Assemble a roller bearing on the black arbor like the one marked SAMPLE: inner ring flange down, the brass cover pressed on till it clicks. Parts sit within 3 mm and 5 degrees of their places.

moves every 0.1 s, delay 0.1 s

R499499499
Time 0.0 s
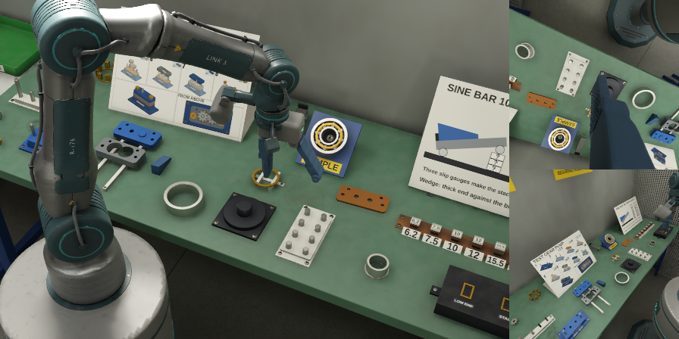C544 R503758515500600500405500532090e423652484

R503503499
R511511500500499500494
R522521500500498500500
R531531500500497500495
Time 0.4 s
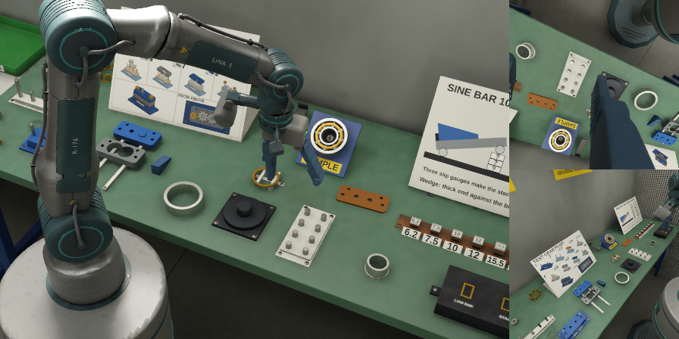C544 R506761515500600500405500531084e425653485

R535537499500497500500
R536539500500497499496
R536539500500497499500
R536540500500497499496
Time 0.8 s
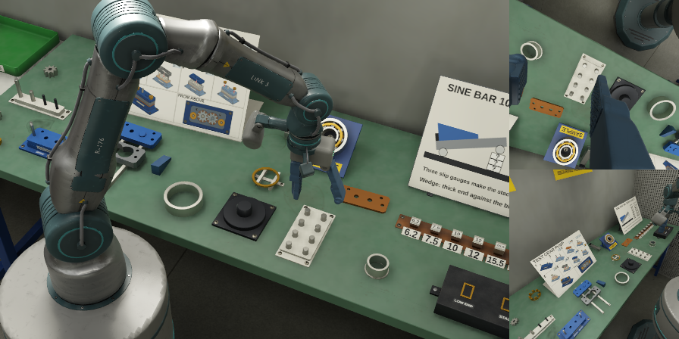C544 R521776515499600500404499527075e443658490

R536540499501497499500
R536540500501497499497
R536540499500497499500
R536541500500497498500
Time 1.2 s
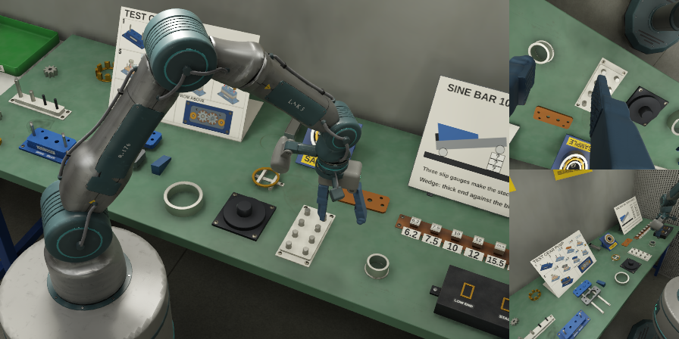C544 R536793515499600500403499523068e462668494

R535541500500497498500
R534541500500497499500
R534541500500497499500
R533542500501497499500
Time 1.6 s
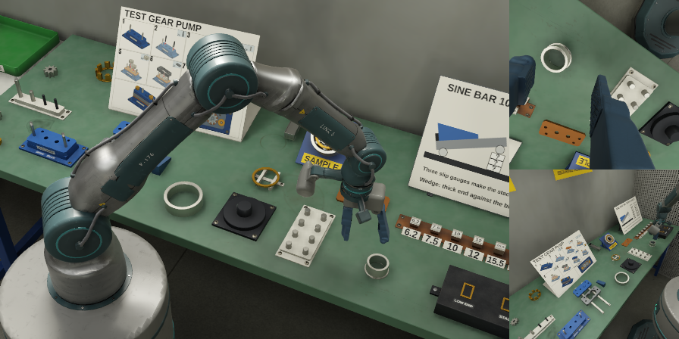C544 R550811515499600500402499519068e479681496

R526537500
R518529499500498498500
R509517500500499498500
hold
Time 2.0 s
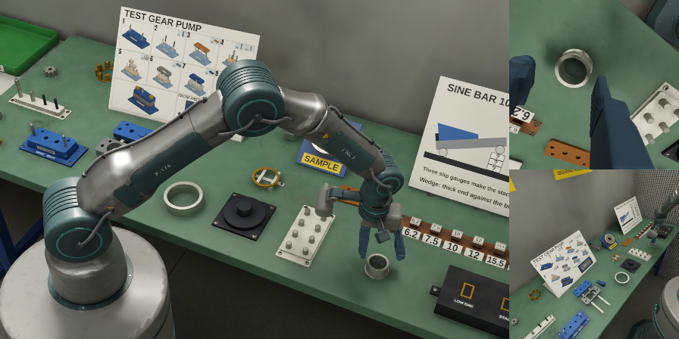C544 R560825515499600500401499515068e490696498

R500500500
hold
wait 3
R498497499
hold
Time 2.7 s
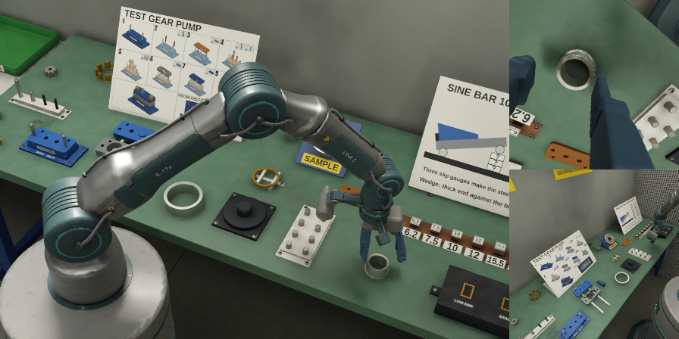C544 R561826516500600500401500516068e491697498

R498497499
hold
hold
R497506500
R496513500
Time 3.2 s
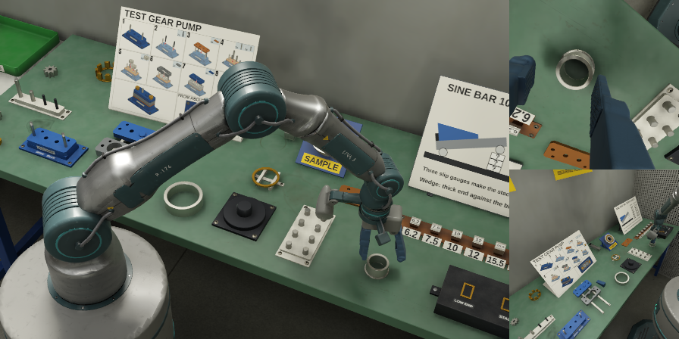C544 R560826515500600500401500516068e491697498

R498516500
R501513499
R502511499
R501510499
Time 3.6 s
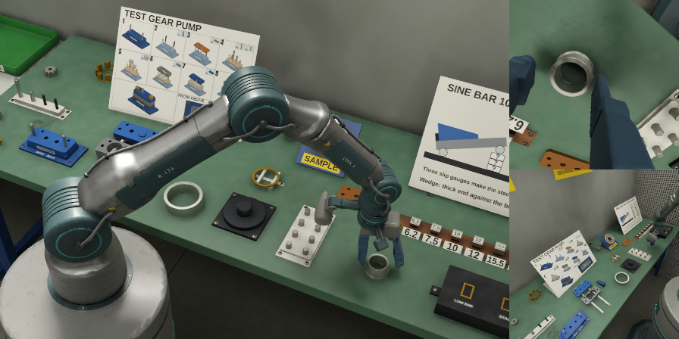C544 R560831516500600500401500516068e493700498

R500506499
hold
hold
hold
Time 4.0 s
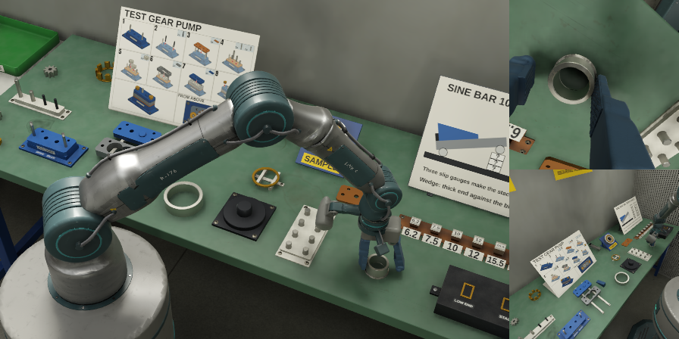C544 R561835515500600500401500516068e495703499

R499498500500500500477
hold
hold
R499499499
hold
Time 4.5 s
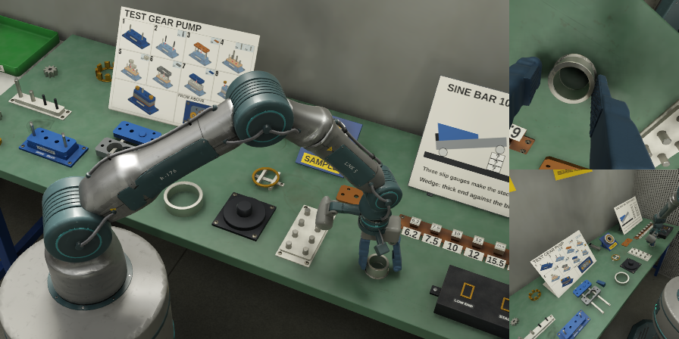C544 R561835515500600500401500516052e495703499

hold
R499498499
R499495499500500500490
R497489500
R492477503
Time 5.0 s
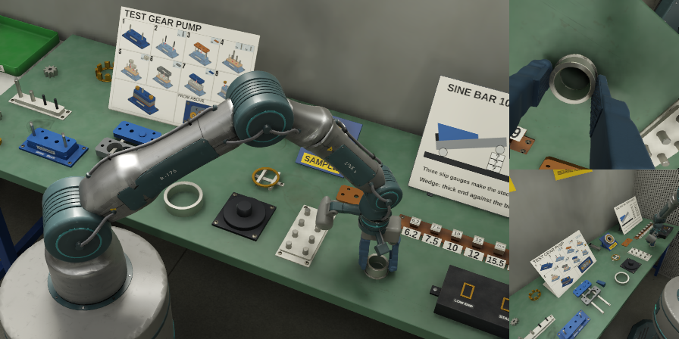C544 R561834515500600500401500516051e495702499

R483467508
R471464515
R460468521
R453476525
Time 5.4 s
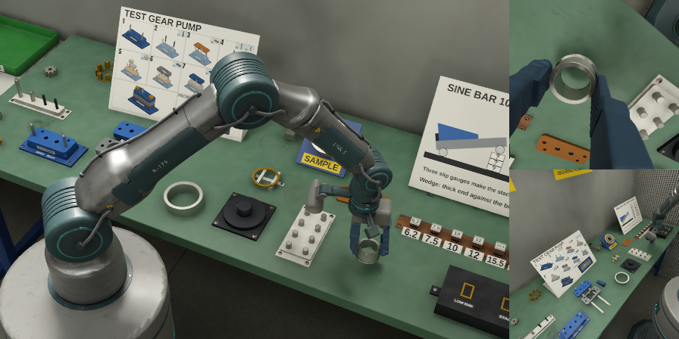C544 R553822520501600500401501516051e488693500

R450482526
R449486526
R448489526
R448492527
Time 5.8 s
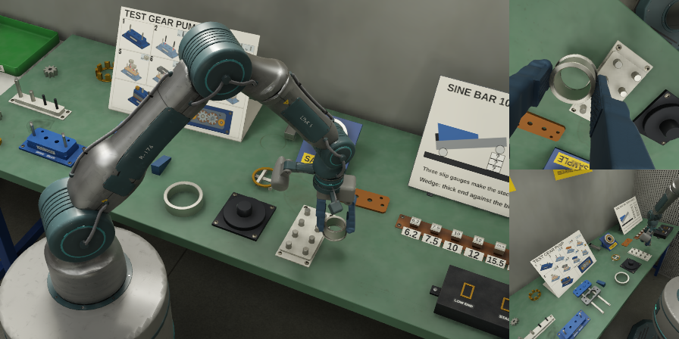C544 R533816531501600500401501516051e476681505

R448494527
R448496527
R447497527
R447500527
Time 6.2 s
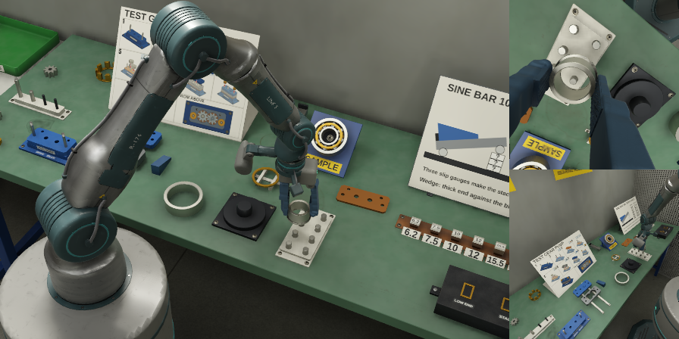C544 R513814542501600500401501516051e464674511

R448502527
R449506527
R452509526
R462512520
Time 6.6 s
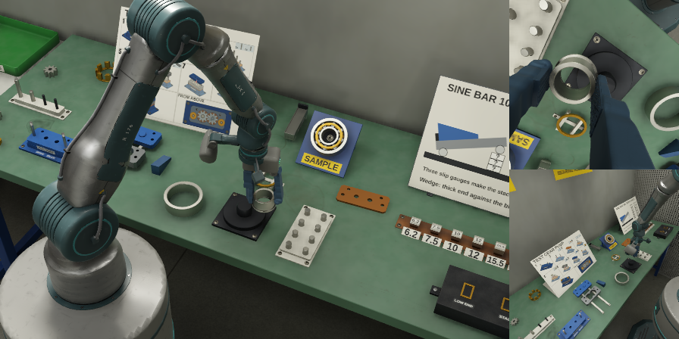C544 R492816553501600500401501516051e455671518

R475513513
R488509505
hold
R499498500
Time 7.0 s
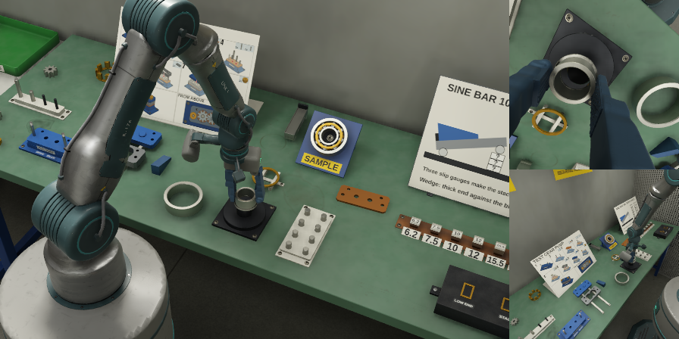C544 R484821558500600500401500516051e452673524

hold
hold
hold
R497502499
R496506500
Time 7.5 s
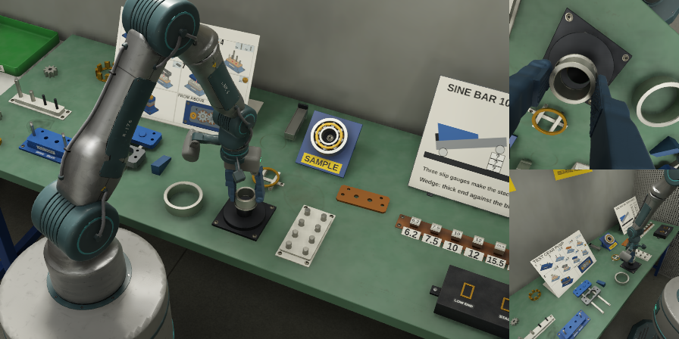C544 R484821558500600500401500516051e452673524

R496511500
R498512500
R499512499
R499511499
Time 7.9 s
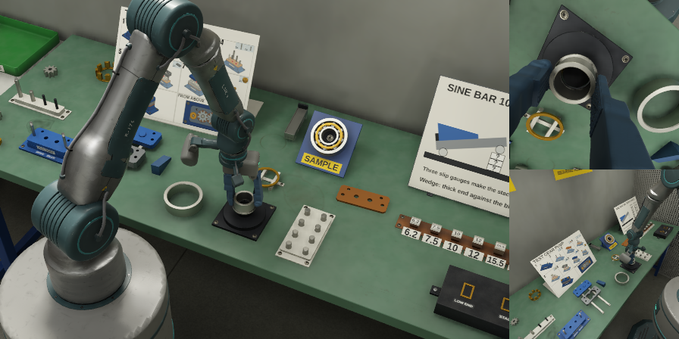C544 R483825558500600500401500516051e454675526

R499508499
R499504499
hold
hold
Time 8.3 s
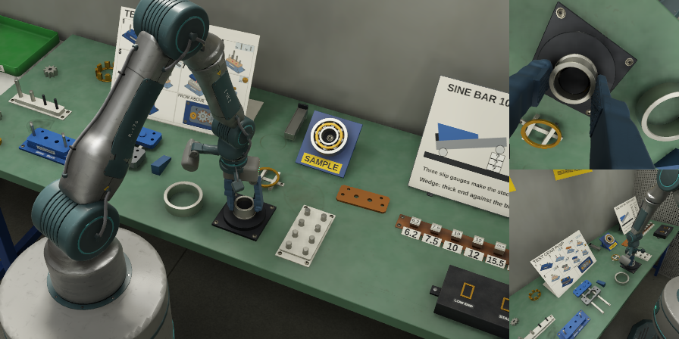C544 R483829558500600500401500516051e456678528

R499499500
hold
hold
R499498499
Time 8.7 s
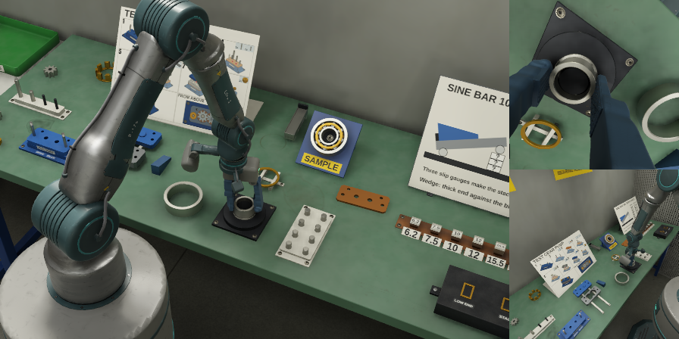C544 R483830558500600500401500516051e456678529

hold
hold
hold
R499499499500500500510
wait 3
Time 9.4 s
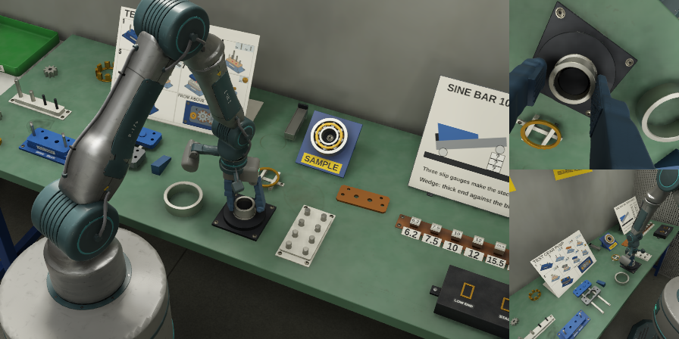C544 R483830558500600500401500516061e456678529

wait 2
R498489500
R497479500
R498474499
R499478499
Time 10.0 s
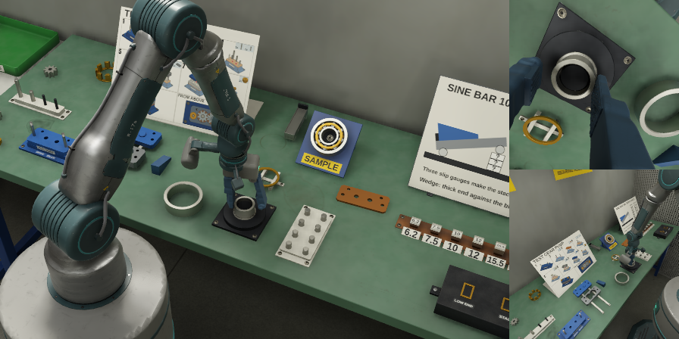C544 R483826558500600500401500516061e454676527

R500483500
R500487500
R500492499
hold
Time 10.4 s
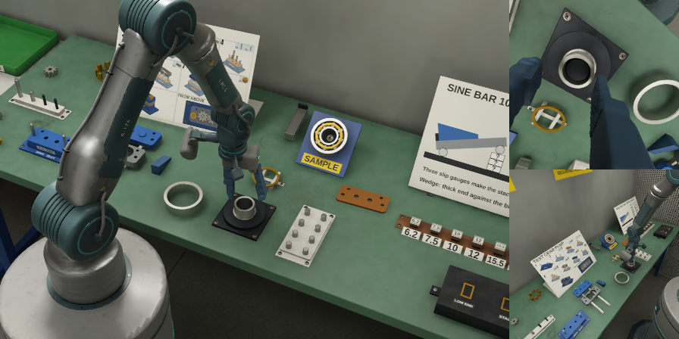C544 R483819558500600500401500516061e451671523

hold
hold
hold
B501505500
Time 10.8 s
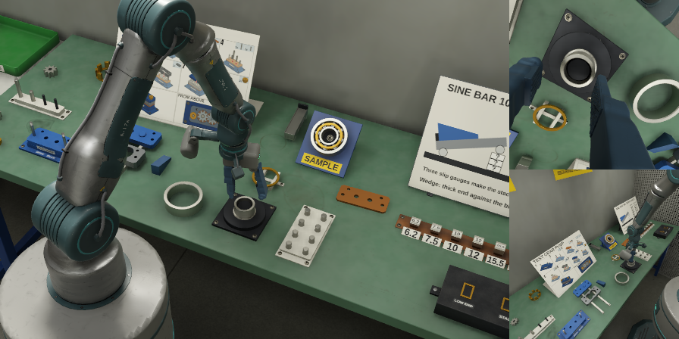C544 R483818558500600500401500516061e450671522

B503513500
R497498500 B505524500
B507534500
B509543500
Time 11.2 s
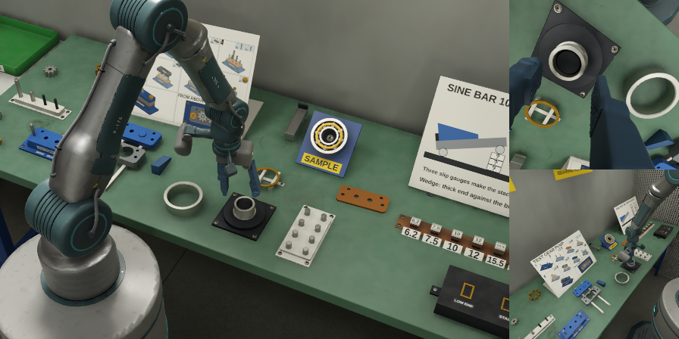C544 R477818561499600500401499516061e446671525

B511551500
B513558500
B514564500
B515569500
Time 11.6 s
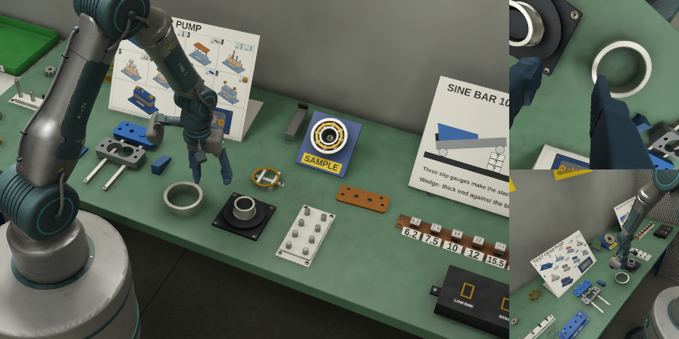C544 R459818573500600500401500516061e429671535

B515572500
B515573500
B515572500
B515570500
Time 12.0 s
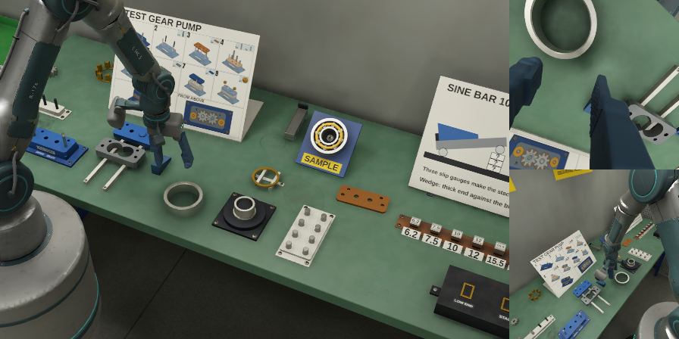C544 R433818588500600500401500516061e404671550

B515567500
B513562500
B512556500
B510548500
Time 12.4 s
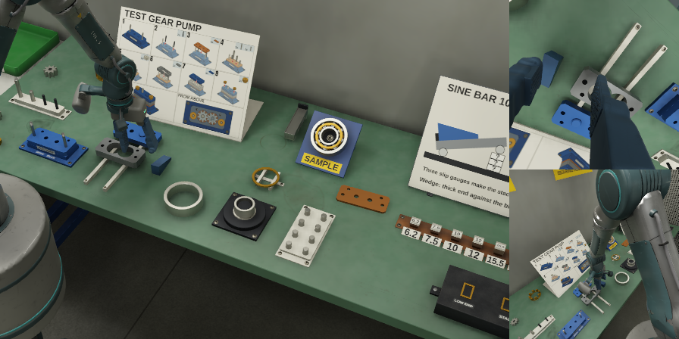C544 R410818602500600500401500516061e380671564

B509539500
B507530500
B504520500
B502510500
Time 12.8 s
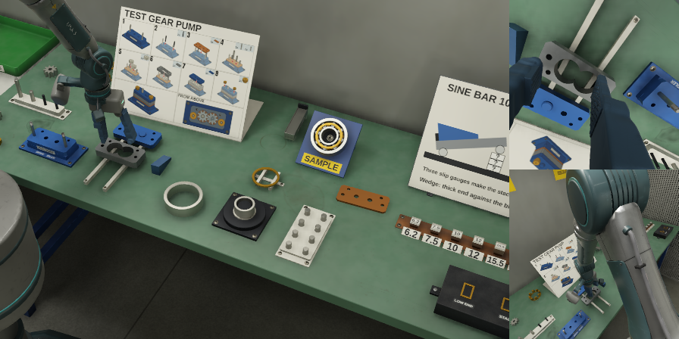C544 R397818610500600500401500516061e366671573

hold
hold
hold
R499499500
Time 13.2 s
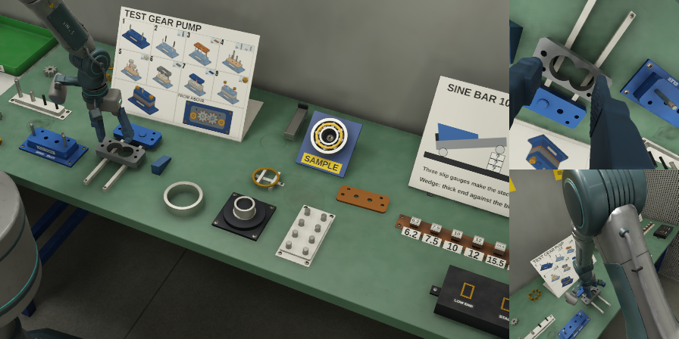C544 R396818610500600500401500516061e363671575

hold
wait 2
R495495509
R489492521500500500503
R481488534500499500500
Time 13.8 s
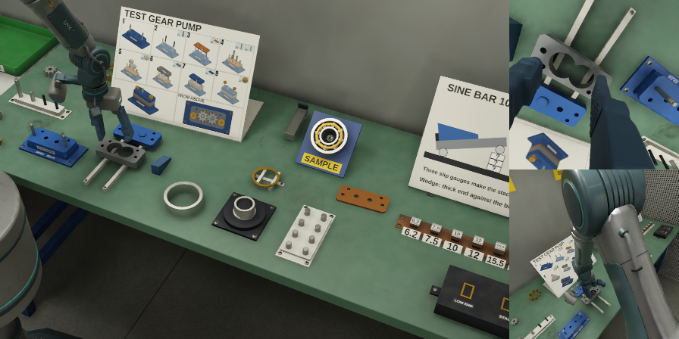C544 R395817613500600500401500516061e363671575

R475487541500497500506
R470486544500496500500
R468488545500496500505
R466490545501495500500
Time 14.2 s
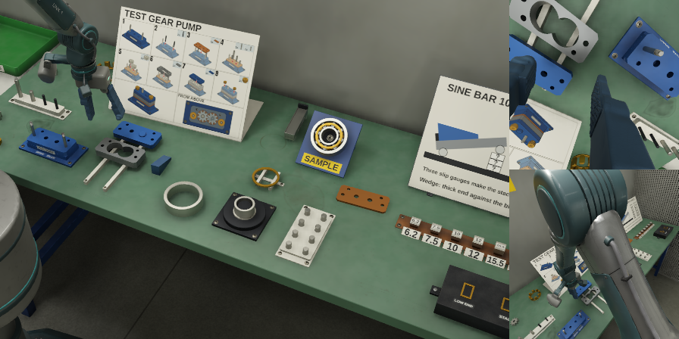C544 R385813629500600499401500512071e356671581

R465493544501494500506
R465495544501494500500
R466497545500493501506
R468499546501493501500
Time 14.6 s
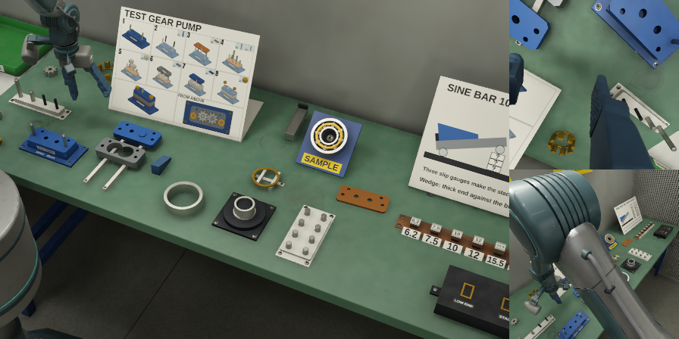C544 R372810648501600500400501504082e348673588

R471503547501492501504
R476506549501493500500
R482509552501493500500
R491512553501493500500
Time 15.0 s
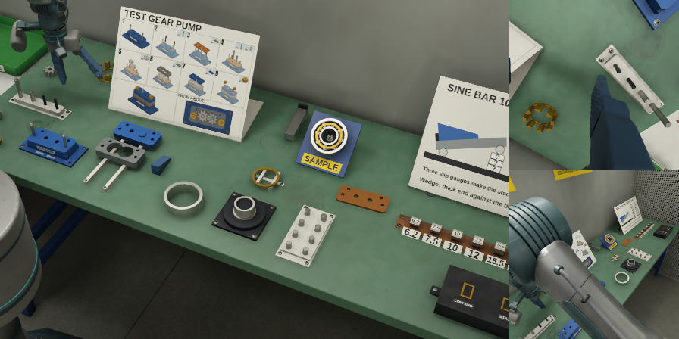C544 R361812668501600499400501494088e343680599

R499515552501494501500
R509517550501495500500
R517519548501496500500
R525520545501497500500
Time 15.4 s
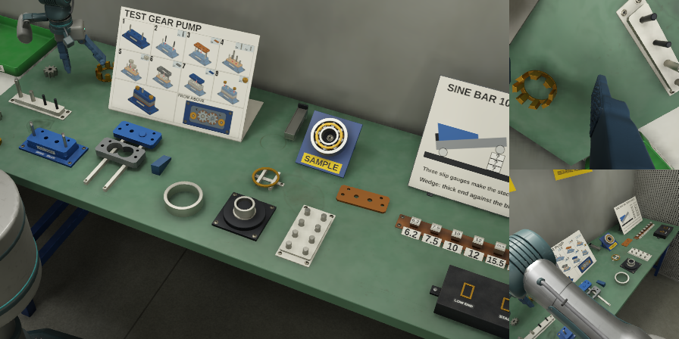C544 R361818689500600499401500486088e342695612

R529519541
R527515531
R521511521
R512505510
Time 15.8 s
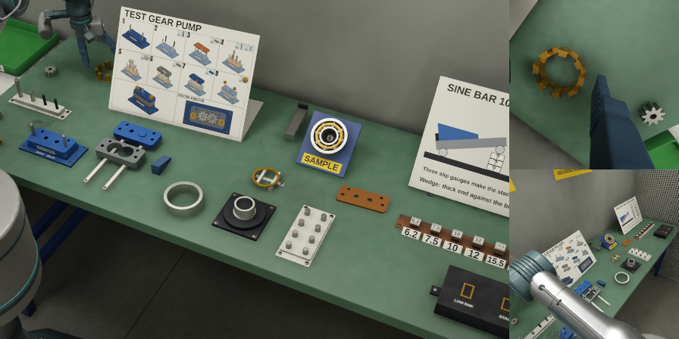C544 R371826704500600499401500484088e348716622

hold
hold
R501499498
hold
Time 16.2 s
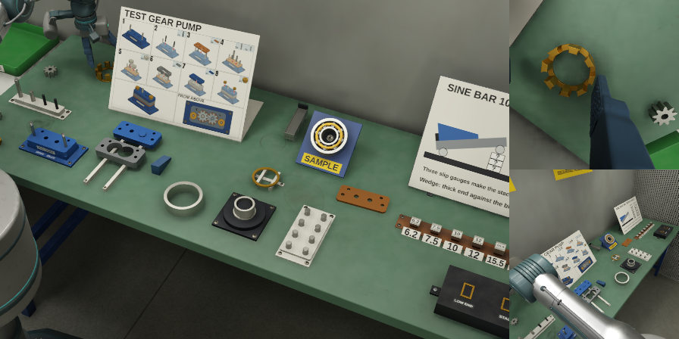C544 R373827706500600500401500484088e350720623

hold
hold
R500499499
hold
hold
R500499498
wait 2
R496505500
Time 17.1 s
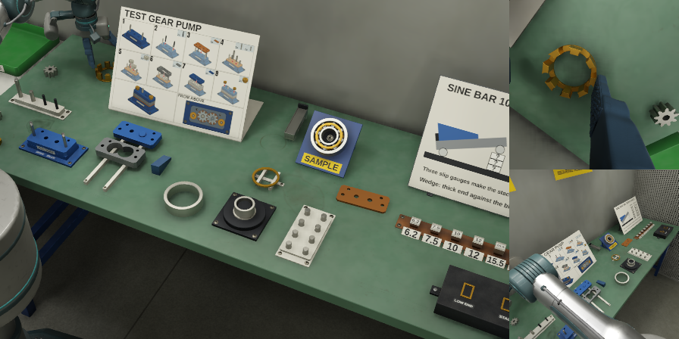C544 R373827706500600500401500484088e350720623

R493512501
R494516500
R499515500
R503513499
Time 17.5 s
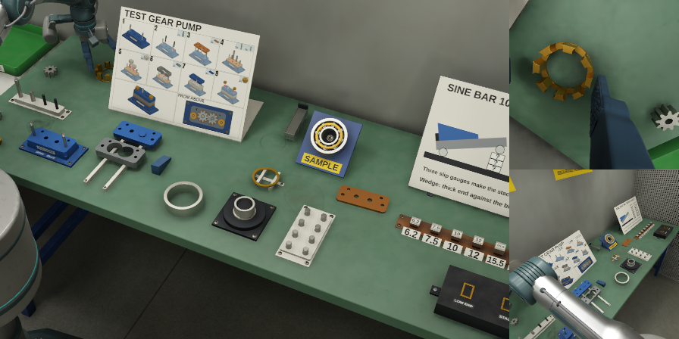C544 R372832707500600500401500484088e349723624

R503512499
R502506499
hold
hold
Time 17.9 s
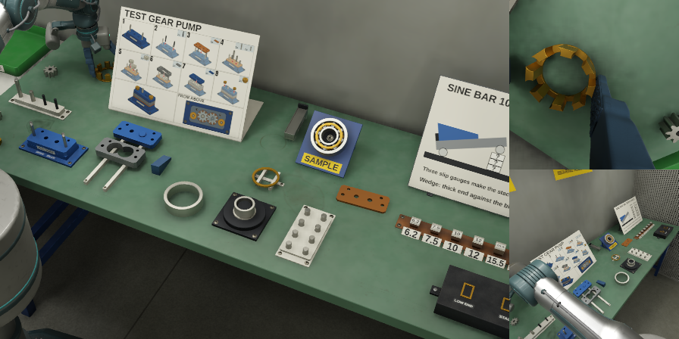C544 R373837707500600500401500484088e350727625

hold
hold
R500499499500500500481
hold
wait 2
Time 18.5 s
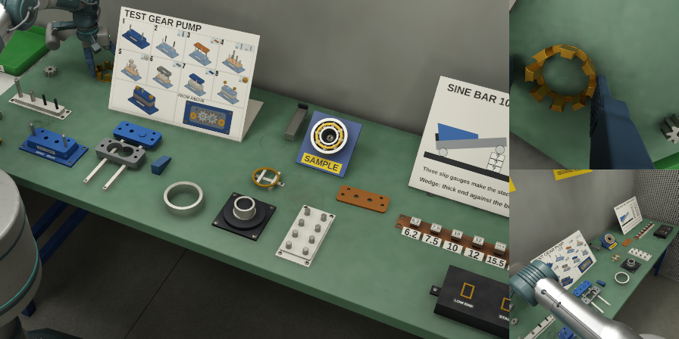C544 R373837707500600500401500484078e350727625

hold
hold
R499497499500500500493
R499493499500500500504
R497487493
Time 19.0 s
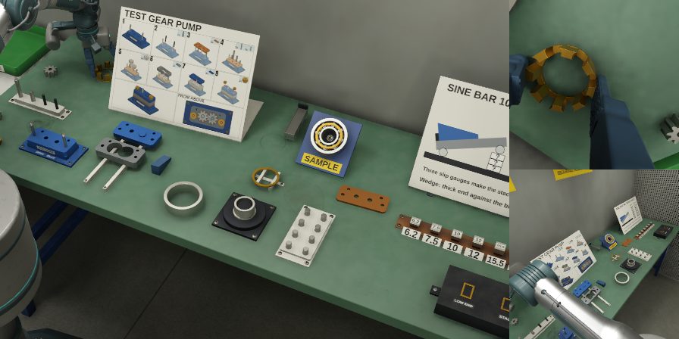C544 R373837707500600500401500484074e350727625

R492482483
R485477471
R479473462
R477470457
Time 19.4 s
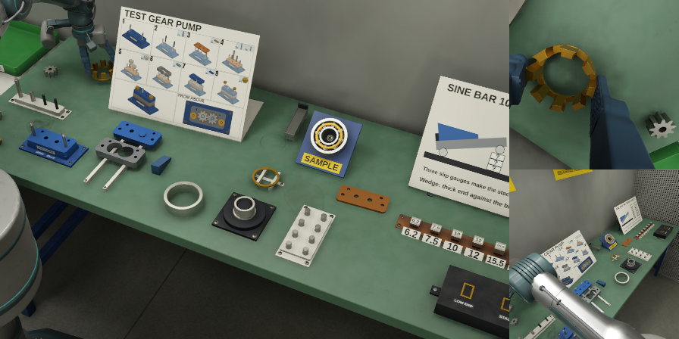C544 R370831701500600500401500484074e348716622

R477469456
R479470456
R481471455
R484474459
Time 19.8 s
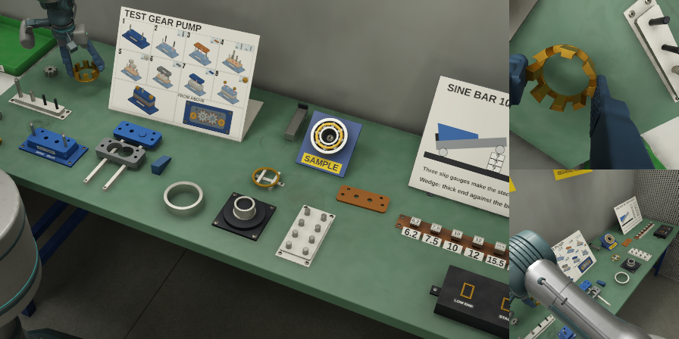C544 R361820684501600501401501484074e343694611

R488479468
R493487480
R497494491
hold
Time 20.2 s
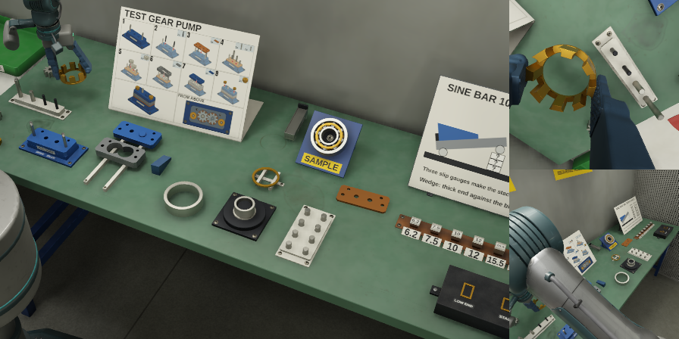C544 R356812671500600500401500484074e340682602

hold
R500498499
hold
B498494500
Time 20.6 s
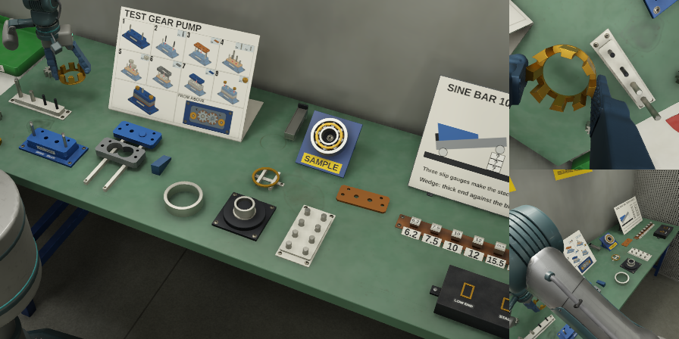C544 R355812671500600500401500484074e339682602

B493484500
B488472500
B484462500
B480452500
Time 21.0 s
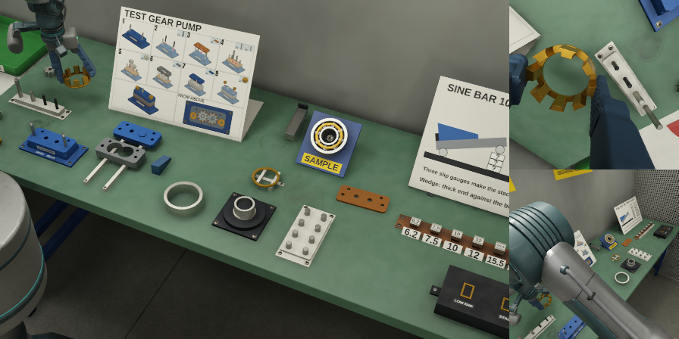C544 R361812665500600499401500484074e344682598

B477444501
B475439501
B474436500
B473436500
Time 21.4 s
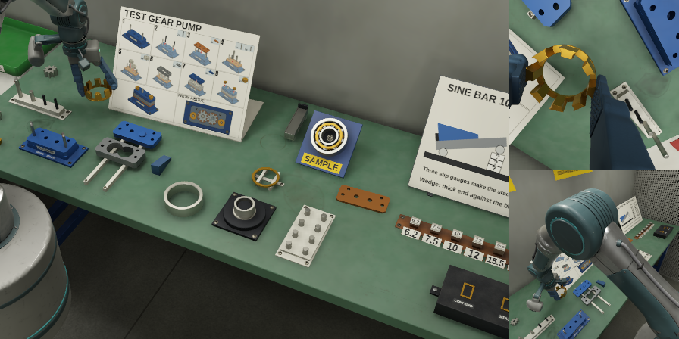C544 R380812649500600500401500484074e361682583

B474437500
B476442500
B479448500
B482457500
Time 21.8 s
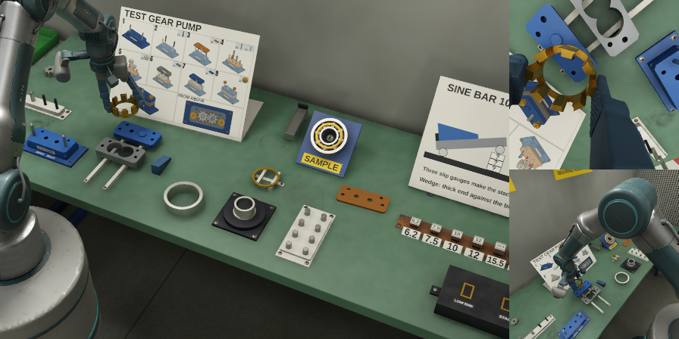C544 R400812631500600500401500484074e382682565

B486467500
B491479500
B496490500
hold
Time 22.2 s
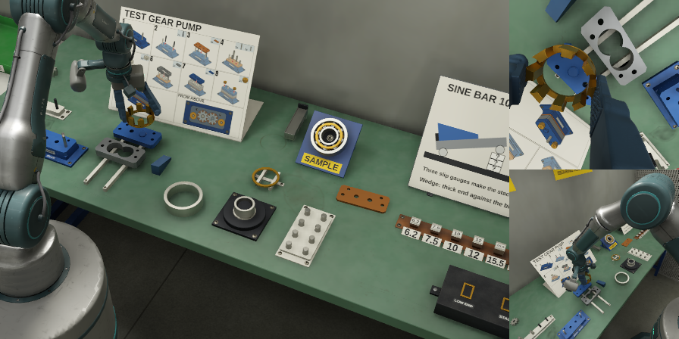C544 R410812623500600500401500484074e393682555

hold
hold
hold
hold
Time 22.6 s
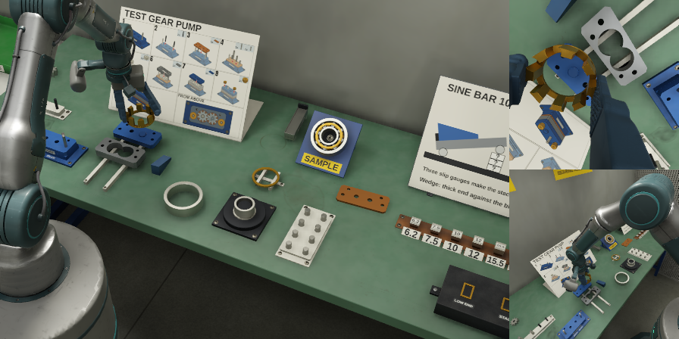C544 R409812623500600500401500484074e394682554

hold
R506497495500504500500
R513497490500509500500
R522496483500514500500
R527497479500517500500
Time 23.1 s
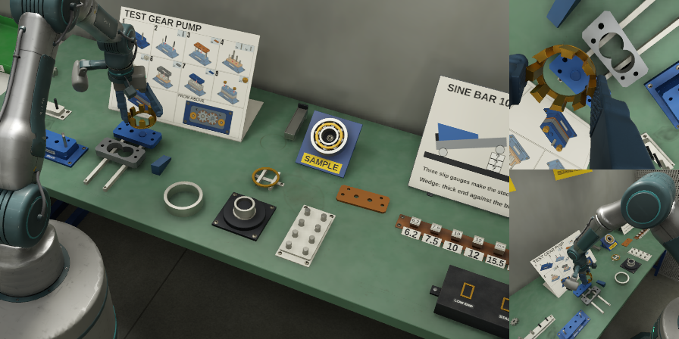C544 R412811621500600500401500489074e395682553

R530497477500519499500
R531498478500519499500
R531499478500519499500
R531499478500520499500
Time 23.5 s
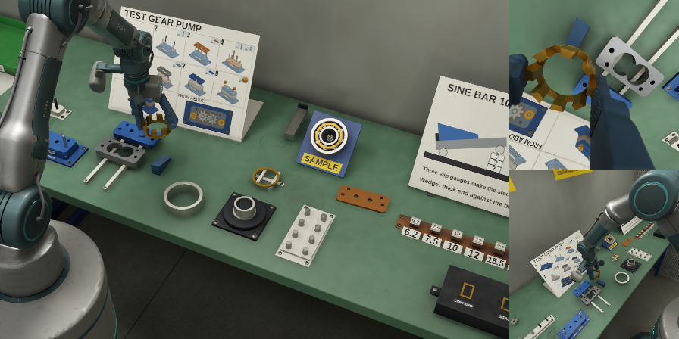C544 R423811613500600500401500515074e401679549

R530499477500520499500
R530499478500519499500
R530499477500519500500
R530499478500520499500
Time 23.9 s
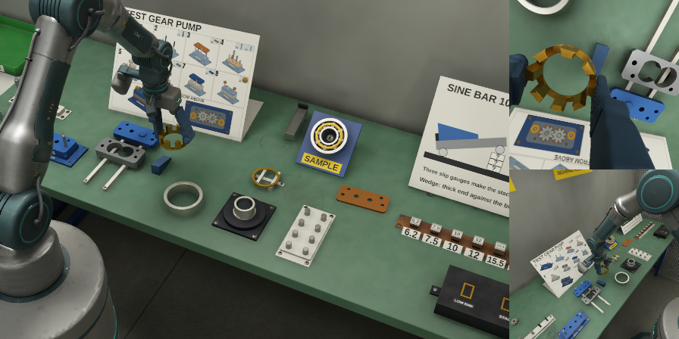C544 R436811604500600500409500541074e407678544

R530499478500520499500
R530500478500519499500
R530500477500519499500
R530501477500519499500
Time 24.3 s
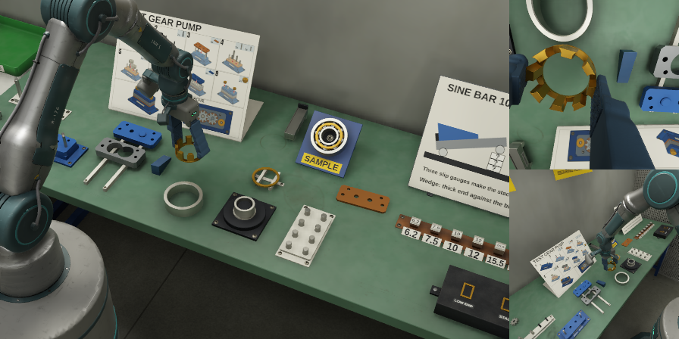C544 R448812596500600500424499565074e413677540

R530501478500520499500
R530501478499520500500
R530501478499520500500
R529501478500519499500
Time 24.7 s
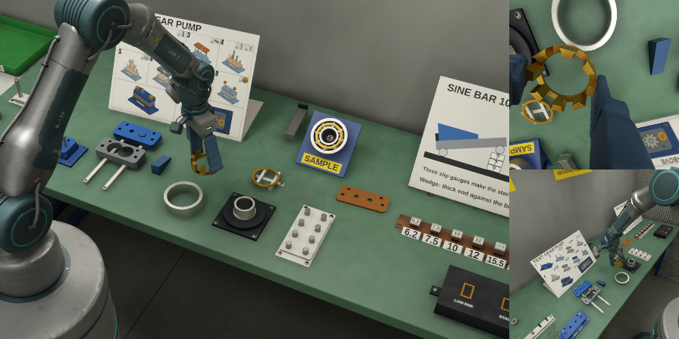C544 R461813587500600501445499584074e420678536

R529502478500519499500
R529502478500519499500
R530503478499520499500
R530504478499519499500
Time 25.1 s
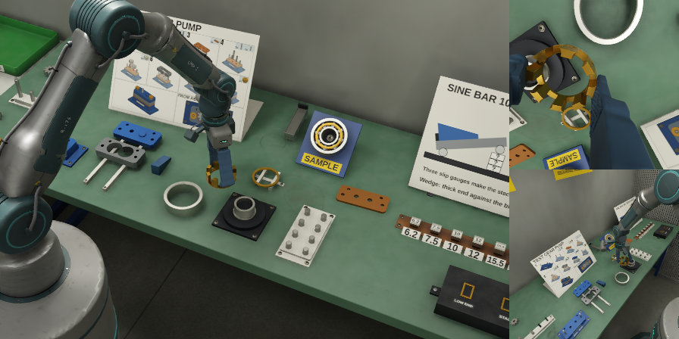C544 R473814578499600501470499595074e427680532

R529506478499519499500
R528508480500518499500
R522510483500515499500
R514511488500510499500
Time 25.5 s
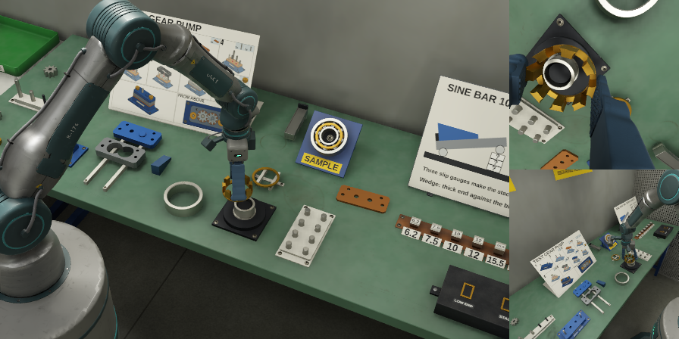C544 R486818569500600500496500600074e435683528

R506506494500505499500
hold
hold
hold
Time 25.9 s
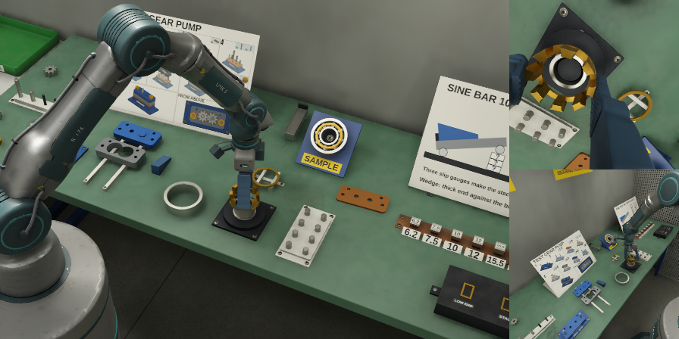C544 R490821566501600501506499600074e438685527

hold
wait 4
R499504499499500501500
R499510499
R499515500
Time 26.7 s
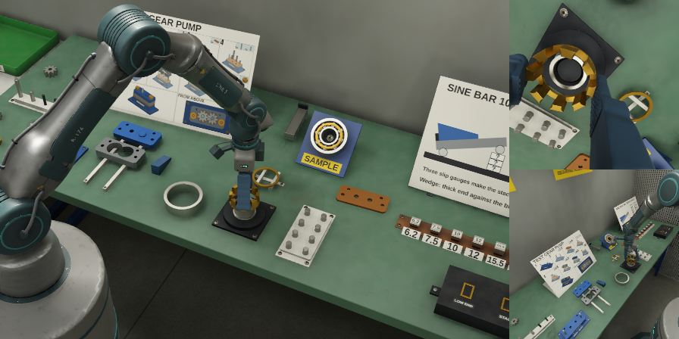C544 R490822566500600500506500600074e438686528

R499514500
R498514499
R499512499
R499509499
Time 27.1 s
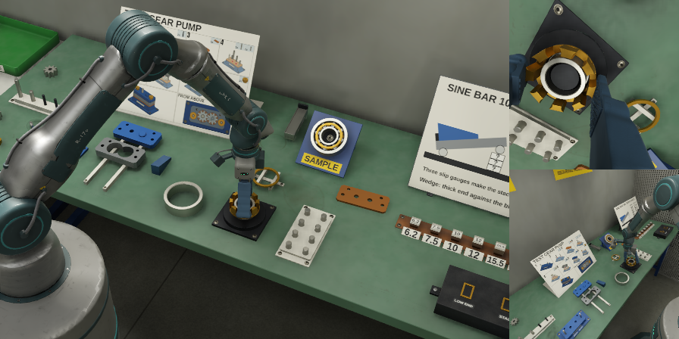C544 R490829566499600500506500600074e441690530

R499504500
hold
hold
R499498499
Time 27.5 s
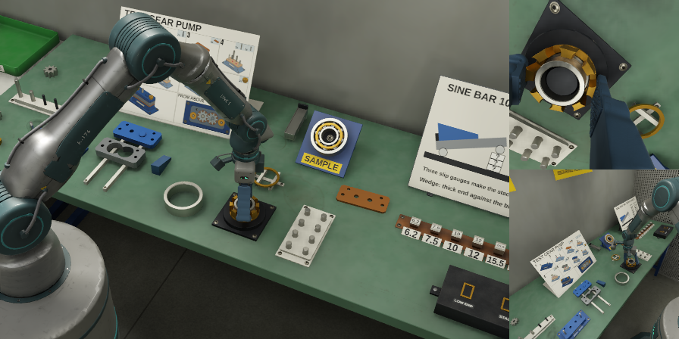C544 R490831566500600500506500600074e442692531

hold
hold
R499498499500500500510
R499498499500500500508
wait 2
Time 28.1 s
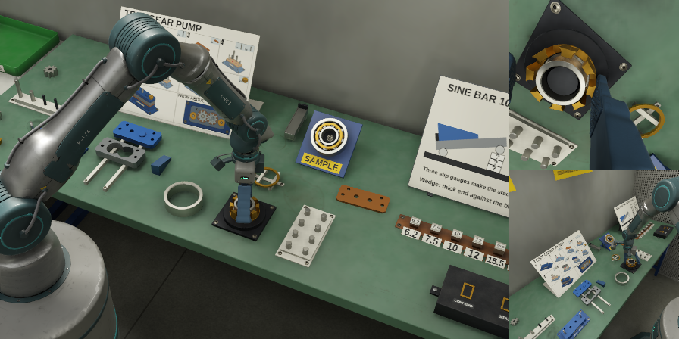C544 R490831566499600500506500600083e442692530

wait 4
R498493500
R499486501
R499480501
R500480499500501499492
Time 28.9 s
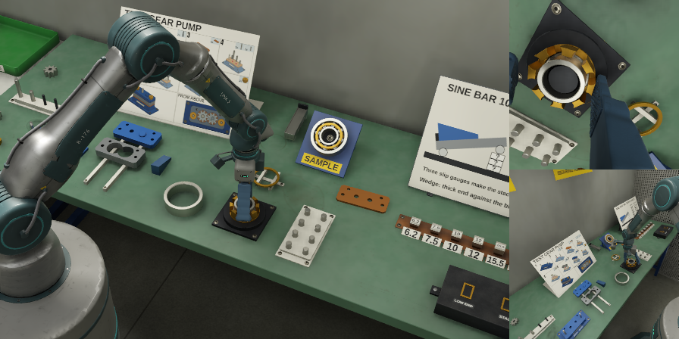C544 R490829567499600500506500600082e441690530

R504483493500504500500
R511486486500509500475
R519491475500514500500
R524495468500518500480
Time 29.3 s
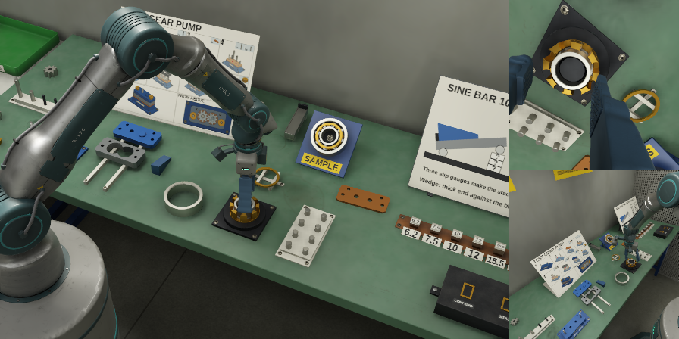C544 R492823564500600500512500599060e440687527

R527498464500520500500
R528499464500520500480
R527502464500520499500
R528503465499520499500
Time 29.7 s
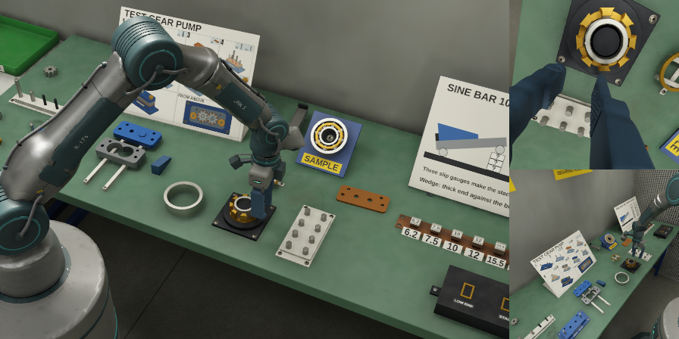C544 R503822551499600500537500593026e445688519

R527506465499520499500
R527509466499520500500
R521513472500516500500
R514513481500511499500
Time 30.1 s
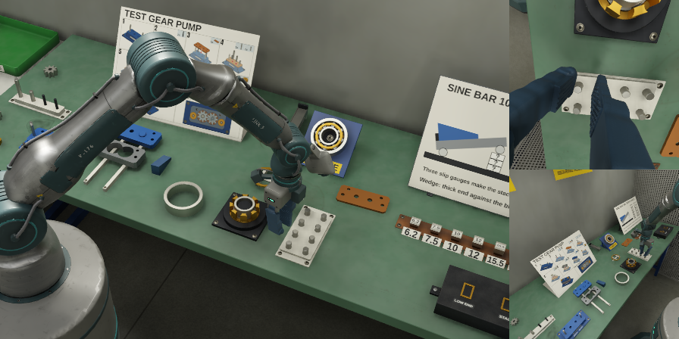C544 R514825537499600500562500579023e452692512

R506509491
hold
R499499499
hold
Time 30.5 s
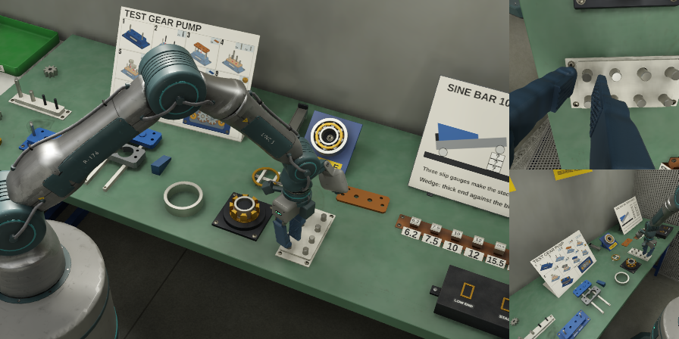C544 R518829532500600500569500572023e456695509

hold
R497501499
R496506499
R495512499
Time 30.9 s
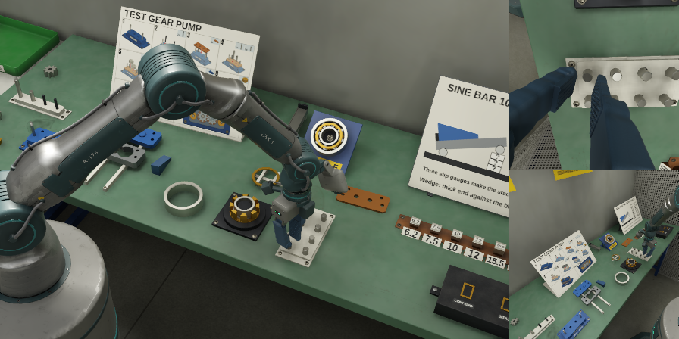C544 R518829532500600500569500572023e456695509

R497516499
R498512498
R498506498
hold
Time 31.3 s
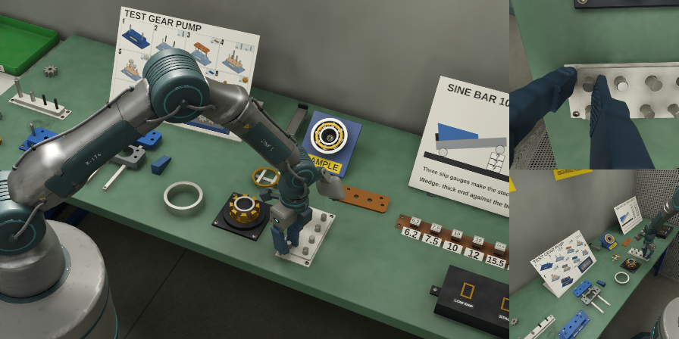C544 R517835531500600500569500572023e458698510

hold
R499499499500501500487
hold
R499499499500500500500
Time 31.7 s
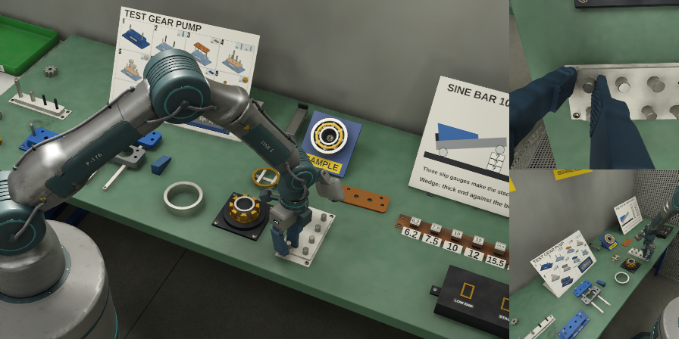C544 R517835531500600500569500572021e458698510

R499499499500500500496
R499497500
R498492500500500500500
R497486501500502500500
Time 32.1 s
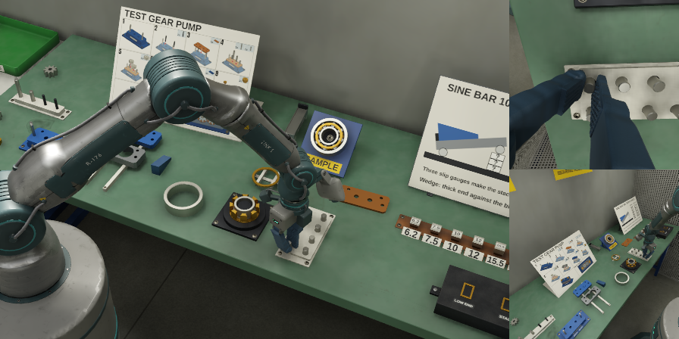C544 R517835531500600500570500572012e458698510

R495482503500506500500
R493483506500511500500
R491484509500515500500
R489487511500518500500
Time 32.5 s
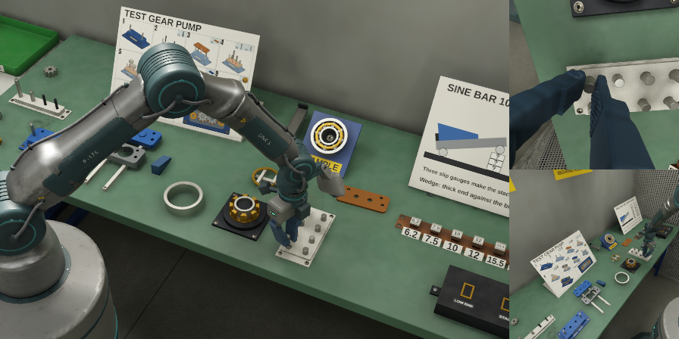C544 R516830532500600500575500566012e455694510

R489489512500520499500
R488490511500520499500
R488491511500519500500
R489491511500519500500
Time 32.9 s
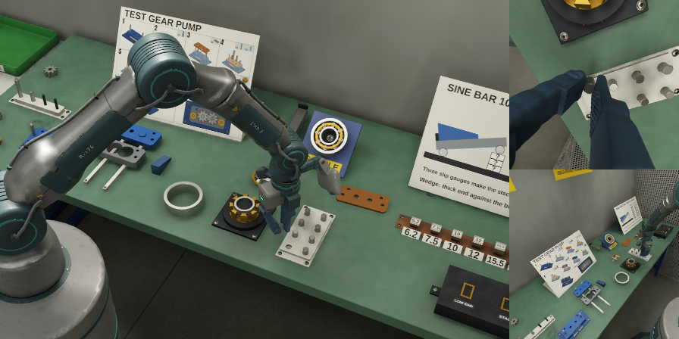C544 R512826537501600500590499543012e451691512

R489493511500520500500
R488494511500520499500
R488494511500519499500
R488494511500519499500
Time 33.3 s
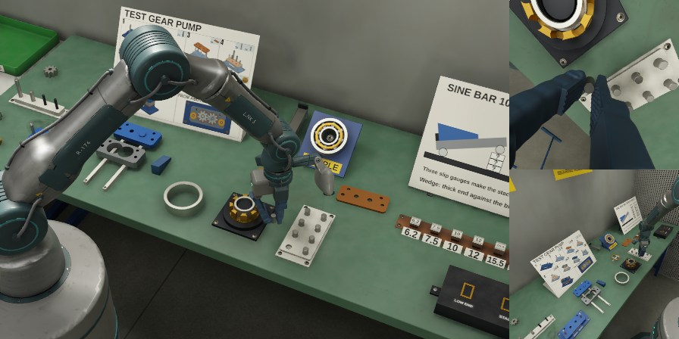C544 R508823542501600500599499517012e448688515

R488494511500520500500
R488495511500520500500
R489496511500519500500
R489497511500519499500
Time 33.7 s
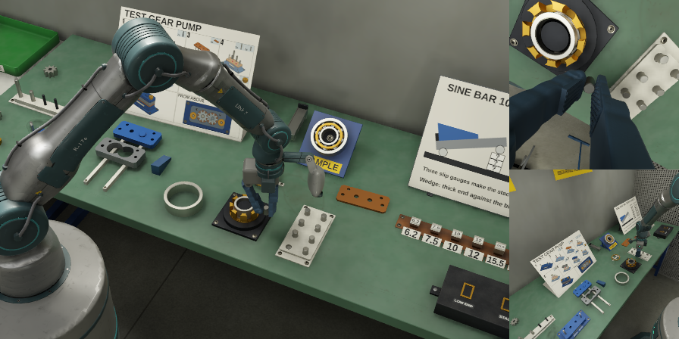C544 R503821547502600499599498489012e445686517

R489498511500519499500
R489500510500517500500
R491503507500513500500
R494504504501508500500
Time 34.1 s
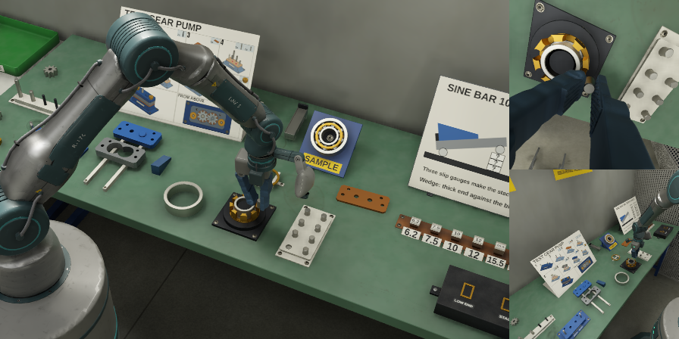C544 R499821552502600499593497463012e442685520

R497502502501504500500
hold
hold
R499498499
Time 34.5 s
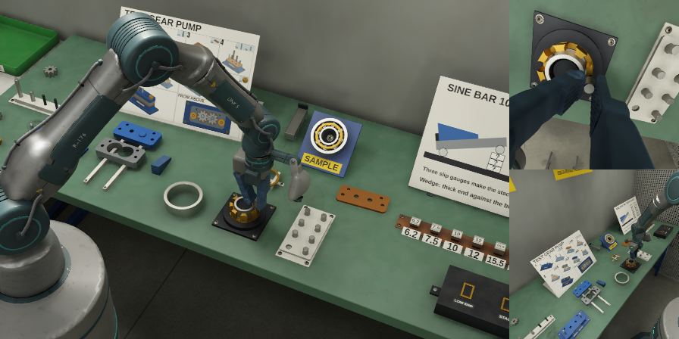C544 R498823553502600499590498456012e443686521

hold
R498500498
R498503498
R498507498
R499509499
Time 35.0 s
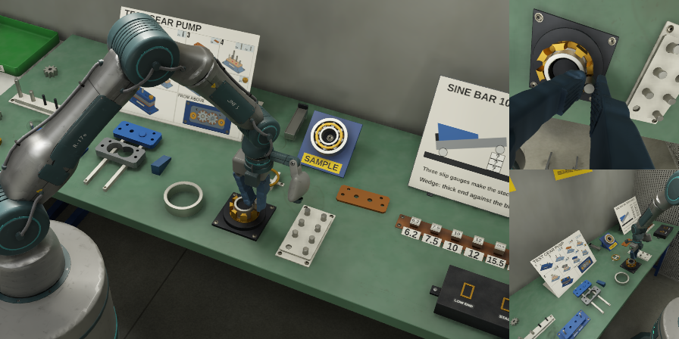C544 R498824552502600499590498456012e443686521

R499507499
R499504499
R498500499500500499500
hold
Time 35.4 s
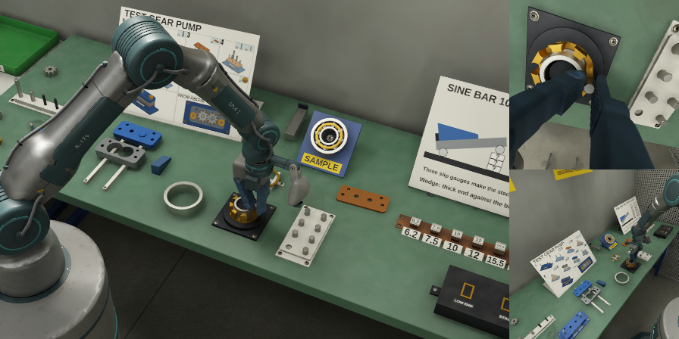C544 R498827552502600499590498456012e444688522

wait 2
R499499500500500500510
R499499500500500500506
hold
R499498499
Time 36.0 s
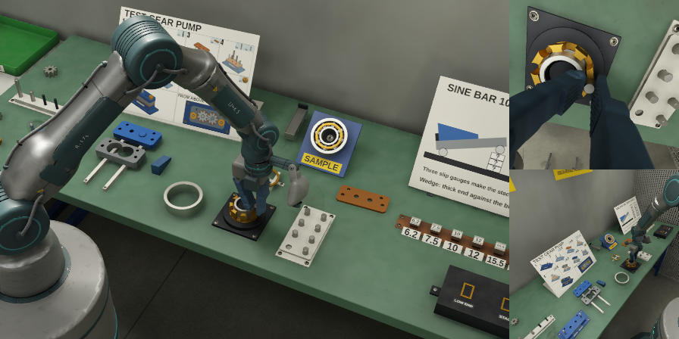C544 R498827552502600499590497456012e444688522

hold
hold
hold
hold
R500494499
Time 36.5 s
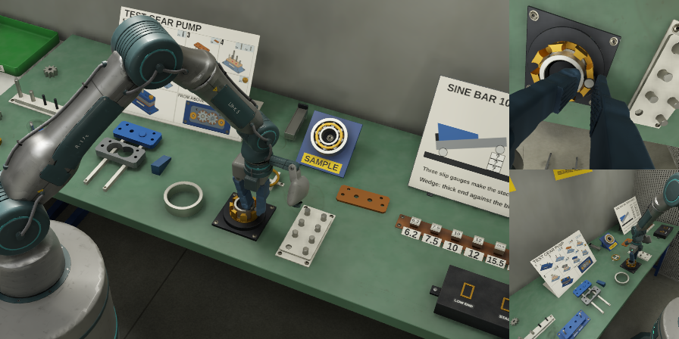C544 R498827552502600499590497456018e444688522

R502490499
R508486498500497500500
R516487497500494500503
R529492494500489501500
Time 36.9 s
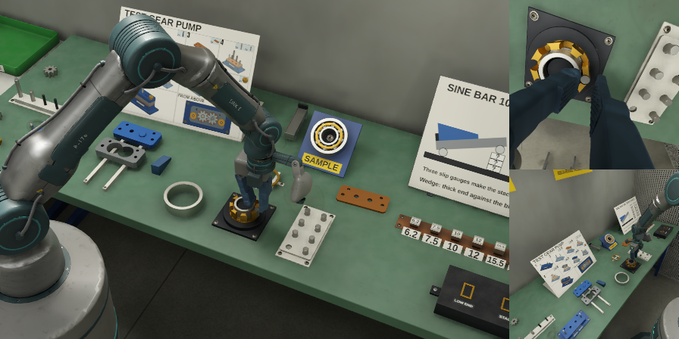C544 R500823552502600499591497459018e444687521

R541500493500484501504
R548509492500481501500
R548513492501481501500
R538514493501485501500
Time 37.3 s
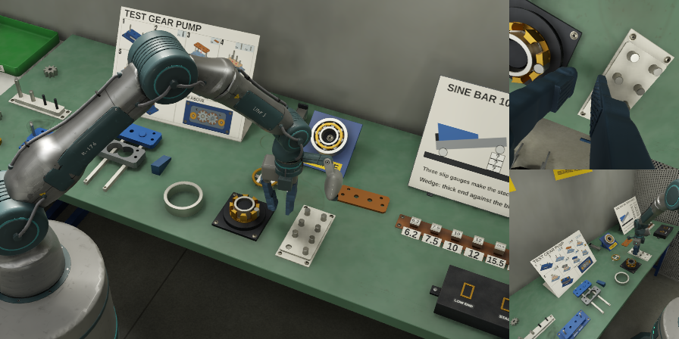C544 R517824549500600499598499480022e451694519

R526512495500490500500
R512507498500495499500
hold
hold
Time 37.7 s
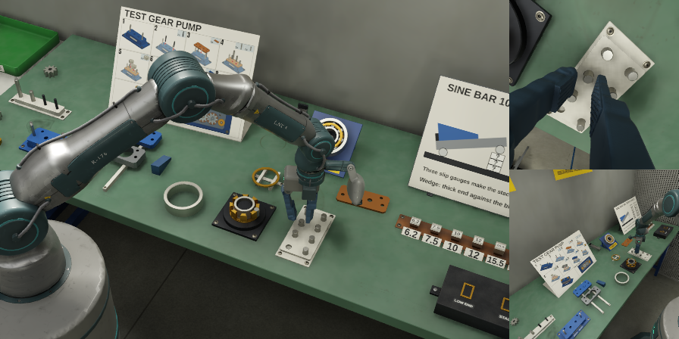C544 R527829548499600500600501493022e459705518

hold
R499499500
R499502500
R498507500
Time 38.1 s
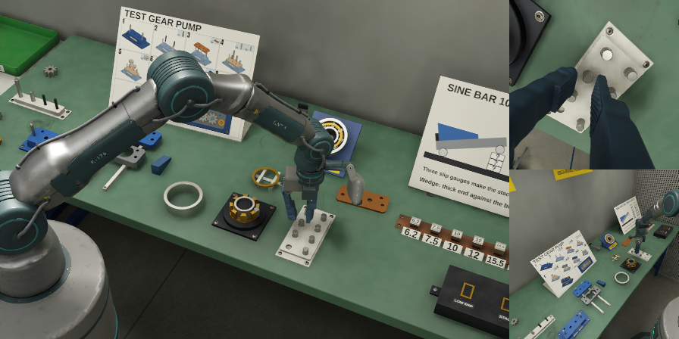C544 R527829548500600500600500493022e459704518

R497511500
R497513500
R497511499
R498507499
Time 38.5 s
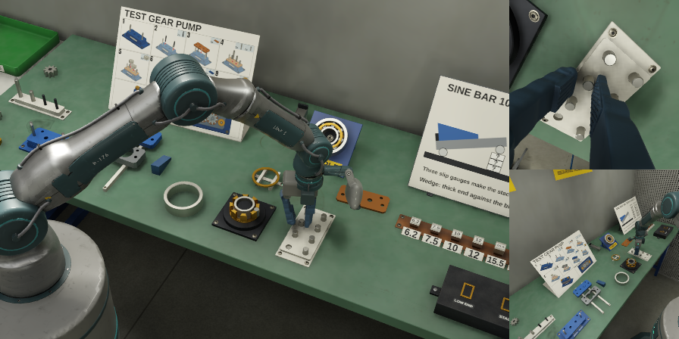C544 R526834548500600500600500493022e460707518

hold
hold
R499500499500499500487
hold
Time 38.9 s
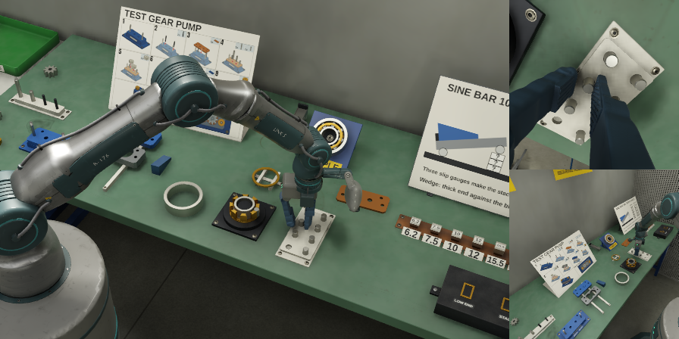C544 R526835548500600500600500493022e460708518

R499500499500500500500
hold
R498499499
R498495499500500500497
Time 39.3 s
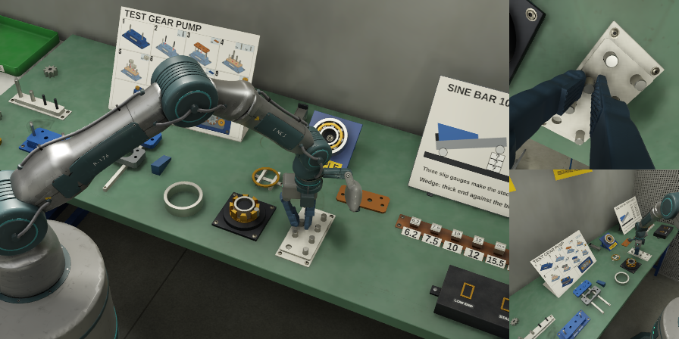C544 R526835548500600500600500493012e460708518

R497488500500499500497
R490479504500496499505
R479473508500492499500
R465472513500487499500
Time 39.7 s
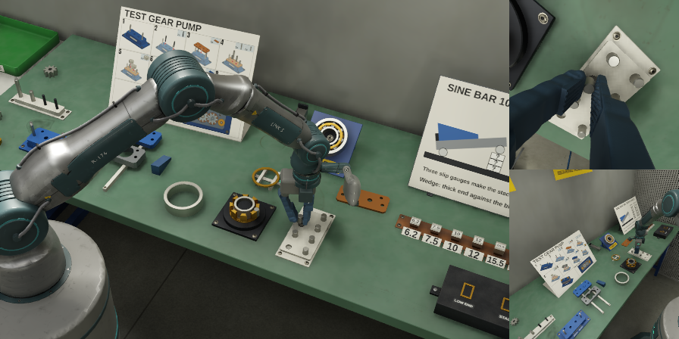C544 R524830549501600500600499497012e458704518

R456475517500483500500
R452482520500481500500
R454488519500481500500
R463496515500485500500
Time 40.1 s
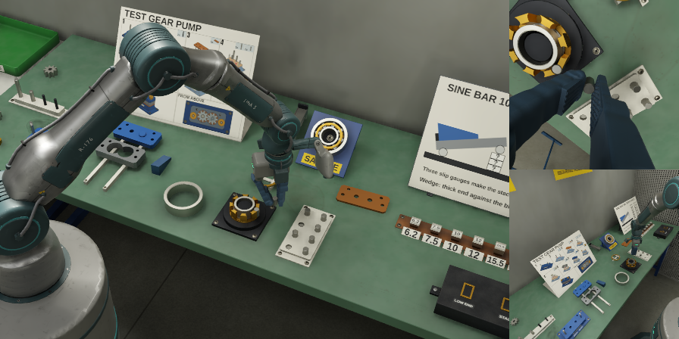C544 R507822556502600500598498520012e448691521

R475502510500490500500
R487503504500495500500
R495501501
hold
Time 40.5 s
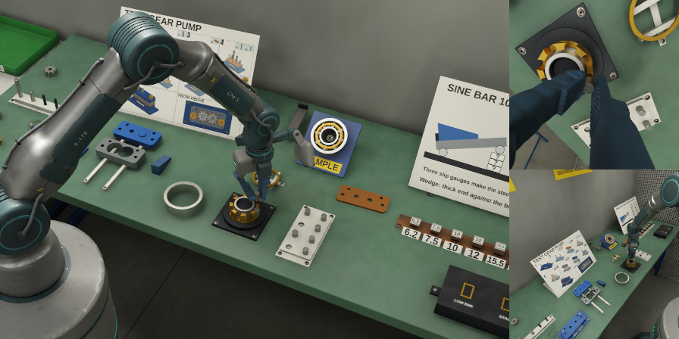C544 R499823560503600500594497533012e442688524

hold
R499501499
R499503499
R499508499
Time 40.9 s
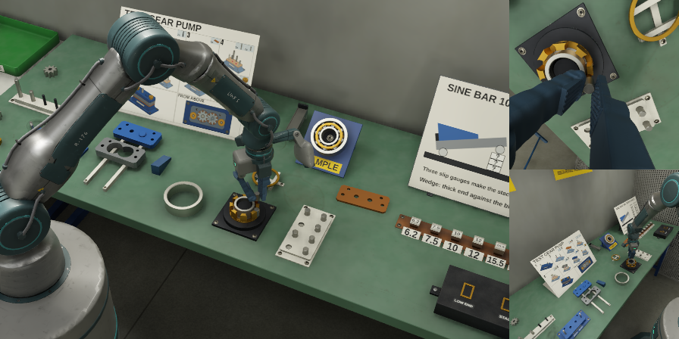C544 R499823560503600500595498533012e442688524

R499510500
R499508500
hold
hold
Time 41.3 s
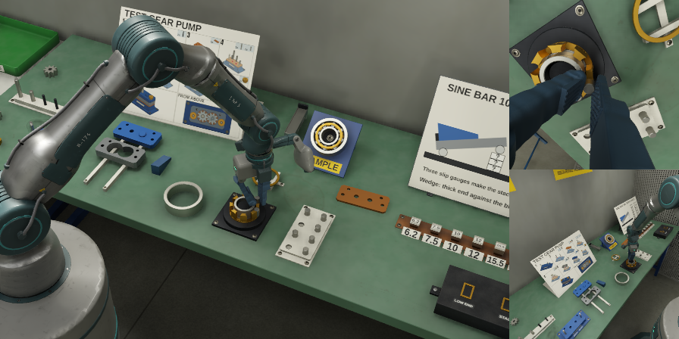C544 R499827560503600500595498532012e444690525

hold
R499498499501500500510
R499498499500500500506
R499498499500500500500
hold
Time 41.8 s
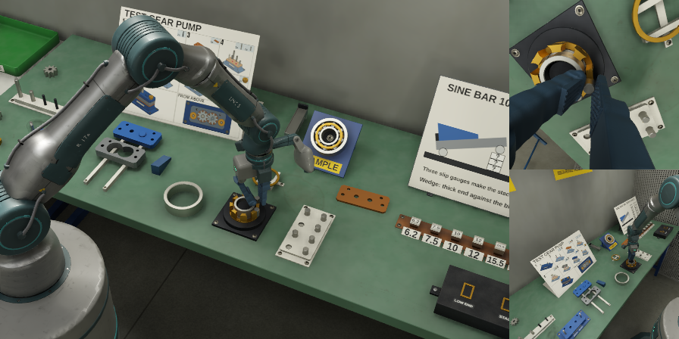C544 R499827560503600501595497532017e444690525

hold
hold
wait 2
R500494500
R502490500
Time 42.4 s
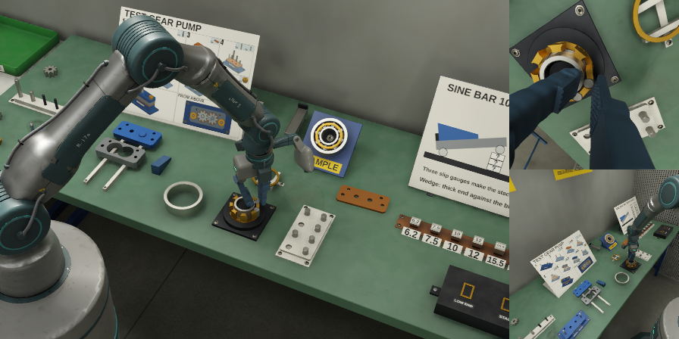C544 R499827560502600501595498533018e444690525

R509486500500498500500
R518487498500495500503
R533493497500490501500
R546501497500487501504
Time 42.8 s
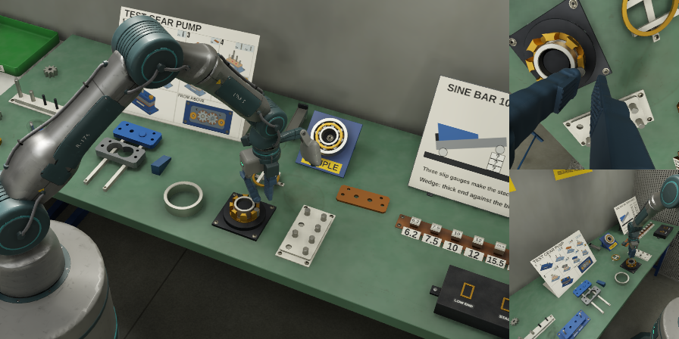C544 R504822560502600501593498537021e444689524

R554509497500486501500
R553513497500486501500
R541514497500488500500
R528512497500492499500
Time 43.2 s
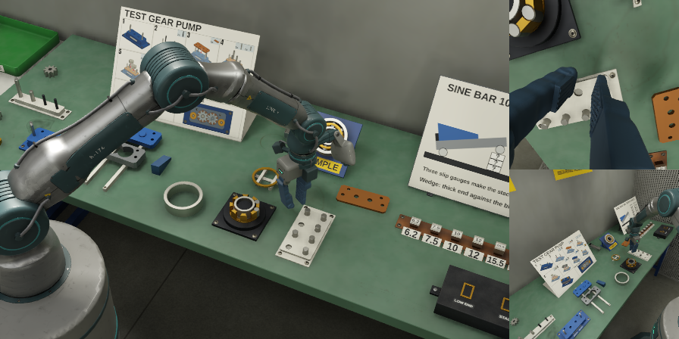C544 R525826559499600500584500554022e455703523

R513507499500496499500
R504502499
hold
hold
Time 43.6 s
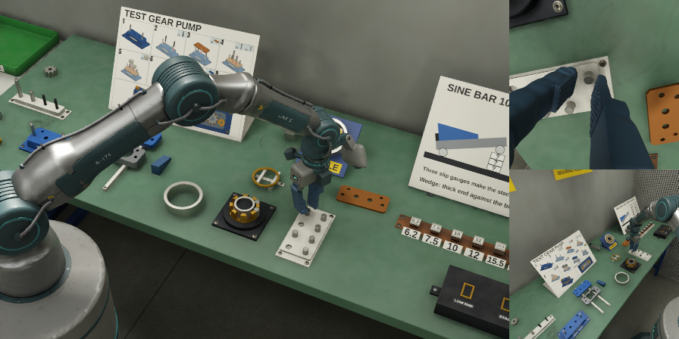C544 R531829558499600500581501559022e460711523

R499504499500500499500
R498509500
R497513500
R498511499
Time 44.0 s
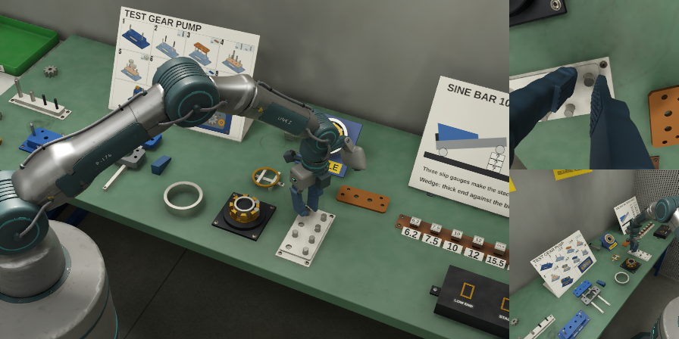C544 R531832558500600500581500559022e460712523

R498508498
R498503498
R498501499
hold
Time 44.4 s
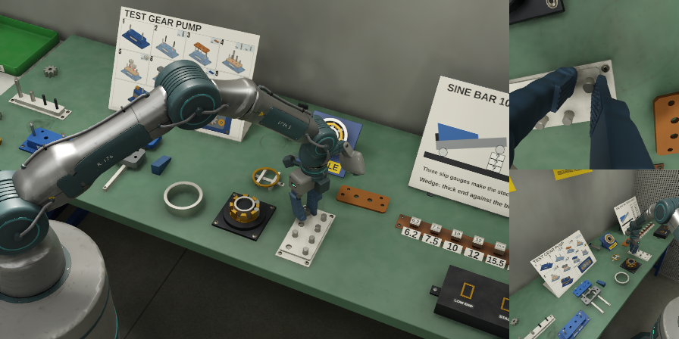C544 R530835558500600500581500559022e461714523

hold
R499499500500500500487
hold
hold
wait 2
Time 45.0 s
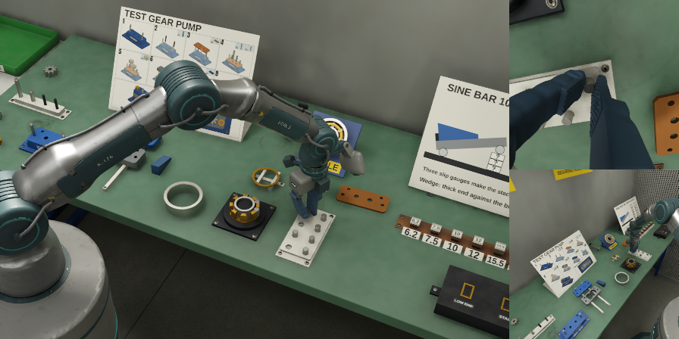C544 R530835558500600500581500559012e461714523

R498499499
R498497499500500500497
R498491499500500500497
R494483499500498499505
R484475499500495499500
R470472500500490500500
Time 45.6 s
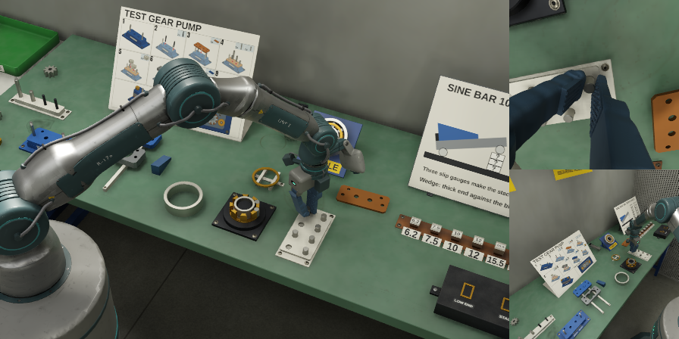C544 R530833558500600500580500560012e460711523

R456474500501486500500
R447479501501482500500
R444484502501481500500
R447489507500481500500
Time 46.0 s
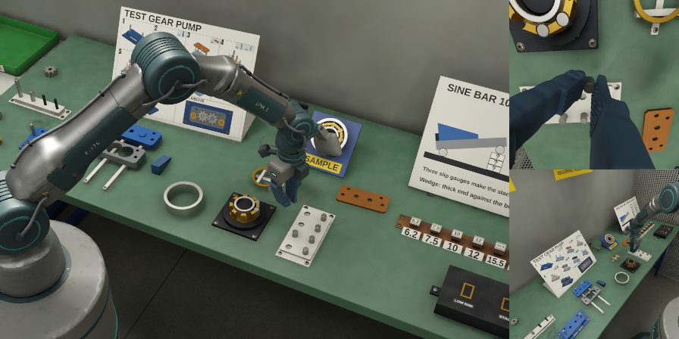C544 R514823558502600501568498573012e450695522

R452495510500482500500
R463500514500485501500
R479504515500490501500
R492504513501495501500
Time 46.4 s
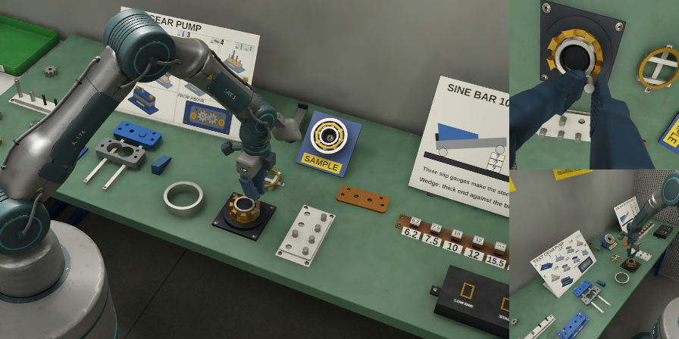C544 R496821562502600502548497588012e440686525

R498502507
hold
hold
R498501499
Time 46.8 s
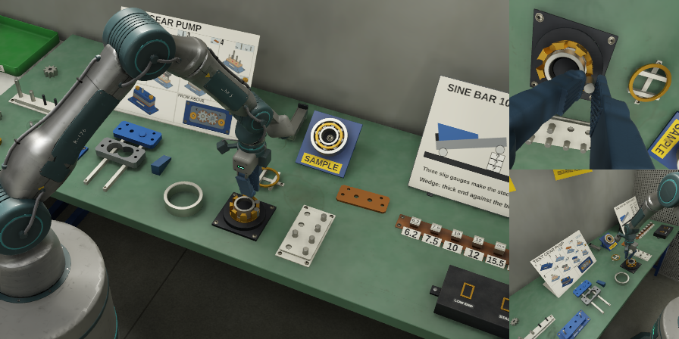C544 R494822566501600503544497590012e440687527

R499504499
R499508499
R499510499
R499507499
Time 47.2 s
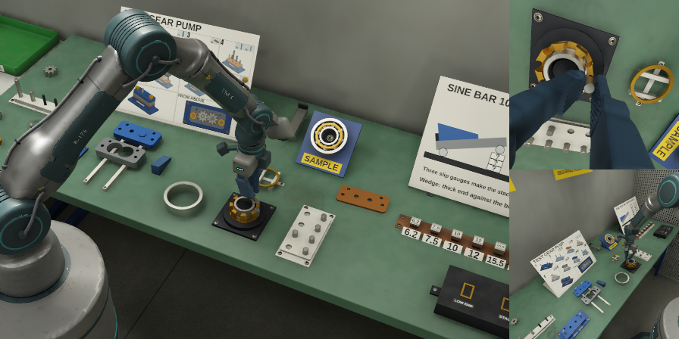C544 R494824566501600503544497590012e441688527

hold
hold
hold
R498499499500500500510
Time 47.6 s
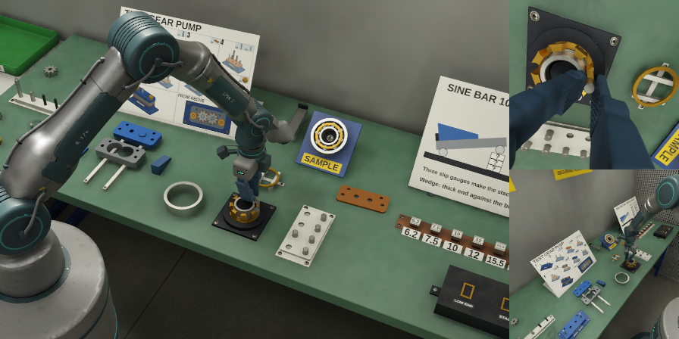C544 R494827566501600503544497590012e442689528

R498499499500500500506
hold
hold
hold
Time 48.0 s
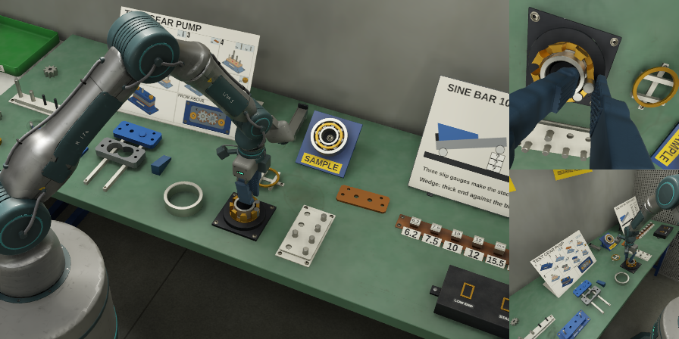C544 R494827566501600503544497590018e442689528

hold
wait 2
R500494500
R501490500500499500500
R505487496500497499500
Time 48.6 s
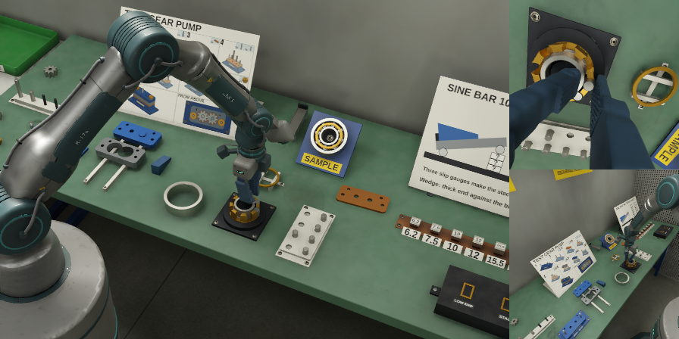C544 R494826566501600503544497590018e442689528

R511488489499495500503
R521491479499491500500
R530495471499487500503
R535499466499485500500
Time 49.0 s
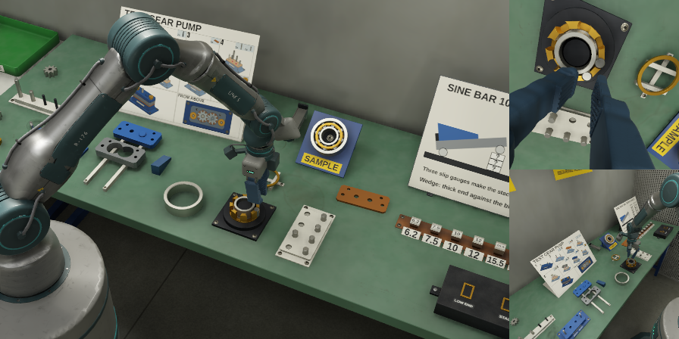C544 R500822560501600502535498594022e443688525

R536503465499485500500
R534508466499485500500
R531511469499486500500
R523513477499490500500
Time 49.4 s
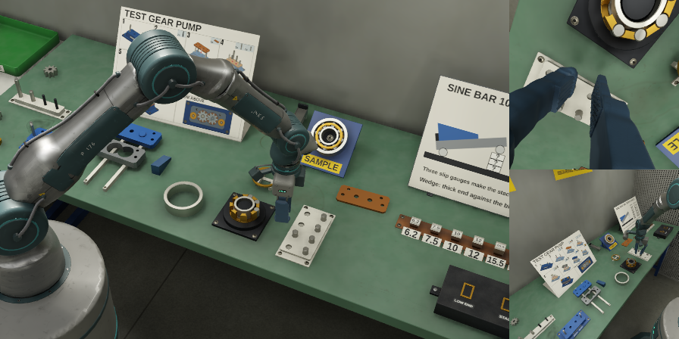C544 R515824547500600501514499599022e451693517

R514513486499494499500
R505508494
hold
R499498499
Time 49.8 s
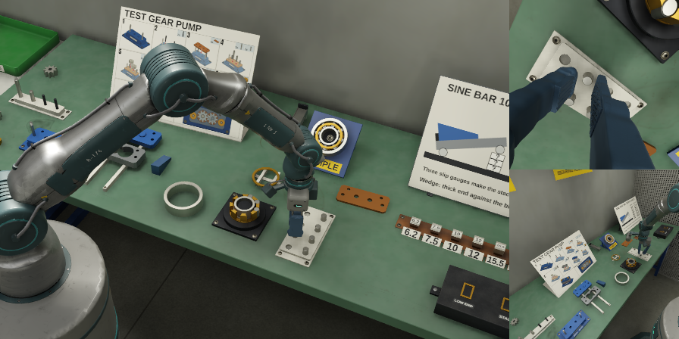C544 R520829542500600500506500600022e456698515

hold
hold
R500501500
R500505499
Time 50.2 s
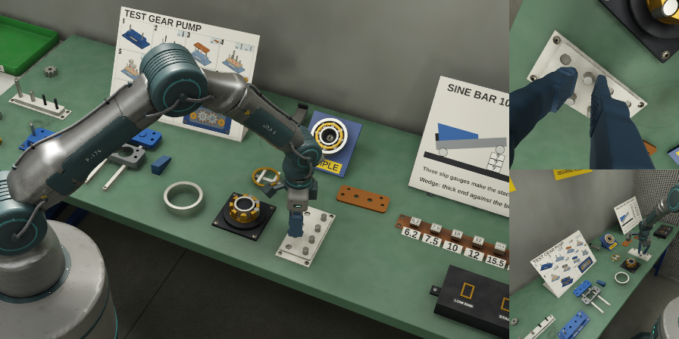C544 R520829541501600500507500600022e456698515

R500511498
R499515497
R498513498
R498506499
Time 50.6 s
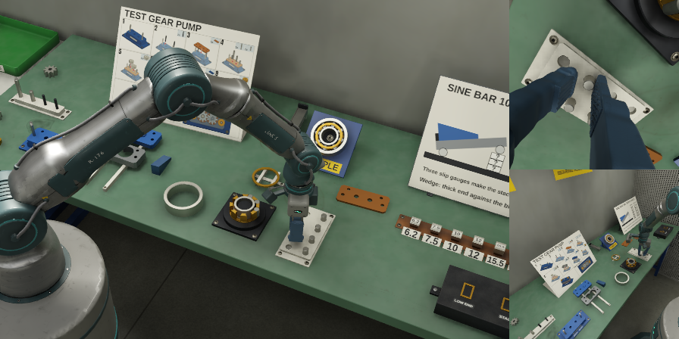C544 R521834541500600500507500600022e458701515

R499500499
hold
hold
R499500499500500500487
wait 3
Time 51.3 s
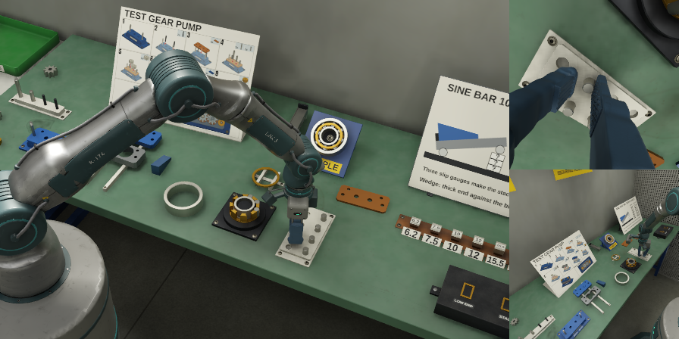C544 R521835541500600500507500600022e458702515

R499500499500500500500
hold
R499497499
R498492499
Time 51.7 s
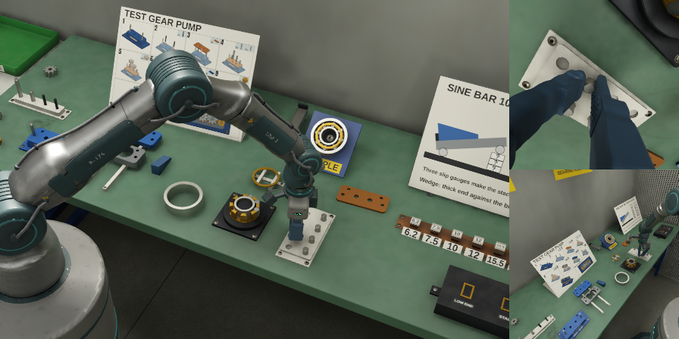C544 R521835541500600500507500600012e458702515

R494483502500499500500
R487474508500496500500
R476471517501492500500
R464473525501489500500
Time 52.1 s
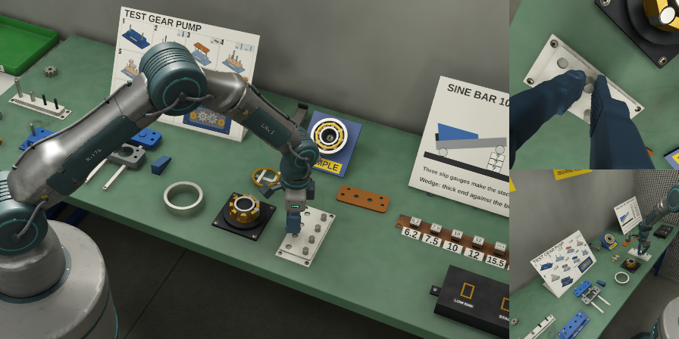C544 R518828543501600500503500600012e455698515

R456478530501486500500
R454483533501485501500
R453488533501485501500
R454493533501485501500
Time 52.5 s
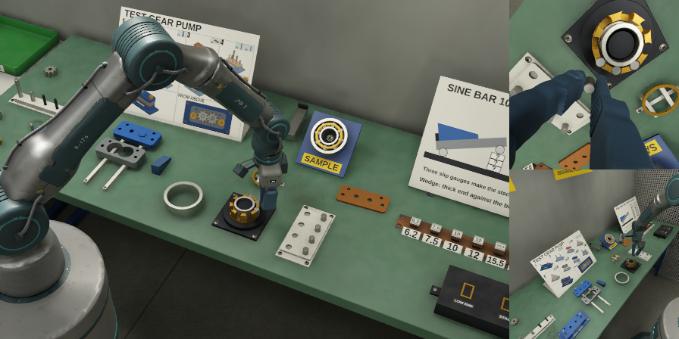C544 R501821556501600501484499599012e445688520

R460499528501487501500
R471506520501491501500
R484508511501495501500
R493505504
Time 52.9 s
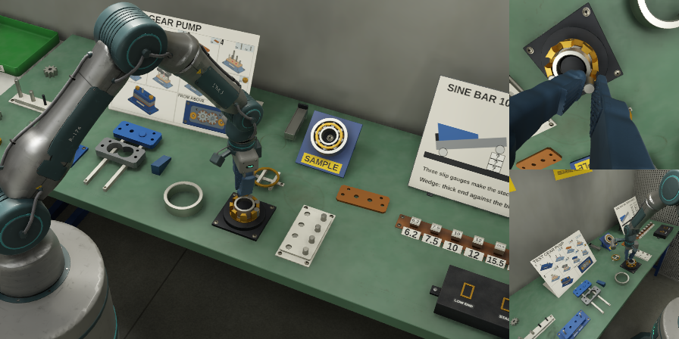C544 R487822566500600502469498595012e437684526

hold
hold
R498501499
R498504499
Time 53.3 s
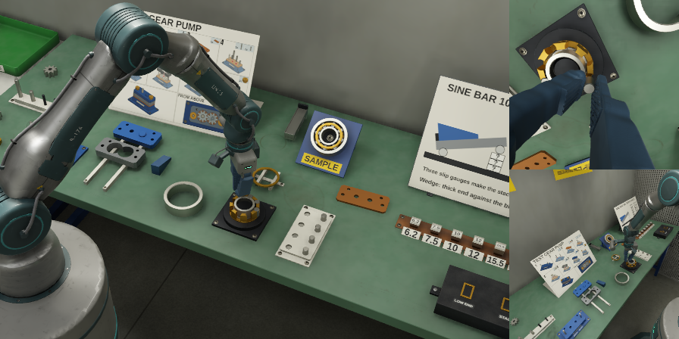C544 R486822567499600503468497595012e437685527

R498508499
R499510500
R499507500
hold
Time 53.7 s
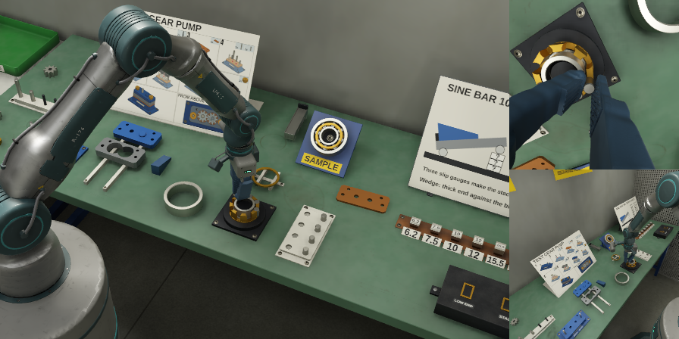C544 R486826567499600502468497595012e438687528

R499499499
hold
hold
R499498499500500500510
R499498499500500500506
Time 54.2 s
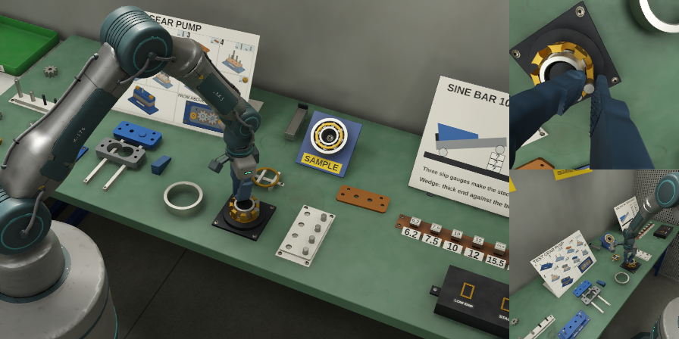C544 R486827567499600503468497595012e439687529

hold
hold
hold
hold
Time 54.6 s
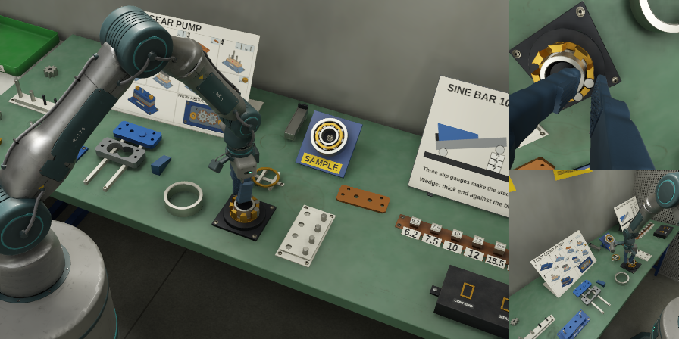C544 R486827566499600503468497595019e439687529

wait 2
R498495500
R499490500500499500500
R506487495500498500500
R516488488500496500503
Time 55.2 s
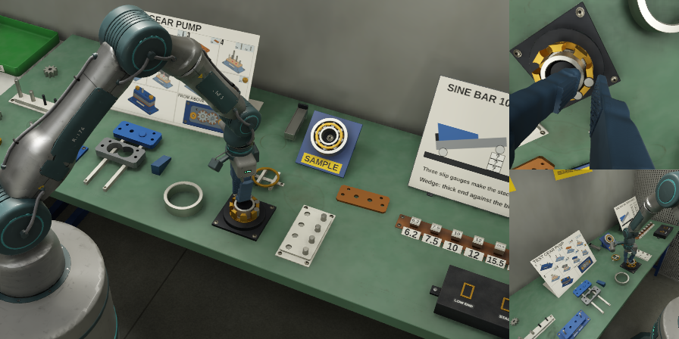C544 R486825567499600502467497594019e438686528

R529491479500493500503
R538495472499490499500
R543498468499489499500
R544500467499488499500
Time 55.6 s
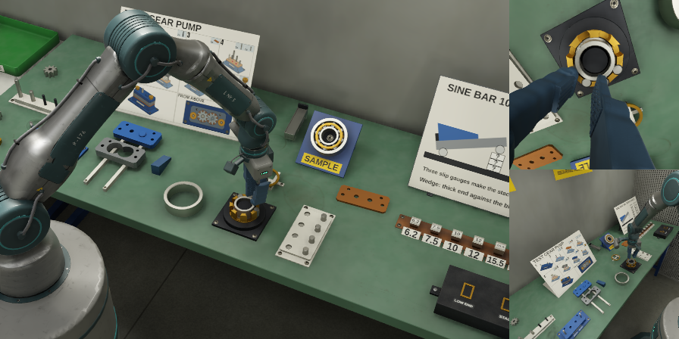C544 R497822559499600502459498591021e442687523

R544502467499488499500
R544504468499488499500
R542507469499489499500
R540510470499490499500
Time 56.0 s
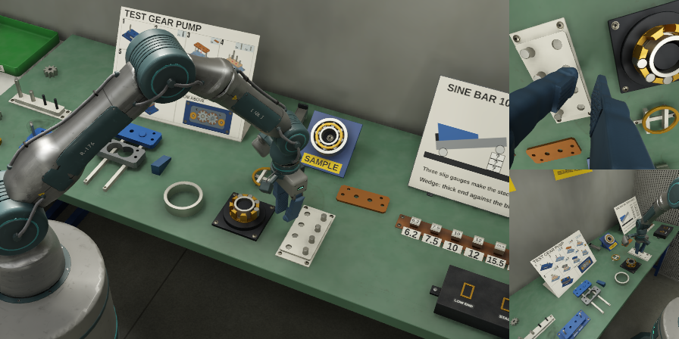C544 R515823546499600501444499583021e452693516

R530513476500492499500
R519513485500495499500
R508508493
hold
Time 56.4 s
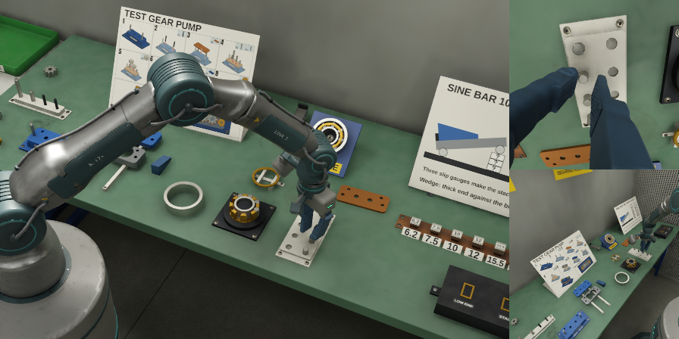C544 R528829536499600501435499576022e459702511

hold
hold
hold
R499501500
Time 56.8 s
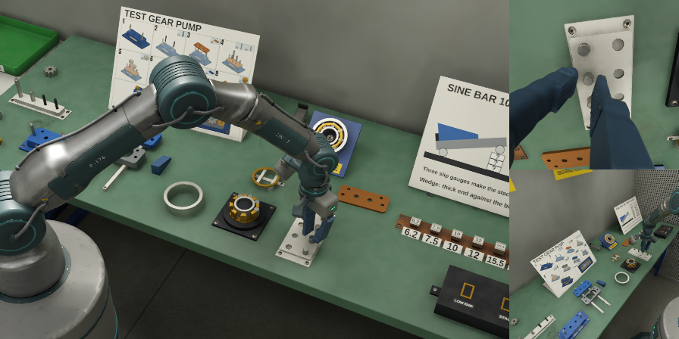C544 R529829536500600500435500576021e460703511

R500504500
R500510500
R500515499
R500513498
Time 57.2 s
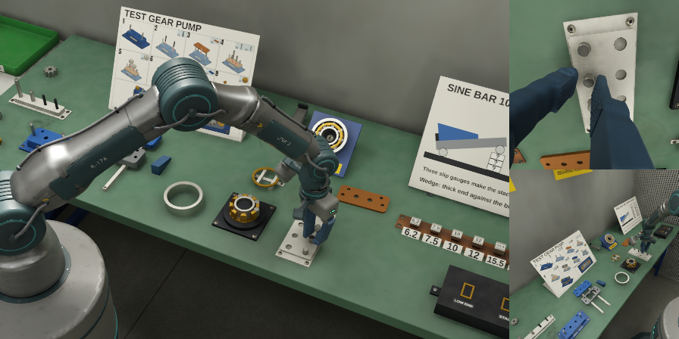C544 R529833536500600500435500576021e461704512

R500506498
R499500499
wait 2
R499500499500500500488
hold
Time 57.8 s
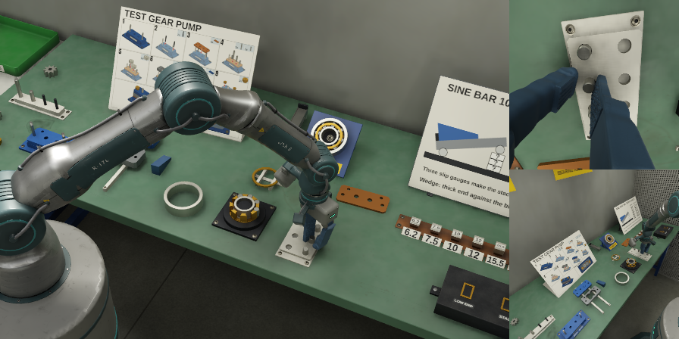C544 R529835536500600500435500576021e462707512

hold
hold
hold
hold
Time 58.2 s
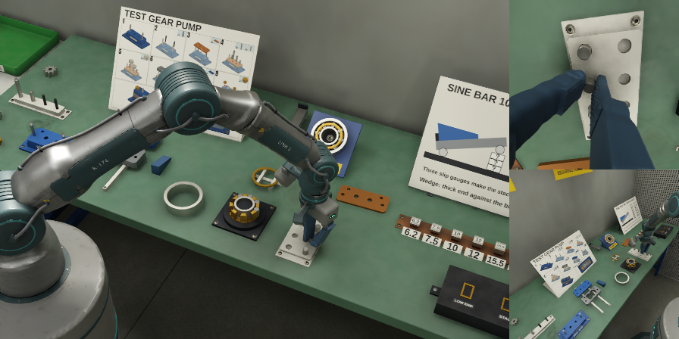C544 R529835536500600500435500576013e462707512

R499497499500500500497
R499492499500500500497
R494484502500499500505
R485476506500496500500
R472474513500493500500
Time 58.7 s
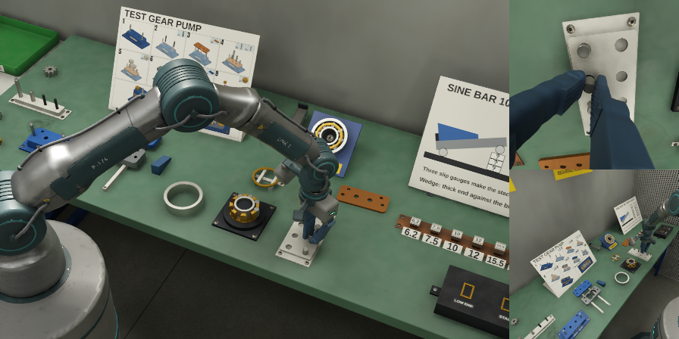C544 R528832536500600501434500575012e461705511

R460475520500491500500
R452480524500490501500
R449483525500489501500
R448487525501488502500
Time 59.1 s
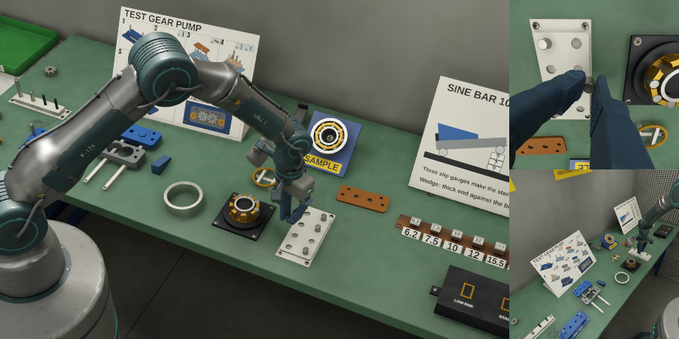C544 R512823545500600500425500566012e451693515

R447489526501488502500
R447493526501488502500
R448497526500488501500
R455502522500489501500
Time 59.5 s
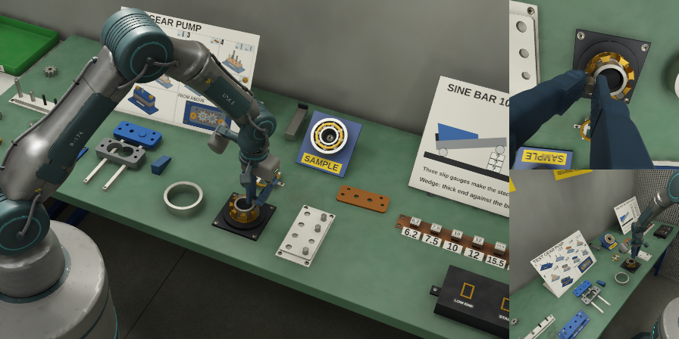C544 R492820555499600501415499552012e440684520

R467507516501492501500
R481507508501496501500
R492504503
hold
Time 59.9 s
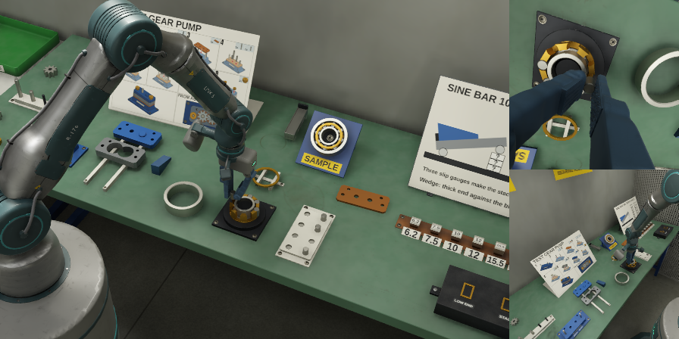C544 R480822562498600501410498544012e435682525

hold
hold
R499501499
R499504499
R499509499
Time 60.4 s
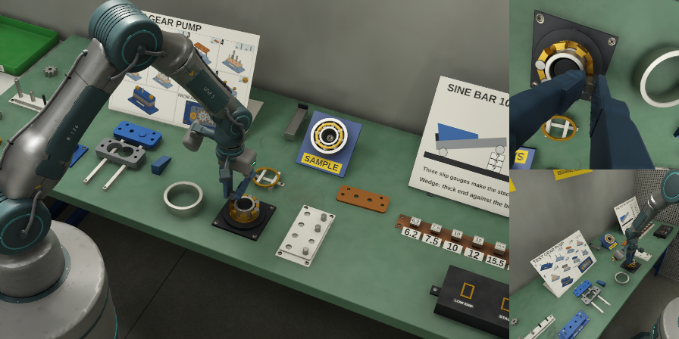C544 R480823562498600501410498544012e435682526

R499511500
R499508500
hold
hold
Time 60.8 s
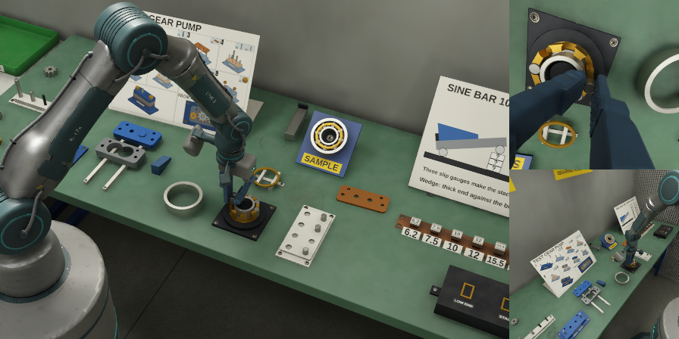C544 R480827562498600501410498544012e437685527

R498498499
hold
R499499499500500500510
R499499499500500500506
hold
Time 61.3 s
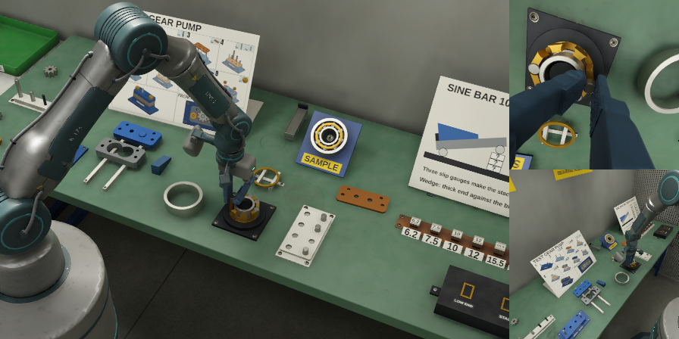C544 R480827562498600501410498544013e437684527

hold
hold
hold
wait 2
R498494500
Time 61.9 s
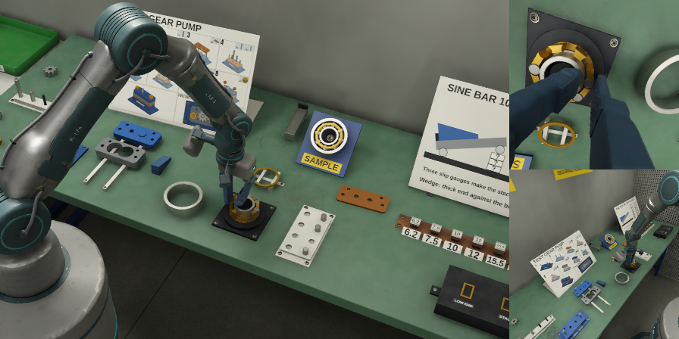C544 R480827562498600501410498544018e437684527

R499490500500499500500
R506485497500498500500
R518485493500496500503
R534488487500493500503
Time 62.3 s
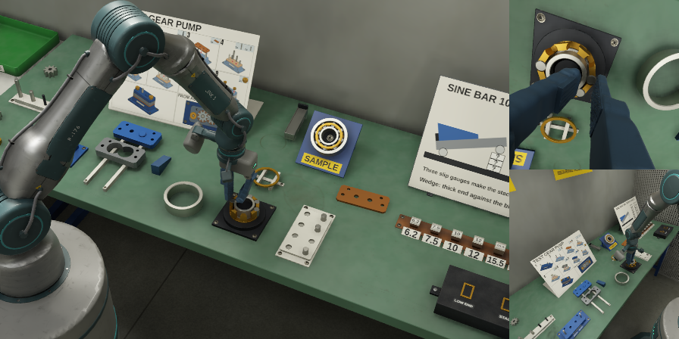C544 R482823561498600501409498542018e436683526

R547493484500490500500
R554498481500489499500
R554500481500488499500
R553503481499488499500
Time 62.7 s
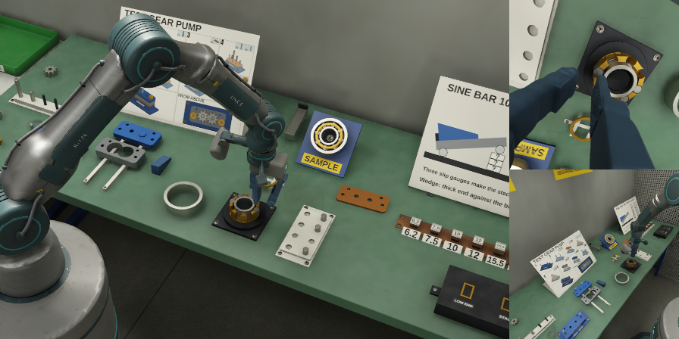C544 R501821555498600501404498529021e443687521

R554505481499489498500
R553509481500489498500
R550511482500490498500
R539514486500492498500
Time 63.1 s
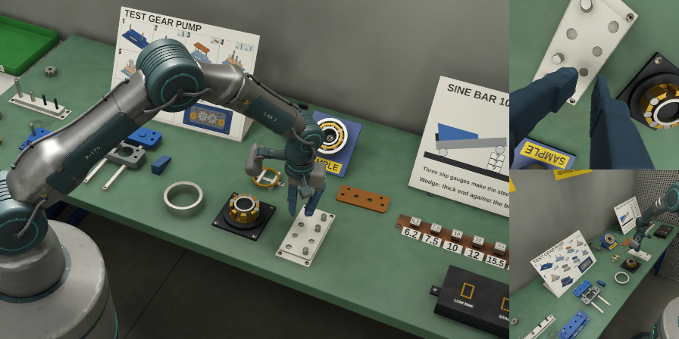C544 R523824547498600501401498513021e454698517

R525514491500494498500
R511509495
hold
hold
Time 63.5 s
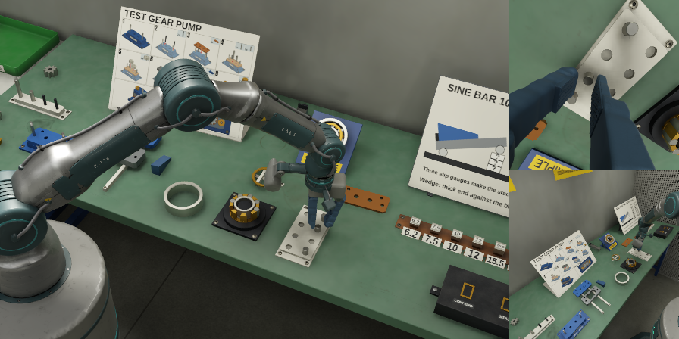C544 R533829544499600500400499506021e461707515

hold
R499499500
R499500500
R498502501
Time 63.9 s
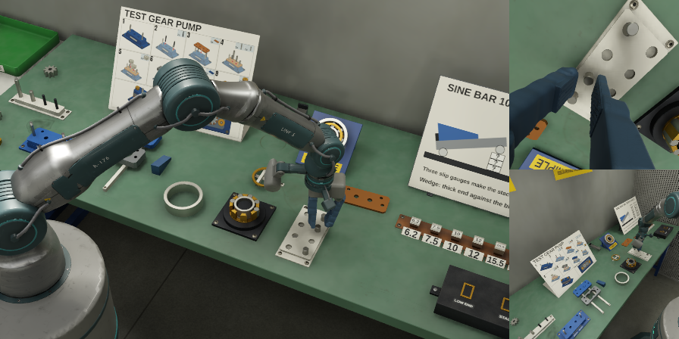C544 R533829544500600500400500507021e461707515

R499507501
R500513500
R500515499
R500510499
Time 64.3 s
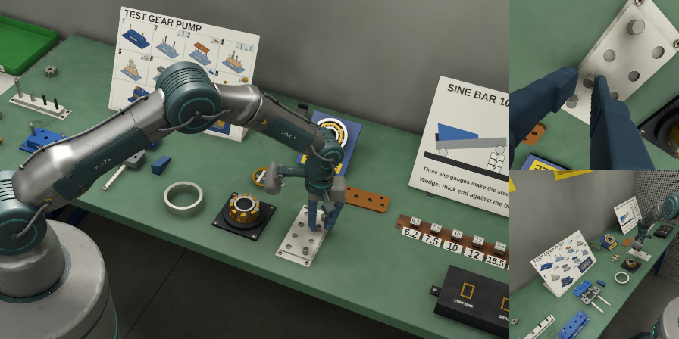C544 R533834544500600500400500507021e462709516

R499503499
hold
hold
hold
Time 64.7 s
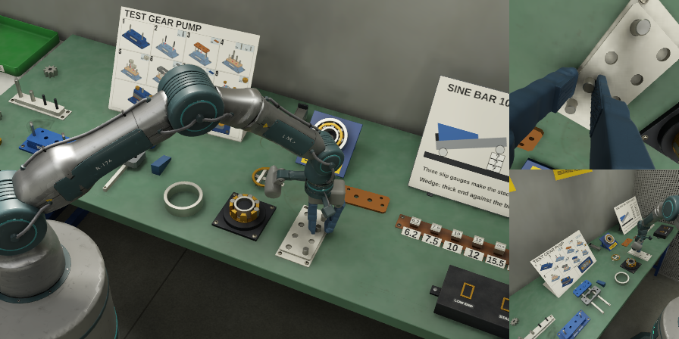C544 R533835544500600500400500507021e463711516

R499500499500500500488
hold
hold
hold
R499497499
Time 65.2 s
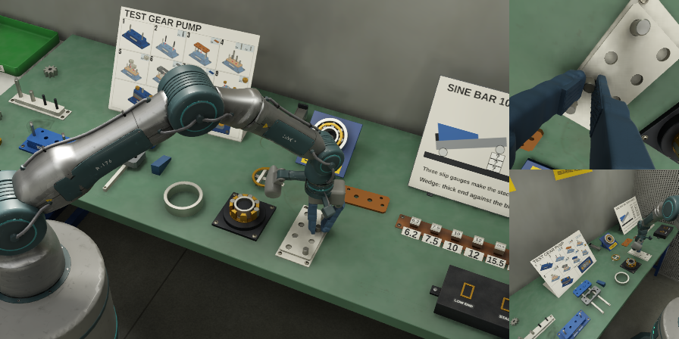C544 R533835544500600500400500507013e463711516

R499492499500500500497
R494484500500499500497
R485476502500497500505
R470473505500494500500
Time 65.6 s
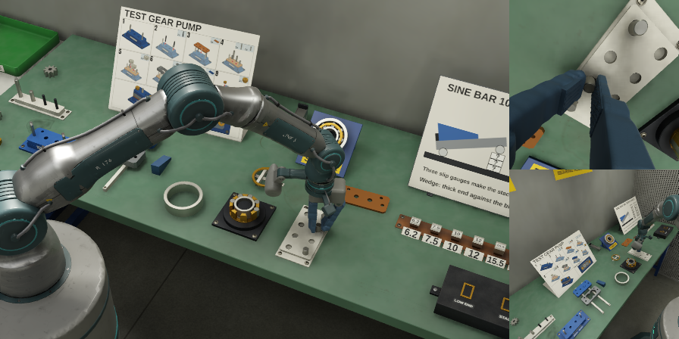C544 R533833544500600500400500506013e462709516

R457475508499491501500
R448479509499489501500
R444484510500488501500
R442487509500488502500
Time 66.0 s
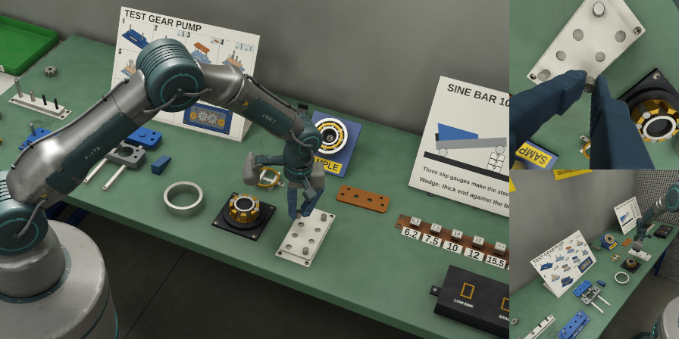C544 R518824547500600500400500495012e453695517

R442490509500488502500
R443493509500488502500
R443497509500488502500
R451501508500490502500
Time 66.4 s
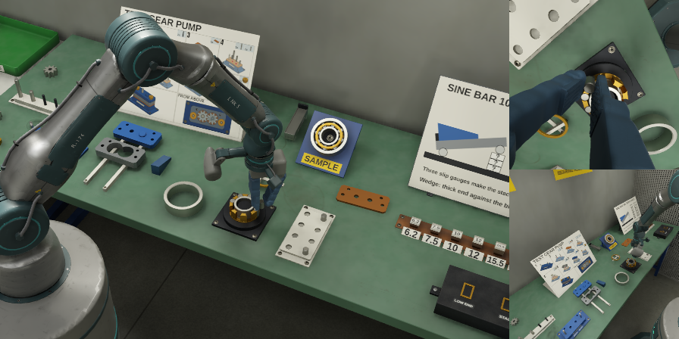C544 R495820551499600500402499478012e441683519

R465507506500493501500
R480508503500496501500
hold
hold
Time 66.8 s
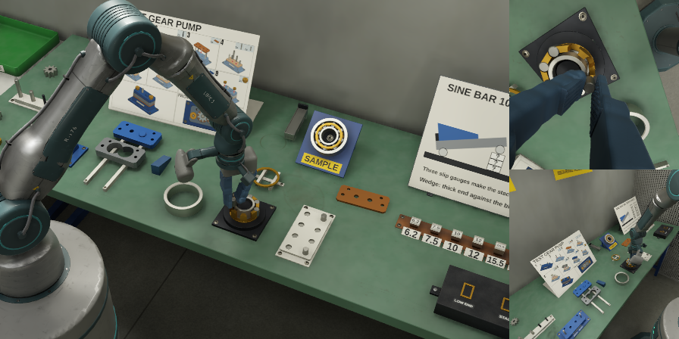C544 R480822554498600499405498468012e435680522

hold
hold
R498501500
R498504500
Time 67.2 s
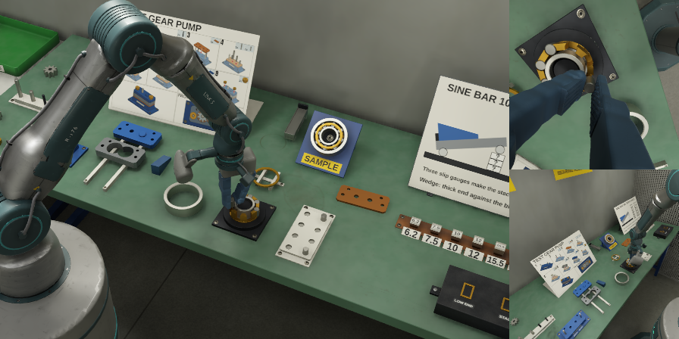C544 R480823554498600499406497467012e435680523

R498509500
R498511500
R499507500
R499502499
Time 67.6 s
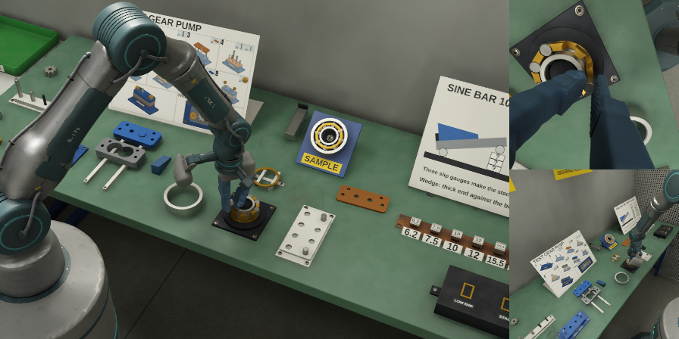C544 R479827554497600499406497467012e437682524

hold
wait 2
R499499500500500500510
R499499500500500500506
hold
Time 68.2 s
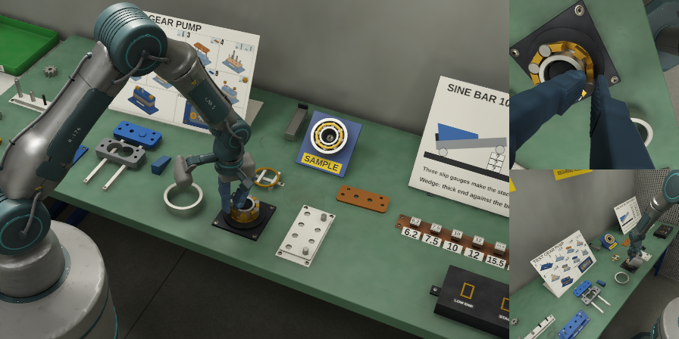C544 R479827554498600499406497467012e437683524

hold
hold
R499499499
hold
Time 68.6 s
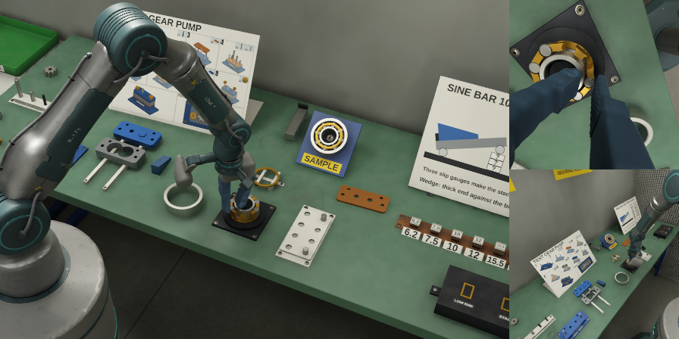C544 R479827554498600499406498467018e437683524

hold
R498495499
R498491498
R506488493500498500500
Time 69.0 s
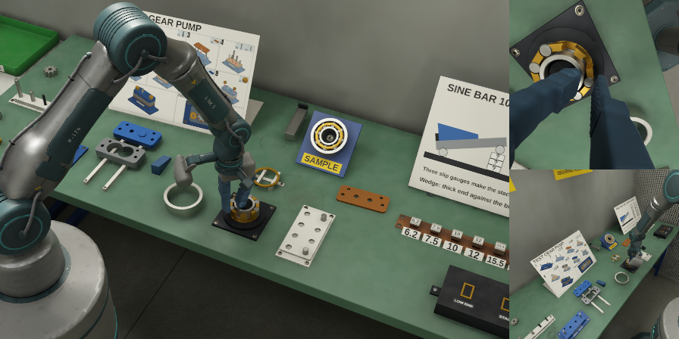C544 R479826554498600499406497467018e437683524

R516488487500495500503
R530491479500492499500
R540494474500490499500
R545498470500489499500
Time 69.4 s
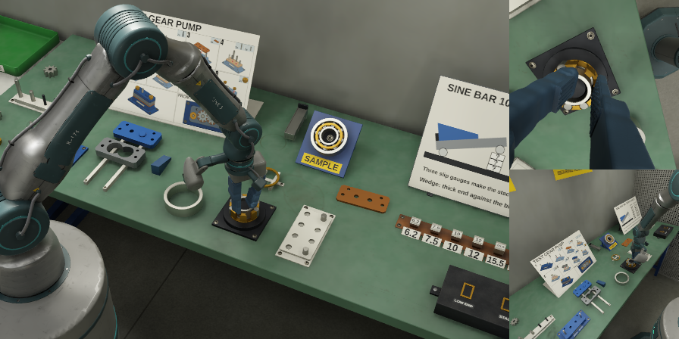C544 R488822548498600499408498460021e438681520

R546500469500489499500
R546502468500489499500
R546503469500489499500
R545507470500489498500
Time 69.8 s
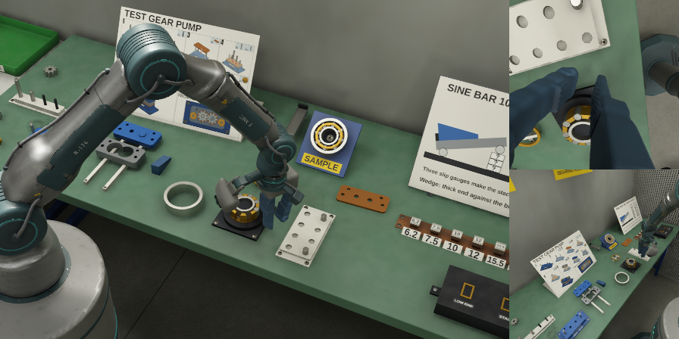C544 R507823536498600499416498446021e447686512

R542510471500490498500
R532513477500492499500
R521513485500495499500
R509508494
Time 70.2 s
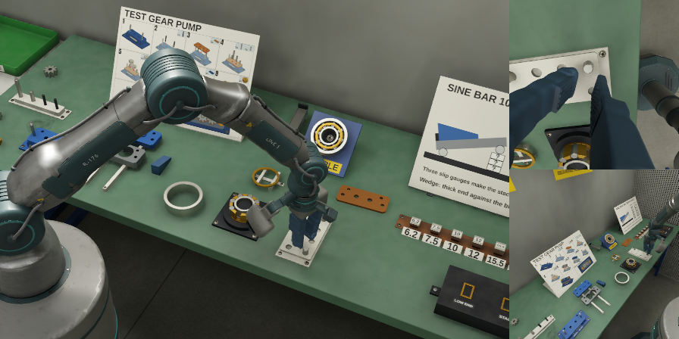C544 R522828525499600500424499435021e457695506

R502502498
R499499500500500499500
hold
hold
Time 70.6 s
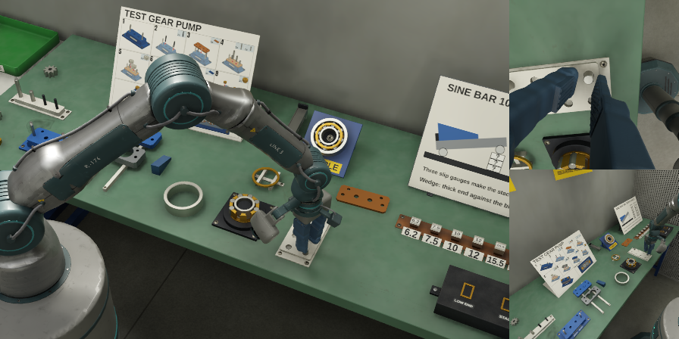C544 R524829524500600500424500434021e458698505

R499504499
R499509499
R500512499
R500511500
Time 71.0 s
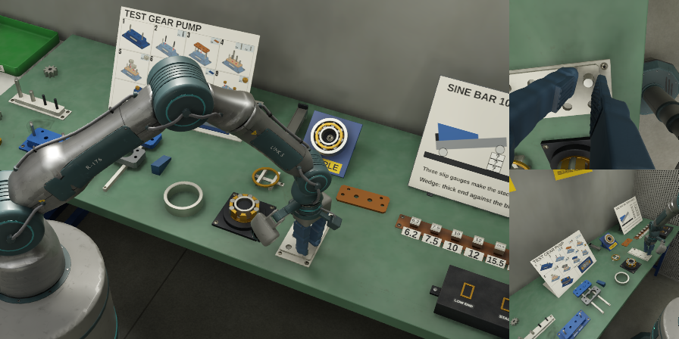C544 R524832524500600500424500434021e459699506

R499508500
R499504501
R500500500
hold
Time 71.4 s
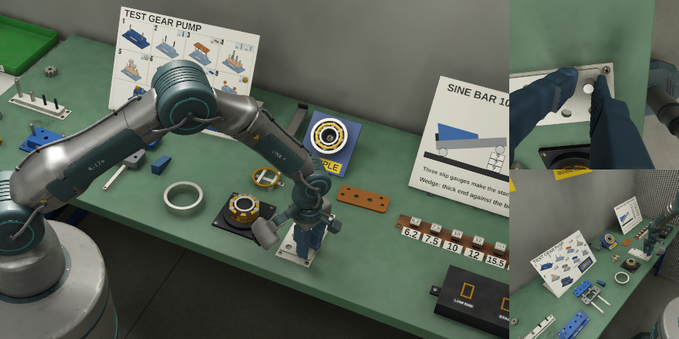C544 R525835525500600500424500435021e461702506

hold
R499500500500500500488
hold
hold
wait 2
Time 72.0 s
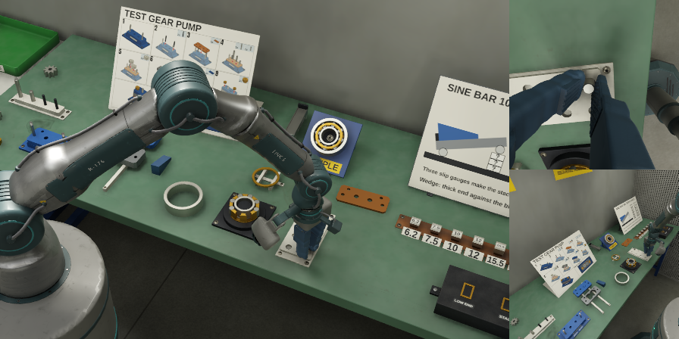C544 R525835525500600500424499434013e461702506

hold
R499497500501500499497
R499492500501500499497
R494483502500498500505
R485475507500496500500
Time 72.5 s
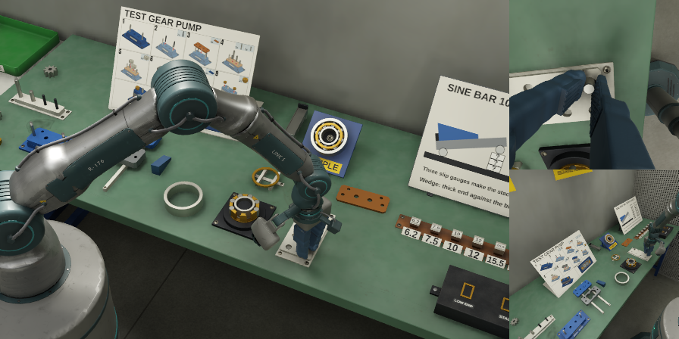C544 R525835525500600500425500434013e460701506

R472473515499492500500
R459475522499489501500
R451480527499486501500
R448485528499486501500
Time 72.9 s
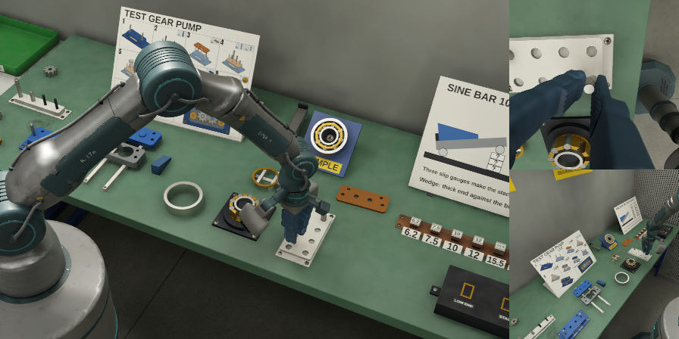C544 R515825530500600499432500427012e453691509

R447490529500485502500
R446493529500485502500
R453498525500487501500
R464503519499490501500
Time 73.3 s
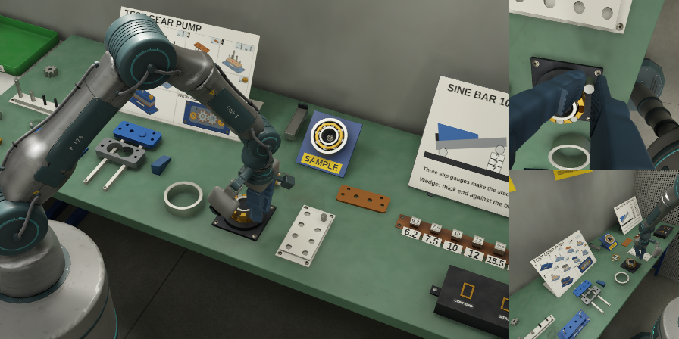C544 R494821542500600498448498415012e441682516

R479505511500494501500
R490503505
hold
hold
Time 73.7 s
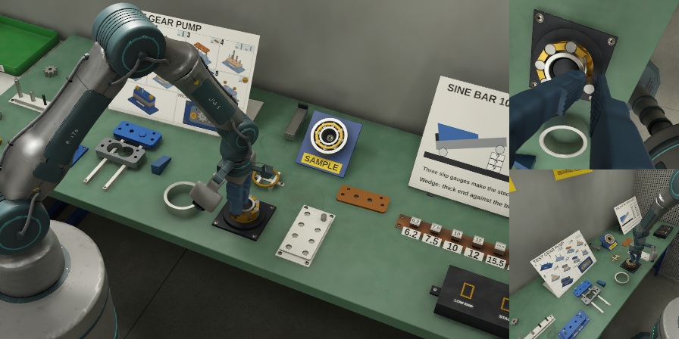C544 R484823548499600498457498410012e437680520

hold
R499501499
R499504499
R499509499
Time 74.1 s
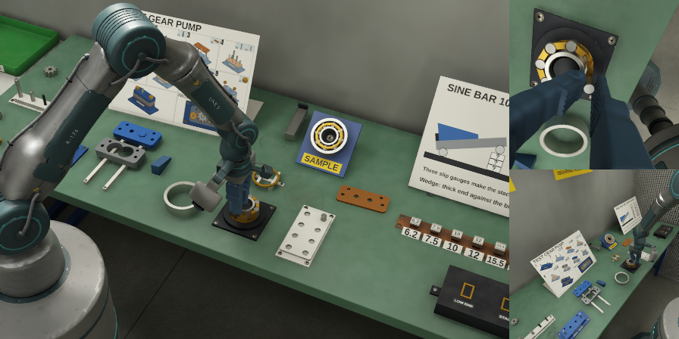C544 R484823548499600498457498410012e437681520

R499511500
R499507500
R499502499
hold
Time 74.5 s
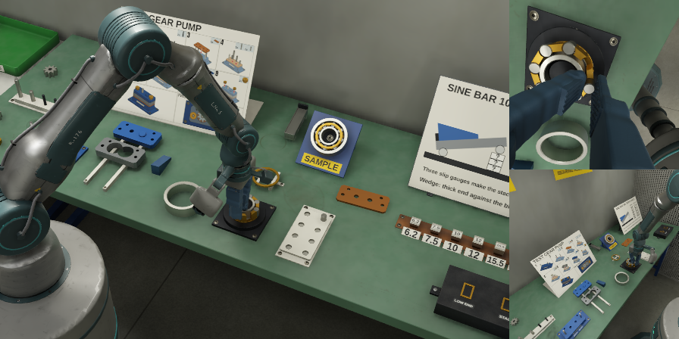C544 R484827548499600498457497410012e439683521

hold
hold
R499499500500500500510
R499499500500500500506
hold
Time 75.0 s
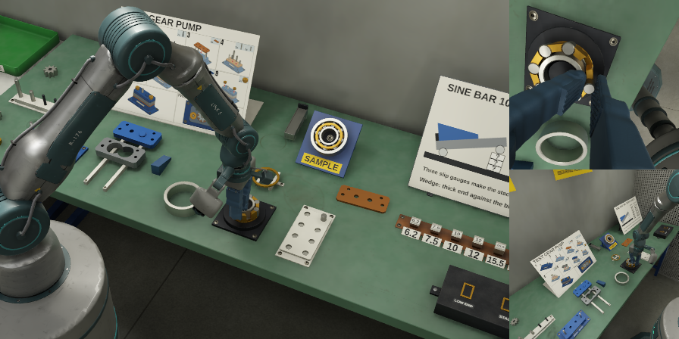C544 R484827548499600498456498410012e440683521

R499498499
hold
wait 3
R499495499
R500491498
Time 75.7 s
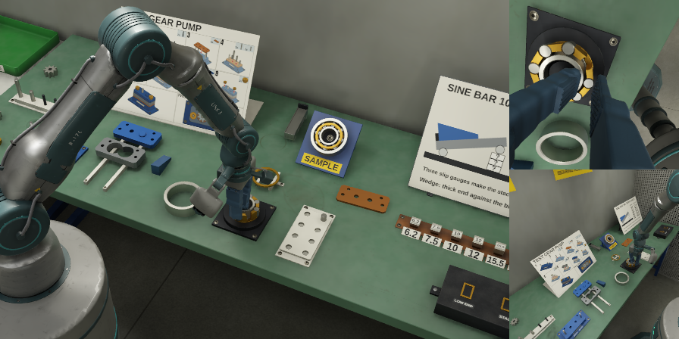C544 R484827548499600498457498410018e439683521

R509487498500498500500
R520488499500496500503
R537491502500493500500
R548495503500490500500
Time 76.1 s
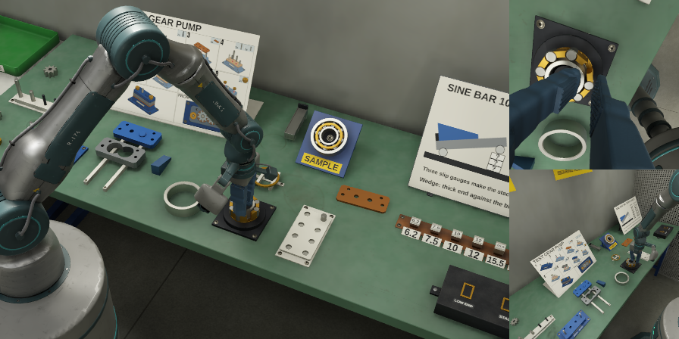C544 R488823548499600498459498409018e439682519

R555498503501489499500
R556500502501488499500
R555502502501488499500
R555504503501489499500
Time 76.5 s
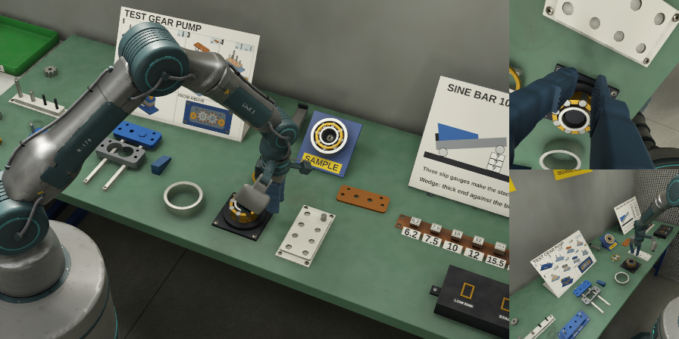C544 R509822549499600498473498404021e449691518

R555507503501489499500
R552509502501490499500
R539512501501492499500
R525513501501495498500
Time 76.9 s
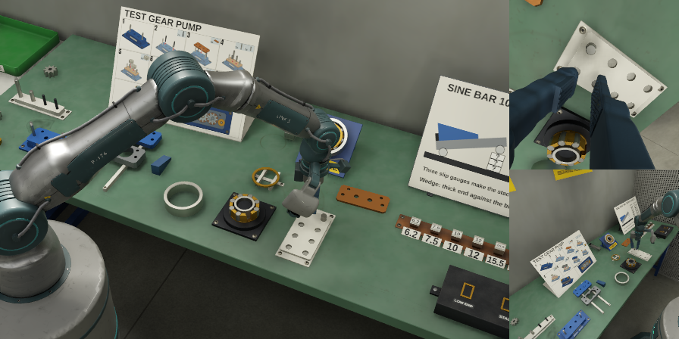C544 R532825550498600499488499401021e460707518

R511508501
R503502500
hold
hold
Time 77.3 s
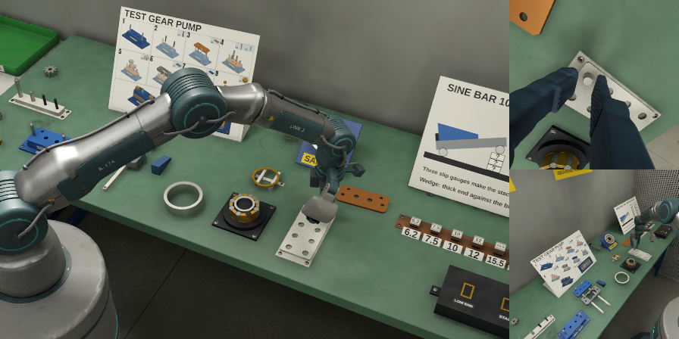C544 R539829550500600500493500400021e464715518

hold
R498501500
R497504501
R497511501
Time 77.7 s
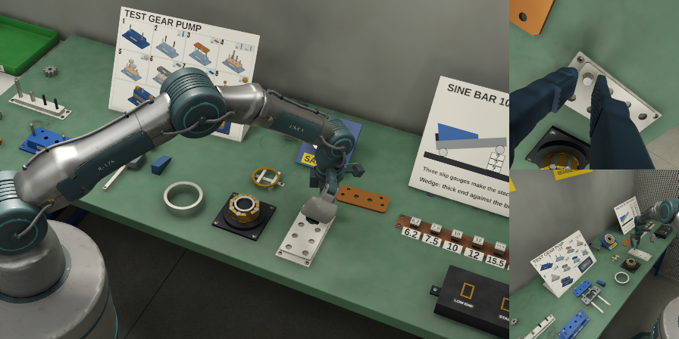C544 R539830550500600500493500400021e464715518

R498515501
R499512501
R499506501
hold
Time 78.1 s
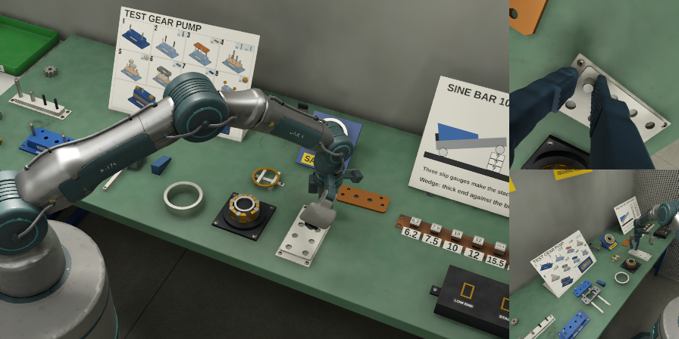C544 R539835551500600500493500400021e465718519

hold
R499500500500499500488
hold
hold
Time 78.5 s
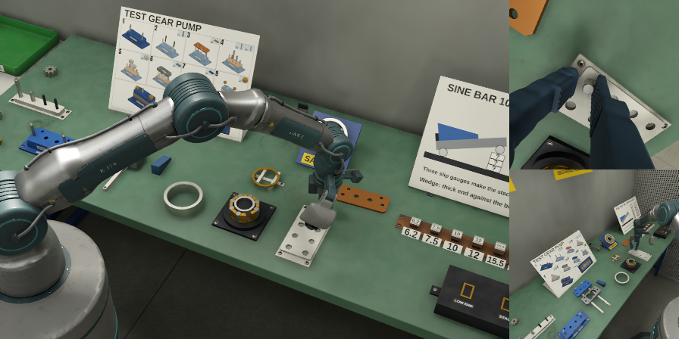C544 R539835551500600500493500400015e465718519

hold
R498497500
R498492500500500500497
R493483499500499500497
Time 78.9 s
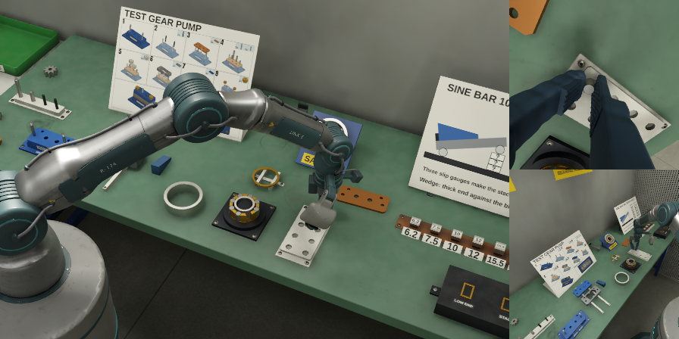C544 R539835551500600500493500400012e465718519

R483474498500497500505
R467472496500494500500
R453475495499491500500
R443480495499489500500
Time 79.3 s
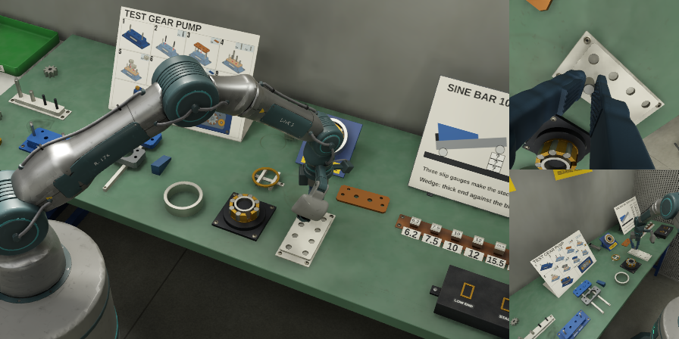C544 R530826551501600500499500400012e460708519

R440484494499488501500
R438489494499487501500
R439494494499487501500
R446498495499489501500
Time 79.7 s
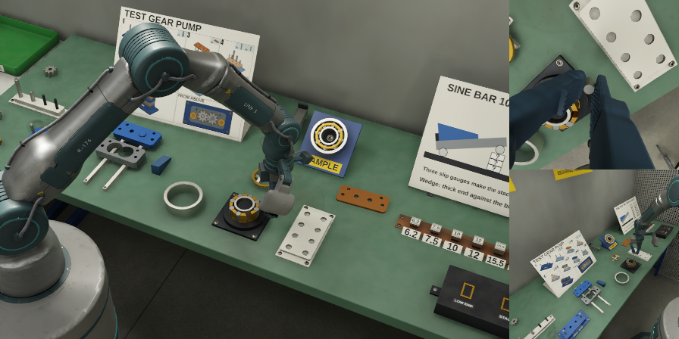C544 R506821549501600499516498401012e448690518

R459503495499492501500
R475505497499495501500
R489503498
hold
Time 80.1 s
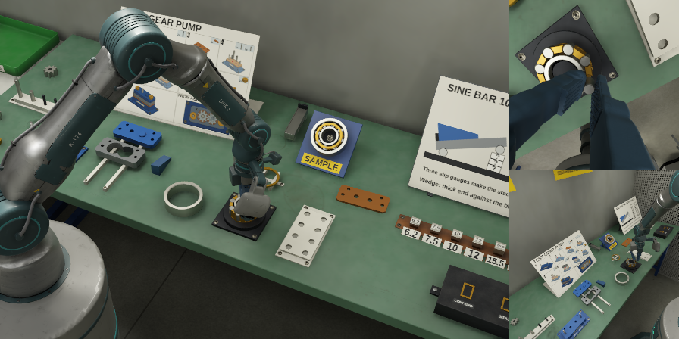C544 R492823547501600497526497404012e440683519

hold
R499500500
R500503500
R500508500
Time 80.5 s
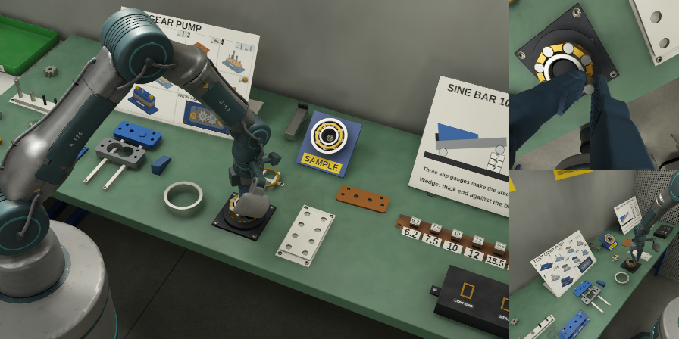C544 R492823547501600497526497404012e440683519

R499511500
R498508499
hold
hold
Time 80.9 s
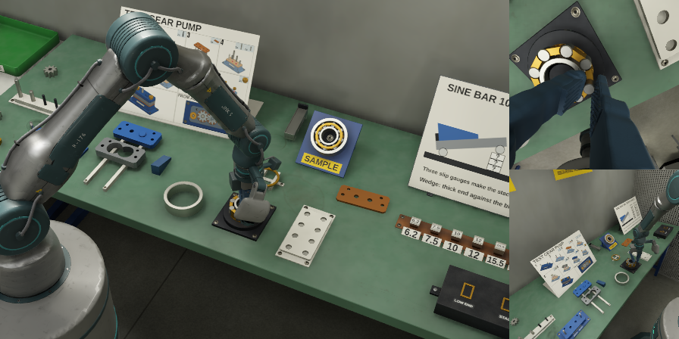C544 R492827548501600497526497404012e442685520

hold
hold
R499498500500500500510
R499498500500500500506
hold
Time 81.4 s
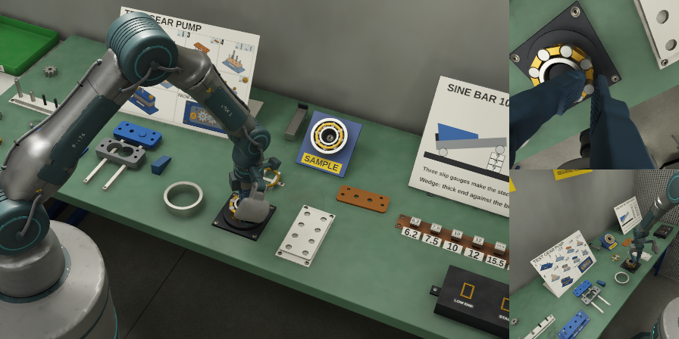C544 R492827548501600497526497404014e442685520

R499499499
hold
hold
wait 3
R499494499
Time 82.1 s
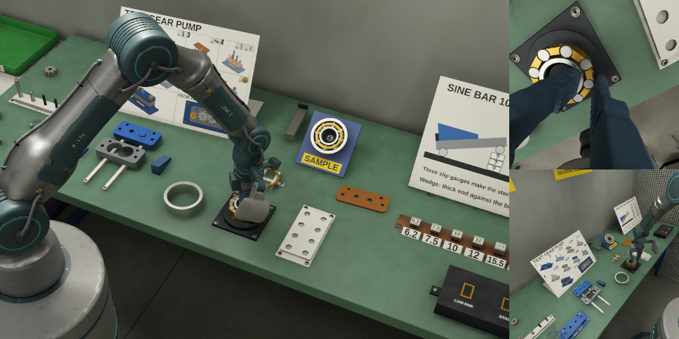C544 R492827547501600497526497404018e442685520

R499490499500501500508
R501487503499503499500
R502488509499507499525
R504490518498512499500
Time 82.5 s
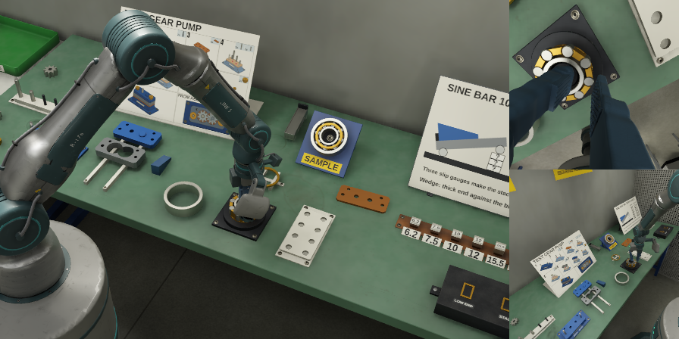C544 R493823548501600497524496403031e441684520

R505493524497515500520
R505495528496517500500
R505497529496518500520
R506499528497518500500
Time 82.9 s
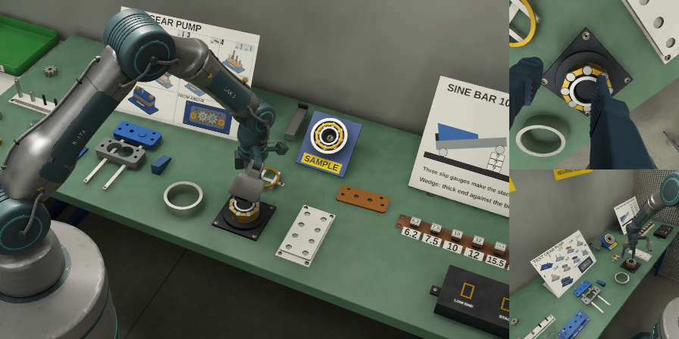C544 R495821558500600492502492400065e441686525

R506501527497518500514
R506502528497518500500
R505504529496518500500
R505508528497517501500
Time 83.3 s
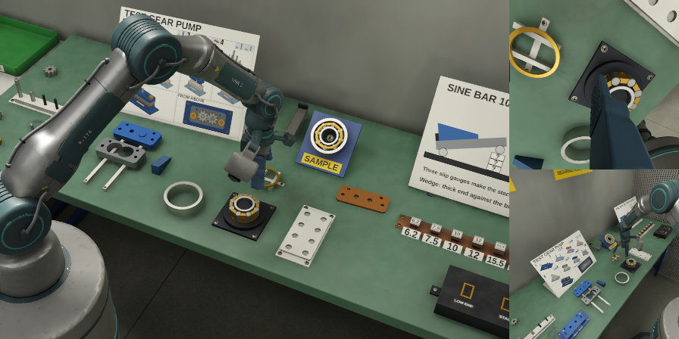C544 R498822570497599487477487404089e443694532

R504511525497516501500
R503513518498512501500
R501514512499507500500
R500509505501503500500
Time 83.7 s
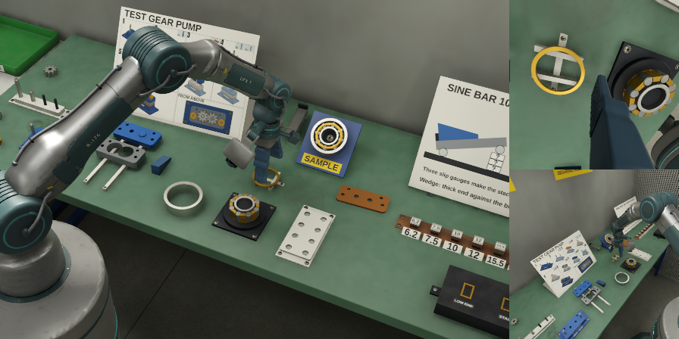C544 R500827579492598484458482411089e446705540

R499503501
hold
R499498499500500499500
hold
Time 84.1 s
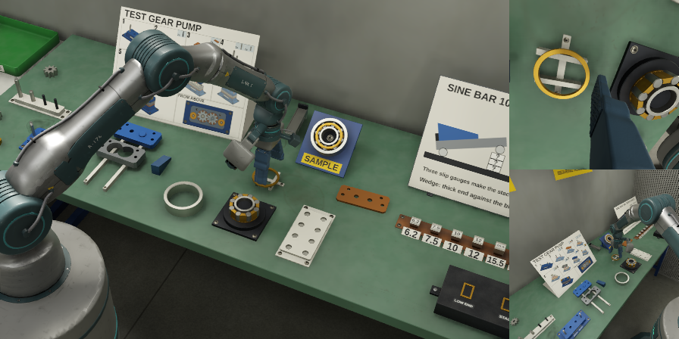C544 R500829580492598485457483412089e447708541

hold
hold
R496506500
R494512501
R494514502
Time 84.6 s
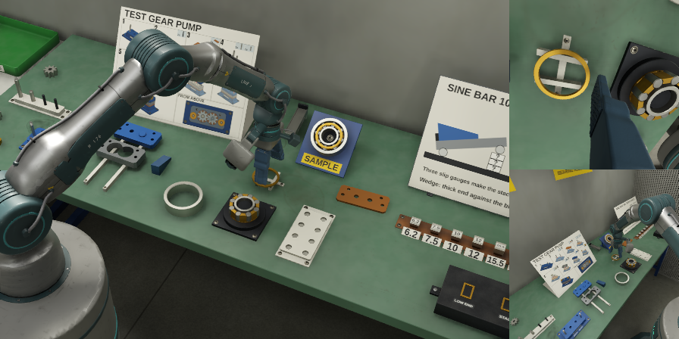C544 R500830580493599484457483412089e447708541

R498509503
R500504502
hold
hold
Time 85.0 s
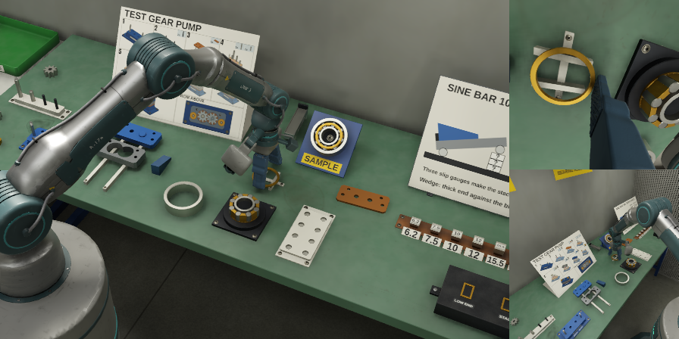C544 R499835581493598484457482412089e447711542

hold
R499499499500500500476
hold
hold
hold
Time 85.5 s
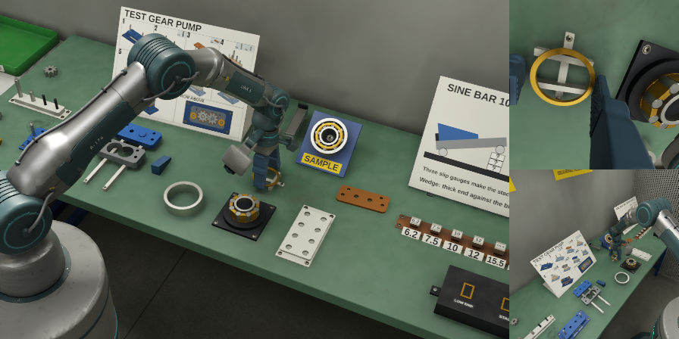C544 R499835581492598484457482412071e447711542

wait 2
R498496500500500500490
R498492500
R497485497500501500500
R495476491500503500500
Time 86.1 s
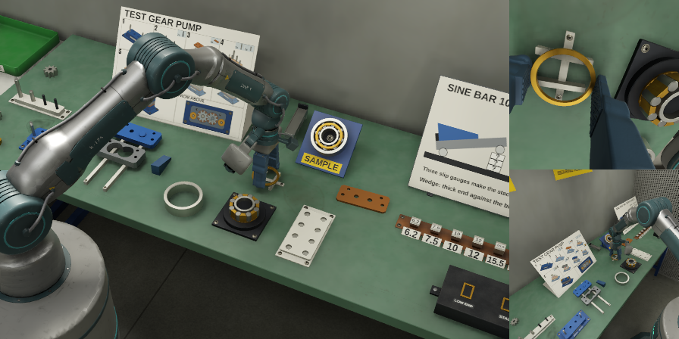C544 R499833581492598484457482412071e447710542

R490470482500506500500
R483470471500510500500
R478476462500514500500
R476482458500515501500
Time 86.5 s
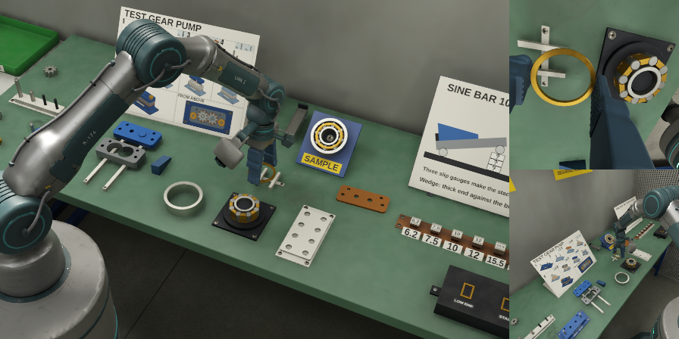C544 R494823573491599486447483417071e444699537

R476489457500515501500
R476494458500515501500
R479500463499514500500
R484504474499510500500
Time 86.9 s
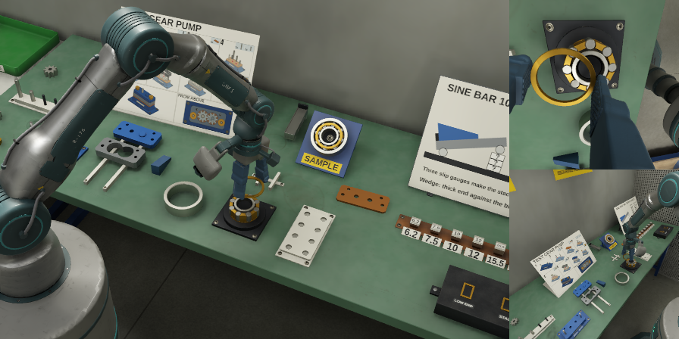C544 R485819556488599488431483430071e440687527

R491506485499505500500
hold
hold
R499498500500500500500
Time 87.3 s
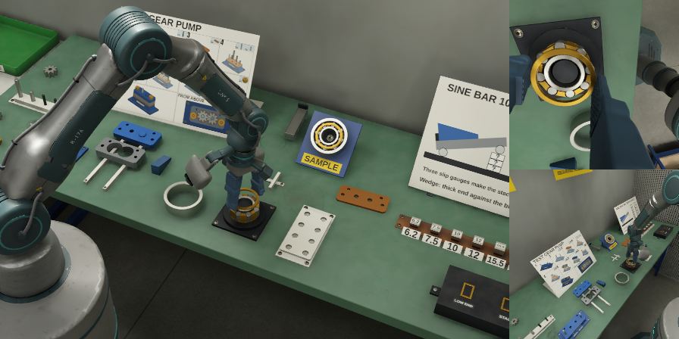C544 R482821551487598488426483435071e439685524

hold
hold
R499504499500500501500
R498508499
R499510500
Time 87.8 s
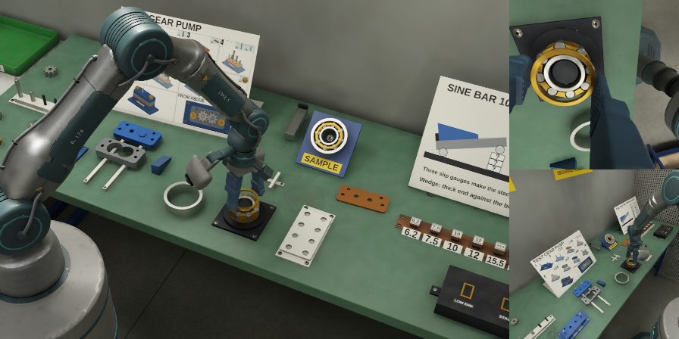C544 R482823551486598488426482435071e440685524

R499507500
hold
hold
hold
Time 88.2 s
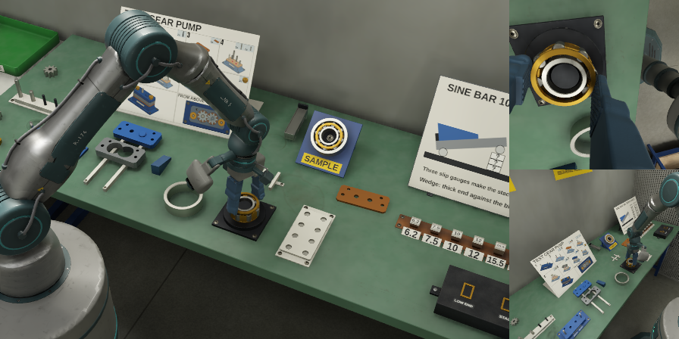C544 R482825551486598488426482435071e441687525

hold
R499501499
R499503499500500501500
R498505499499500502500
R498506499
R498508499497500503500
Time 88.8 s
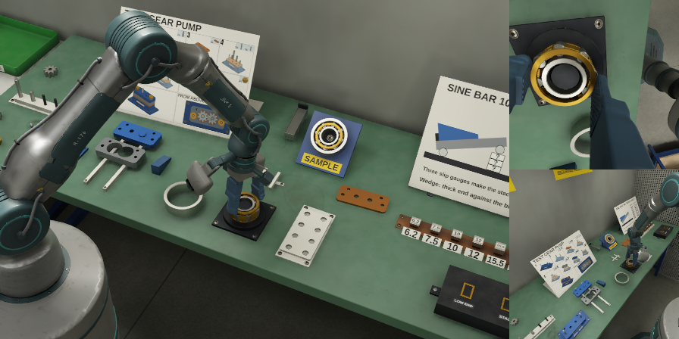C544 R482826551486598489426483435071e442687525

R498510499
R498511499496500504500
R498513499
hold
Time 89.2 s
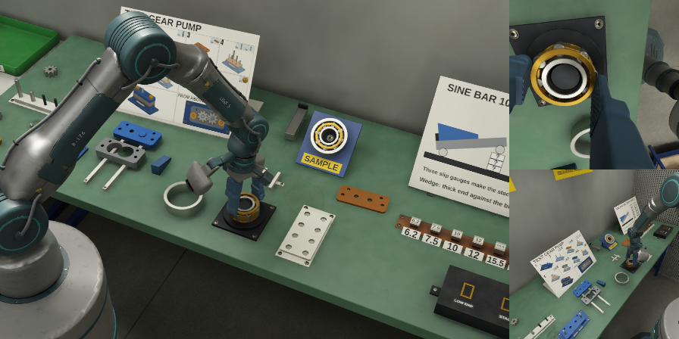C544 R482826551487599489426483435071e442688525

hold
hold
hold
R498512499
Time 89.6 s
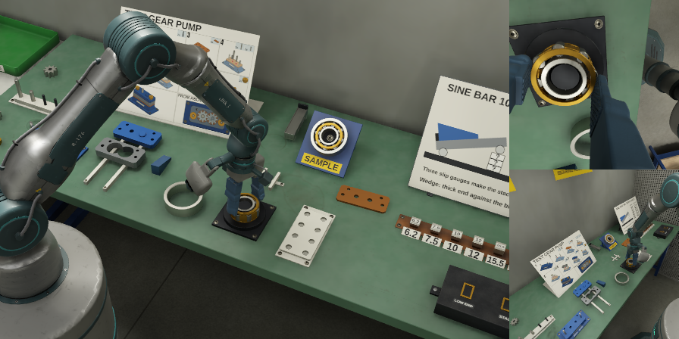C544 R482826551487599489426483435071e442688526

R498509499497500504500
R498503499498500502500
R499500499499500502500
R499498499499498502500
R499499499499498501510
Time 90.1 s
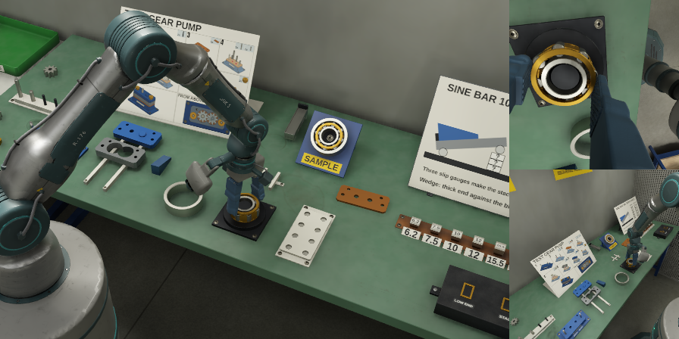C544 R482826551487599489426483435071e442688525

R498499499499499500507
R498499499
R499499499500499501500
R499499499
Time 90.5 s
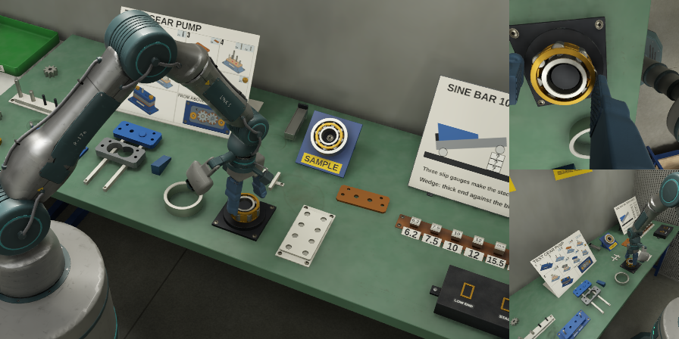C544 R482826551487598488427482434078e441687525

hold
hold
hold
R498495499
R496491499500501500495
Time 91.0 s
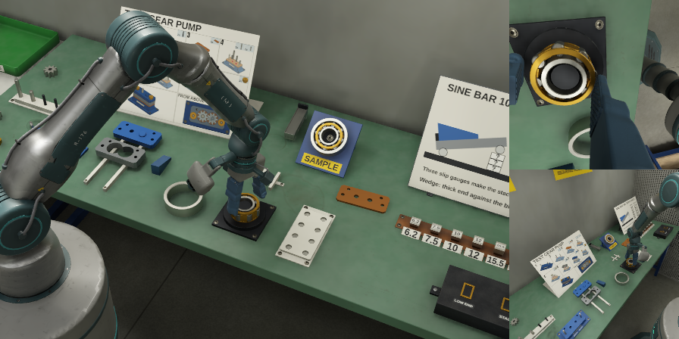C544 R482826551486598488428482433078e442688525

R490488501500504499500
R483488505501507498482
R474490510502511497500
R466492513502515497488
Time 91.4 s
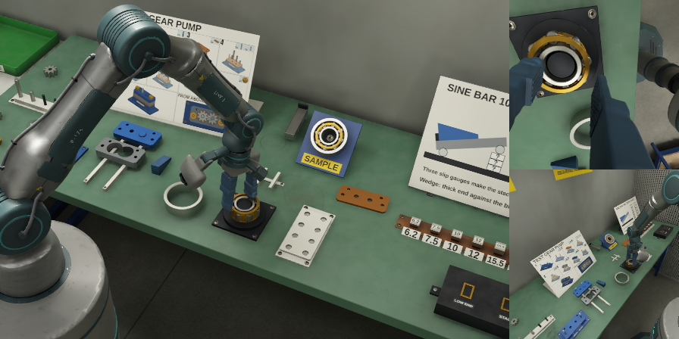C544 R478822552487599490423483438060e438684525

R462494515502517497500
R461496516503518496488
R461498515503518496500
R460499515502518496491
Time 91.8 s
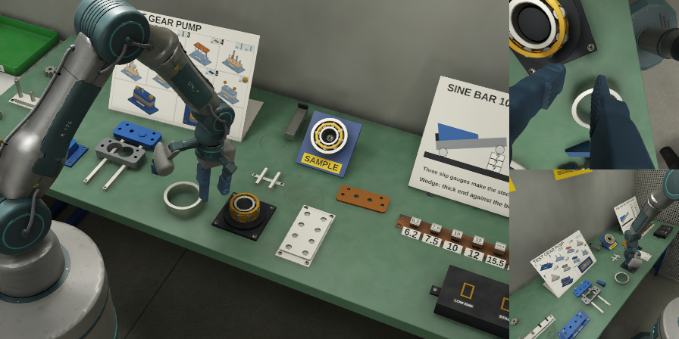C544 R463820559491599496410490458036e429678526

R461500515502517496500
R461502515502517496500
R462505514501517497500
R464507513501517497500
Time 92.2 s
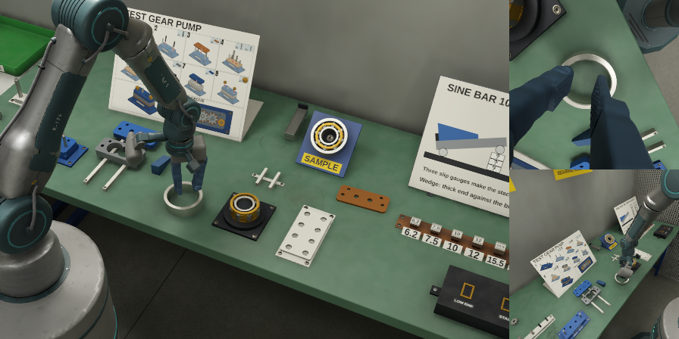C544 R448821565497600499402497481027e420674529

R472510511501513497500
R480511507501509498500
R490508503
R496502500
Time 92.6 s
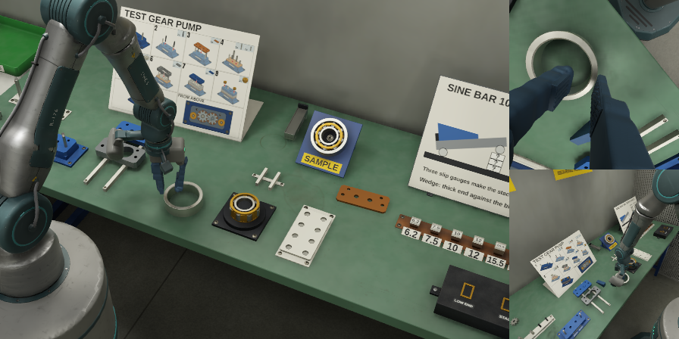C544 R438826569500600500400500498027e414674535

hold
hold
hold
R497506501
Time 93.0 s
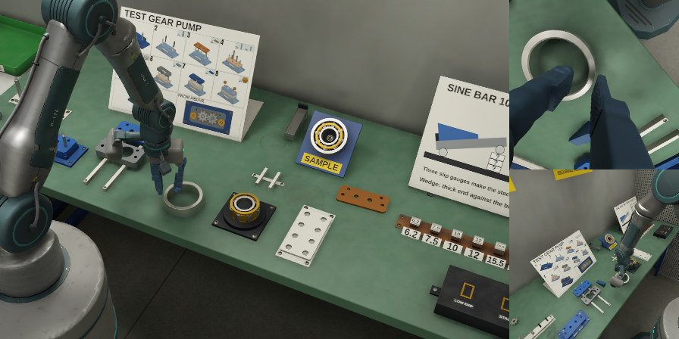C544 R437826569500600500400500498027e414675536

R495513501
R496516500
R500515499
R502512499
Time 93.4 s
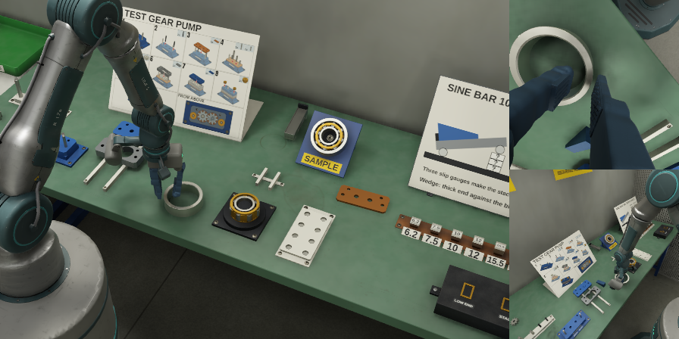C544 R436831570500600500400500498027e416678539

R502511499
hold
R500502499
hold
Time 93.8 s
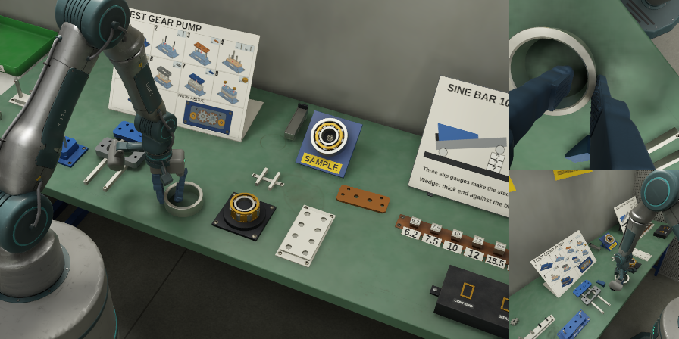C544 R437835570500600500400500498027e418681541

R499499499
hold
R499499499500500500473
hold
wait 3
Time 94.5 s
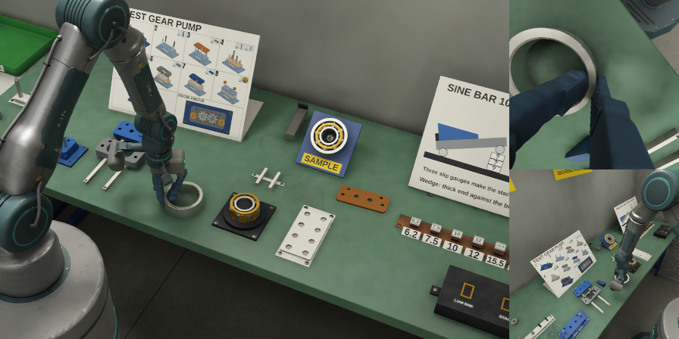C544 R437835569500600500400500498011e418681541

hold
R499496500
R499493500
R503483499
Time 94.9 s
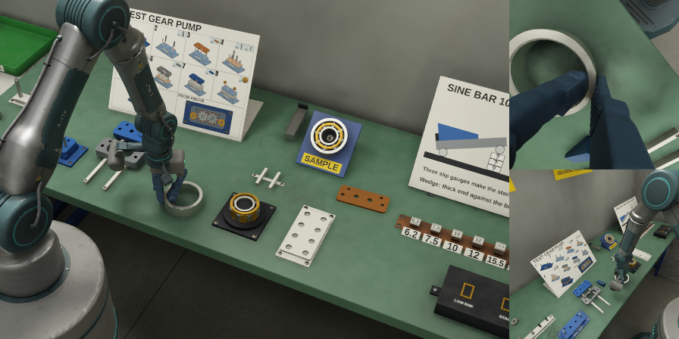C544 R437835570499600500400499498010e418681541

R510470496
R521461492
R534462488
R545471485
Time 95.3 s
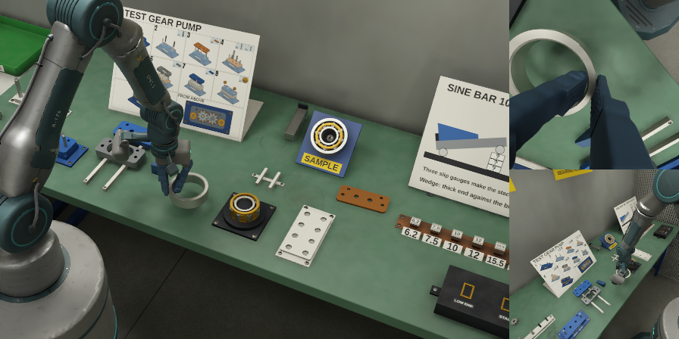C544 R443824568499600501400499498010e417675534

R552480484
R554487484
R554493483
R546499485
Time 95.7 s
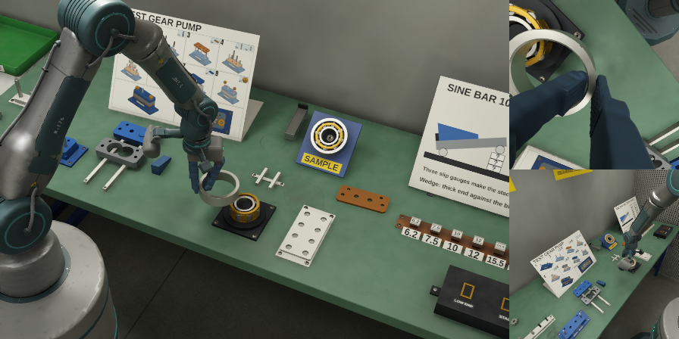C544 R464817561498600501400498498010e423673525

R534504488
R520505493
hold
hold
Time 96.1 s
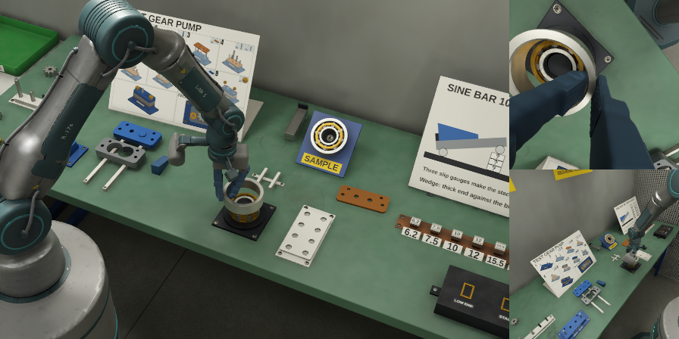C544 R476819557498600500400498498010e431677523

hold
hold
R500503499500500498500
R501509499
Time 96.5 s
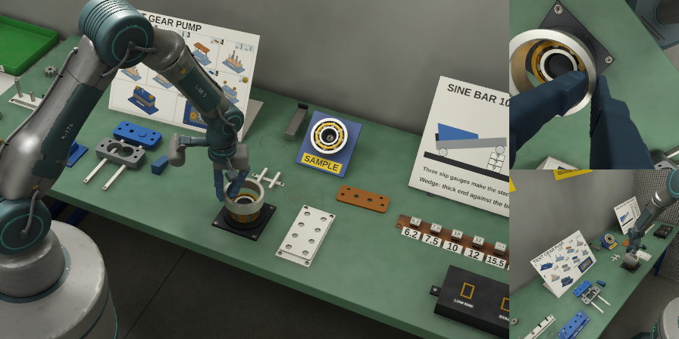C544 R476820557499600500400499498010e432678523

R500511499
R500508499
R499506499
R499506499
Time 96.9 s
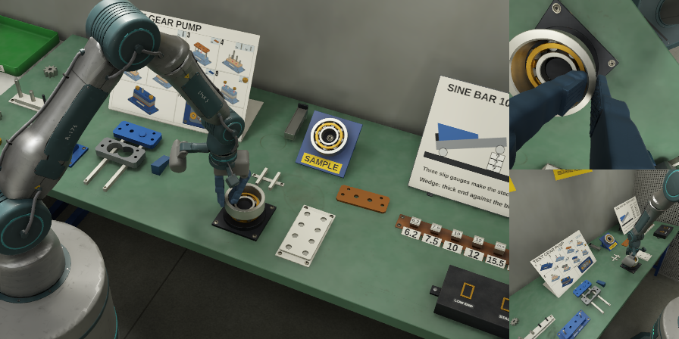C544 R477825557500600500400500498010e434680525

R499503500
hold
R499497499500500498500
hold
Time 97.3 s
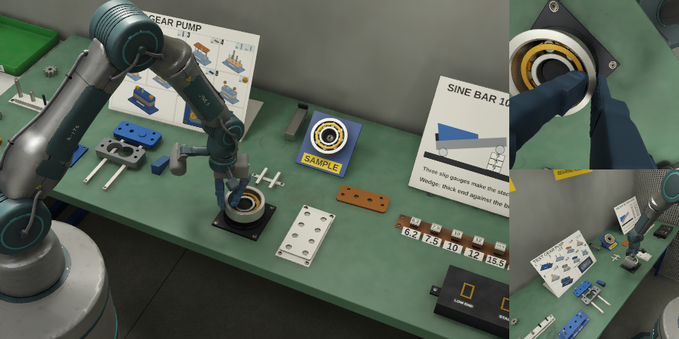C544 R477827557500600500400500498010e435682525

hold
R499496500
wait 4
R499498500500500500510
R499498500500500500505
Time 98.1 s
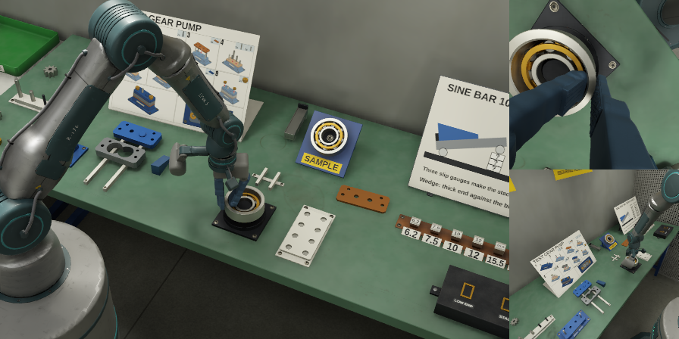C544 R477827557500600500400500498010e435682526

hold
hold
R499499499
hold
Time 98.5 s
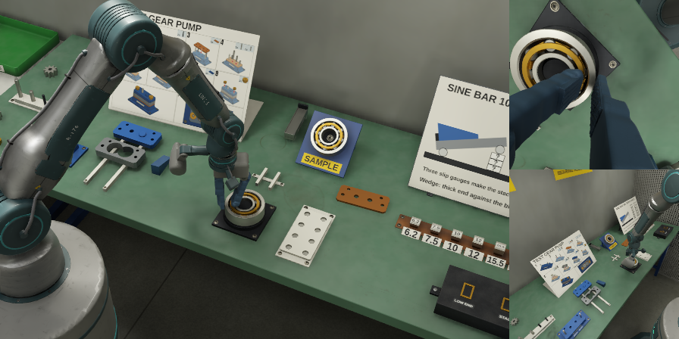C544 R477826557500600500400500498016e435682526

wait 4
R499500499
hold
hold
hold
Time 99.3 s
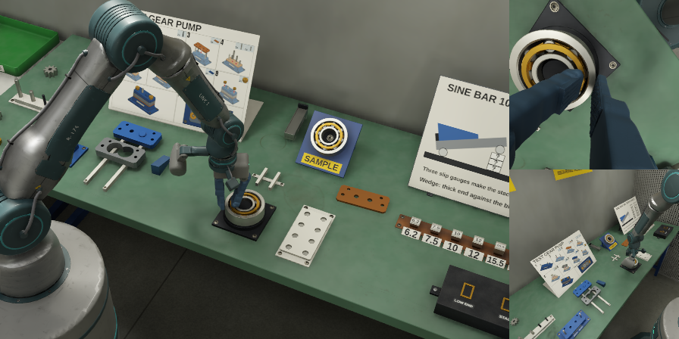C544 R477827557500600500400500498015e435682526

R498492499
R497484498500500500511
R495475496
R495471493500500500538
R493464488
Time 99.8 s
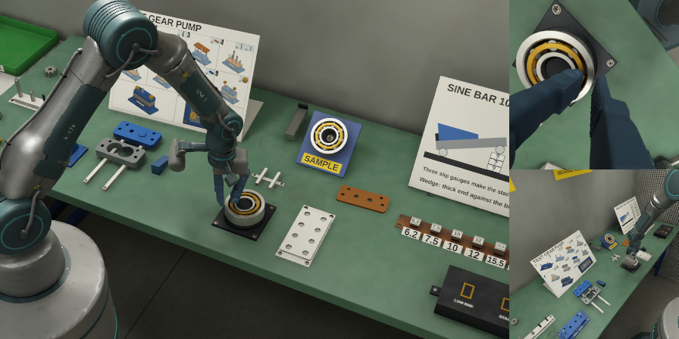C544 R476822556500600500400500498018e432678524

R491461483
R491466485
R494475490
R497487496
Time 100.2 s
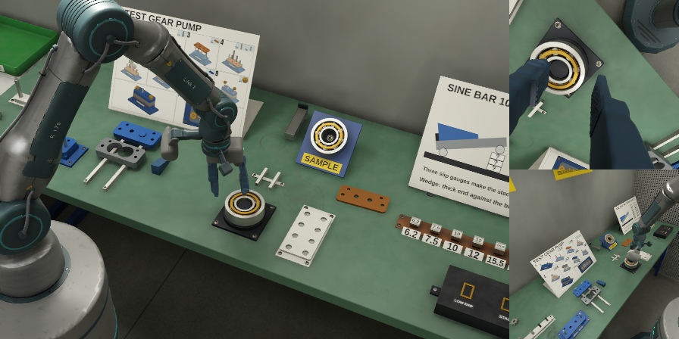C544 R473808551501600500400501498054e424669516

R499494498
hold
hold
hold
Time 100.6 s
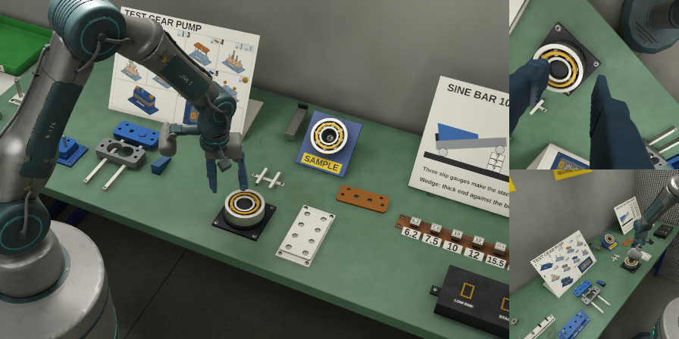C544 R473805550500600500400500498054e422668514

hold
hold
hold
hold
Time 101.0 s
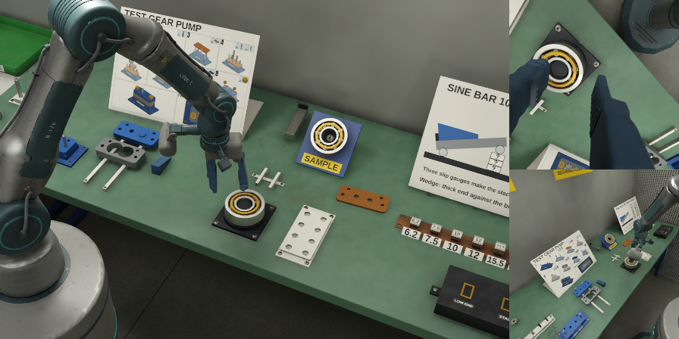C544 R473804550500600500400500498054e422668514

hold
hold
hold
hold
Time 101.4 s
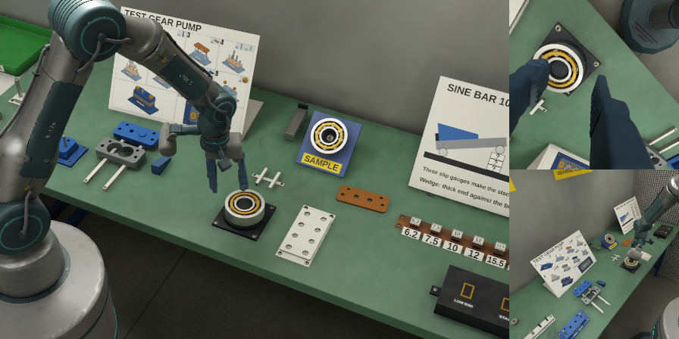C544 R473805550500600500400500498054e422668514

done
